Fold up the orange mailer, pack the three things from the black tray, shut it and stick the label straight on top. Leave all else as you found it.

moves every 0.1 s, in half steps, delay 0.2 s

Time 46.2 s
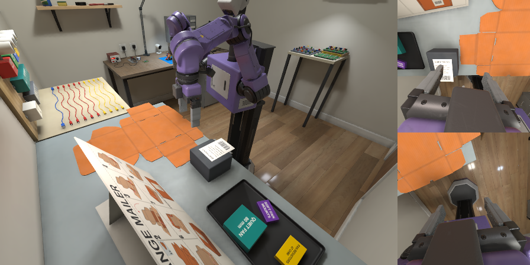C538 R474585492501600500457500590094e473539575 L492588381500600500457500590094e538530451

hold
R500494500 L500494500
R500482500e500482500 L500482500e500482500
R500464500e500464500 L500464500e500464500
R500446500e500448500 L500446500e500450500
R500436502e504442500 L500436502e502444498
R500436500e504442500 L500436500e502444500
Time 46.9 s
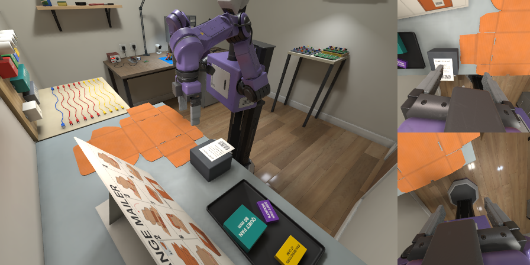C538 R474582491501600500457500590094e473536575 L492585381500600500457500590094e538528451

R500440500e502444500 L500440500e502444500
R502446500e500446500 L500446500e500446500
R500450500e498448500 L500450500e500446500
R500460500e494452500 L500460500e496448502
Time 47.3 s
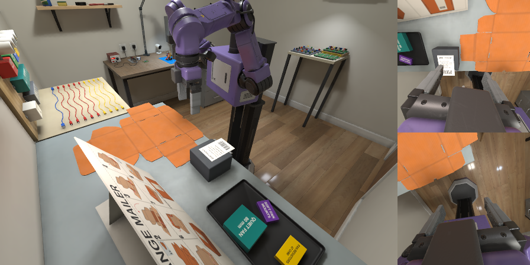C538 R474572492501600500457500590094e474526575 L492575381500600500457500590094e538519451

R500476500e494468500 L500476500e496464502
hold
hold
hold
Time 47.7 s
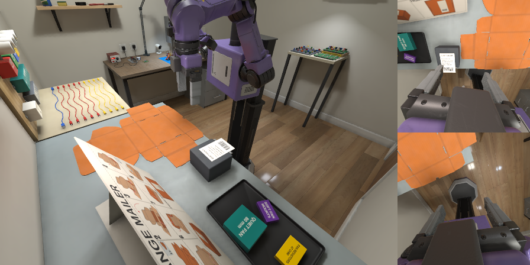C538 R474564491501600500457500590094e473518575 L492567381500600500457500590094e538510451

hold
hold
B501500504
B504500518
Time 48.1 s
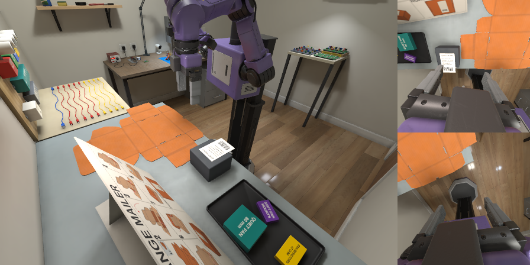C538 R474564491501600500457500590094e473518575 L492567381500600500457500590094e537510451

L502500500 B509500535
L502502496 B512500546
B511500544
B507500531
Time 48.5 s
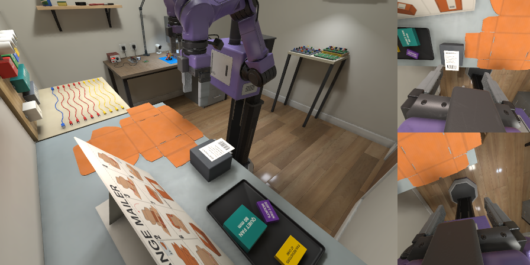C538 R474564485501600500451500587094e469518570 L499567376500600500451500587094e539510449

hold
L501494508
hold
hold
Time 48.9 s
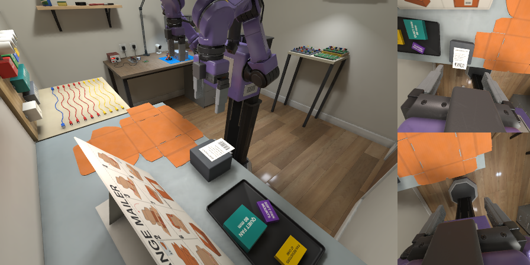C538 R474564477501600501445500583094e461518559 L507568369500600500444500583094e543509446

hold
hold
hold
hold
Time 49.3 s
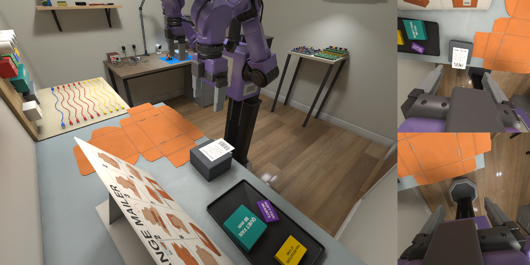C538 R474564477501600500445500584094e461518560 L507568370500600500445500583094e542510446

hold
hold
hold
hold
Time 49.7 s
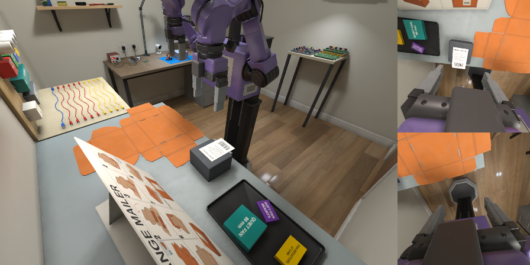C538 R474564478501600500445500584094e461518560 L507567370500600500445500583094e542510446

hold
L498502502
L494514504502502496500
L487530507505504490500e493506483
L475550514509506483500e492508469
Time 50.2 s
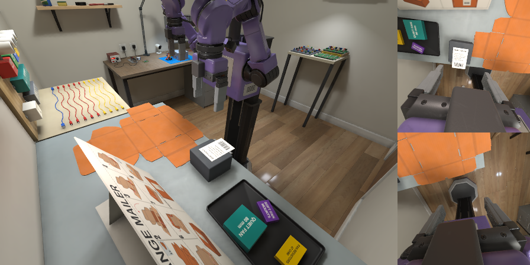C538 R474564477501600500445500584094e461518560 L507568370500600500445500583094e542510446

L465568521510508477500e489512457
L458584527512510473500e484518449
L451594536512514471500e479526441
L441600543510516471500e479532433
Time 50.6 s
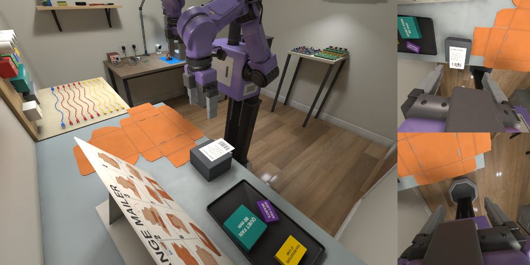C538 R474564477501600500445500584094e461518560 L503575372508600504447501585094e541511442

L434600549508518475500e479538429
L428596554504518480500e480544425
L422588556503518488500e482548423
L416576557500516496500e486554423
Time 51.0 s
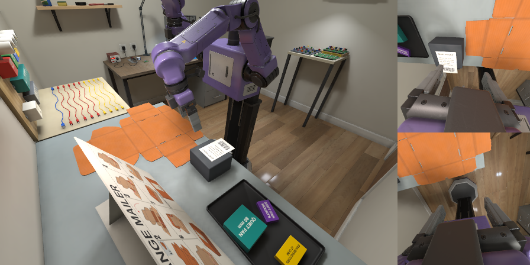C538 R474564477501600500445500584094e461518560 L492593380528596509457504590094e537516431

L412560551498510504500e490558423
L409544543495504512500e496560424
L410528533496498520500e500560428
L413512521494490527500e507558433
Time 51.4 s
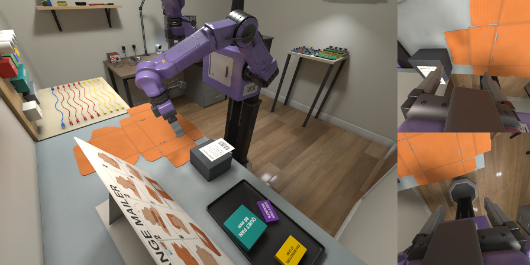C538 R474564477501600500445500584094e461518560 L480605388533594506465506593094e534525418

L420498506494484529500e511558439
L429488489496478530500e514554445
L440482479496474530500e516550449
L452480470498472528500e517544457
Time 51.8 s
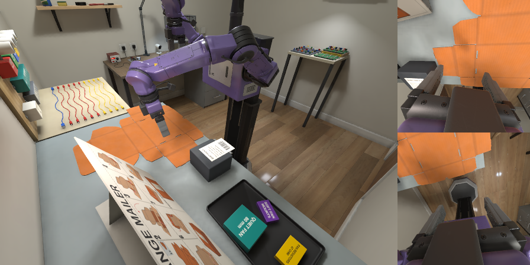C538 R474564477501600500445500584094e461518560 L465609393521598504460504592094e534535407

L461480467498474524500e515538465
L473482468499478518500e514530473
L482486473499482514500e510522479
L488490481e509512489
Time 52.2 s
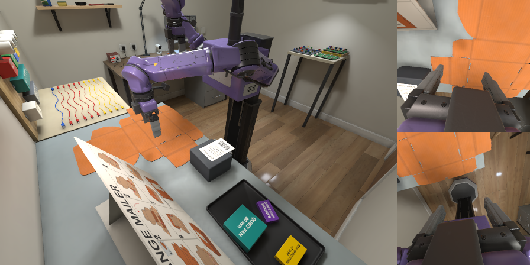C538 R474564477501600500445500584094e461518560 L455605388502600504445498584094e536543399

L495494490498494506500e506504494
Le504502496
hold
L500500502500500500500
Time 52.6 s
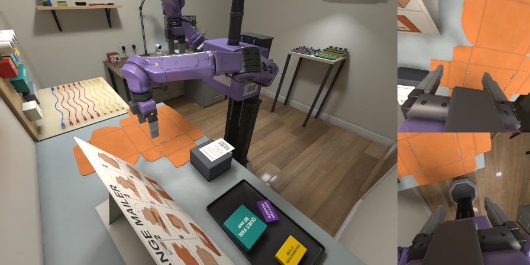C538 R474564477501600500445500584094e461518560 L453604385497600504440495580094e537546397

hold
hold
R479514490
R456530477
R423554460498498498500e461534469
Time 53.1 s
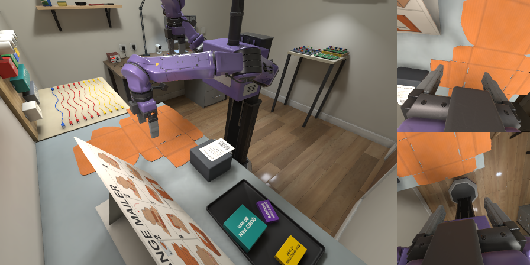C538 R474564477501600500445500584094e461518560 L453604385497600504440495580094e538546396

R400572448498496498500e451548460
R383584441e446558452
R377588439498496500500e450560448
R377586437496496500500e454562443
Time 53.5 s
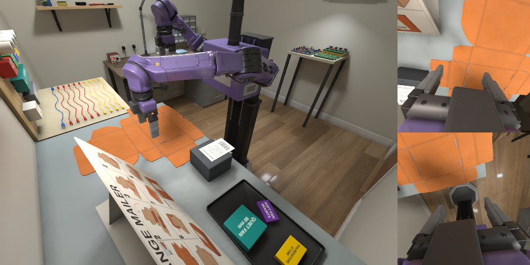C538 R461573471502600500444501583094e456522556 L453603385497600504440495580094e538546396

R377586437496496500500e459566441
R377588437496496500500e465568436
R377588437e473572430 L500504500
R377588437496496500500e480576423 L500522498
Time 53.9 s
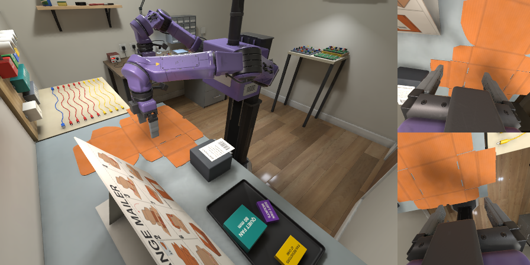C538 R440588460503600499442503581094e448533546 L453603385497600504440495580094e538546396

R379590437e490582417 L500548498
R387600442496496502500e496590416 L500582498
R404614449496498502500 L500610498
R435630467496498502500 L500622500
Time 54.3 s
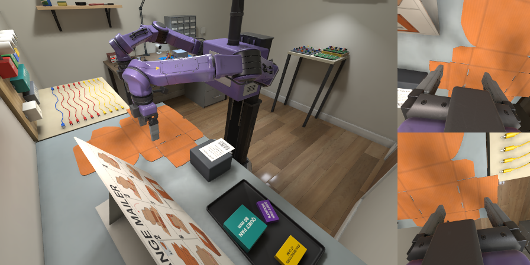C538 R419603450504600498441504580094e444546532 L453608385497600504440495580094e538548396

R464636481 L500614500
R485616493 L502586502
R496586498 L502562502
R500560500 L502544500e496526494
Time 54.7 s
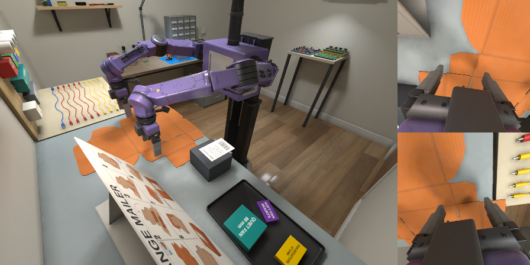C538 R408625444504600497440505580094e444560521 L453628384497600504440495580094e536555394

R502546500 L500536500
R500530500 L500524500
hold
hold
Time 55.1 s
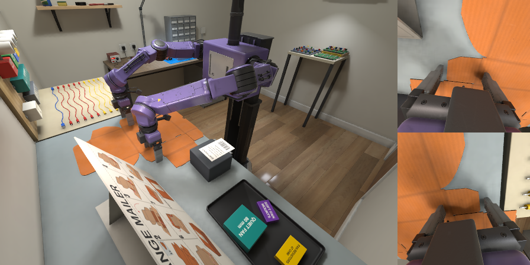C538 R408635444503600496440505579094e444566520 L453635385497600504440495580094e535559393

hold
R500506494 L496508500
R499502490 L494502502
R501500486 L490502507504498502500
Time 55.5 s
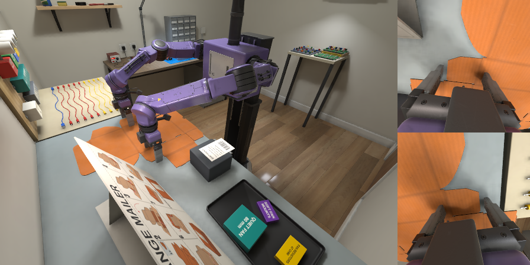C538 R408636444502600497439504579093e444566519 L453635385497600502440497580093e535559394

R505500482 L487502511
R509500481 L483502515
R509500485 L483502517
R507500489 L487500515
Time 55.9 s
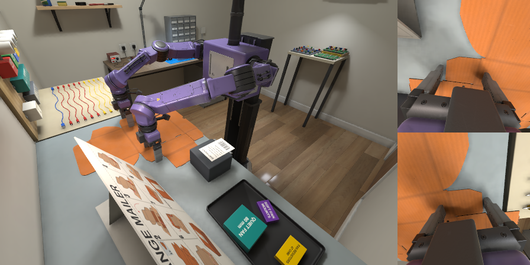C538 R409636442502600497440504580094e445567518 L452635385498600503439496579094e534559394

R508498493 L491498513
R510498503498502498500 L489498517504504502500
R511496515498506498500e482492531 L482498523504510502500
R500496526498514498500 L460498525504516502500
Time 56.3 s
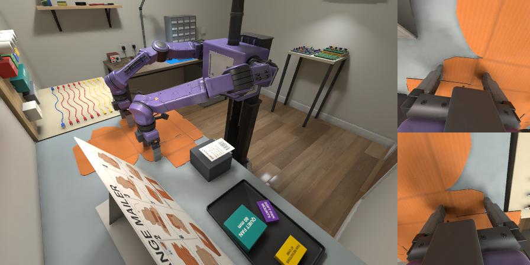C538 R409636442502600497440503580094e446567517 L451635386498600502439497579094e533559395

R488498527496518496500 L438498523502520504500
R475500518496518496500 L425498514502518504500
R472500506498514496500 L428498506504516504500
R484492495 L450492504
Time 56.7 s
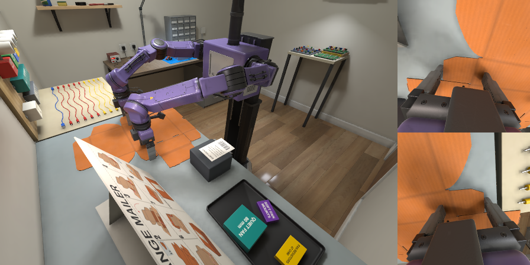C538 R407635447501600497446503584094e443565522 L445635388499600503446497584094e528561398

R495484492498504498500 L471484508
R505474490 L485474513
R511466487 L489466517
R513462483 L490462521
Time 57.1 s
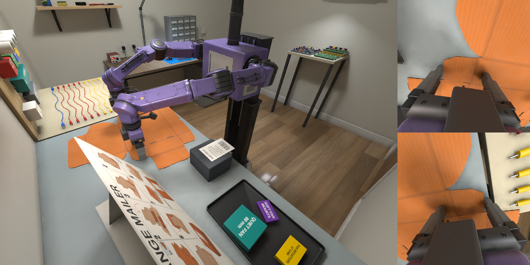C538 R403634448502600497451503587094e443566522 L438634387499600504450496587094e519567407

R513464481 L488464523
R512470479 L488472523
R511482483 L489482519
R504504496 L494504506
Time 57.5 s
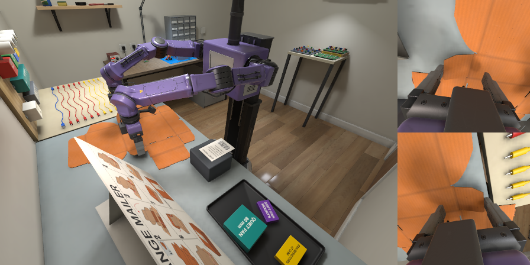C538 R404629447501600497451503587094e444563521 L437628388498600503450497587094e519564408

R497526508 L504526494
R489540519 L509542483
R488544523 L512546479e512526479
R489538519 L511538481e509522485
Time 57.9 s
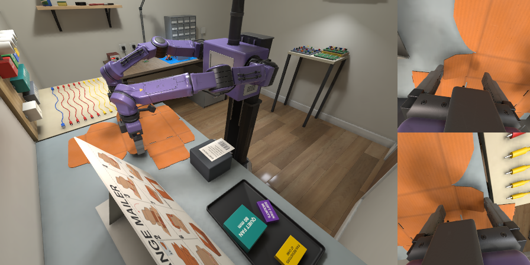C538 R405627446501600497451503587094e444562521 L437627389498600503451496587094e519564408

R493528515 L509526485e505518490
R497516508 L504514494
hold
hold
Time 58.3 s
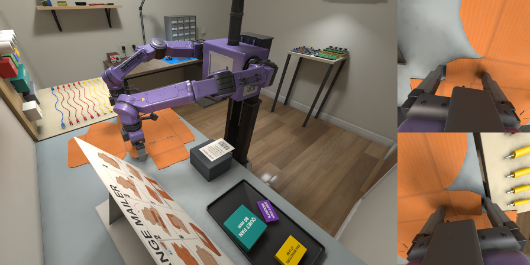C538 R403635450502600496451505587094e442565524 L439634386498600505451495587094e520567405

R500500500
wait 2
R503498492496500498500 L496498506502500502500
R505494486492500495500 L491494513506500504500
R507488483483500491500 L489488517515500509500
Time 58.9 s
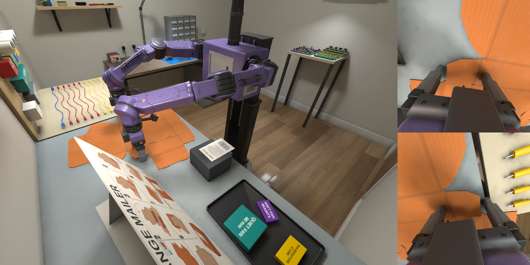C538 R403635450502600496451505587094e442565524 L439635385497600505451495587094e520568405

R507480485477500486500e486508529 L491480515525500514500
R505466492469500482500e478508550 L497466508532500520500
R504454498462500479494 L498452504538500521494
R504444498460500477500 L498444504540500523500
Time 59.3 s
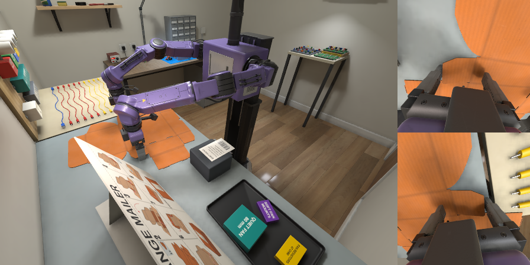C538 R403633447507599488451514586094e441565526 L437633388493599512451486586094e521568404

R504444496460500477486 L496444506542500523486
R504452494462500479500 L496454506538500521500
R505464488466500481486 L495466510534500519485
R509478485477500486500 L491478515523500514500
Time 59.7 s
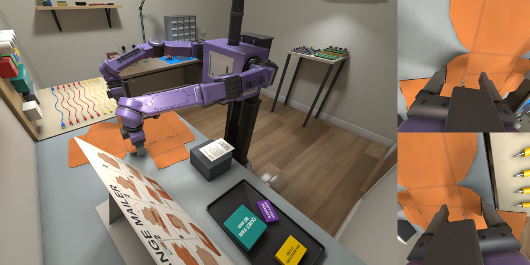C538 R404625447519592466455539580076e437566537 L437625388481592534455461580076e526568399

R512492479485498491486 L488490521515500509486
R519496466492498495500 L481496534508500503500
R527500454494500496486 L473500546506500504486
R532512443 L468512557
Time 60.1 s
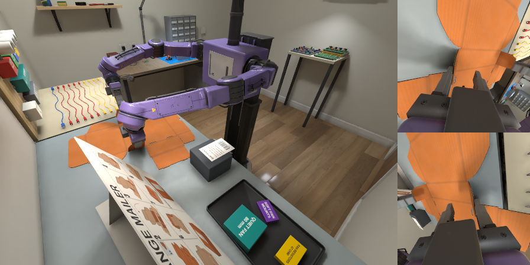C538 R405620445527584452459555573048e436568541 L436620390473584548459445573048e528570397

R534530443498500498485 L468528559502500502486
R532546447 L470546554
R527554454e511532461 L473554544
R518550469e508530473 L480550532
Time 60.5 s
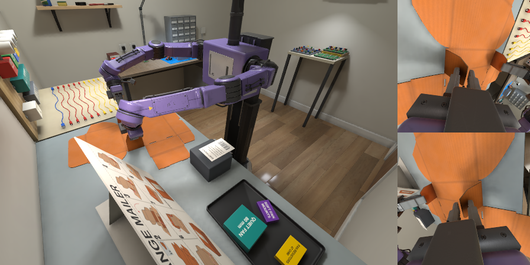C538 R410622436528582450459557571020e438569535 L431622399472582550460443571020e526570399

R511542481 L489540519
L495522508
R500506500 L500506502
R493478513 L507478489
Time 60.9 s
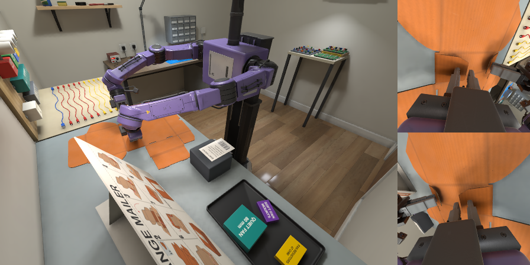C538 R414630430529582450460557571020e439574529 L427630405472582550460442571020e523574402

R486450525 L514452475500500498500
R477426536504500504500 L521426462494500496500e515464485
R483418543513500507512 L527416464487500493512e519460485
R504422554523500514500 L548420476477500488500e540440469
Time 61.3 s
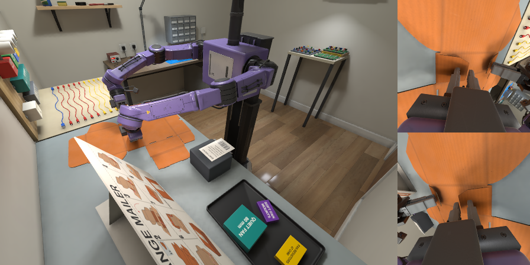C538 R413630431529582450460558571019e439573531 L428629405472582550460442571020e523573401

R531434568531500518529 L575432490469500482521e567420457
R567458587536500521500e499424570 L611458512464500479500e598414444
R592480605538500521521e502430584 L639480529464500479521
R616500619538500521500e507434590 L662502542466500479500
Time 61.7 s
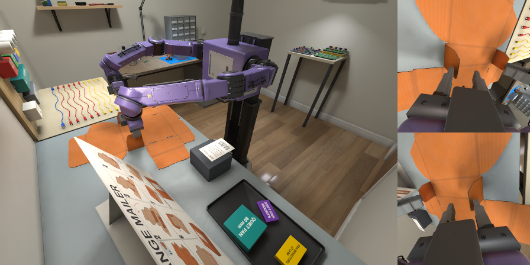C538 R412615440523588459456547577053e438562537 L435615399477589540456454577053e530563397

R626514627536500519520e513440585 L674516547466500479520
R632528628535500517500e516448575 L678530550468500478500
R630540626533500515500e519454559 L674540551468502478500
R602560598527500512500e510476531 L635560540477502484500
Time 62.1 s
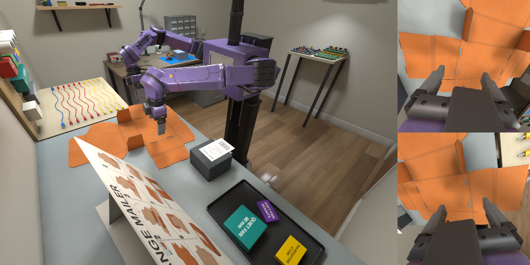C538 R427613456512596476452527584088e439550552 L456612404486596523452473584088e551551388

R561582560e498504506 L582580524487502489500
R526574524e493518490 L535576509495500492500
R507550508504498500500e493516490
hold
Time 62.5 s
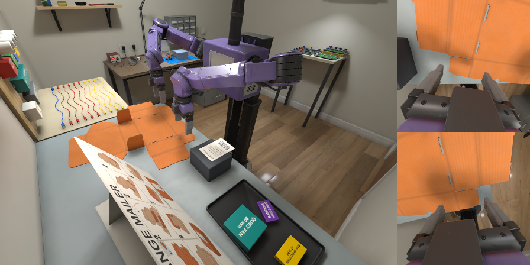C538 R448622476502600494451507587094e441545560 L485622412495600505451494587094e565548385

L502502502
hold
hold
R500520500 L500522502
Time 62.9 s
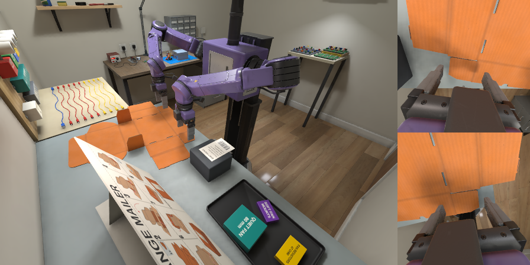C538 R449628477503600495451505587094e440547559 L485628412498600504451495587094e564550384

R502538500 L500540506
R506546500 L501546508
R506538498 L501536508
R506522494 L497522508
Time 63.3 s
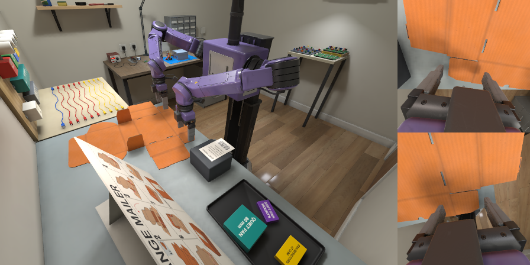C538 R449631477503600495451505587094e439548558 L486631412498600504451495587094e563550384

R507510489 L495510512
R509502485 L491502515
R509502483e499506484 L489502517
R505500486
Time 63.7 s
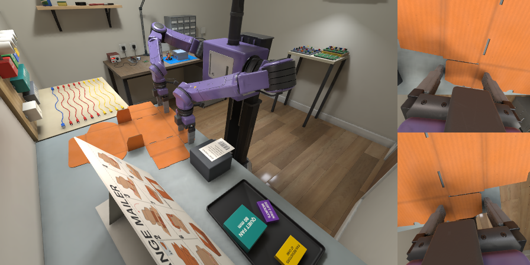C538 R450635476502600496450505587094e439549556 L486635413498600504451495587094e561551384

R505496488 L493498511
R505490488 L493490511
R507482487 L493482513
R509472487 L493472515
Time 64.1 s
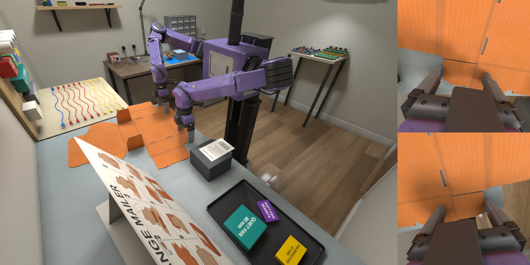C538 R451636475502600497451503587094e439550554 L485635414499600503450497587094e559551385

R511466485 L491466517
R513462483 L490462521
R514464479 L488464523
R512470479 L488472523e500496502
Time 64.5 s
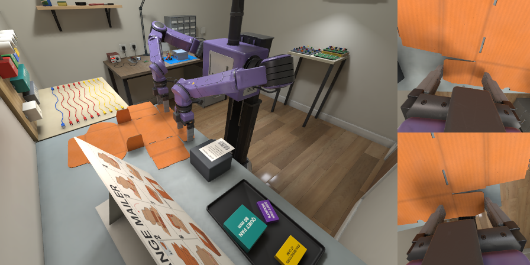C538 R451632475501600498451503587094e440547554 L485632414499600502450498587094e559549386

R511482481 L491484519
R504506494 L498506506
R497526508e489524519 L506526494
R489540519 L511542483
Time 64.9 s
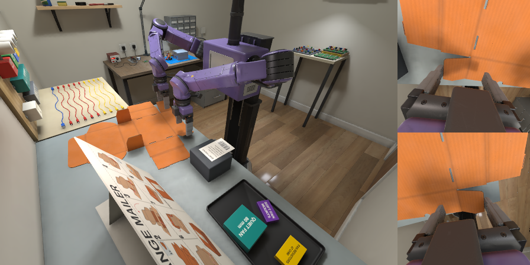C538 R452626473501600498451502587094e441544553 L483626416499600502450498587094e559546387

R488544523 L512546479
R489538519 L511538481
R493528515 L509528487
R496516506 L506516494
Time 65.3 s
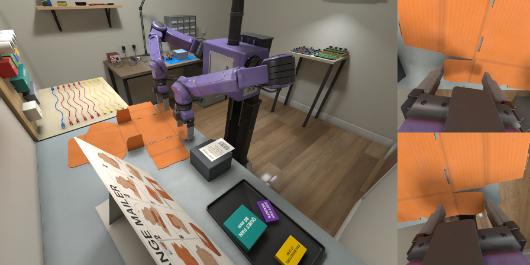C538 R450631475502600496450504587094e440548556 L485631414498600504451496587094e561549385

hold
hold
hold
hold
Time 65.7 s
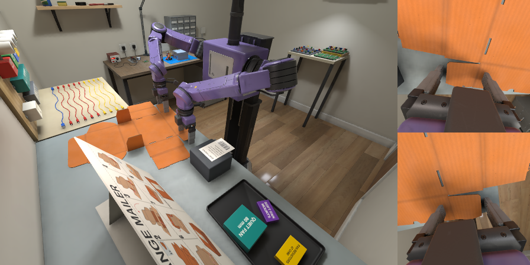C538 R450635477503600495450505587094e439550557 L486635413498600504451495587094e562551384

R501498492498500498500 L494498504502500502500
R503494486492500495500 L487494511508500505500
R505488482483500491500 L485488513517500511500
R505480484477500486500e495524544 L489480513525500514500e535526487
R503466492469500482500e499530568 L495464508531500518500e555532484
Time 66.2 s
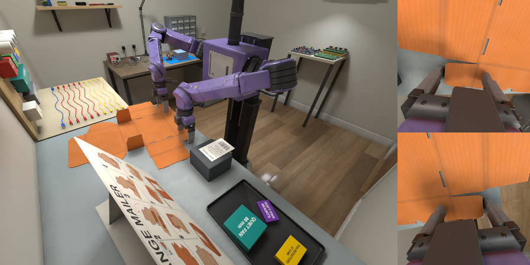C538 R450635476504600494450507587094e439550557 L485635413497600506451493587094e562552384

R504452498464500479494e503536586 L498452504536500521494
R504446498460500477500 L498446504540500523500
R504446498460500477483 L498446504540500523487
R502454494462500479500 L496454506538500521500
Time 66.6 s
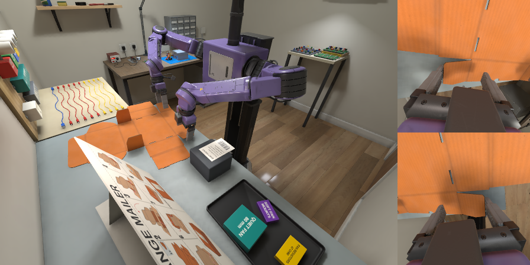C538 R450629474514596475453529583089e439554567 L484628415486596525453471583088e569556382

R505466488466500481486 L493464509534500519485
R507480483477500486500 L489478515523500514500
R512490479485500491485 L488490521515500509486
R519496466492500495500 L481496536508500505500
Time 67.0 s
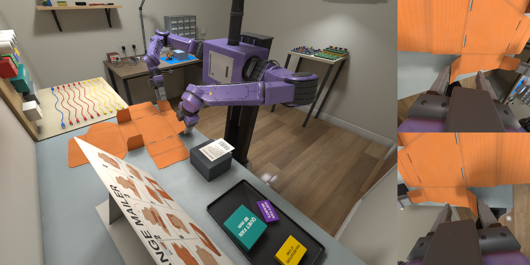C538 R451621473525586455458552574063e440560579 L483621416475586545458448575062e579561381

R529500454494500496486 L473500546506500504486
R532512443e484500447 L468514555
R534528441498500498486 L466530557502500500486
R530546448 L470546552
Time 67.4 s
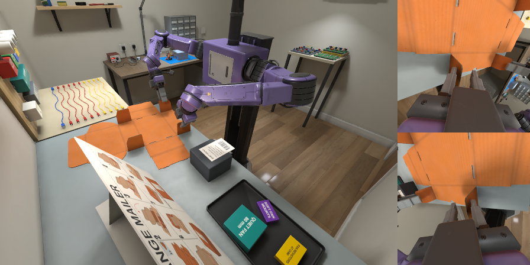C538 R454620468528583451459556572034e440561577 L480620421472583549460444572034e577561380

R527554456 L473552546e458514499
R518550469 L482550531
R511540481 L489540519
R505522492 L497522508
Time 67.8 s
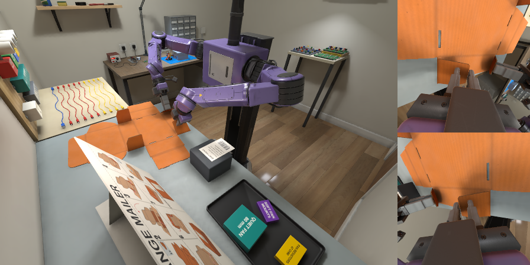C538 R459627458529582450460557571020e437561567 L475627431472582550460443572020e569561381

R500506500 L500504502
R493478515 L509478489
R486450527e509486537 L516450475
R479426536504500504500e512478547 L521426462496500498500
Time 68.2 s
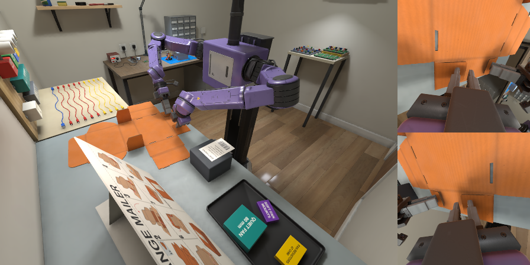C538 R460631456529582450460557571020e436562564 L474631432472582550460443572020e566563381

R477418538511500507509 L521418460490500495509
R462426527519500513500 L502426454481500489500
R439440517527500516525 L481440439473500484522
R404460523538500519500 L471460406464500479500
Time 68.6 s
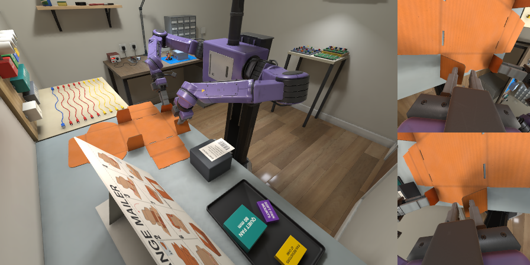C538 R457619462526584453458554573029e438559570 L477619426473584547459446573029e572560381

R375480542544500523523e505462465 L472480372458500475524e445460518
R358498563544500525500e504476476 L484500345458500475500e451476516
R356516577542500525519e501490486 L495516336458500477518e457490511
R362534581538500523500e499500488 L502536341462500479500e460502507
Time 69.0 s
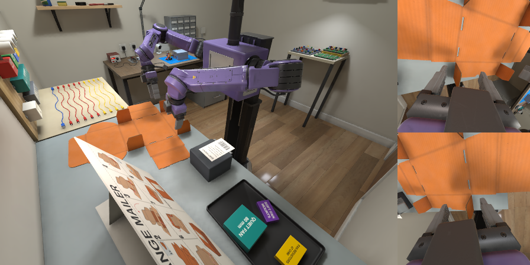C538 R440613467516594472453533582075e439551566 L473613410484594529453467582075e566551384

R377552574534500519500e495508486 L503552357466500481500e460512505
R416568553523500512500e493520487 L502570402477500488500e468522500
R454576528513500507500e491526489 L500576448485500493500e480526498
R485558511 L503558482
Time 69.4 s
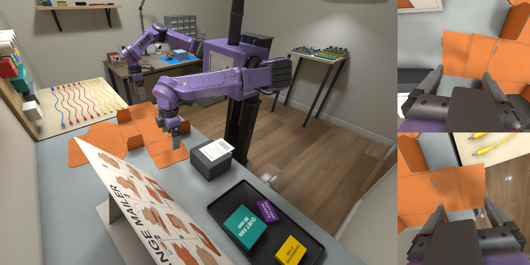C538 R418619480505600492451509587094e439551564 L472619384496600509451490587093e558551385

L502530496
hold
hold
hold
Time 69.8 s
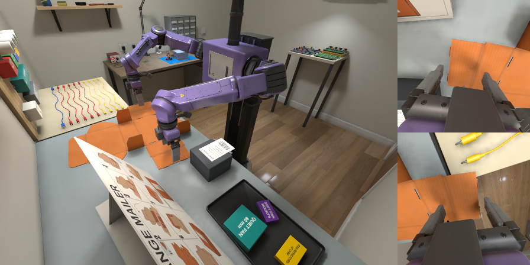C538 R415628482503600496451505587094e438554563 L472628380498600504451495587093e555555385

hold
R502522500 L502520502
R504540502 L502538506
R504548500 L502546506
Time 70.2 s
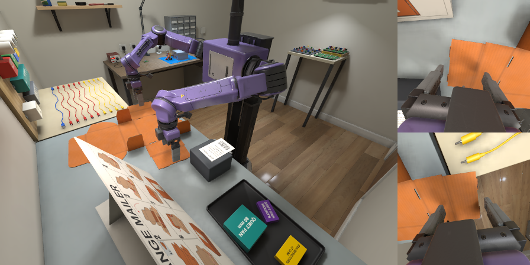C538 R415628482503600495451505587094e438554563 L472628380498600504451495587093e555555385

R504538496 L498538506
R505522492 L497524508
R509510489 L493510513
R509502487 L491502515
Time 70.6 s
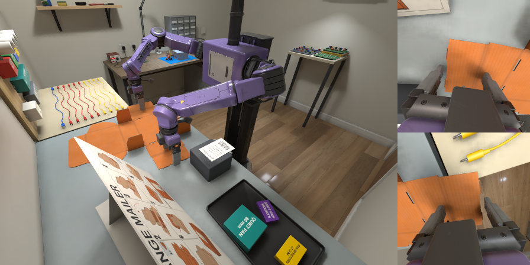C538 R415635482503600496450505587094e437556562 L473635381498600504451495587093e555557385

R507500485 L491502517
R503498490 L491500515
R503496492 L493496513
R505488492 L493490513
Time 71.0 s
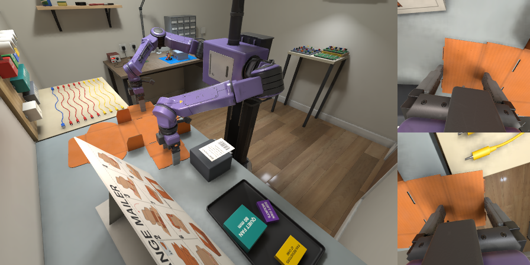C538 R416636480502600496451505587094e437556560 L472635382498600503451497587094e553557385

R507480489e500500500 L495482512
R509472489 L495472512
R511466487 L493466517
R513462483 L489462519e502492502
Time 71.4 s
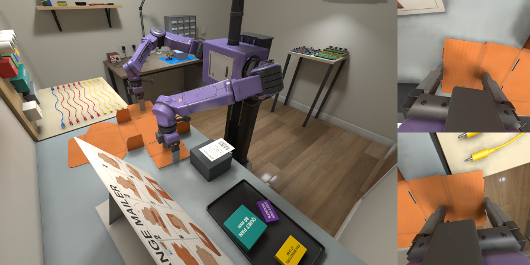C538 R416635480502600497451503587094e437556559 L472634382499600502451497587094e553556385

R514462479 L488462523
R516464475 L486464525
R516468473 L484468529
R516476473 L484476527
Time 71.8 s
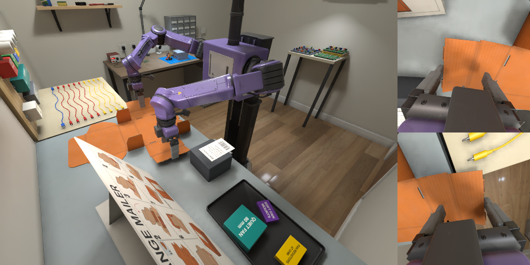C538 R417628479502600497451503587094e438553559 L471627384499600502450498587094e553554386

R512486479 L486486523
R506502494 L495504508
R495518510 L504520494
R488534521 L509536483
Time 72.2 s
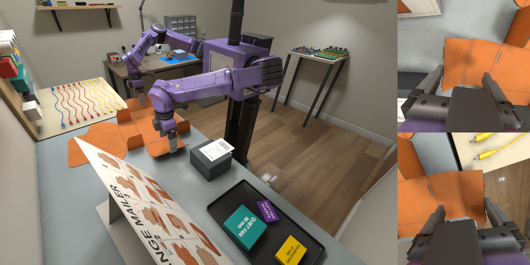C538 R419623476502600497451503587094e439551556 L469623387499600502450498587094e552551387

R484546525e492530523 L512544479
R484548525 L514546477504500502500
R486544525 L514544475
R489536519 L512536479
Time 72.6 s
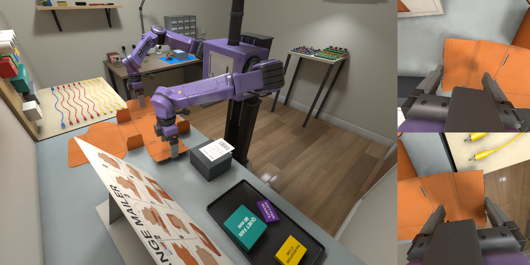C538 R417628478502600496451504587094e438553559 L471627384498600503451497587094e553553386

R493526515 L509526487e506518494
R498516506 L504514494
hold
R500502500 L500502500
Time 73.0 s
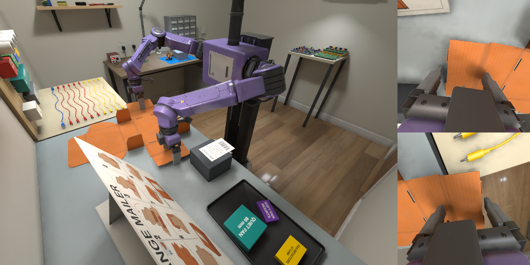C538 R415635482503600496451505587094e437557562 L473634381498600505451495587093e555556385

hold
hold
R500498494496500498500 L495498508504500502500
R501494488492500497500 L489496515508500505500
R503488484483500491500 L487488517517500509500
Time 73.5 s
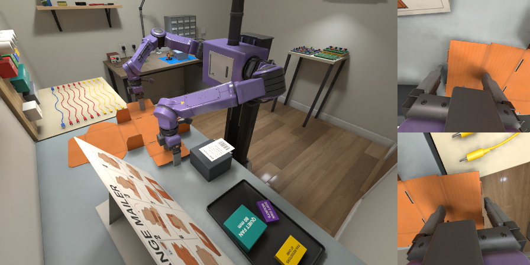C538 R415635482503600496451505587094e437557562 L473635380498600504451495587093e555557384

R505480486477500486500 L489480515523498514500
R506466494468500480500 L495464508531498518500
R504452498464500479494 L498452504536500521494
R502444500460500477500 L500444504540500523500
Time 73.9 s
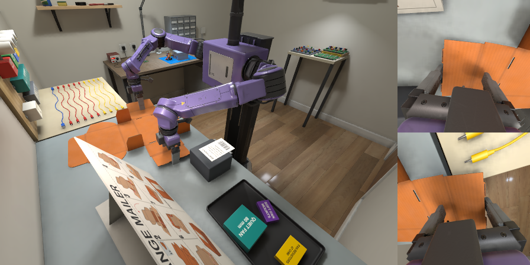C538 R415634480507599488451514586094e437558564 L471633383493599512451486586093e556558384

R502444496460500477487 L498444504540500525486
R504454494462500479500e508528548 L496454506538500523500e529524490
R505464488466500481485 L491464511534500519486e519524492
R509478483477500486500 L489480517523500514500
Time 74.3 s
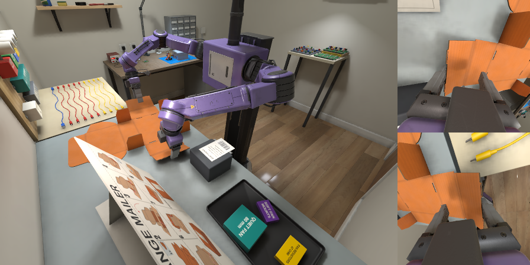C538 R416625480519592466454539580077e439561574 L471625383481592534454461580076e563560382

R509492483485500491486 L489492519515500507485
R506504494 L497504508506500504500
R498512506498500498480 L504510496504500502480
R495514512 L507514487
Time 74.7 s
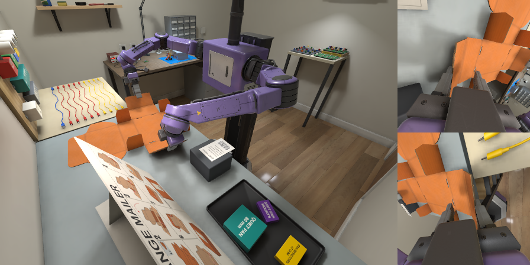C538 R417620477527584452459555573048e439564578 L469620386473584547458445573048e565563381

R493514513500500500485 L507514487500500500485
R493514513 L509514485
R493512513 L507512487
L505508492
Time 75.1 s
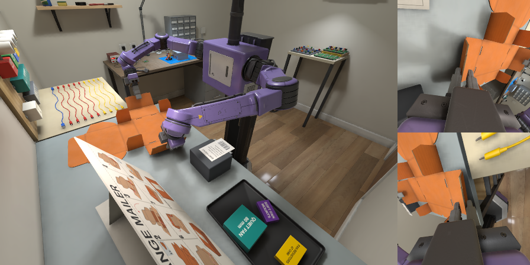C538 R416622479528583452459556572014e439565579 L470621384472583549459444572014e566564381

hold
hold
R500500500500500500486 L500500500500500500486
hold
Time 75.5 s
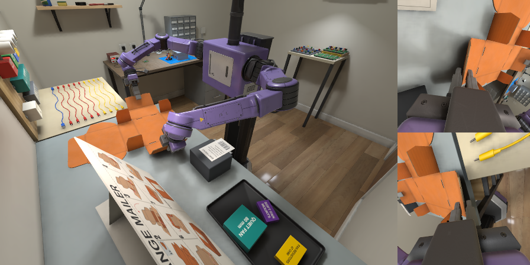C538 R415623480528583451459556572014e440566580 L471623383472583548459444572014e566565381

hold
R500502500
hold
hold
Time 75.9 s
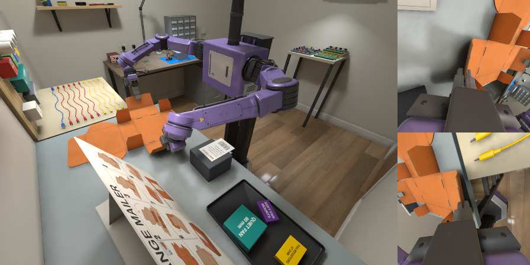C538 R415623480528583451459556572002e440566580 L471623383472583549459444572007e566565380

R505498492519498513500 L497496508481500487500
R511494485540498523500 L491494515460500477500
R514490477559498534500e487434411 L488490523441500466500e450438522
R516490473567500539500e493426384 L484490527433502461500e430432531
R518492469571498543500e501424361 L482492529429502457500e411430547
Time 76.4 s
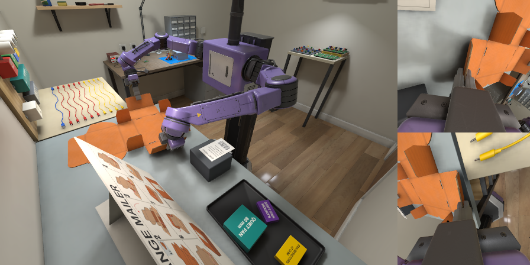C538 R416623479524588459457547577002e439563577 L471623384477588541456453576006e564562381

R517492467571498543500e516426344 L480494532427500458500e396430560
R517494467571498543500e531438333 L480494532427500458500e387436575
R517488467565498537500 L480488532435500463500
R517460467534500519500 L482460531466502481500
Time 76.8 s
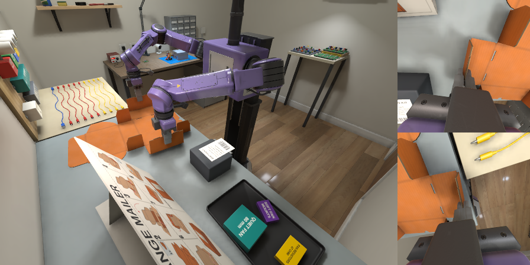C538 R418622475504600493451508587002e439550555 L468621388496600507450492586006e551550388

R519428464498500500500 L481430534500500500500
R529414454477500488500e509476509 L474414548519500511500e509474509
R541418439477500488500e512482495 L465418567521500512500e499480514
R543440431e517488467 L460442573
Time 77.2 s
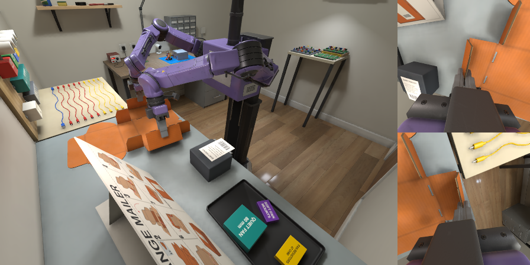C538 R421616469487596524452472583002e445542536 L465616393513596477452527584007e539542398

R535462435 L463464561
R512486475492498495500 L486488521510500505500
R490506521481498489500 L513504481519500511500
R466522559469500482500 L536520443529500518500
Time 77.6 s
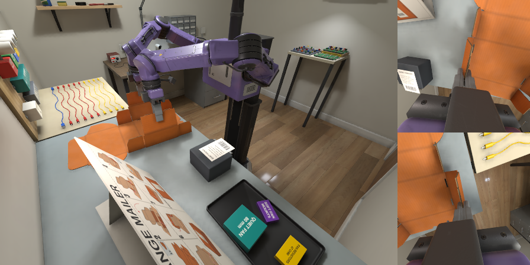C538 R427605459492598515451483586002e447540533 L459605404508598485451517585007e537539402

R458532575462500477500e453548642 L545532428538500521500e590552421
R458538573458500475500e459562644 L543538429542500523500e591564427
R465538563462500477530e474564626 L535542437540500523525
R477528540473500484500 L523530458527500516500
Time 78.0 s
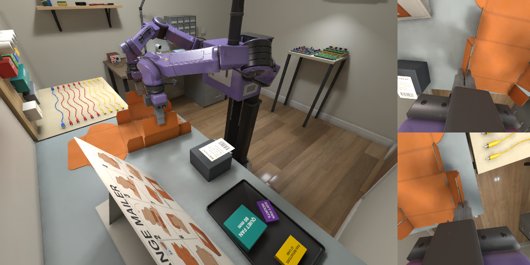C538 R425607464498600503450496587002e442543547 L462606399502600496450504587006e546543394

R490514521
hold
hold
hold
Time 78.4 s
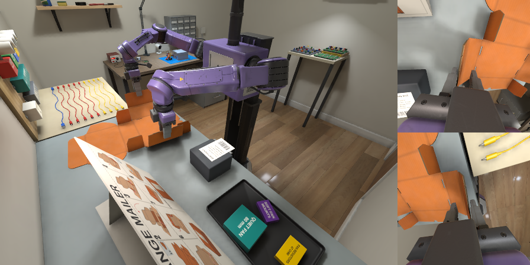C538 R419612474510598482451521585032e439551563 L467612389490598518452480585031e556551386

R500498502 L504496500
R507480512 L514478503502500500500
R518460523498500500500 L531456506502500502500
R537432535496500502500 L553430516500508506500
R559418538494500506508e523472560 L569416531497518510500
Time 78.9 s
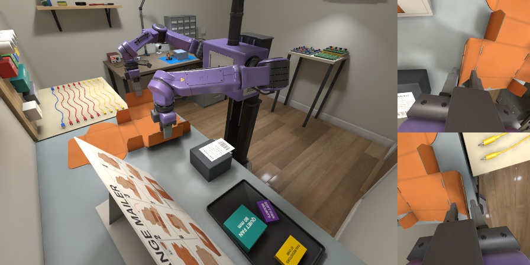C538 R419612474511598482451521585032e439551564 L468611389490598518452479585031e557551386

R588432519498502522500e526464546 L568432555487538515500e582490494
R610460494501504538511e525454514 L560460576475556518500e572502492
R626484472502506550500e526438478 L551486588467568521500e560510495
R625498462502506554503e528424450 L543496593466572523500e550510496
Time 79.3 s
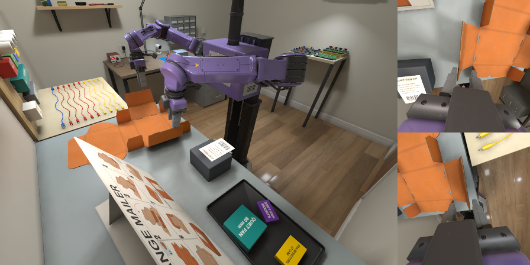C538 R428600479506598479451521584040e443547573 L478599394486597517461479589031e569547385

R608528468502504546500 L533502594464574523500e536510497
R583556478501502534500 L519508597464574523503e518508497
R549574488500502520500 L497520596464572523500
R522572494 L475530596466572523505
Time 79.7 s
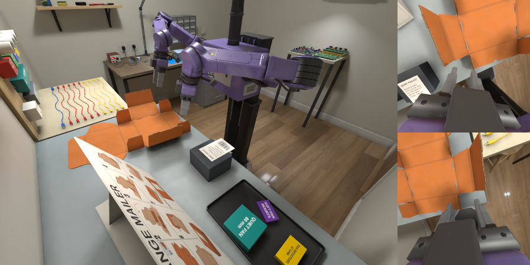C538 R448599474476595481450504586050e447535566 L486598409477597505502496600031e579549384

R506550500 L461540593466574523500
L453544594466574525507e436506501
L449546594466574525500e426510502
R500500500 L449546594466572525500e420510506
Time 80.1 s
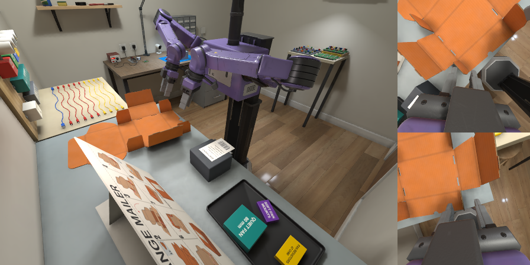C538 R454611473467593482451499587050e447533558 L483602425464593497543519588035e575549384

L452542586470564522500e424512508
L460536573475554518500e436514507
L473522546485534513500
hold
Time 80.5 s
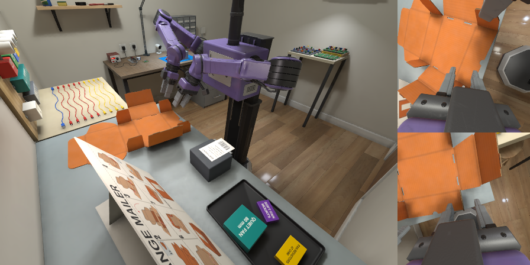C538 R455612473467593482451500587050e447534558 L475610441450587496570543557038e562550385

R502500500 L496504506
hold
L500500500
hold
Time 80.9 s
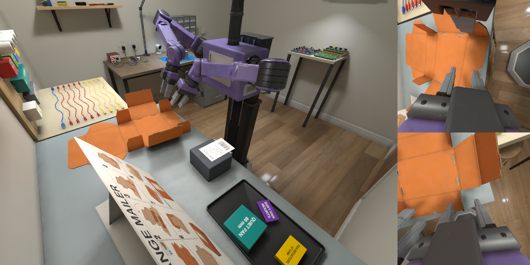C538 R454612473467593482451500587050e447534558 L472613447445584498575550543038e556552386

R500510500
R502530498500498500500
R502556498500498500497e485524481
R502578498e478534474
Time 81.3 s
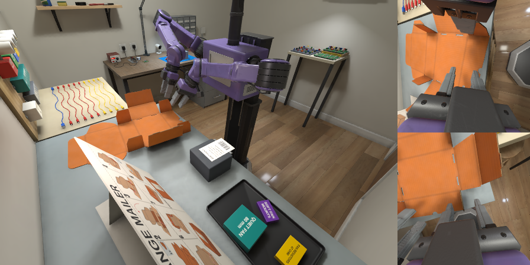C538 R455613473467593482450500587050e447534558 L472613447445584498575550543038e556552386

R504584498
R504578496500500500487
R506556494
R504532496
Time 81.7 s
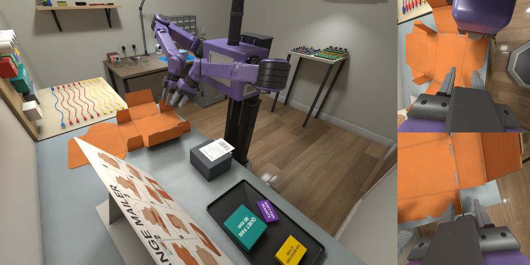C538 R455625472468593482450500587035e444538554 L472613447445584498575550544038e556552386

R502512498498500500466
hold
hold
hold
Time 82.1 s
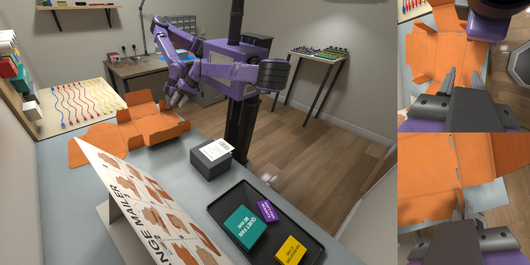C538 R455631471467593481450500587007e443541549 L472613447445584498575550544038e556552386

R498498498505500492500
R496492496514500477500e494512504
R491486493523500462500e490520503
R489484491529500454500e490524495
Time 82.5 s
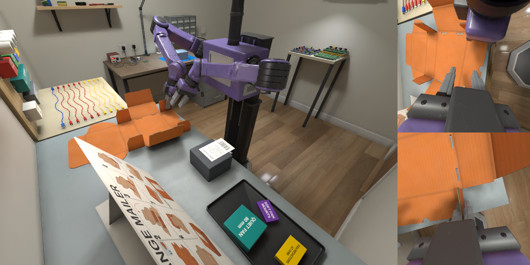C538 R455631471468593482450500587007e443541550 L472613447445584498575550544038e556552386

R487482489530500450500e491524483
R487482489532500445500e492528469
R485484487532502443500e491532459
R483486489532502443500e494536446
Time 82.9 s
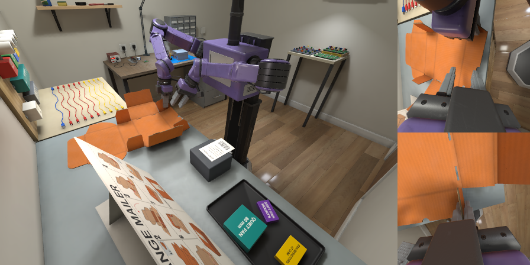C538 R453628470495600498450499586007e441544549 L472613447445584498575550543038e556552386

R481490487532500445500e497538438
R481492487532500445500e502542428
R481494487532500447500e508544421 L492514499
R481494489530500450500e512550417 L478538496
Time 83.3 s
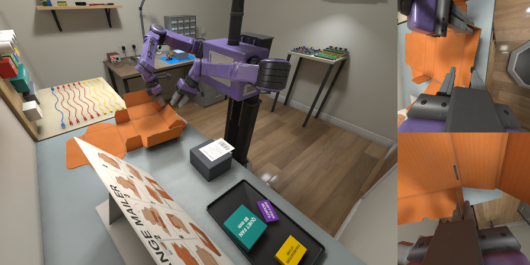C538 R451625468523596514450500587007e440550542 L472613447445584498575550544038e556552386

R485498491523500460500e515538429 L463560495
R490500495514500477500e511524457 L456572495
L462562497
L478538500
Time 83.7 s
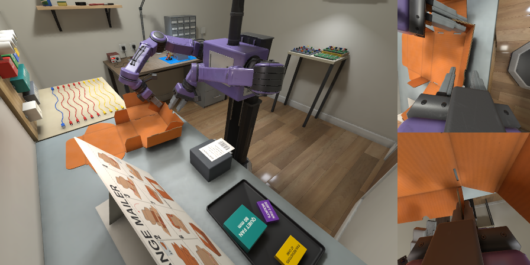C538 R448623466552580530450500586007e442557529 L468619446445584498575550544038e553554386

L492516499500500500461
hold
R500504500
hold
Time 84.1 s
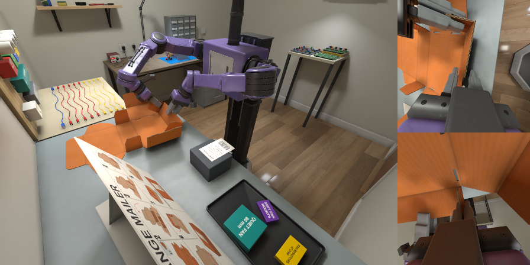C538 R447623466553579530450500587007e442558526 L464626446445584498575550543012e548558387

hold
hold
hold
hold
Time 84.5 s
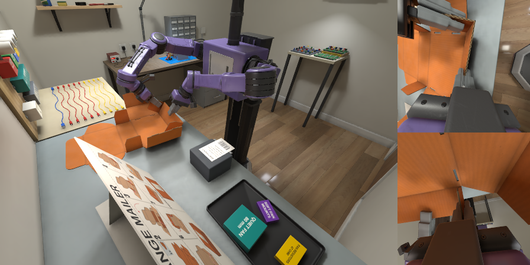C538 R447623466554579531450500586007e442558526 L464625446444583498575551543004e548558386

R500504500500500500521
hold
hold
hold
hold
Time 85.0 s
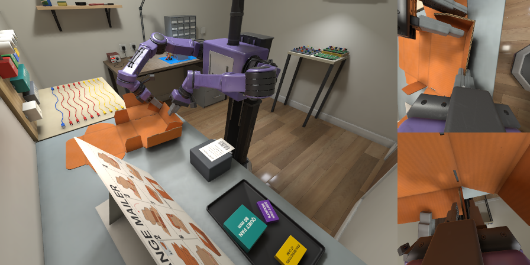C538 R447624466554578531450500586028e442559526 L464625446444583498574551543004e548558386

hold
R500486500
R500460500
R496428498498494502504
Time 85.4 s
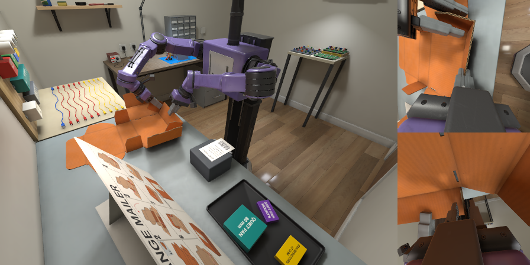C538 R447624466554579531450500586028e442559526 L464625446444583498574551543003e549558386

R486402495492484503500e516452497
R467408487482462505513e517468485 L500502500505498490500
R446442474471434508500e516494473 L496502496512498477500
R429478465461414511513e508522467 L492500495519498466500
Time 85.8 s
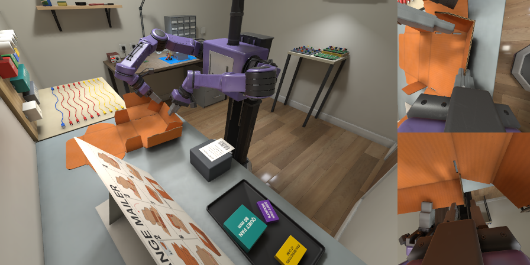C538 R446614466552580531447501585032e444553526 L464625446444583498574551543003e549558386

R419500460457402511500 L487500493525500458500
R414506456455400512513 L487502493527500456500
R414508454453398514500 L485504491527500456500
R414508452453398514512e486550503 L485508491527498456500e461516515
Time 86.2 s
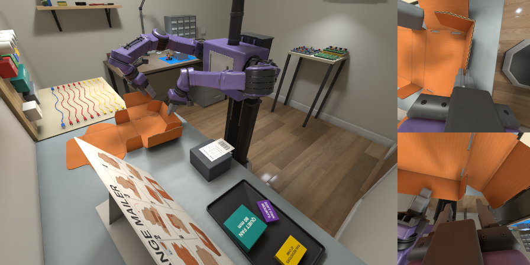C538 R436606461533589532416512553058e446554522 L463624445456590505581537547004e547557387

R414506450453398514500e483554509 L485512491525498456500e455524519
R412516447455404513509e488558505 L490514495521500462500e459518517
R405534443459414513500e497558490 L494516498514500475500e471514512
R412560447469434510500e508560479
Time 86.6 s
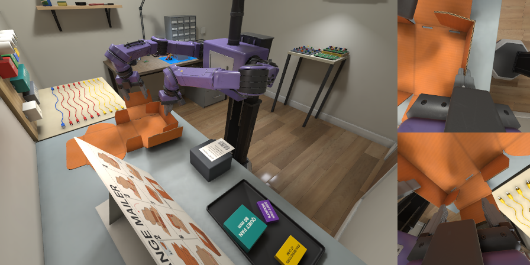C538 R422607453511598519401512492083e444562521 L460623443479596518586510550004e542558390

R429586457
R454600473492482505500
R477596486
R496574498
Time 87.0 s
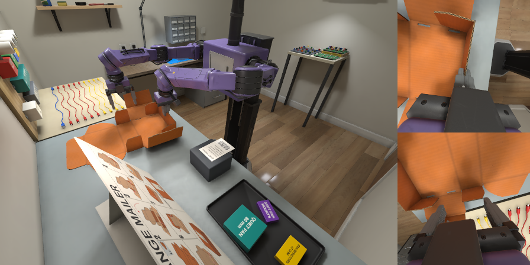C538 R408615444501600502412502452092e445571517 L459623443487597523587500550004e539559391

R513544507498500502500
R519516513
R521500514
R517490513e486504527
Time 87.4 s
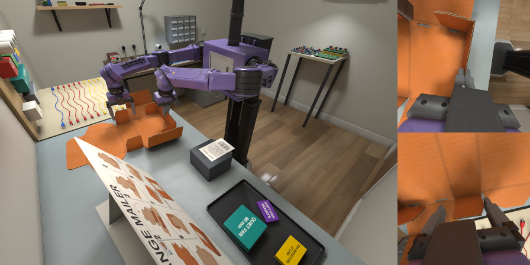C538 R406628443500600501414500449093e445577517 L459623443487597523587500550003e539559391

R515484513
R515478513
R517476517
R523474516
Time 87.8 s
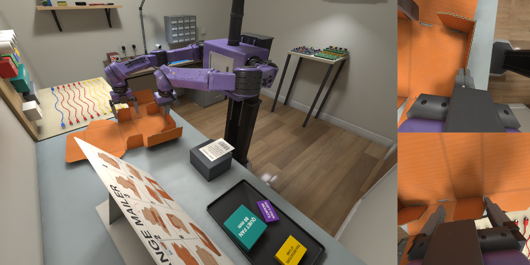C538 R408627445499600500414499450093e442577523 L459623443488596524587499549003e539559391

R527474518
R531474518
R536474519
R542478521e488494529
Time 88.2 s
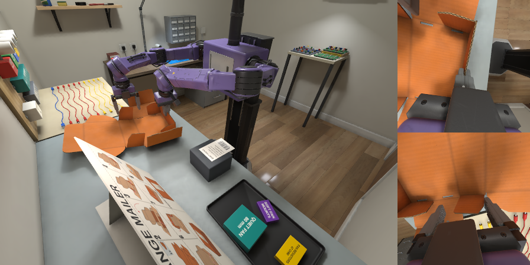C538 R411622448498600499414498450094e440575527 L460623443489596524587498549003e539559391

R544482525
R548492524
R550500524
R548508522
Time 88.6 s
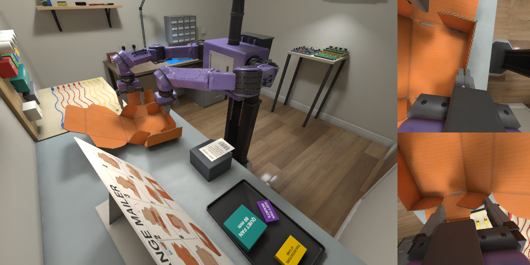C538 R418616452498600499414498450093e438573533 L460623443489596524587498549003e539559391

R544514519
R535518513502500494493
R525522508
R516522505504500496489
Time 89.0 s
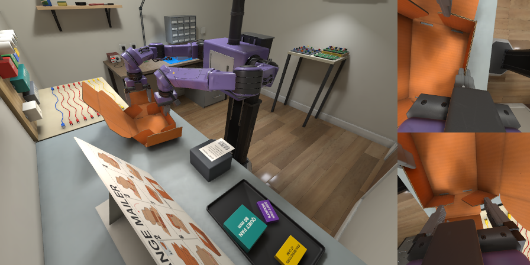C538 R426615455498600499414497450092e437571538 L460623443489596524587498549003e539559391

R510522503504500496500e500512498
R506518504504500496492e500514500
hold
hold
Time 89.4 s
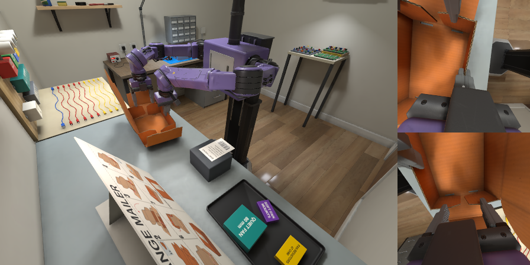C538 R430617457498600499414498450075e436572540 L460623443489596524587498549003e539559391

hold
hold
hold
R500512502502504498500
R502512506502508498503
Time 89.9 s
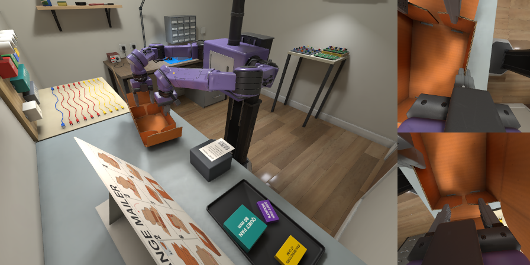C538 R431618457499600499414499450067e436573540 L460623443489596524587498549003e539559391

R503514508502508498500
R502516506502506498496
hold
hold
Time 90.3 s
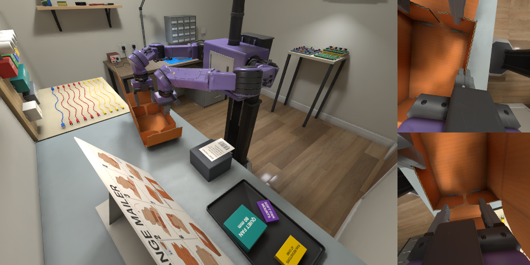C538 R432618458499600500412499452070e436573541 L460623443489596524587498549003e539559391

hold
L498516498500496498527
hold
L496512500
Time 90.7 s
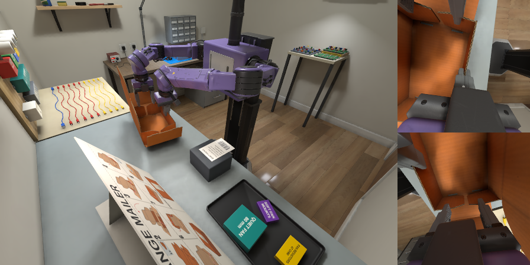C538 R432618458499600500411499453066e436573542 L460623443489596524587498549003e539559391

hold
hold
hold
L500478494
L505440484
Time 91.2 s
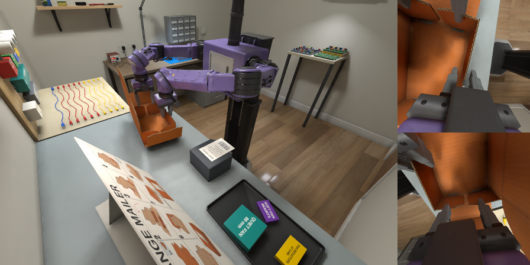C538 R432618458500600500411500453066e436572542 L459625443489597524586498550030e539560391

L511412457502484496497
L516406423505458490500e551456486
L520420390509428483497e561462483
L520438370510410479500e561468483
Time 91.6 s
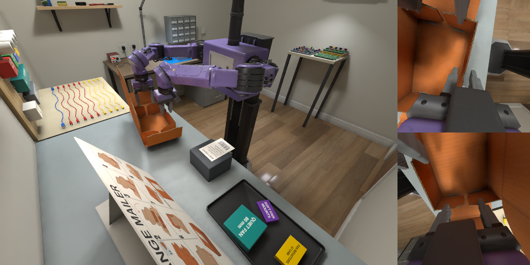C538 R432618458500600500411500453066e436572542 L460617441489597523585498552027e541556391

L519454360510400475496e555472488
L519462358512396473500e546476492
L519466358512394473497e538476497
L517464358510394475500e528476502
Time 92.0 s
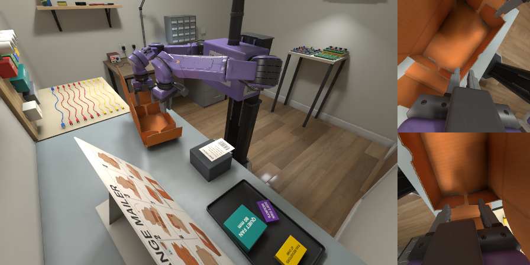C538 R432618458500600500411500453066e436572542 L463606424488597523558488580020e552550388

L517470356512396477497e520482502
L517482354514402479500e510494499
L515508362521422484500e503518492
L511542383526452496500e499540484
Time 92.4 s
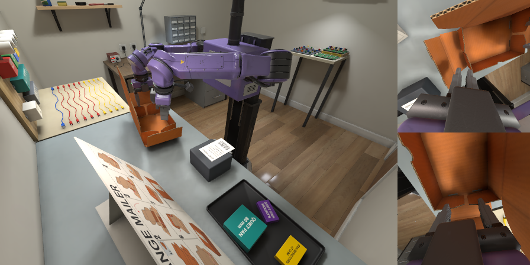C538 R432618458500600500411500453066e436572542 L467599397488597523490476597014e557546388

L502574422531480508500
L494596470533494515500
L485588511538500521504
L479564536540500521500
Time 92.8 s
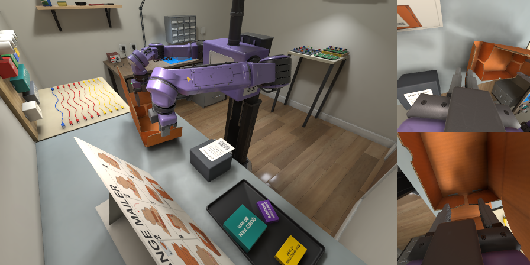C538 R432618458500600500411500454066e436572542 L469603376484593532457464583014e557551386

L472524550540500523509
L465490561538500521500
L461470567538500521514
L460470573538500519500
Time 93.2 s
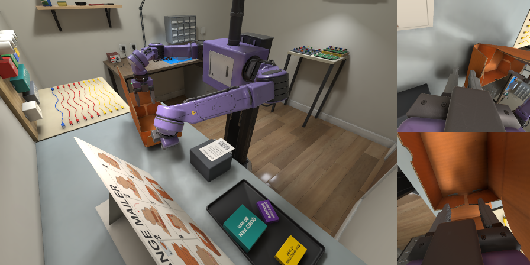C538 R432618458500600500411500454066e436572542 L467615379475583550462444573026e558561383

L458480575536500519514e496530496
L458494575531500516500e494532498
L458504575525500514506
L460510573519500511500
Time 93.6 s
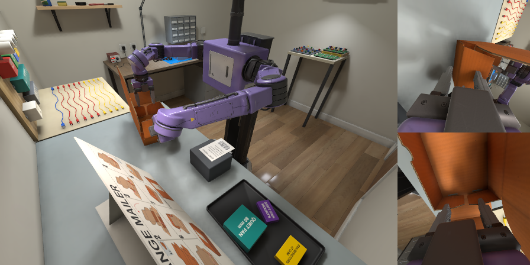C538 R432618458500600500411500453066e436572542 L460611392465564568470423557053e557564382

L467512561502498502500
L477516542477496492500
L486516523452494482500
L491520513436492475500
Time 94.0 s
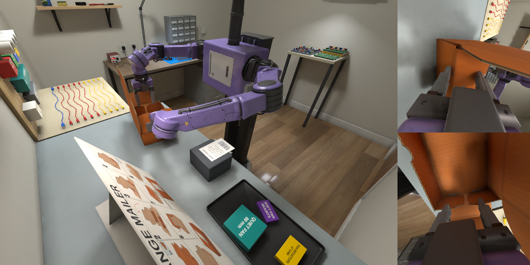C538 R432618458500600500411500453066e436572542 L453612404461554575475416548060e555568383

L494522506426492472496e472414530
L496526504422492472500
L498534500420492476496
L500548494420490482500
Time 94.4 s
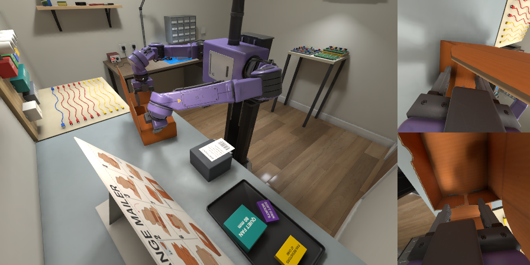C538 R432618458500600500411500453066e436572542 L452614408465575556465434567058e552556386

L503558488431490493489
L507560481450492506500e486462527
L507554483473496514482e504486506
L505532488
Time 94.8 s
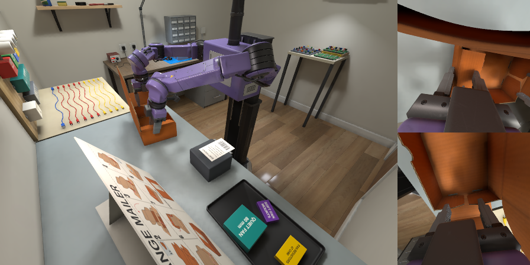C538 R432618458500600500411500453066e436572541 L452621408475596509454480587042e545542395

hold
hold
L503512492486500501500
L507518487464498503500
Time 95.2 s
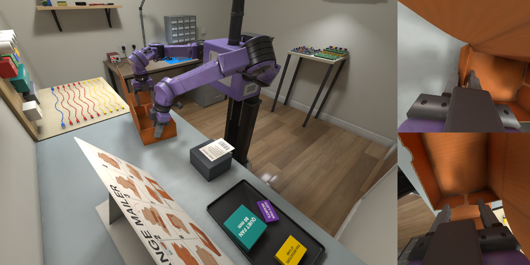C538 R432618458500600500412500453066e436572541 L452627406468595497454487588025e545540395

L509522483451498510496e468446559
L507522485453498520500e474446558
L507518489468500523477e485462543
L505512492483502515500e492478525
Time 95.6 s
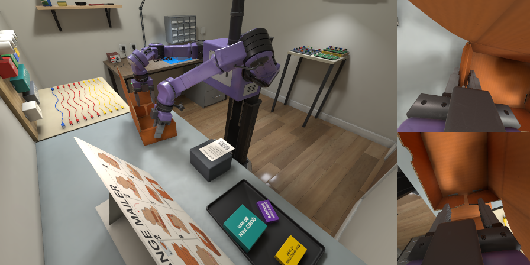C538 R432618459500600500411500454066e436572542 L453628405465592483454499589023e543535401

R498502494 L498502498506500494500e500508494
L496502498
hold
hold
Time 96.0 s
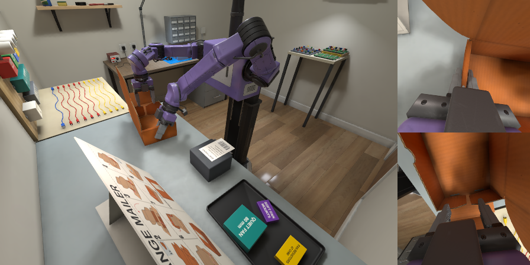C538 R432618459500600500412500453066e436572541 L454629404456586473453504588014e542530405

hold
R498502500
hold
hold
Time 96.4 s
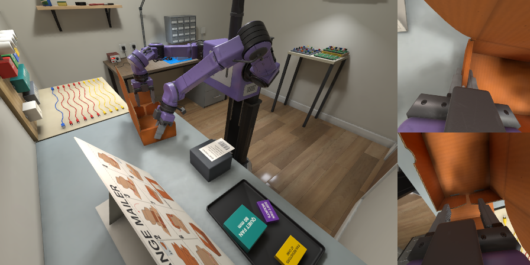C538 R432618458500600501411500453066e436572541 L453629404460588476453503588013e542532403

hold
hold
hold
hold
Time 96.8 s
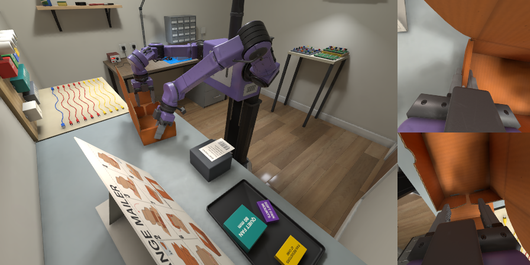C538 R432618458500600501411500453066e436572541 L453629404460588476453503588013e542532403

R507464512498502500500
R514430527498508498489
R503418544498536494500e498448546
R486434557497566488480e498456558
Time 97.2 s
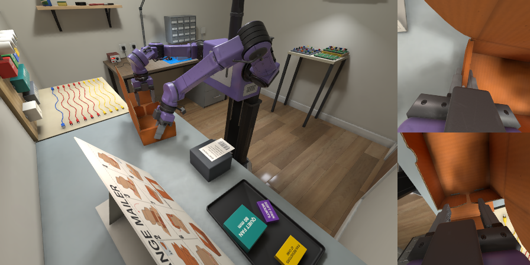C538 R432615459500600500411500454066e436572542 L453629404460588476453503588013e542532403

R467460561495590484500e499468568
R454478560494602480490e499482570
R450488556494606480500e501490570
R448490554494606480489
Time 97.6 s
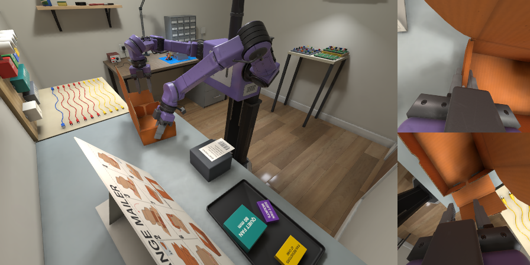C538 R430605468505600496401505490035e436564551 L453629404460588476453503588013e542532403

R448492554495606482500
R446494554494604480490e512496573
R442504557490602479500e512508573
R436518557486594477500e514520575
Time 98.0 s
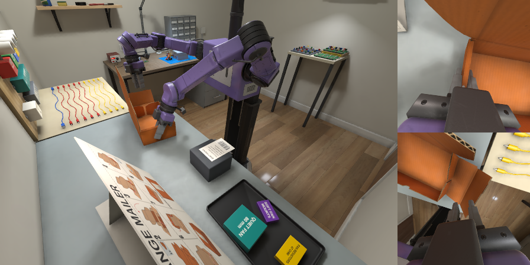C538 R421603477511599487415516550014e436561563 L453629404460588476453503588013e542532403

R436546553482566477500e513534569
R441572541476536480500e513548559
R469590510468512480500
R494594480462502479504
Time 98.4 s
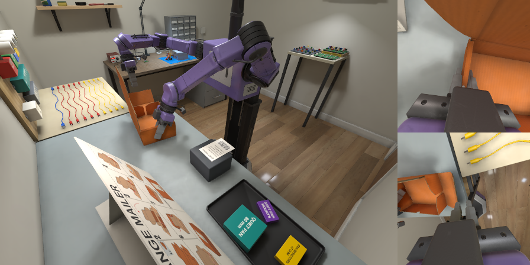C538 R411607487515595473453531582014e438564575 L453629404460588476453503588013e542532403

R517570459460500479500
R526536450458500479511
R530490446460500481500
R534460441460500481514
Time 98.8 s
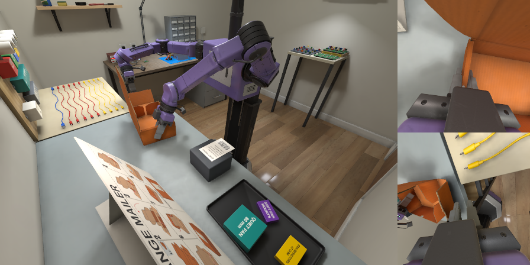C538 R409620485524586456460550576018e440573581 L453629404460588476453503588013e542532403

R541444429462498481500e497516490
R548446414462498481514e492522477
R554462400467498483500e489524465
R556478395471500484505e489526459
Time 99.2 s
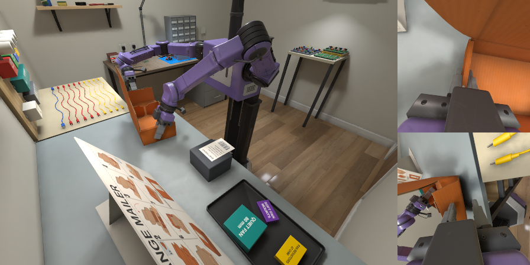C538 R414617475533571437467571562040e440576581 L453629404460588476453503588013e542532403

R553496404481500489500
R544506420494500496500
R530512448513502511500
R520520468534506523500
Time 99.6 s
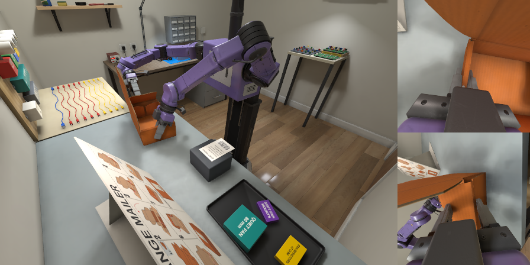C538 R423612458539556427474583549059e438580574 L453629404460588476453503588013e542532403

R511516483549508536500
R505518490558510544497e493424438
R503522492562510547500e498424424
R502528494562510549496e503428411
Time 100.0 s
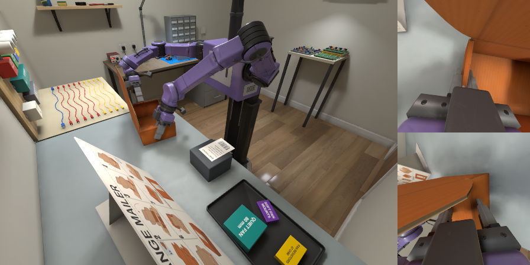C538 R427615451529573438465568564058e436574567 L453629404460588476453503588013e542532403

R498542500558510554500e509434411
R494554504550508554488e512450419
R491560513530508548500e508474453
R491560513509506537482
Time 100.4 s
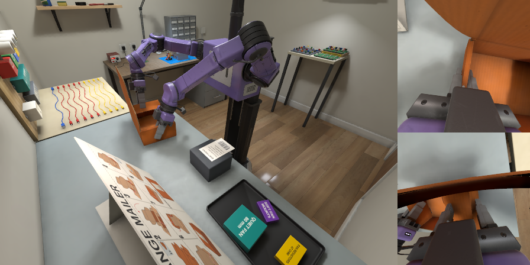C538 R428619451501595468454529584045e436562553 L453629404460588476453503588013e542532403

R491540513498504522500
R498526504
hold
R498516502502500504500
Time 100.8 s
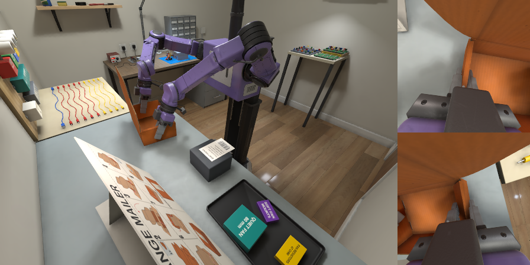C538 R426626452481595476453512587027e437558548 L453629404460589476453503588013e542532403

R497520508512500521490
R493524515519502541493
R495526512512502549490e509480465
R497524508502500546490e506490477
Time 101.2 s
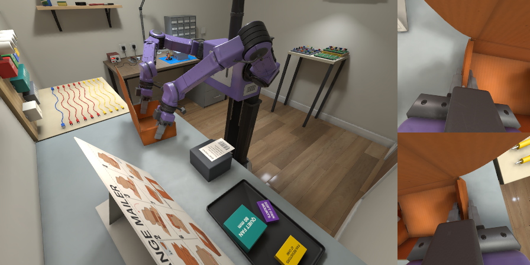C538 R426627453473594478453507588021e437557547 L453629404460588476453503588013e542532403

R500518504494498531490
R502516502497500516491
R504512502500500506492
R504512500504500504492
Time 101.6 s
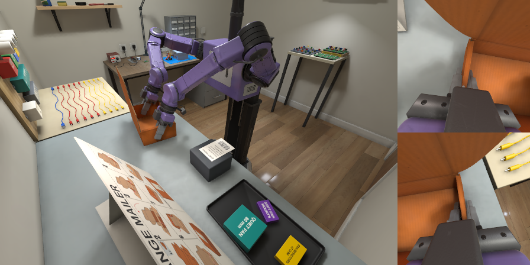C538 R425629454453586479453495588017e438554544 L453629404460589476454503589013e542532403

R504512500504500502492
hold
hold
hold
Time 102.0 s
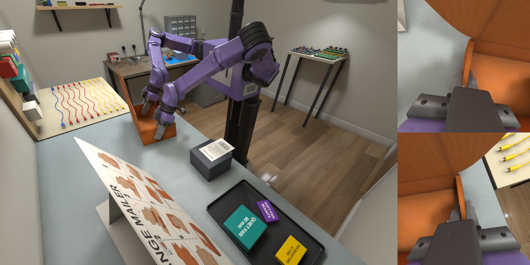C538 R425629455451585478453496588015e438554544 L453629404460589476454503589013e542532403

hold
hold
hold
hold
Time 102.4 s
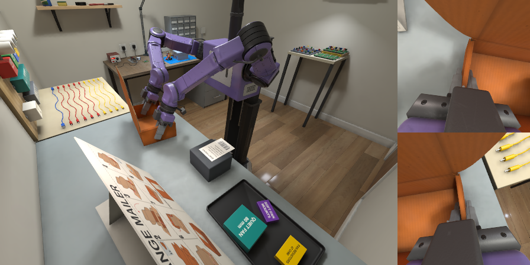C538 R425629455451584478453496588014e438554544 L453629404460589476454503589013e542532403

hold
hold
hold
R506516502504502502508 L500508500490500503508
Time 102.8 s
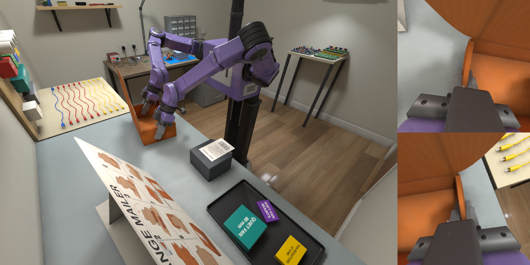C538 R425629455451584478453496588014e438554544 L453629404460589476454503589013e542532403

R508522503 L500518498483502507500
R508526503504502502508 L502524498
R506528502 L502530500490502503508
R502530502 L502530500
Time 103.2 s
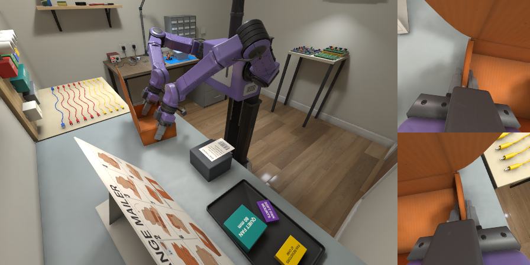C538 R426630455451584479453495588016e438554544 L453630404458587473454505588015e541531404

R502534500 L502532500496500500508
L500530500
R500530500 L500528498496500502500
R500528500500498506508 L498524498496502502508
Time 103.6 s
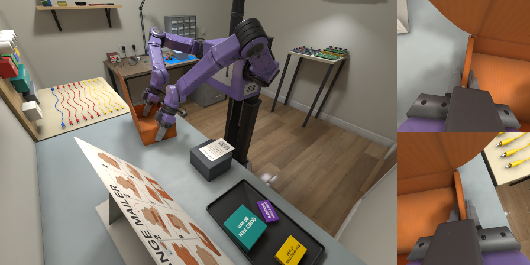C538 R426632455452586480454495589017e438555543 L454632404458586470454508588017e539531406

L498524498
R500528500
R500528500500500506510 L498524498496500504510
R498530500500500506507 L498524498496500504506
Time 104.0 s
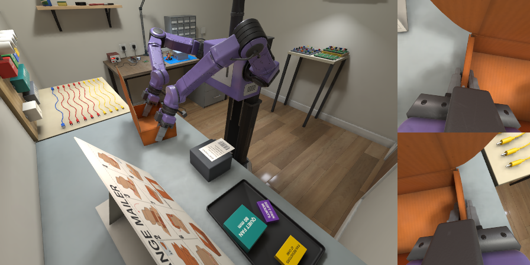C538 R426632455453586480454495589017e438555543 L454632404459586471454508588017e539531406

R498530500499500508513 L498526496494500506513
L498526496
R498530500
hold
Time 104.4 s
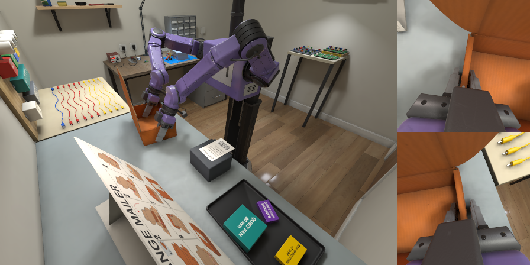C538 R427632455454586480453495588032e438555543 L454632404459587472455507589023e539532406

R498528500
R498518500 L498516496
R498504500e500502498 L498502496e500498502
R498490498e500496500 L496486498e506490504
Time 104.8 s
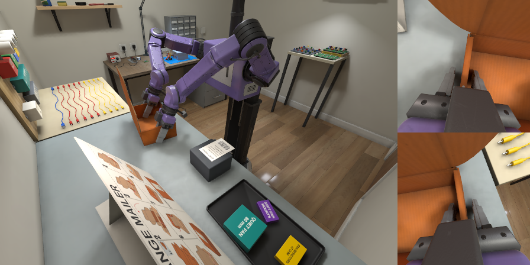C538 R427632455454586480453495588040e438555543 L454632404459587472455508589040e539531406

R500476498e502490500 L496472498e510484505
R500468498 L496464500494498506500e511480507
R500466498 L498464500
R500476500500500504497 L498476502
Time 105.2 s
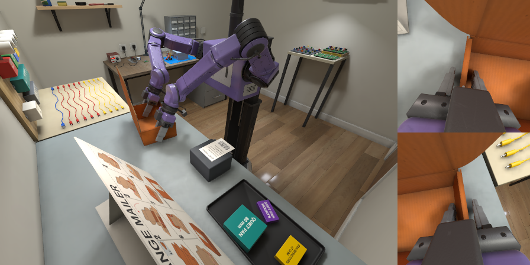C538 R427630455452586480453494588040e438555543 L453630404458586471455508589040e540531406

R498490500500500502500
hold
hold
R500500500
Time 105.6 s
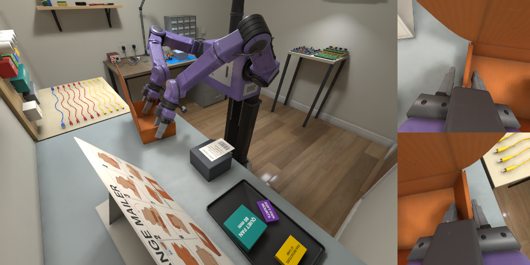C538 R427626455450585480454494588038e439552544 L453626404457585469454509588040e542528407

hold
R502500500500500500503
hold
R500502500500500500497
hold
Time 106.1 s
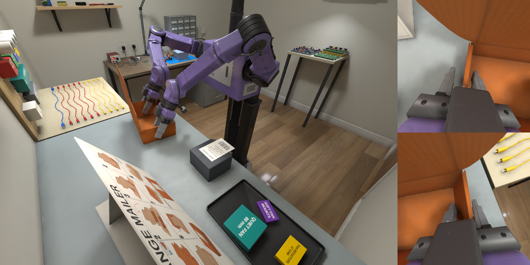C538 R427626455450585480454494588041e439552544 L453626404457585469454509588040e542528407

hold
hold
R494512502500498500490
R490524505500496500490
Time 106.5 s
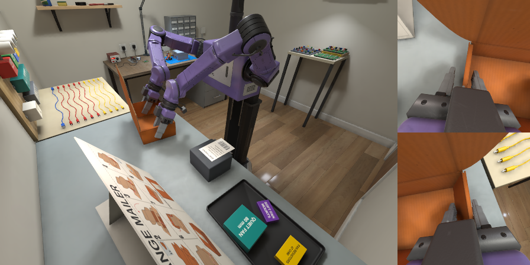C538 R427626455451585480454494588039e439552544 L453626404457585469454509588040e542528407

R490528505502496500493
R494522502
hold
R500508500
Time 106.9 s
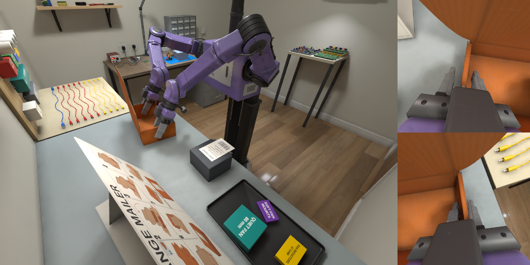C538 R425629455451585479452494588023e438554544 L453626404457585469454509588040e542528407

R500504500
R500504500500500500490
R500504500500500500490
R500504500500500502492
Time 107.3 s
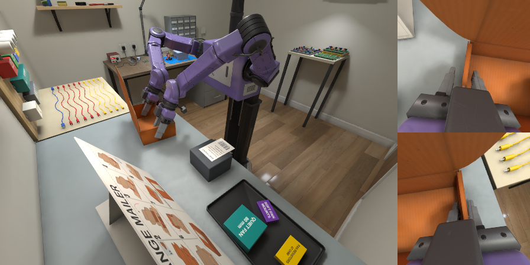C538 R425631455451585479452493587023e438554544 L453626404457585469454509588040e542528407

R500504502500502502492
R500504502500502502493
R498502502502502502493
R498502500502500502493
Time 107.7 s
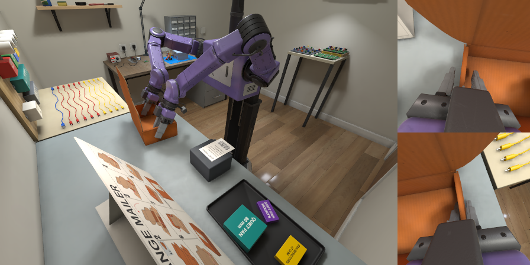C538 R425631455452585478451495587014e438554544 L453626404457585469454509588040e542528407

hold
hold
hold
R498508502504502504508 L500500498
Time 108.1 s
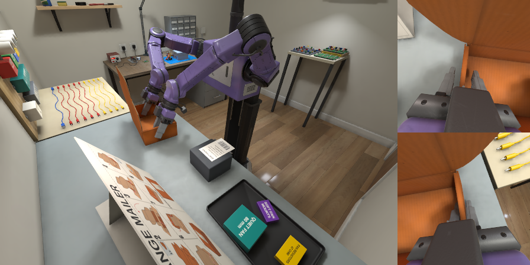C538 R425631455452585477451496587014e438554545 L453626404457585469454509588040e542528407

R498512502
R498520502e499512488
R498526502
R498530502500502500508
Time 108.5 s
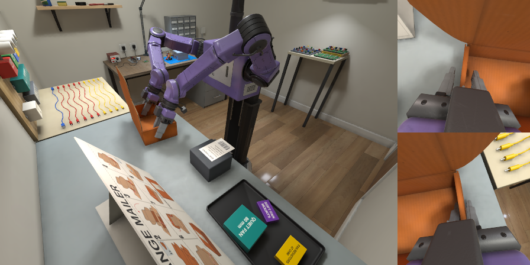C538 R425631455451585479451494587015e438554544 L453626404457585469454509588040e542528407

R496532502500502502500
R496530500
hold
R496526500
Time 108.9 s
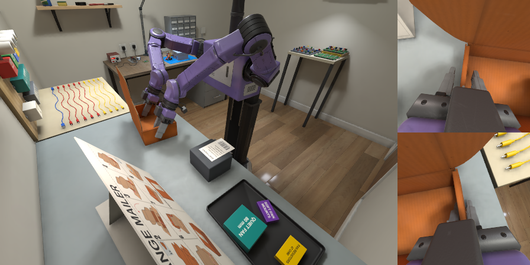C538 R426632456452586480452494588016e438555544 L454626404457585469454509588040e542528407

hold
R494526500
R494526500498498506510
R494528500498498506508
R494528500498498506514
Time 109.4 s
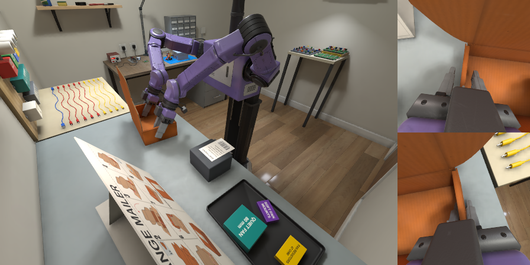C538 R426632456453586480452494588016e438556544 L454626404457585469454509588040e542528407

R494530500
hold
hold
hold
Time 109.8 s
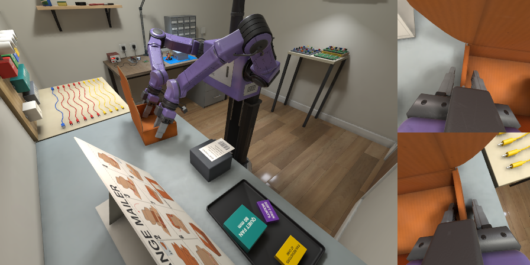C538 R426633455453586480452494587040e438556544 L454626404457585469454509588040e542528407

R494516500
R494504500
R494488498
R496474498
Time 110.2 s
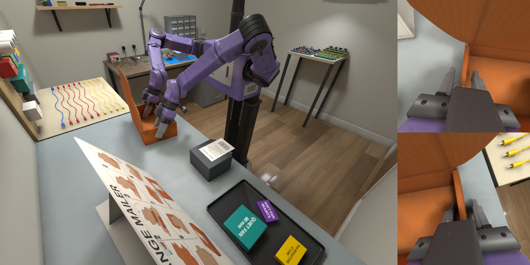C538 R426633456454586480451494587040e438556544 L454626404457585469454509588040e542528407

R498466496e502488504
R500466496
R500476498
R500488500
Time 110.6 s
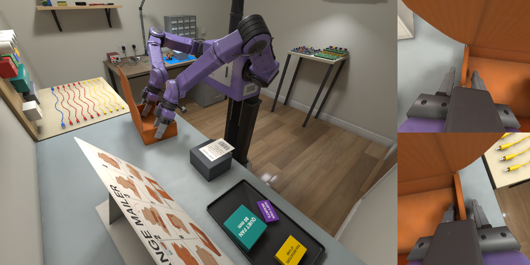C538 R425630456452585479451494587040e438554545 L453626404457585469454509588040e542528407

hold
hold
hold
R502478500502500494500 L500476502506498496500
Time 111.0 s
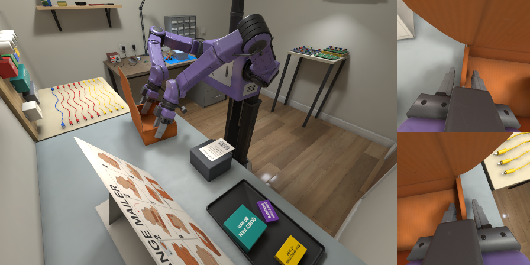C538 R425626455451585479451494587040e439553545 L453626404457585469454509588040e542528407

R502450498503500486500 L502448502511496491500
R500410500504498478500e506474526 L506408500519494485500e544494479
R500386506504490472500e507474538 L517388491525494480500e554498472
R502388524502468474500e499490568 L545404462521496482500e575502460
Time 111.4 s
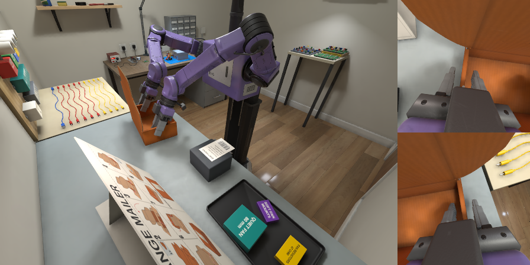C538 R425623455454586479451495587040e439551546 L453623404459587471453507588040e543527406

R501404544498444480500e497508596 L577438428513498489528e597508452
R501426560495428488500e497528615 L601472402506498494500e612518447
R501436566494420494500e501538614 L610488391504496496540e619528451
R501442568492418497500e506542606 L614494387506494494525e613534457
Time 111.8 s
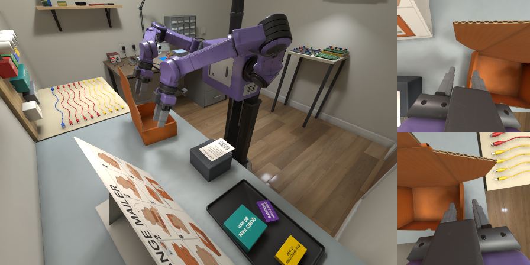C538 R426605458470592475438502579040e439549556 L459607399468593480451502587042e555527400

R501446570492418497500e511540591 L614496385507494489500e604540466
R499448570492418497500 L614500385509492485500e590542473
R497448566492418497500 L614502385511490483500e577542480
R488450549490418497500 L616502385511488481500e565540485
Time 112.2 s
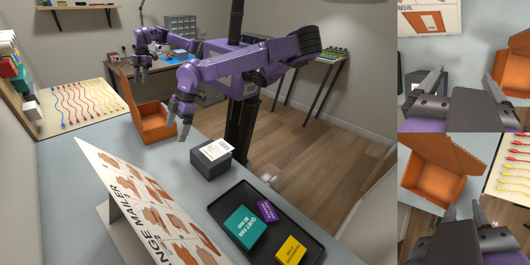C538 R426593471491591459407507536040e440555574 L480604377472594483449500586093e575532392

R476454526486418499500 L615500383511488481500e555538488
R455462485482420503500 L615500383511486481500e543534491
R436470451478426506500 L615502383513486481500e531530492
R435480437478438506500 L615502383513488481500e519524492
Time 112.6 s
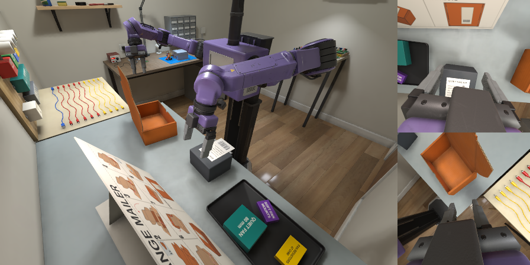C538 R424585479511588454401509494040e441559581 L497604360481597487444500583093e588540389

R445488440480452506500 L615502383513488481500e508518493
R467494460488472503500 L616502385511488481500e495514492
L616506387509488481500e483514489
L608528391507490485500e477522486
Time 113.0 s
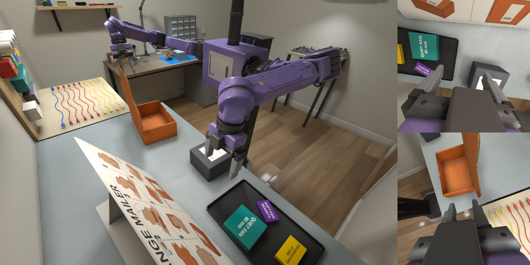C538 R413581469529582451412503453040e437560568 L518604338492600495438499578093e593545388

L594554398505494490500e470532480
L574568416501496492500
L551564436
L529542464
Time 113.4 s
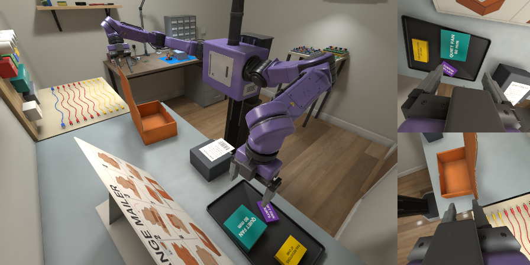C538 R412581468530582451413502451040e437560564 L536610320500600500434500575093e589548385

L515520483
hold
hold
hold
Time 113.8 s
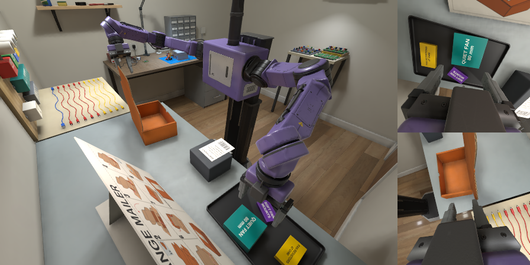C538 R412581468529582451413502451040e437560564 L541616314501600499434501575093e586552384

hold
B504500500
B515500500
B526500500
B527500503
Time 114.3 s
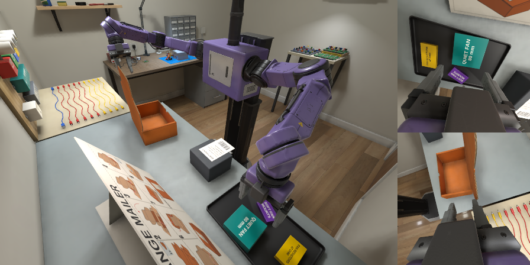C538 R412581468529582451413502451040e436560564 L540616314502600499434502575093e586552383

R492506495 B517500504
hold
R515490509498500502500
hold
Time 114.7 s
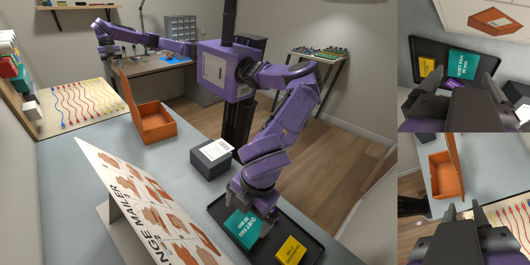C538 R403582463530582451413502452040e428560559 L531617308502600499434502575093e578552378

hold
hold
hold
hold
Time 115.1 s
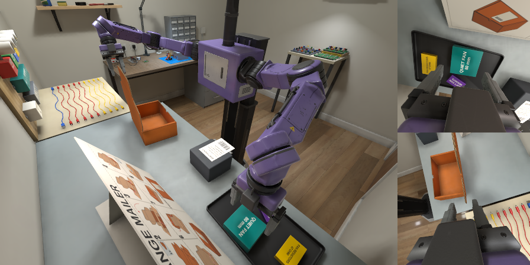C538 R405580463529582450413501451040e428560559 L534616309501600499434502575093e579552378

hold
hold
hold
hold
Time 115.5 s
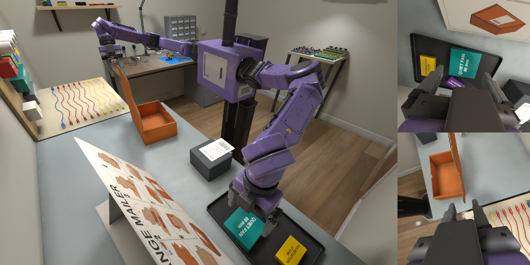C538 R404581462529582450413501451040e428561559 L533616308502600499434502575093e578552378

hold
L502520500500500502500
L502542500502498504500
L502562500
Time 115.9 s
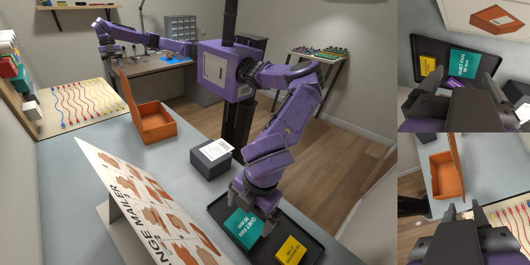C538 R404581462529582450413502451040e428561559 L532617308502600499434502575093e578552378

L502566500
L502564500
L502554500
L500536500
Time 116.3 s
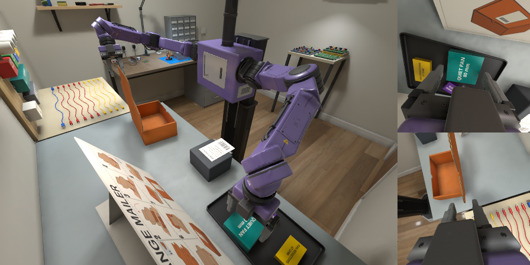C538 R404581462529582450413502451040e428561559 L532624308500600500433500574093e578555377

L500518500
hold
hold
hold
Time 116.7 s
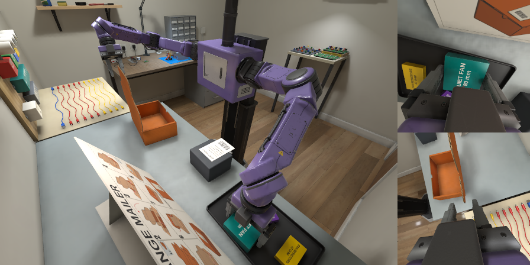C538 R404581462529582450413502451040e428561559 L532632308500600500433500574093e577557377

L500500500500500500460
L500500500500500500460
L500500500500500500460
L500500500500500500490
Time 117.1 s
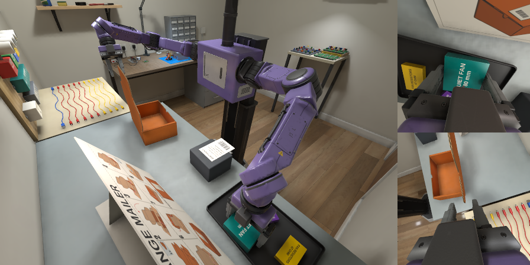C538 R404581462529582450413502451040e428561559 L533633308500600500433500574092e577557377

L500490500500500500490
L500472502500500500490
L500442502
L500414502
L500404500e507478508
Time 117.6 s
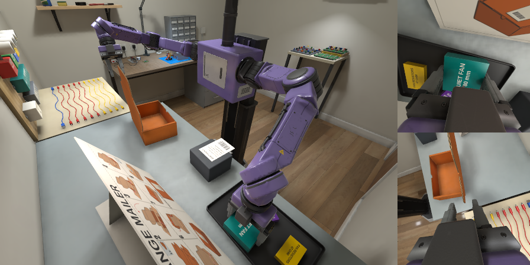C538 R404581462529582450413502451040e428561559 L533631308500600500433500574085e577557377

L500414500e502480506
L500442500
L500468500
hold
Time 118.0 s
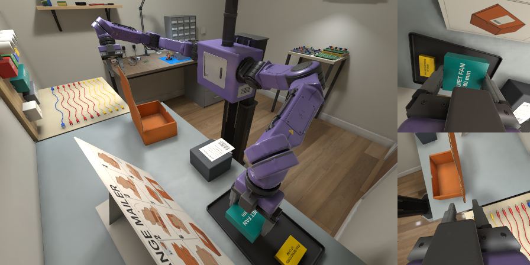C538 R404581463529582450413502451040e428561559 L533616308500600500433500574085e579553378

hold
hold
hold
L486490521
L467480547
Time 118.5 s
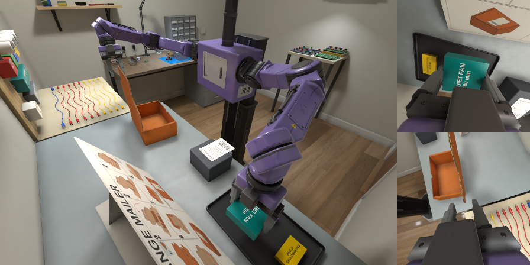C538 R404581462529582450413502451040e428560559 L533613308500600500433500574085e578551378

L436476587500504500500
L415480621500508500500e523474514
L397488644502512500500e513472515
L390494655502512500500e497468514
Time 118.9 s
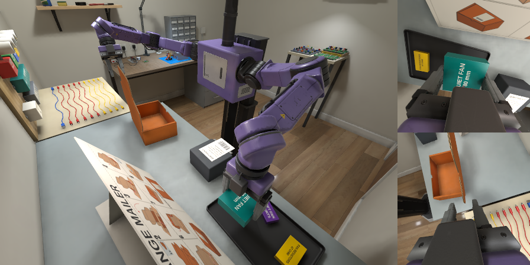C538 R404581462529582450413502451040e428560559 L526610317500600499434501575085e581549380

L386496659502514502500e477460514
L386498661502514502500e459456513
L386498661502514502500e443452514
L386500661502514500500e427452518
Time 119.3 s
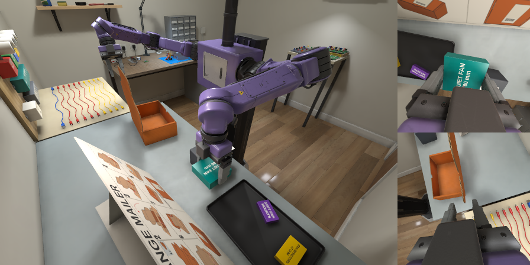C538 R404581462529582450413502451040e428561559 L507609343500600499440501580085e581543382

L386500661502514500500e413452523
L386500661502514502500e402456530
L386500661502512502500e394458536
L386500661e387464543
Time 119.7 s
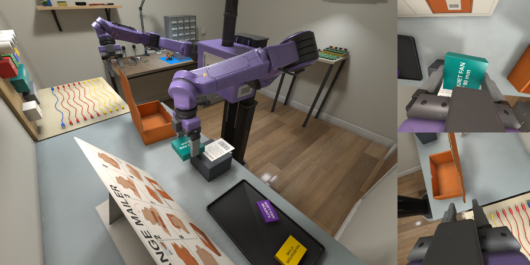C538 R404581462529582450413502451040e428561559 L488609370501600499446501584085e570535385

L386500663e380470553
L386502663502502502500e376478562
L384502663e375488572
L384502663502502502500e376498580
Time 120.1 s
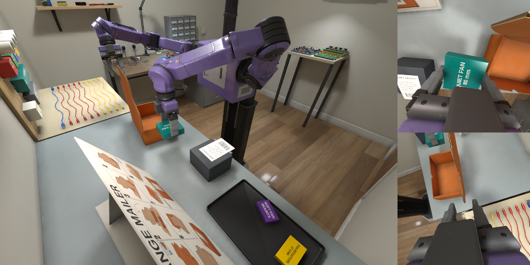C538 R404581462529582450413502451040e428560559 L469609397501600499450501587085e551528393

L386502663e378508588
L394510657e387520591
L421542620e409532569
L450578576e431542539
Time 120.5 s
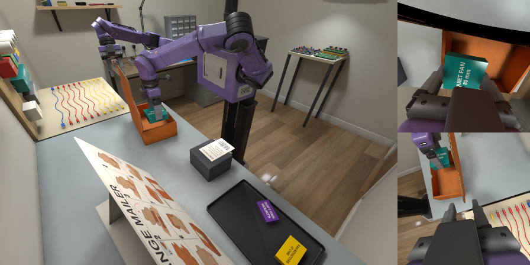C538 R404581462529582450413502451040e428561559 L450609424501600499451501587085e530527406

L477598534e453544514
L491600511e464542503
L498584502e476536498
L500566502
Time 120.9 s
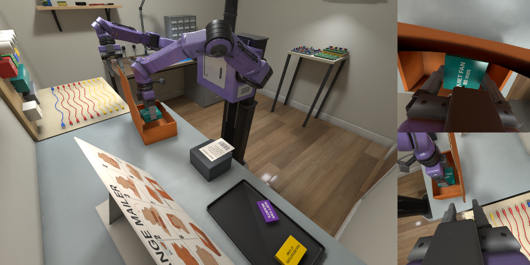C538 R404581463529582450413502451040e428560559 L442622437501600500451501587085e516533415

L500540502
L500520500500500500510
hold
hold
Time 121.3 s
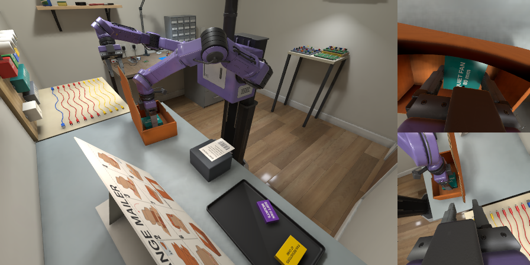C538 R404581463529582450413502451040e428561559 L442632437500600500451500587085e513538415

hold
L500494502
L500470502
L502440500
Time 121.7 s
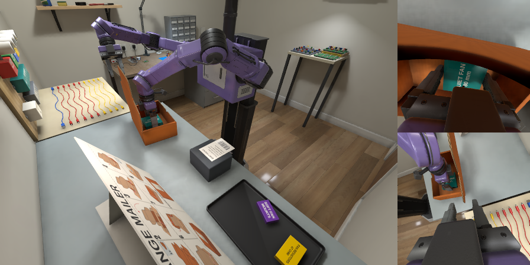C538 R404581462529582450413502451040e428561559 L441633437500600500451500587094e512538415

L503396492
L514370479500500500490e549446488
L543388438e573448460
L576430394500500500487e595462431
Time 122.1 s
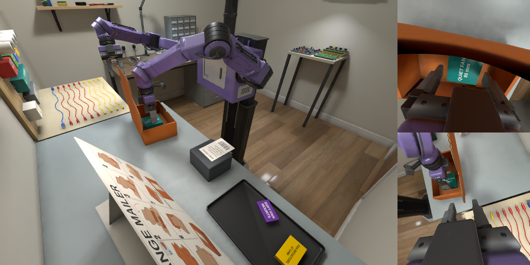C538 R404581462529582450413502451040e428561559 L442624436500600500451500587094e515534415

L601470358e612476415
L612488343500500498491e620490413
L614494341e624502418
L614496343500500498494e625514426
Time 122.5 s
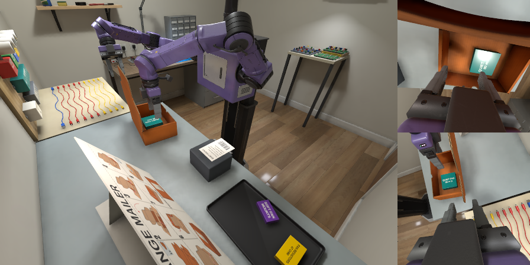C538 R404581463529582450413502451040e428561559 L452609422499600500451500587073e530527406

L616498345500498498500e625522436
L620498344e626530444
L625500346500496498500e625536454
L629502350500494498500e621544463
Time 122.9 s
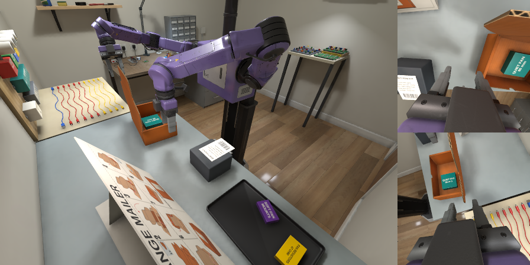C538 R404581463529582450413502451040e428561559 L473608392499600500450499587058e551528393

L631502352500492498500e616550471
L631502354500492498500e609556478
L631502354498492498500e597560485
L631504356498492496500e583562490
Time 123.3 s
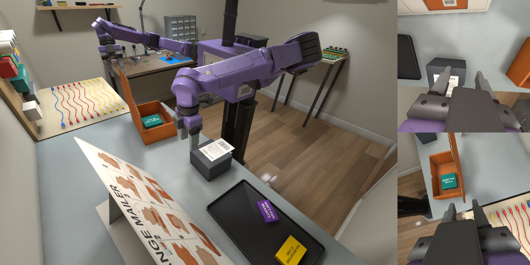C538 R404581462529582450413502451040e428561559 L494608366499600501447499585058e573535385

L631504356498492496500e568560493
L633502353500492496500e550554494
L633502353500490498500e534546493
L633502353500490498500e513534493
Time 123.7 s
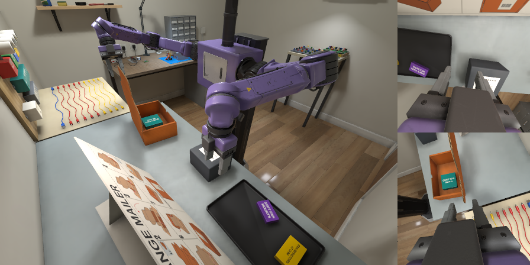C538 R404581462529582450413502451040e428561559 L516608341499600500444499583058e588546383

L633504353498492498500e491522487
L633506353498492496500e467512485
L626526362e446516478
L615548375498494498500e419522470
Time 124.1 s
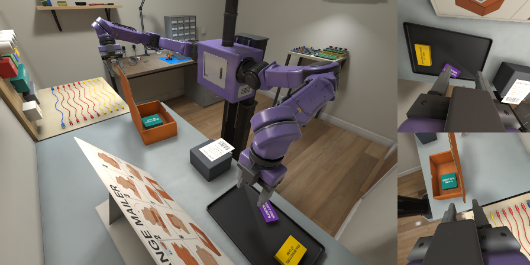C538 R404581462529582450413502451040e428561559 L538608316499600501440498580058e592553382

L591562401
L563558427496498498500
L535540457
hold
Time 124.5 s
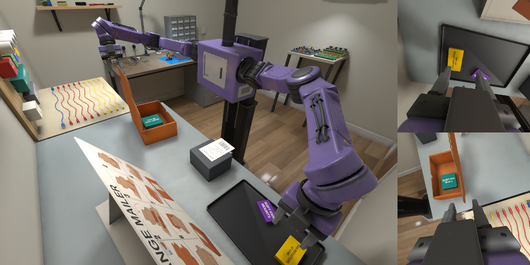C538 R404581462529582450413501451040e428561559 L555615298499600502437498578058e580556377

hold
hold
hold
hold
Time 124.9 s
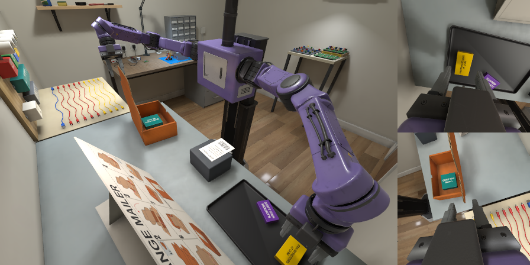C538 R404581462529582450413502451040e428561559 L559620293500600500437499578058e574561375

L502520500
L502538500
L504554500
L502558500
L500556500
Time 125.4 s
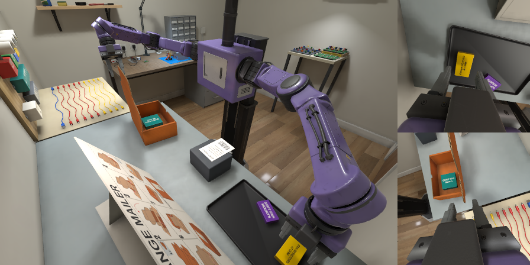C538 R404581462529582450413502451040e428561559 L559622293500600500437500578058e574562375

L500550500
L500534500
hold
hold
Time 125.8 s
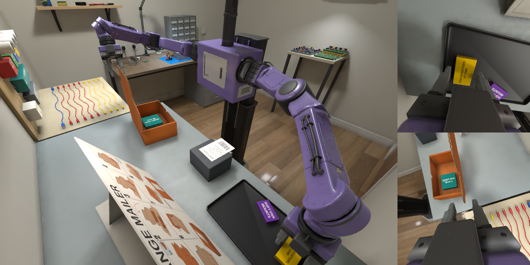C538 R404581462529582450413502451040e428561559 L559632293500600500437500578058e574565375

L500500500
L500500500500500500460
L500500500500500500460
L500500500500500500460
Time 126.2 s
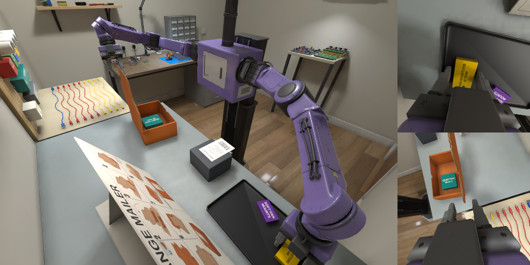C538 R404581462529582450413502451040e428561559 L559634293500600500437500578058e573566375

L500500500500500500490
L500496500500500500490
L500480500500500500490
L500460500
L500430502
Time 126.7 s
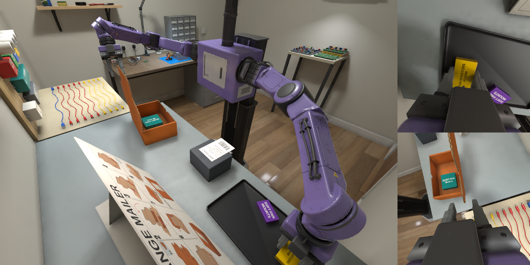C538 R404581462529582450413502451040e428561559 L559634293500600500437500578043e573566374

L500408502
L500408502
L500426502
L500456502
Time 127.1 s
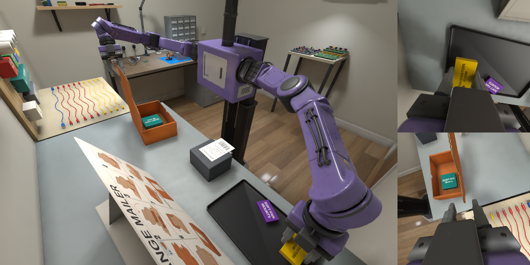C538 R404581462529582450413502451040e428561559 L559622293500600500437500578043e574562375

hold
hold
hold
L500500500
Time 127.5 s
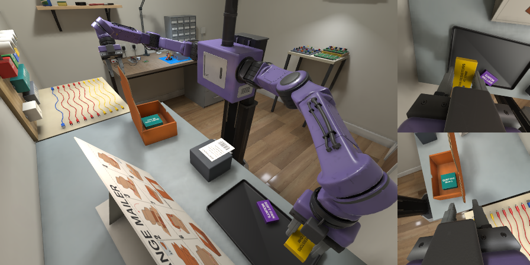C538 R404581462529582450413502451040e428561559 L559615293500600500437500578043e573559376

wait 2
L483490517
L463480541
L432476575500502500500e584454528
L410480605500504500500
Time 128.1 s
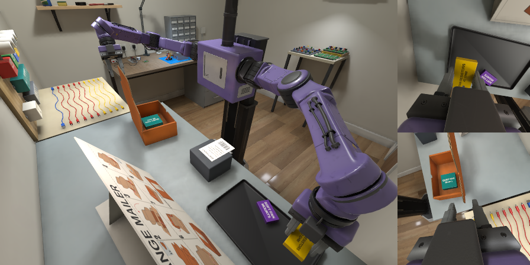C538 R404581462529582450413502451040e428561559 L558614294500600500437500578043e574559376

L389488627500506500500
L376494640502508500500e548480522
L371498646502508500500e523476518
L371498648502508502500e501468512
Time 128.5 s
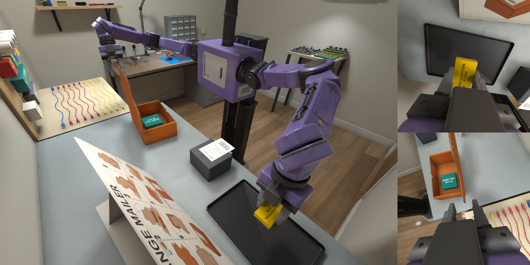C538 R404581462529582450413502451040e428560559 L545611308500600499438501579043e588551381

L371498648502508502500e479458510
L371500650502508502500e461452509
L371502650504508500500e440448509
L369502648502508500500e425444510
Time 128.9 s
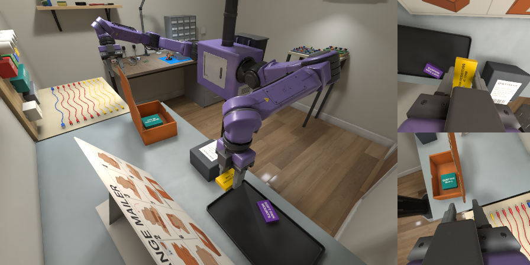C538 R404581462529582450413502451040e428560559 L521611336500600499443501582043e590546383

L369500648502508502500e411444513
L369500648502508502500e399448518
L369502650502508502500e390452525
L369502652502508502500e380458531
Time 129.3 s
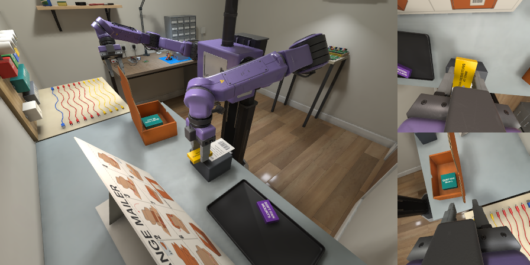C538 R404581462529582450413502451040e428560559 L501611358501600499446502584043e578536385

L371502654502506502500e377464540
L376502658e375472550
L380502662e376478558
L384502663502502502500e377486568
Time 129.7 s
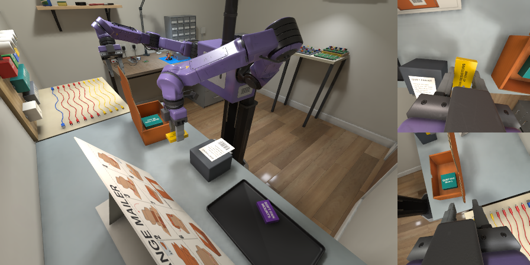C538 R404581462529582450413502451040e428560559 L477611386501600499450502587043e559528391

L384502665e379494575
L386502665e380506583
L394514655e388518583
L404530640e398530576
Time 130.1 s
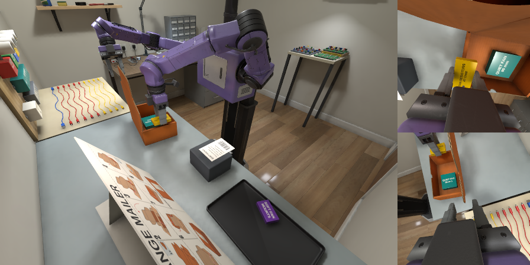C538 R404581462529582450413502451040e428561559 L460611410501600499450502587043e537525402

L433556599
L464576555
L488580521
L496570506
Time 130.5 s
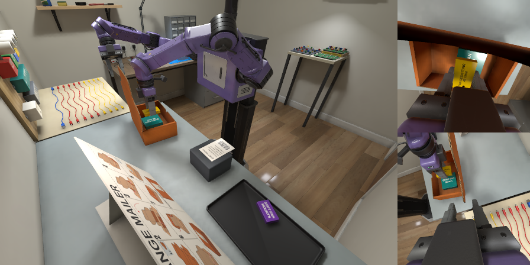C538 R404581463529582450413502451040e428560559 L444615433501600499451502587043e520529415

L498546504
L498524502502500500510
L500508502502500500509
hold
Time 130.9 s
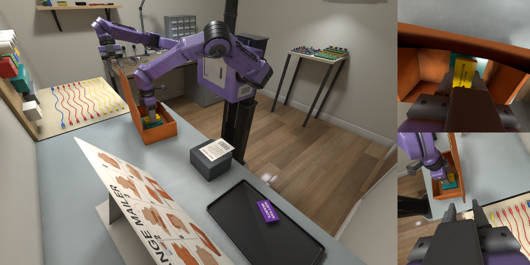C538 R404581462529582450413502451040e428560559 L442627436500600500451500587043e515533417

hold
L500498500
L500476500
L500448498
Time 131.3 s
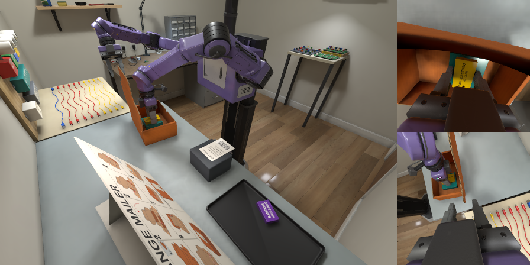C538 R404581462529582450413502451040e428560559 L442628436500600500451500587052e514534416

L513416483500500500503e537466489
L529398462500500500509e556456476
L558414419e581458452
L583446379500500500506e599468430
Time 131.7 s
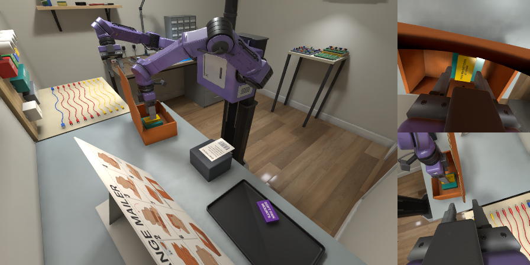C538 R404581463529582450413502451040e428561559 L443618434500600500451500587061e517531416

L605478352e612482417
L612492341500500498506e620496417
L616496341e622506422
L618498342500502498500e625516430
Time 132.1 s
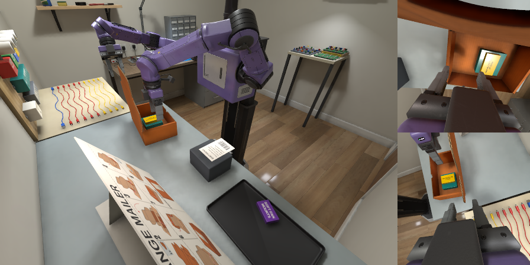C538 R404581462529582450413502451040e428561559 L457609414499600500451499587073e533525406

L625498348500506498500e630524438
L631500354500510498500e634534446
L640500359500514498500e639546453
L646502364498516498500e640558463
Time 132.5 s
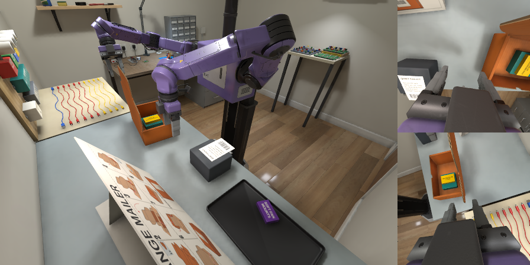C538 R404581463529582450413502451040e428561559 L477608388499600500452499588073e554527393

L648502368498518498500e636570473
L648504370498520498500e629582482
L649502372500520496500e619618479
L647504372500520496500e605658478
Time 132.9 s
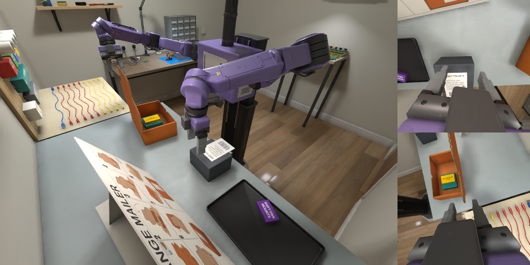C538 R404581462529582450413502451040e428561559 L498608367498600500460499591073e579536386

L646504370500520496500e577678482
L648508368500520496500
Re502500500 L647526372498516496500e535614507
L637548383498512496500e527572510
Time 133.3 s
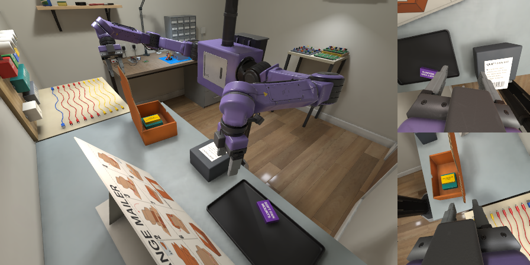C538 R404581462529582450413502451040e428560559 L525608342498600501473499596073e598560382

L615564407e521542510
L585564431498504496500
L549548460
hold
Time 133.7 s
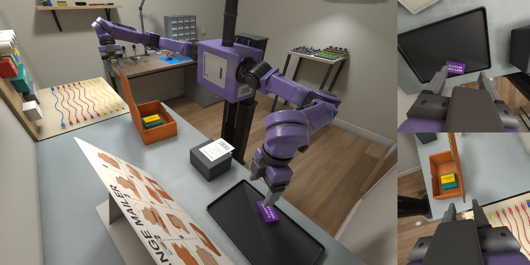C538 R404581462529582450413502451040e428560559 L546615324499600501479499598073e603576383

hold
L502502500
hold
hold
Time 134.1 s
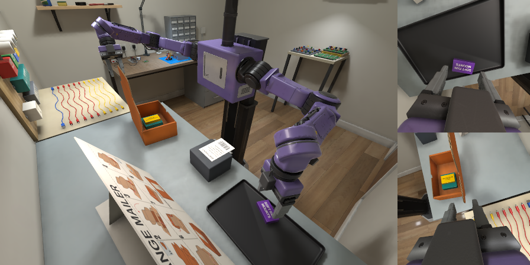C538 R404581462529582450413502451040e428560559 L551620320500600500480500598073e604578384

L502518498500500500505
L500536500
L500554500
L500558500
L500558500
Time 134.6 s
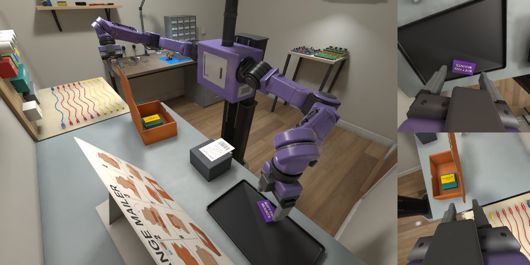C538 R404581462529582450413502451040e428560559 L551622320500600500480500598078e604578384

L500550500
L500534500
hold
hold
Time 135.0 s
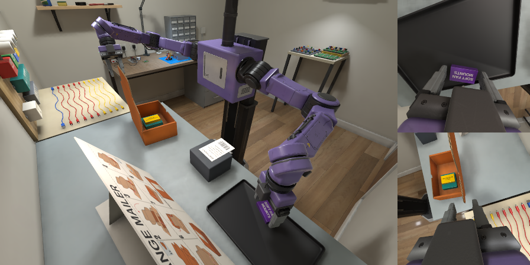C538 R404581462529582450413502451040e428560559 L551631320500600500480500598078e605580384

hold
L500500502500500500460
L500500500500500500460
L500500500500500500460
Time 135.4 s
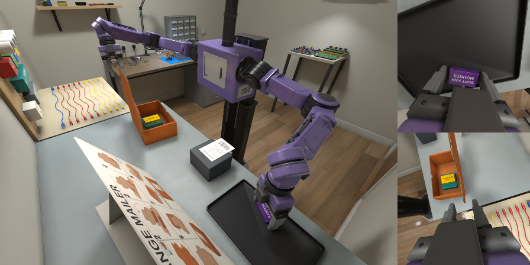C538 R404581462529582450413502451040e428560559 L551634320500600500480500598078e605580385

L500500500500500500490
L500496500500500500490
L500480500500500500490
L500460500
L500430502
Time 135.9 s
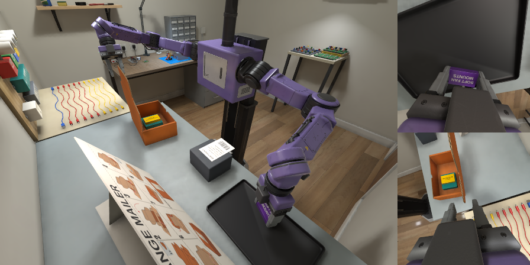C538 R404581462529582450413502451040e428560559 L551634320500600500480500598063e605580385

L500408502
L500410500
L500426500
L500456500
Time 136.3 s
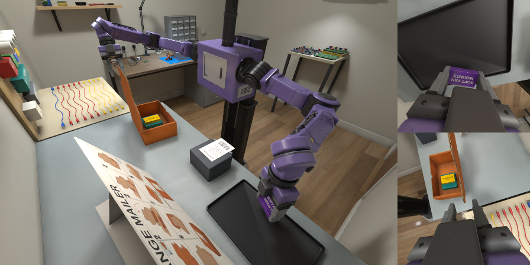C538 R404581462529582450413502451040e428560559 L551624320500600499480500598063e605579384

hold
L500494500
hold
hold
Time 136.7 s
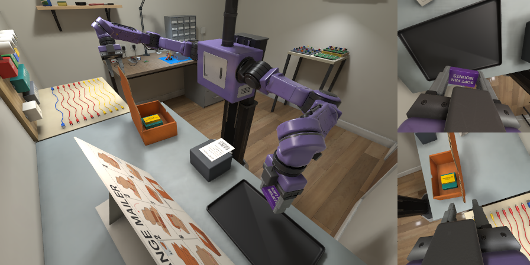C538 R404581462529582450413502451040e428560559 L551615320500600500480500598063e604577384

L483490515
L460480533500504500500
L427476564500518500500
L401480590500536500500
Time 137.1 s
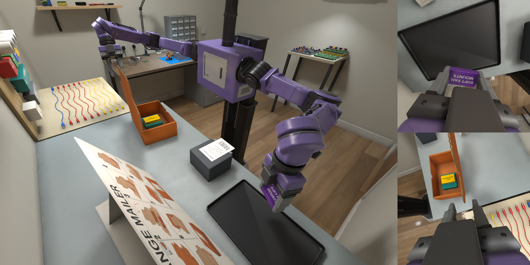C538 R404581462529582450413502451040e428560559 L550614321500600500480500598063e603576383

L380488610502554500500
L369494618502564500500
L365498621502570500500
L363500623502572502500
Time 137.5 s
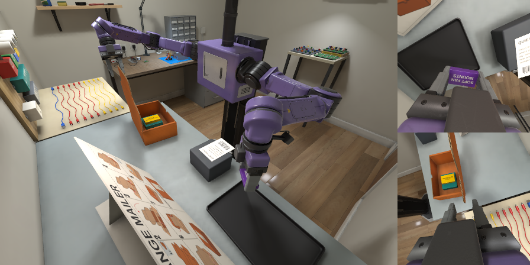C538 R404581462529582450413502451040e428560559 L533611336501600499502501600063e602573382

L363502623502574502500
L363500623502574502500
L363500623502574502500
L363500623502572502500e385440495
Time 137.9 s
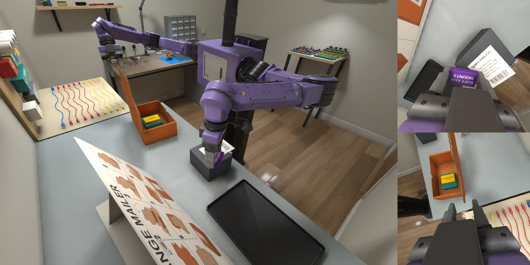C538 R404581462529582450413502451040e428560559 L510611356501600499543500590063e592561379

L363500625502568504500
L365500629502562504500
L370500632500548504500
L374500638500534502500e366466532
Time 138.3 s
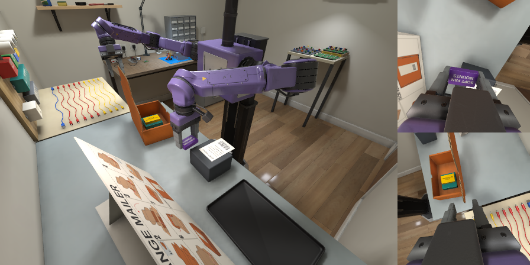C538 R404581462529582450413502451040e428560559 L490611375501600500572499569063e573549378

L381500642e367474542
L385500643e370480552
L390506641e374486562
L402520630e384498563
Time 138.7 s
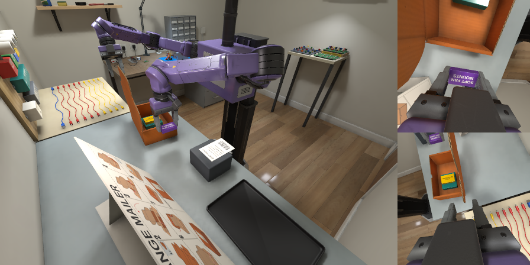C538 R404581462529582450413502451040e428560559 L466611400501600499587499550063e549543383

L429552594
L460582551
L483596517
L496590502
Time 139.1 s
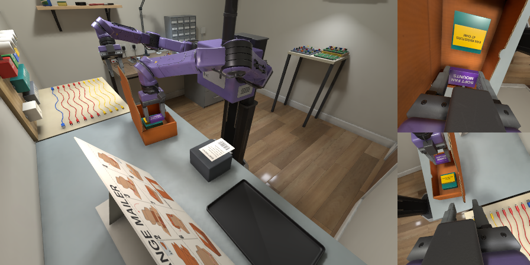C538 R404581463529582450413502451040e428560559 L452614419501600499587499550063e529542394

L500576500e489536491
L500558500500502502500
L500536500
L500516500500500502510
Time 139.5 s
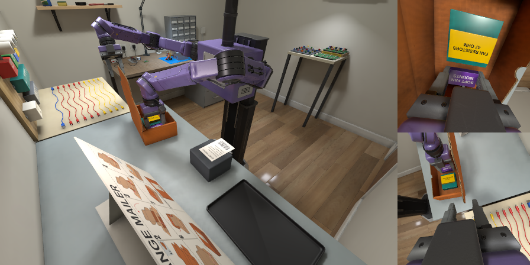C538 R404581462529582450413502451040e428560559 L450631422501600500587499550063e524548394

L500504500500500500509
hold
L500500500500500500500
L500496500
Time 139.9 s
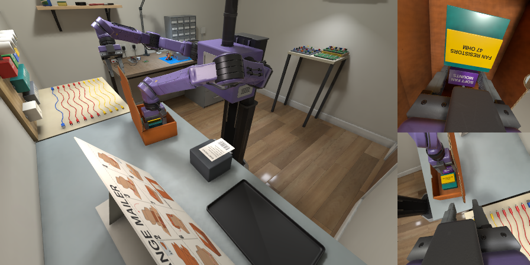C538 R404581462529582450413502451040e428560559 L450634422500600500587500549072e524550393

L500474498
L500442498
L502394498e524454504
L505358492504496502490e538444501
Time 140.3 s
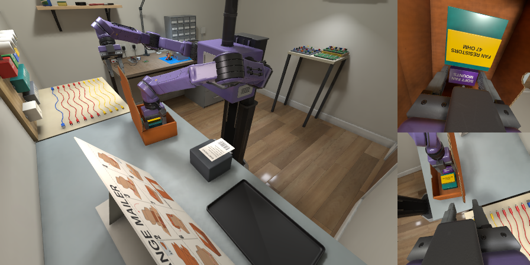C538 R404581462529582450413502451040e428560559 L450632421500600500587500549072e524550394

L525350460515486507500e578452474
L548364422527474514484e618474447
L570384390538464519500e649500430
L577394374544460523489e657520434
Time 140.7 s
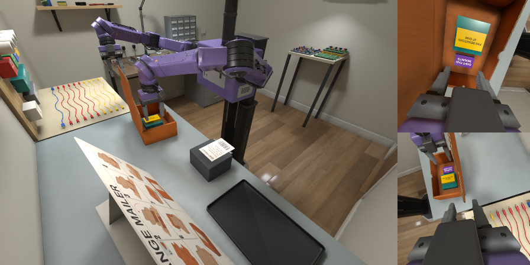C538 R403581463529582450413502451040e428560559 L452610418497600504585500553052e530541393

L572398370548462524500e644536447
L554402373546470525500
L496418394540500527500
L435438417532530530500
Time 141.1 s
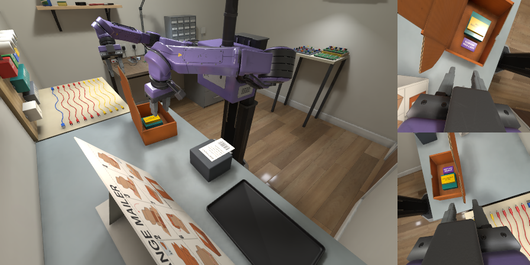C538 R404581462529582450413502451040e428560559 L464591397480594527571495570041e556543382

L404462445520548527500
L405480469512546523500
L439492487505530516500
hold
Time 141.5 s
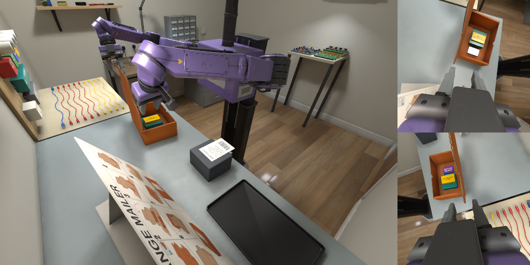C538 R404581462529582450413501451040e428560559 L455581383472584547582495557041e553547381

hold
hold
L498500500
hold
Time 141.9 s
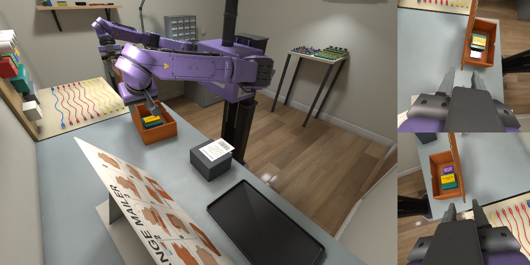C538 R404581462529582450413501451040e428560559 L450580382473582551587499549041e542549383

hold
hold
L500498500
hold
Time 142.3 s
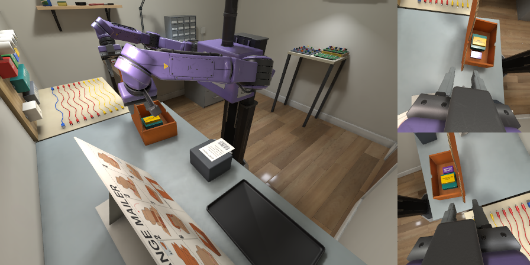C538 R404581462529582450413502451040e428560559 L449580383473582551587499549041e542549383

hold
L500500502
hold
hold
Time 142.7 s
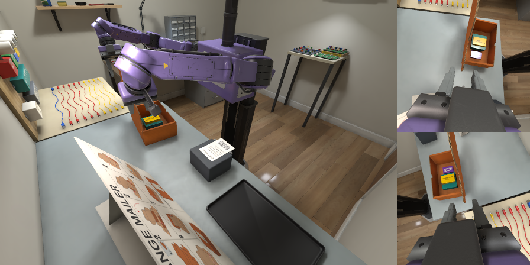C538 R404581462529582450413502451040e428560559 L449580383473582551587499549041e542549383

hold
R507516489 L495516510
R514534479 L488536521
R523556466 L481558536
R527566460 L477568542
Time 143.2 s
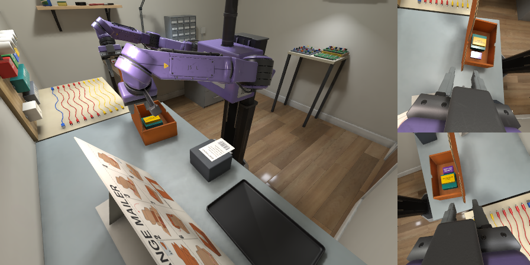C538 R404581462529582450413502451040e428561559 L449580383472582551587499549041e542549383

R525566460 L479568542e495526492
R521556466500498500500 L483558535
R514536479 L490536523
R509516489500500500460 L495516510500500500460
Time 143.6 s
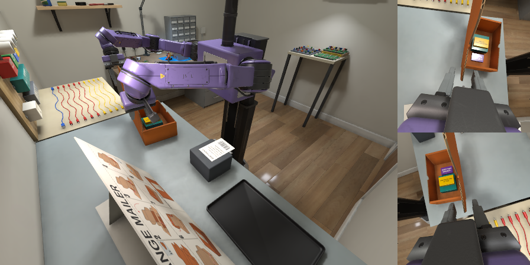C538 R408591456529582451413502451040e428564557 L446591389473582551587498549041e542552382

hold
hold
hold
R500500500500504500500 L502500502500496500500
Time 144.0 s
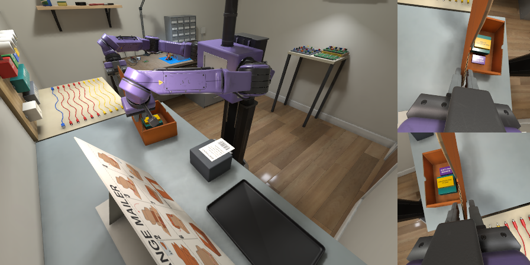C538 R410596453530582451413502451026e427565556 L444596392473582551587498549015e541554382

R508500501500526500500e502504526 L506500506500472500500
R516498505500554502500 L511500511500444500500
R525498506500584502500 L517500519498416498500
R530498504500602502500e517466559 L518500525498398498500e594454497
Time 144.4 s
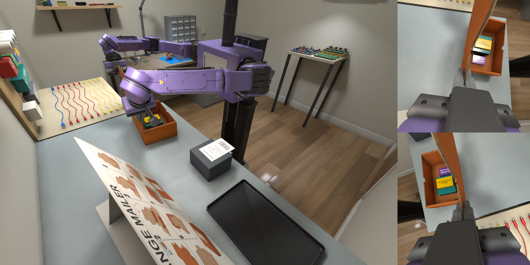C538 R410596453528582450411502455007e427565557 L444596392471582549585498553006e543553381

R534498497502612500500e514454531 L516500531498388498500e577438514
R534498493502616500500e512442497 L513500533500386500500
R533498487500616500500e509430459 L505500536500386500500
R529498482500614502500e510420427 L501500536500388498500
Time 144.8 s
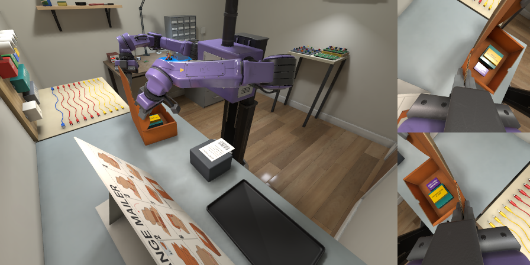C538 R414596454496582444400501508007e430561567 L447596396450583525544499590006e559546380

R525498480500604502500e515418407 L496500530498396498500
R519498483500586502500e519428406 L496500524498414498500
R509498491500538502500 L499500510498462498500
R498498500500486500500 L502500496500514498500
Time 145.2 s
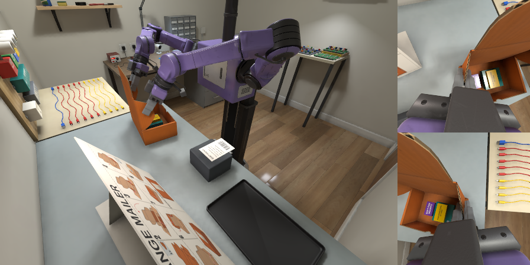C538 R419596452462583459428501569007e432549558 L448595401445583489478499598006e557526393

R488498507500442500500 L503500484500558498500
R485500511500422500500 L504500478502580500500
R483500513498420500500e489564571 L502500476500580502500
R485500511498430502527e494554553 L500500478500570502527
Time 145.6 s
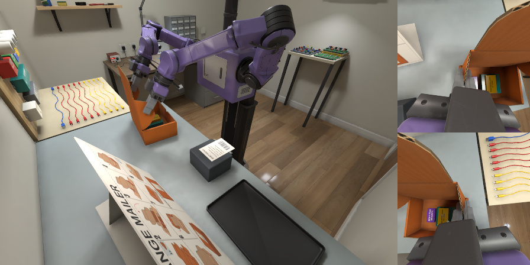C538 R420596452460583461431501572007e432547556 L448595402446583485474500596006e556524395

R489500509498454500500e496536530 L501500486500544502500
L499500492500522502500
hold
hold
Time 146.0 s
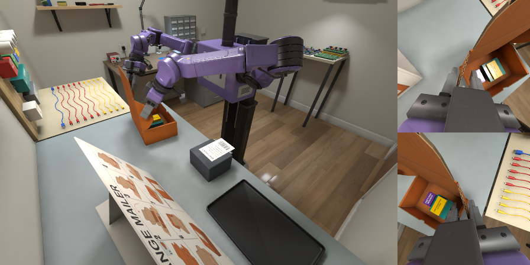C538 R418596453478583448409501540027e431556566 L448595399445583508513499599032e561538383

hold
R500496502 L504496498
R503478514500498500500 L516478495500502500500
R508454529502498498500 L531454492502502498500
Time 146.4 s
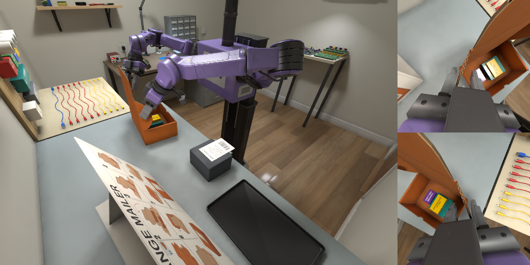C538 R417596454481582446406502535034e431557567 L448595398445582511518499598034e561539383

R512430549501504488500 L547430484510494493500e542498501
R511420561504518474500 L557420480521482484500e537492505
R498442552506542445500 L542442473544456467500e503484510
R485474533510566419500 L522474470566434451500
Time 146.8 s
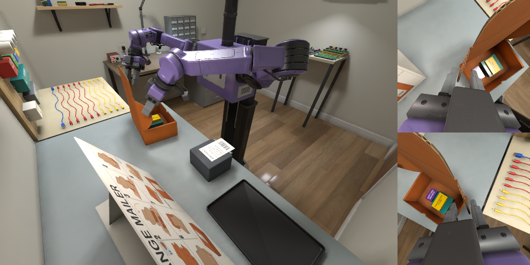C538 R417591457482583447406502535034e432555570 L451591397445583512519498598034e566539383

R475500518512582401500 L504500470582418440500
R471510510512590393497e494492472 L494508470585412435497
R471508510512592393500e492504479 L492506473585410435500
R475504510512590393500e493510487 L494502474585410435500
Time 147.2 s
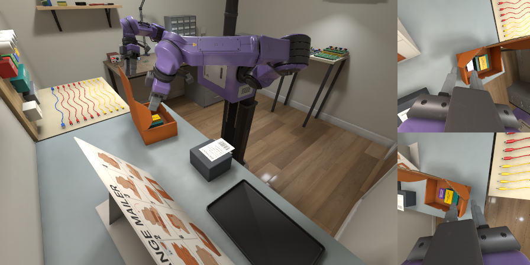C538 R417582465497588452424529558034e434551571 L458582393457588522489471595034e563536385

R475500508512590393500e493514492 L492500475585410435500
R472500504512590393500e494518500 L490500473585410435500
R468500502512590395500e495524508 L486500471585410435500
R466500501512590395500 L484500471585410437500
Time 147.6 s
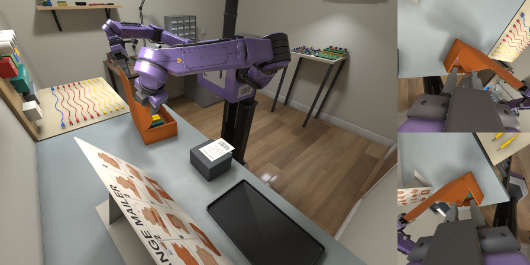C538 R412584467531581450503552585031e432552568 L457583387473581552425448542031e551537386

R471502494510586401500 L480504479582414440500
R479510486509576411500 L475510490572422446500
R498522468505552439500 L471522514549446462500
R511530459504528468500 L470532532527472480500
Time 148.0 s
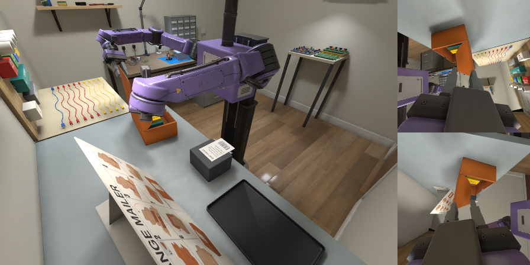C538 R406584466545560434570522568031e432556570 L454583382467560572406478475031e545543384

R515526465 L478526532
hold
hold
hold
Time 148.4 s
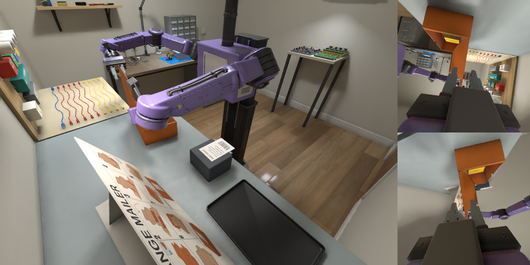C538 R407588461544550425587498549031e432558570 L449588386459550576413502451031e545545384

hold
hold
hold
hold
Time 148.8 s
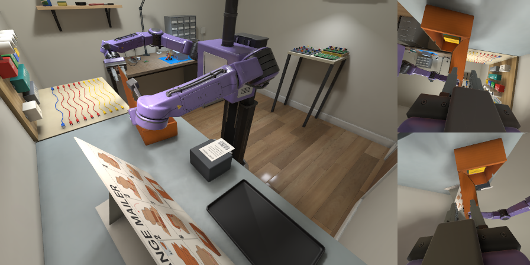C538 R407588460543550425587498549031e431558570 L449588387458550576413502451031e545545384

hold
L502500498
hold
hold
L500500500
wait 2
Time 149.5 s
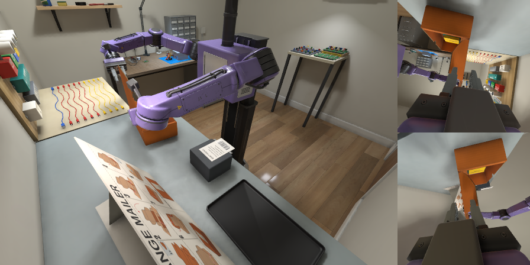C538 R407588460543550425587499549031e431558570 L449588386458550576413502451031e545545384

R509506487 L493508515
R518514473 L486514529
R527520458 L479522544500498500500
R530522452 L476522550
R532522447e492508473 L474522552
R534522447498500500497 L472522552500500500497
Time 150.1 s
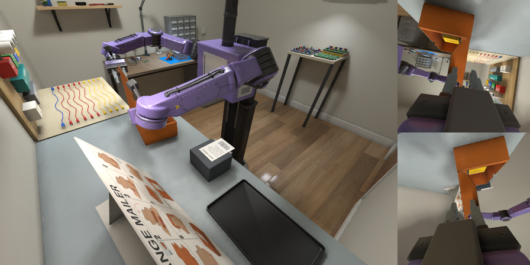C538 R410590456543550425587498549031e431558568 L447590390458550576413502451031e544545384

R530522450 L472522548
R524520452500500500491 L471520544500500500494
R517514465500500500500 L478514532
R510506479500500500493 L487506519500500502493
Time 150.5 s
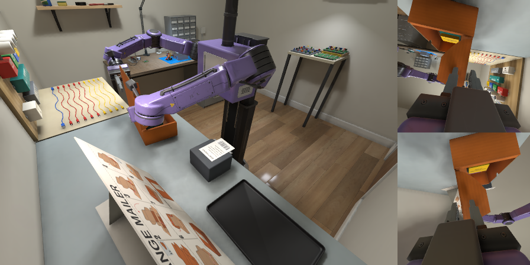C538 R415594448544550425587499550028e429559563 L443594399458550576413502451028e542544385

R503502492 L494502506
R498500494 L494500502
L494500500
R498500496500500500492 L496500500500500500492
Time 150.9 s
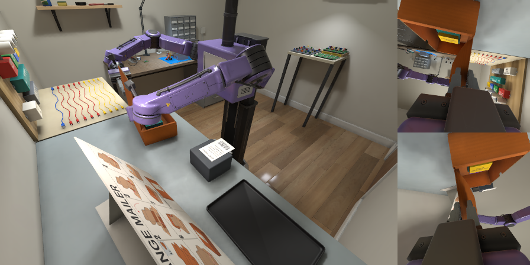C538 R417596444544550425587499550017e429559560 L440595402458550576413501451016e540544386

R500500498500500500492 L498500500500500500492
L500500500500498500495
hold
R500500500
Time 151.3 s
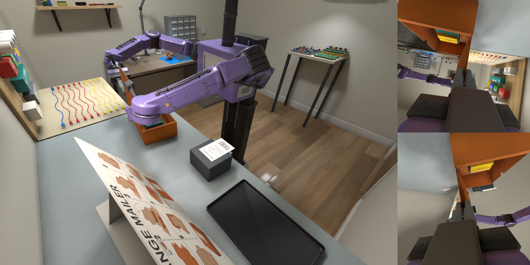C538 R416596443544550425587499550009e429559559 L440595402458550576413501451009e539544386

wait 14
L500500500500500498500
hold
hold
hold
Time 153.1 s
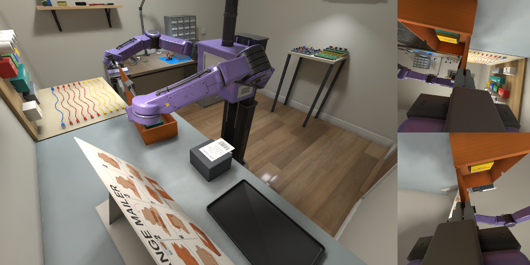C538 R416596443544550425587499550008e429559559 L440595402458550576413501451004e539544386

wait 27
R502500502498500502500 L502502502498500502500
R511502507491500515500 L511502507491500515500e531496490
R521504512482500529500 L521504514484500529500
R531506518477500542500 L530508520477498540500
R536510521474500548500 L536512521473500546500
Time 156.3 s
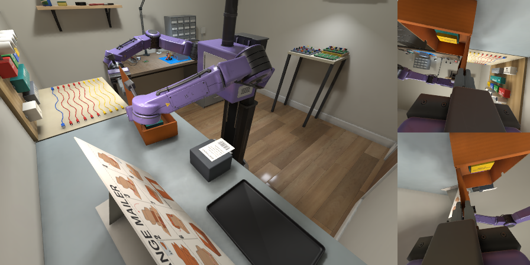C538 R417596443543550424587501550009e429559560 L440595402457550575413498451004e541544386

R536514521472500550500 L536516521472500550500
R534518519470500550500 L534518519470500550500
R531520518470500550500 L532522520470500550500
R531524518470500550500 L531526518470500550500
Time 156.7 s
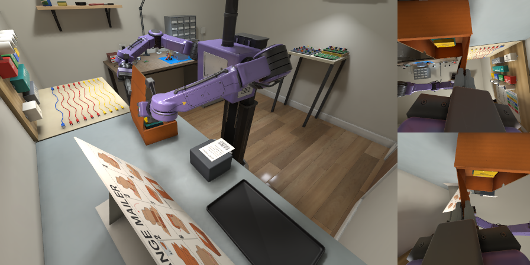C538 R422597447530548417583531547009e431560571 L446596406444547568417469453004e555543382

R529526516470500550500 L529530516472500550500
R527528514470500550500 L527532516472500550500
R525530512472500548500 L525532514474500548500
R521528512475500544500 L521532512475500544500
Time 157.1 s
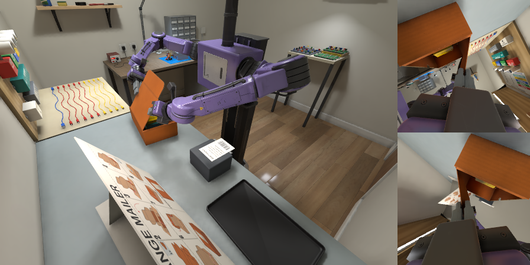C538 R428601450516539409568562539008e434564581 L451600409430539560432438461004e568550378

R515520507482500531500 L515522507484500529500
L508514503491500515500
hold
R500500500
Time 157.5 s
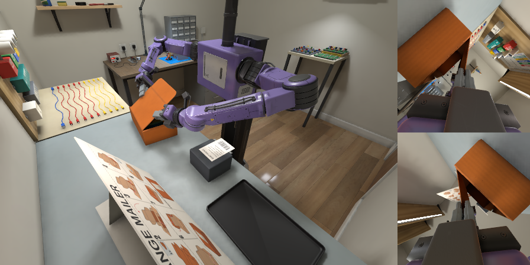C538 R431605452508529405551581529008e437571586 L455604411422529555450419471004e577562376

L500502500
hold
R500498500500500498512
R498496500
R498496498
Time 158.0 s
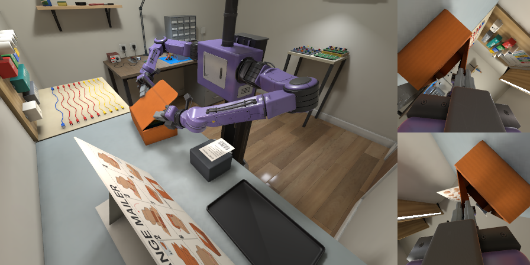C538 R432606452506527404547584527008e437572586 L455605411421527554453416474004e578563376

hold
R493498511
R481500534
R474496552501494510503
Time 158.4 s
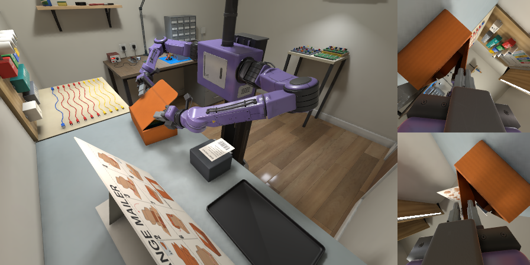C538 R432605452507527404548584527020e437572586 L455605411420527554453416473004e578563376

R476490556502484524500
R489480543505470542505
R506476522506458558500
R518472505509452567504e491496489 Le500498500
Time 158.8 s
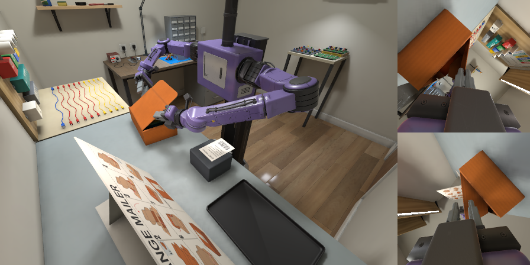C538 R428605459508528404542586529023e441575593 L455605411421528554453416474004e578563376

R524470496508450572500
R524470494510450571505
R524470496510448571500
R522470496510448573505
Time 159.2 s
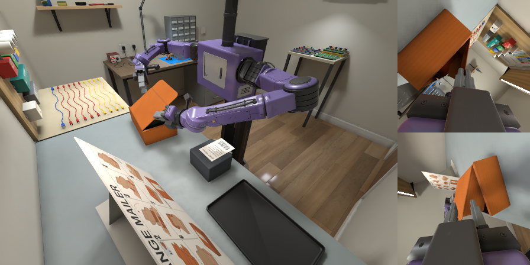C538 R431599462522539411494592539038e441575592 L455605411421528554453416474004e578563376

R522470496508448574500
R520470496508450572505
R520472496510450571500
R518470497510450571505
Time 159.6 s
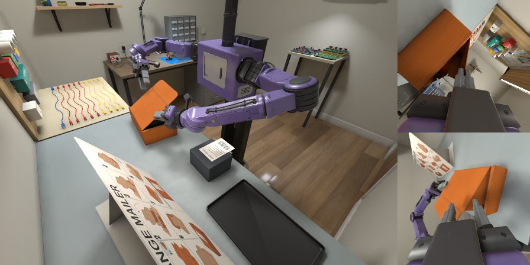C538 R434595461528553420450579535042e437571587 L455605411421528554453416474004e578563376

R518470497510448573500e483472459
R516468497510448571505e485472459
R516468495510450571500e487470463
R514468495508450572504e489470463
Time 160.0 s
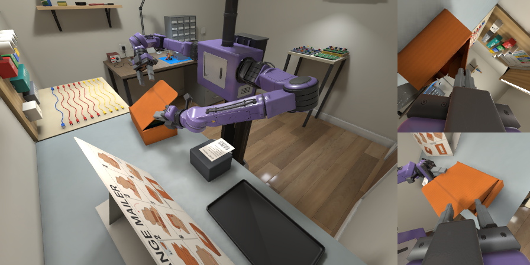C538 R438589461523570432411543514058e434566581 L455605411421528554453416474004e578563376

R514468495508450572500
R513468493510450573506
R517466489510450573500
R530468470509452567500
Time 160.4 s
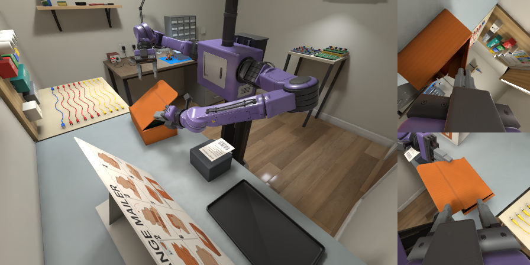C538 R440584460510580441401502486068e432561574 L455605411421528554453416474004e578562376

R550472440507458560500e492458416
R569482410505468544500e493456386
R586492387502482526500e502454365
R585500385501492510503e510460369
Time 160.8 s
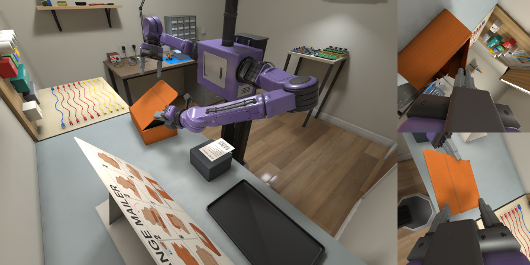C538 R446579454494584446415467459067e431554565 L455605411421528554453416474004e578562375

R575504400e517468388
R549514428e514486423
R519530458e503508458
R503548482498502498500
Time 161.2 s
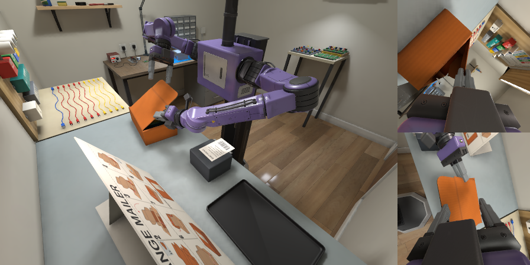C538 R459578435490584446421461454070e432547543 L455605411421527554453416473004e578562375

R504562500
R511570507
R511576507e488534501
R498578498
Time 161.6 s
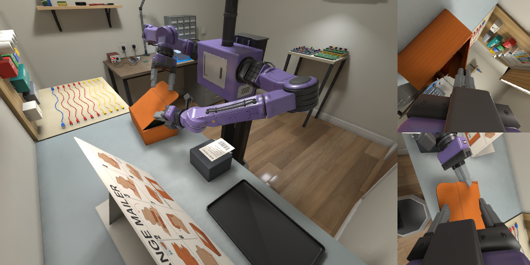C538 R461586432490583446420461454070e432549538 L455606411421528554453416474004e578562376

R481578489
R471564484500500500497
R469546484
R475526486500500502482
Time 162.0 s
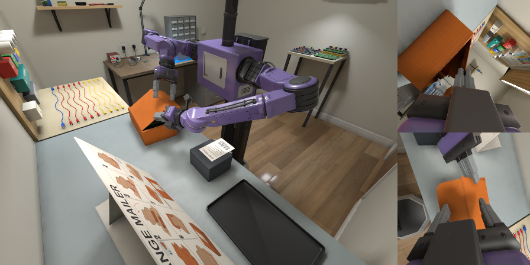C538 R461598432491584446420461454071e430554538 L455606411421528554453416474005e578562376

R483514491
hold
hold
R496502498498502500491
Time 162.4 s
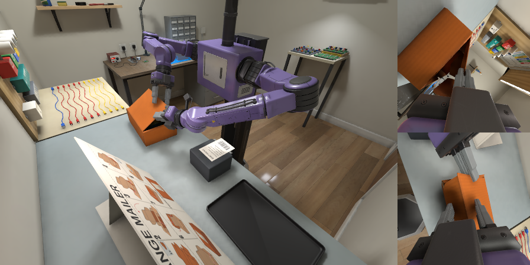C538 R457602430490584446420461454051e430557537 L455605411420528553453416473004e578562376

hold
hold
hold
hold
hold
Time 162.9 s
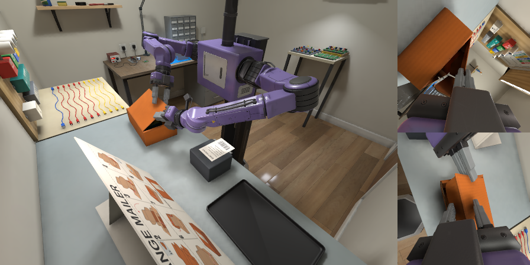C538 R457602430490583446420460455044e429557537 L455606411421528554453416474004e578562376

R500504500500500498490 L502504504498500506500
R500504502500500500500 L504508506493500513500
R502512502496500506500 L507512508489500517500
R504516502493502513500e498510500 L509516507487502519500
R504520504489502517500 L509518507487502519500
R506524504487500517500 L506518506489502517516
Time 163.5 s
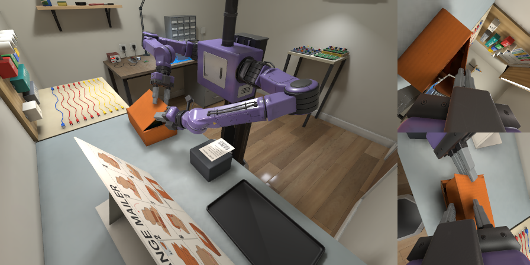C538 R457603430490583446420461454043e429557537 L455606411419525553457413475004e579565375

R506524504487500517500 L504512504491500513500
R506522504487500517497 L502506502
R504518504491500511500 L500498498498500502500
L502496494
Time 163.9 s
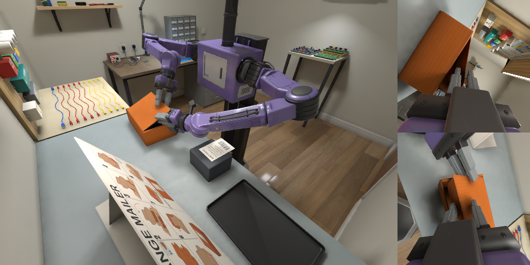C538 R458607430481578440425449458036e429559537 L457609412417520552466408482021e581570375

L514498477
L529496456
L547476434
R502502504502498500511 L565456427
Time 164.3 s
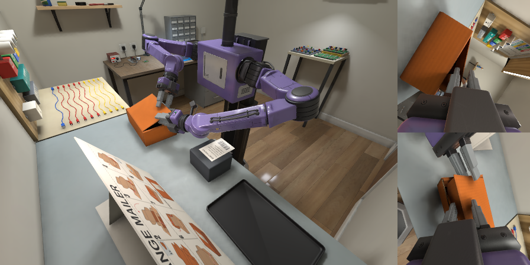C538 R458609431477574437428443460036e429560538 L457609411417520552467407483021e582570375

R508502519506492496500 L589440433498498504500
R513508535509486491512 L614440445496498506503
R517526537511488487500 L637450459495496508500e637580584
R520546531511492487500 L650466468495496510500e635586606
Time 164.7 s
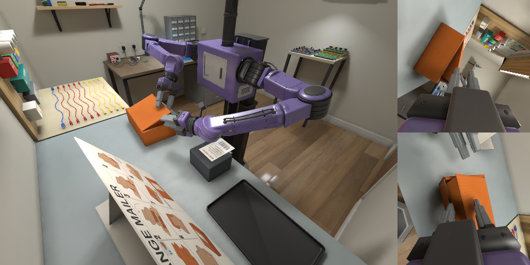C538 R459609432478575437428444458047e429560539 L467603400416519551468407483020e594572379

R515556517 L658478470493496513500e622576621
R509548507504500494500 L658482470493496513500
R502532502 L658482472493496513500
R500510502 L658486474493496513503
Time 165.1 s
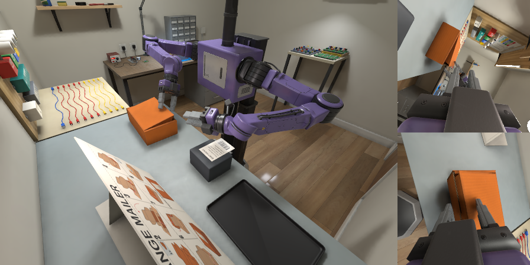C538 R462615437487579441427452451056e428563542 L492596393414515548475404485023e618586396

R498478502502500500500e500494502 L656502474493498513500
R490450505504500498493 L646528475493498513500
R455436519515502493500 L619572479493500513500
R417442537529504488491e503466540 L585608483495500510500e513502543
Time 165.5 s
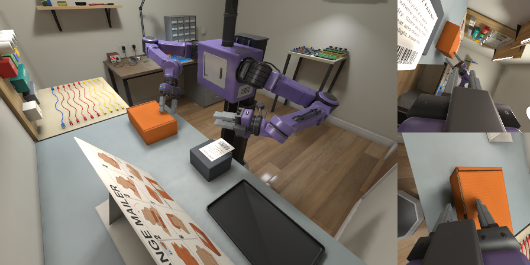C538 R462619437488580441426453451056e427564542 L515593388411511545482402488026e631594418

R380454553541506481500e503474542 L550616492e509482509
R362466563548506476492e504480530 L524600496e505476490
R353470569550508476500e505480514 L508562499
R357472569550506476496e506478494 L502530500
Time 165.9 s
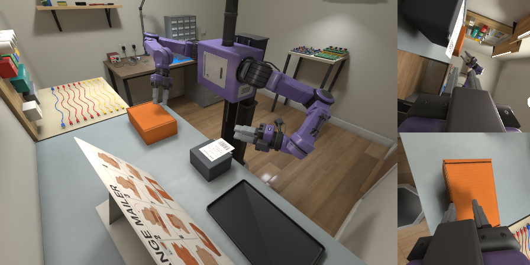C538 R451608442492588453423464447040e428559548 L535608384410506543489401491026e634595428

R376474560544506479500e504482480
R403480548535504483500
R442488529521502490500
R471494514
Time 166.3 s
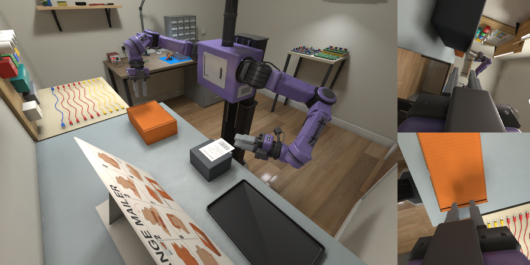C538 R429604452502597476418488444028e429556549 L536616384410506544489401491026e634593426

hold
hold
hold
hold
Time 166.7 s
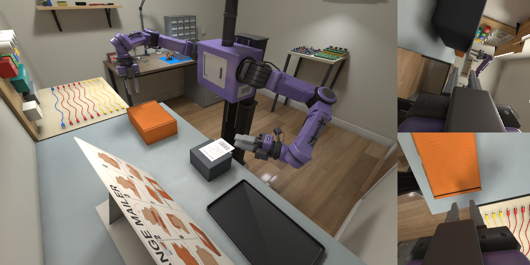C538 R420602457508599488417500444028e429555546 L536616384410506544489401491026e634593426

L483500491
L467502483
L452502476
L452502476
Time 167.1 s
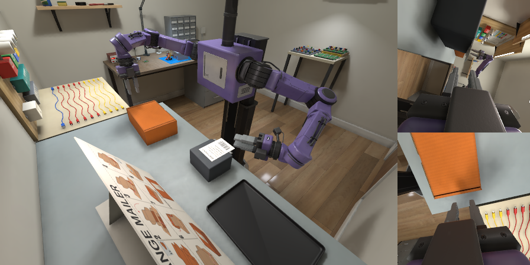C538 R420602457508599488417500444028e429555546 L535616384410506544489401491026e634593425

L467500483
L483500491500500500474
hold
hold
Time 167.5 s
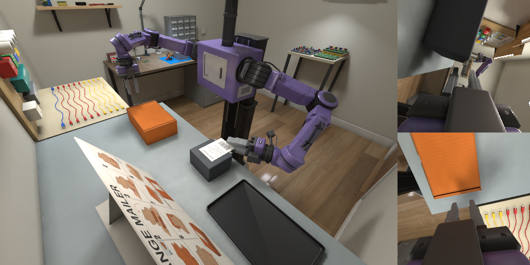C538 R419602457508599488417500444028e429555546 L528616380411506544489401491026e631594418

hold
L500496500
L498478498
L494458496
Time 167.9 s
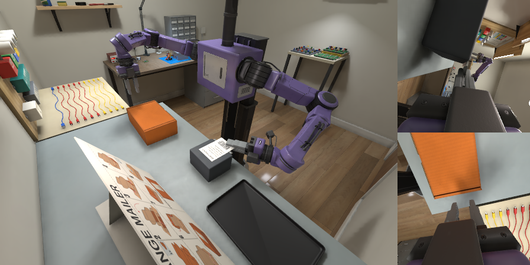C538 R420602457508599488417500444028e429555546 L528616380411506544489401491004e631594417

L486438495
L470432498500500498500
L436442507502500496500
L399458518506500494500e472492444
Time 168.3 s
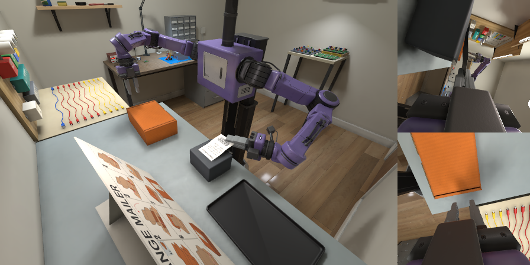C538 R420602457508599488417500444028e429555546 L526609379411507544489401492004e631593417

L370472526507500491500
L356480529507498491500
L350484530507498489500
L350484532507498489500
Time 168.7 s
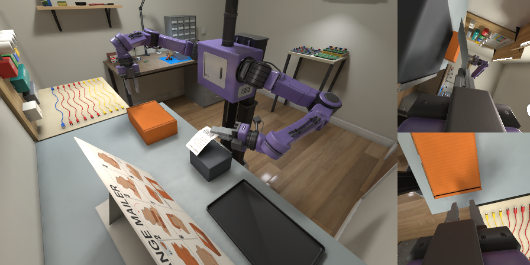C538 R420602457508599488417500444028e429555546 L509602382411509545484402489004e627591408

L350484534507498489500
L352484537507498489500
L362486555507498489500
L373486576507498487500
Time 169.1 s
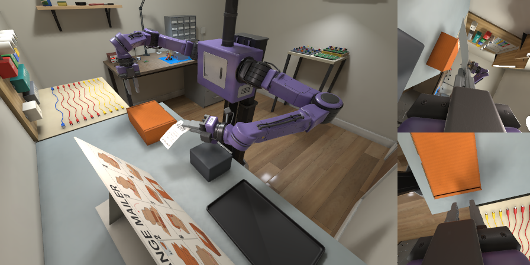C538 R420602457508599488417500444028e429555546 L483599388412512546479404484004e613583391

L393484600507500487500
L411484621507500487500
L424484630507500487500
L430486636507500489500
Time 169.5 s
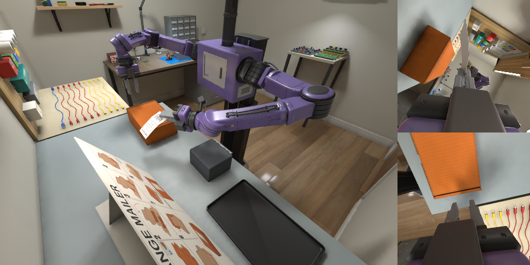C538 R419602457508599488417500444028e429555546 L462596401413516547472406480004e594571379

L432486636509500489500
L434486633509500489500
L445488615507500489500
L459490589505500492500
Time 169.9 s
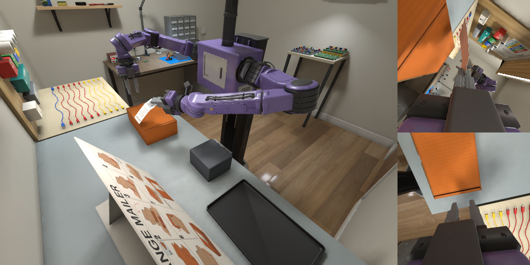C538 R420602457508599488417500444028e429555546 L450593424414520548466409476004e578564375

L476494552
hold
hold
hold
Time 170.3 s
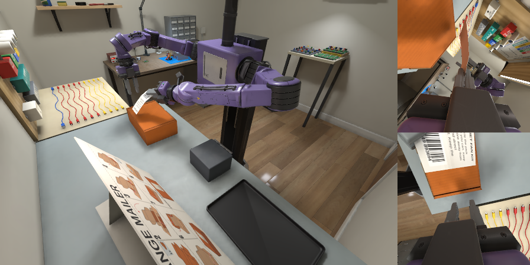C538 R419602457508599488417500444028e429555546 L443592438415522549461412473004e564562375

hold
hold
R511506481502500500497 L502514504508496505500
R523512456502500500490 L508530505517492509500
R540522419 L519546507517490509500
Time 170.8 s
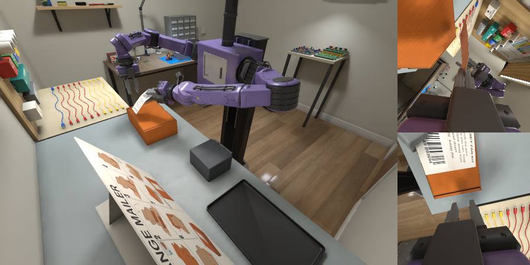C538 R419602457508599488417500444028e429555546 L443592438415522549461412473004e563562375

R552530394500498500495e515508403 L524550504513492507500
R556534389e520514396 L529552512506496506500
R551534404498498500500e521520408 L529554516
R535536433 L525552518
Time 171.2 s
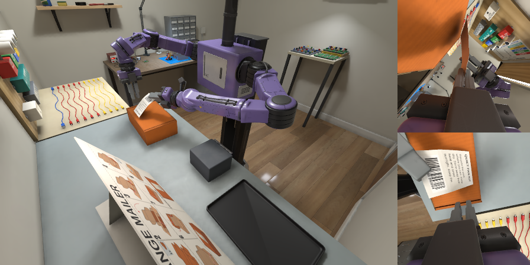C538 R423604449508599489417501444013e430555535 L445597440413516547466413465004e566579374

R521538460 L519548515
R509530483 L511534511
L504518506
hold
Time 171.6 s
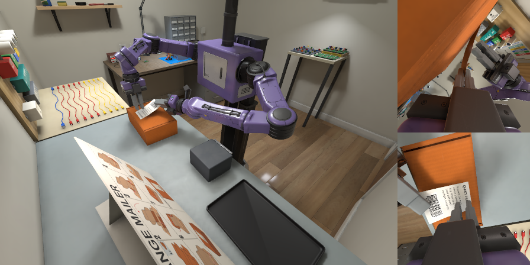C538 R431610434508599489418501443013e433558523 L449606442412513546468413463004e570590376

hold
hold
R500514500
R500526500 L500500500500500500512
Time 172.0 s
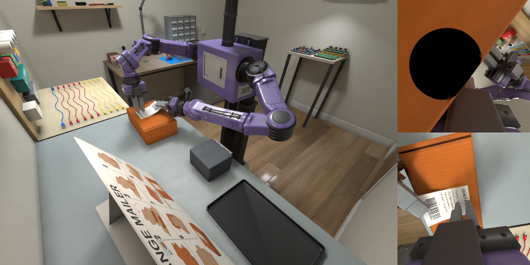C538 R432613432508599489418500443013e433559522 L450609443412513546468413463004e571592376

R500526500 L498494498
L496490496
L496490496
R500506500 L502494498
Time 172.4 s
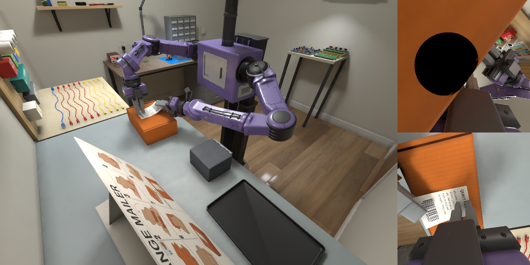C538 R432616432508599489418500443013e433560522 L450609443412513546468413463016e571592376

L522494498
R502502502500498500504 L546490494
R508484505 L564478467
R517468513500500500507 L569466436500500500521
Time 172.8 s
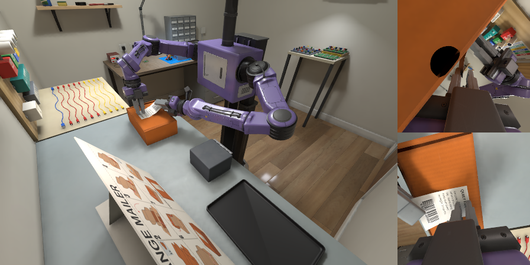C538 R432616432508599488418500443013e433560522 L451608442412513546468413463016e572590376

R536464525e494482527 L555446406
R553476538500500500504 L536432393500500500514
R557498542 L516430396
R551514536 L505440411
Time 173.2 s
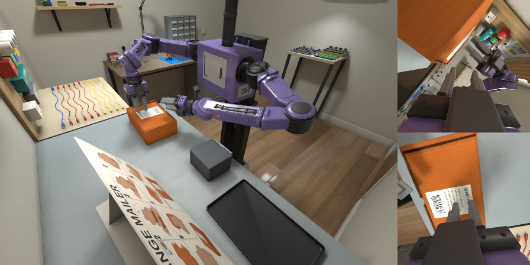C538 R434613433508599488418500443024e433557525 L460604436412513546468413463037e587582377

R536528525 L502462442
R521536512 L500480470
R508530505
hold
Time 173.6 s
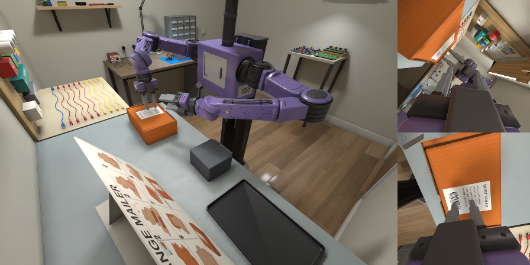C538 R443614440508599488418499443028e431556530 L464592418412513546468413463050e594574379

R500484502
R498454504502500500509e504482504
R484418521e504468524
R466394549500500500517e500462550
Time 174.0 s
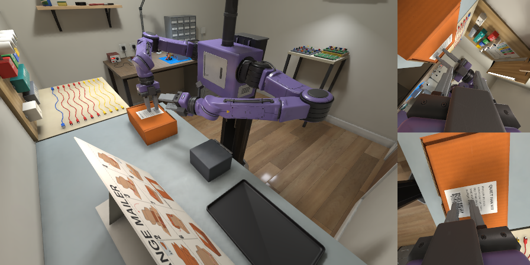C538 R445617441508599488418500443028e431557531 L464591417412513546468413463050e594574379

R444394581
R430404602500500500508
R430424602
R440442585e502488576 L500500500
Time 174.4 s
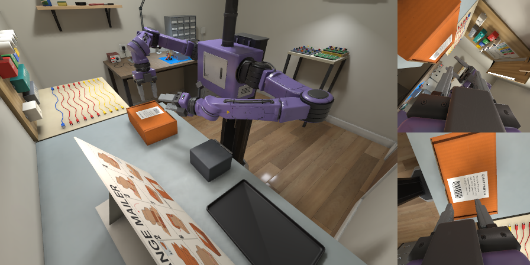C538 R441603445508599488418500443052e431551538 L464592417412513546468413463050e594574379

R462464555e502498546
R482484527
hold
hold
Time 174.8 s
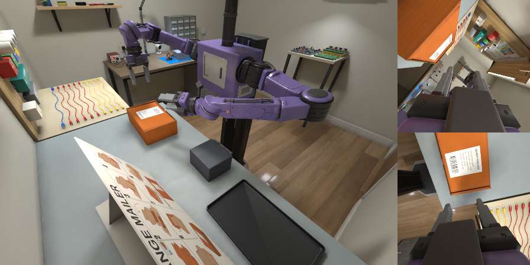C538 R430590462508599488418499443060e431548552 L464591417412513546468413463050e594574379

hold
hold
hold
hold
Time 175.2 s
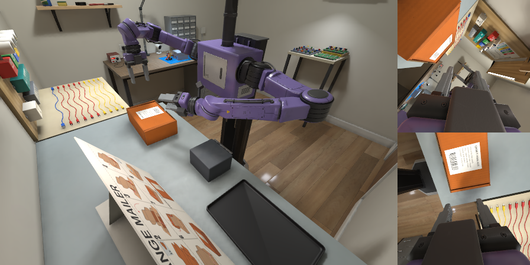C538 R429589463508599488418500443060e431548552 L464592417412513546468413463050e594574379

hold
hold
hold
hold
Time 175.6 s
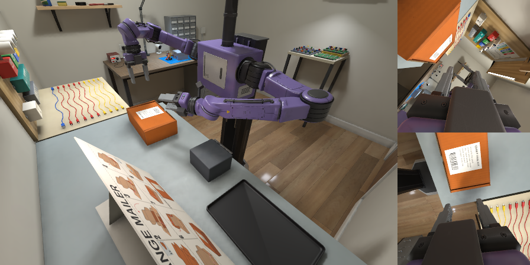C538 R429589463508599489418500443060e431548552 L464591417412513546468413463050e594574379

done
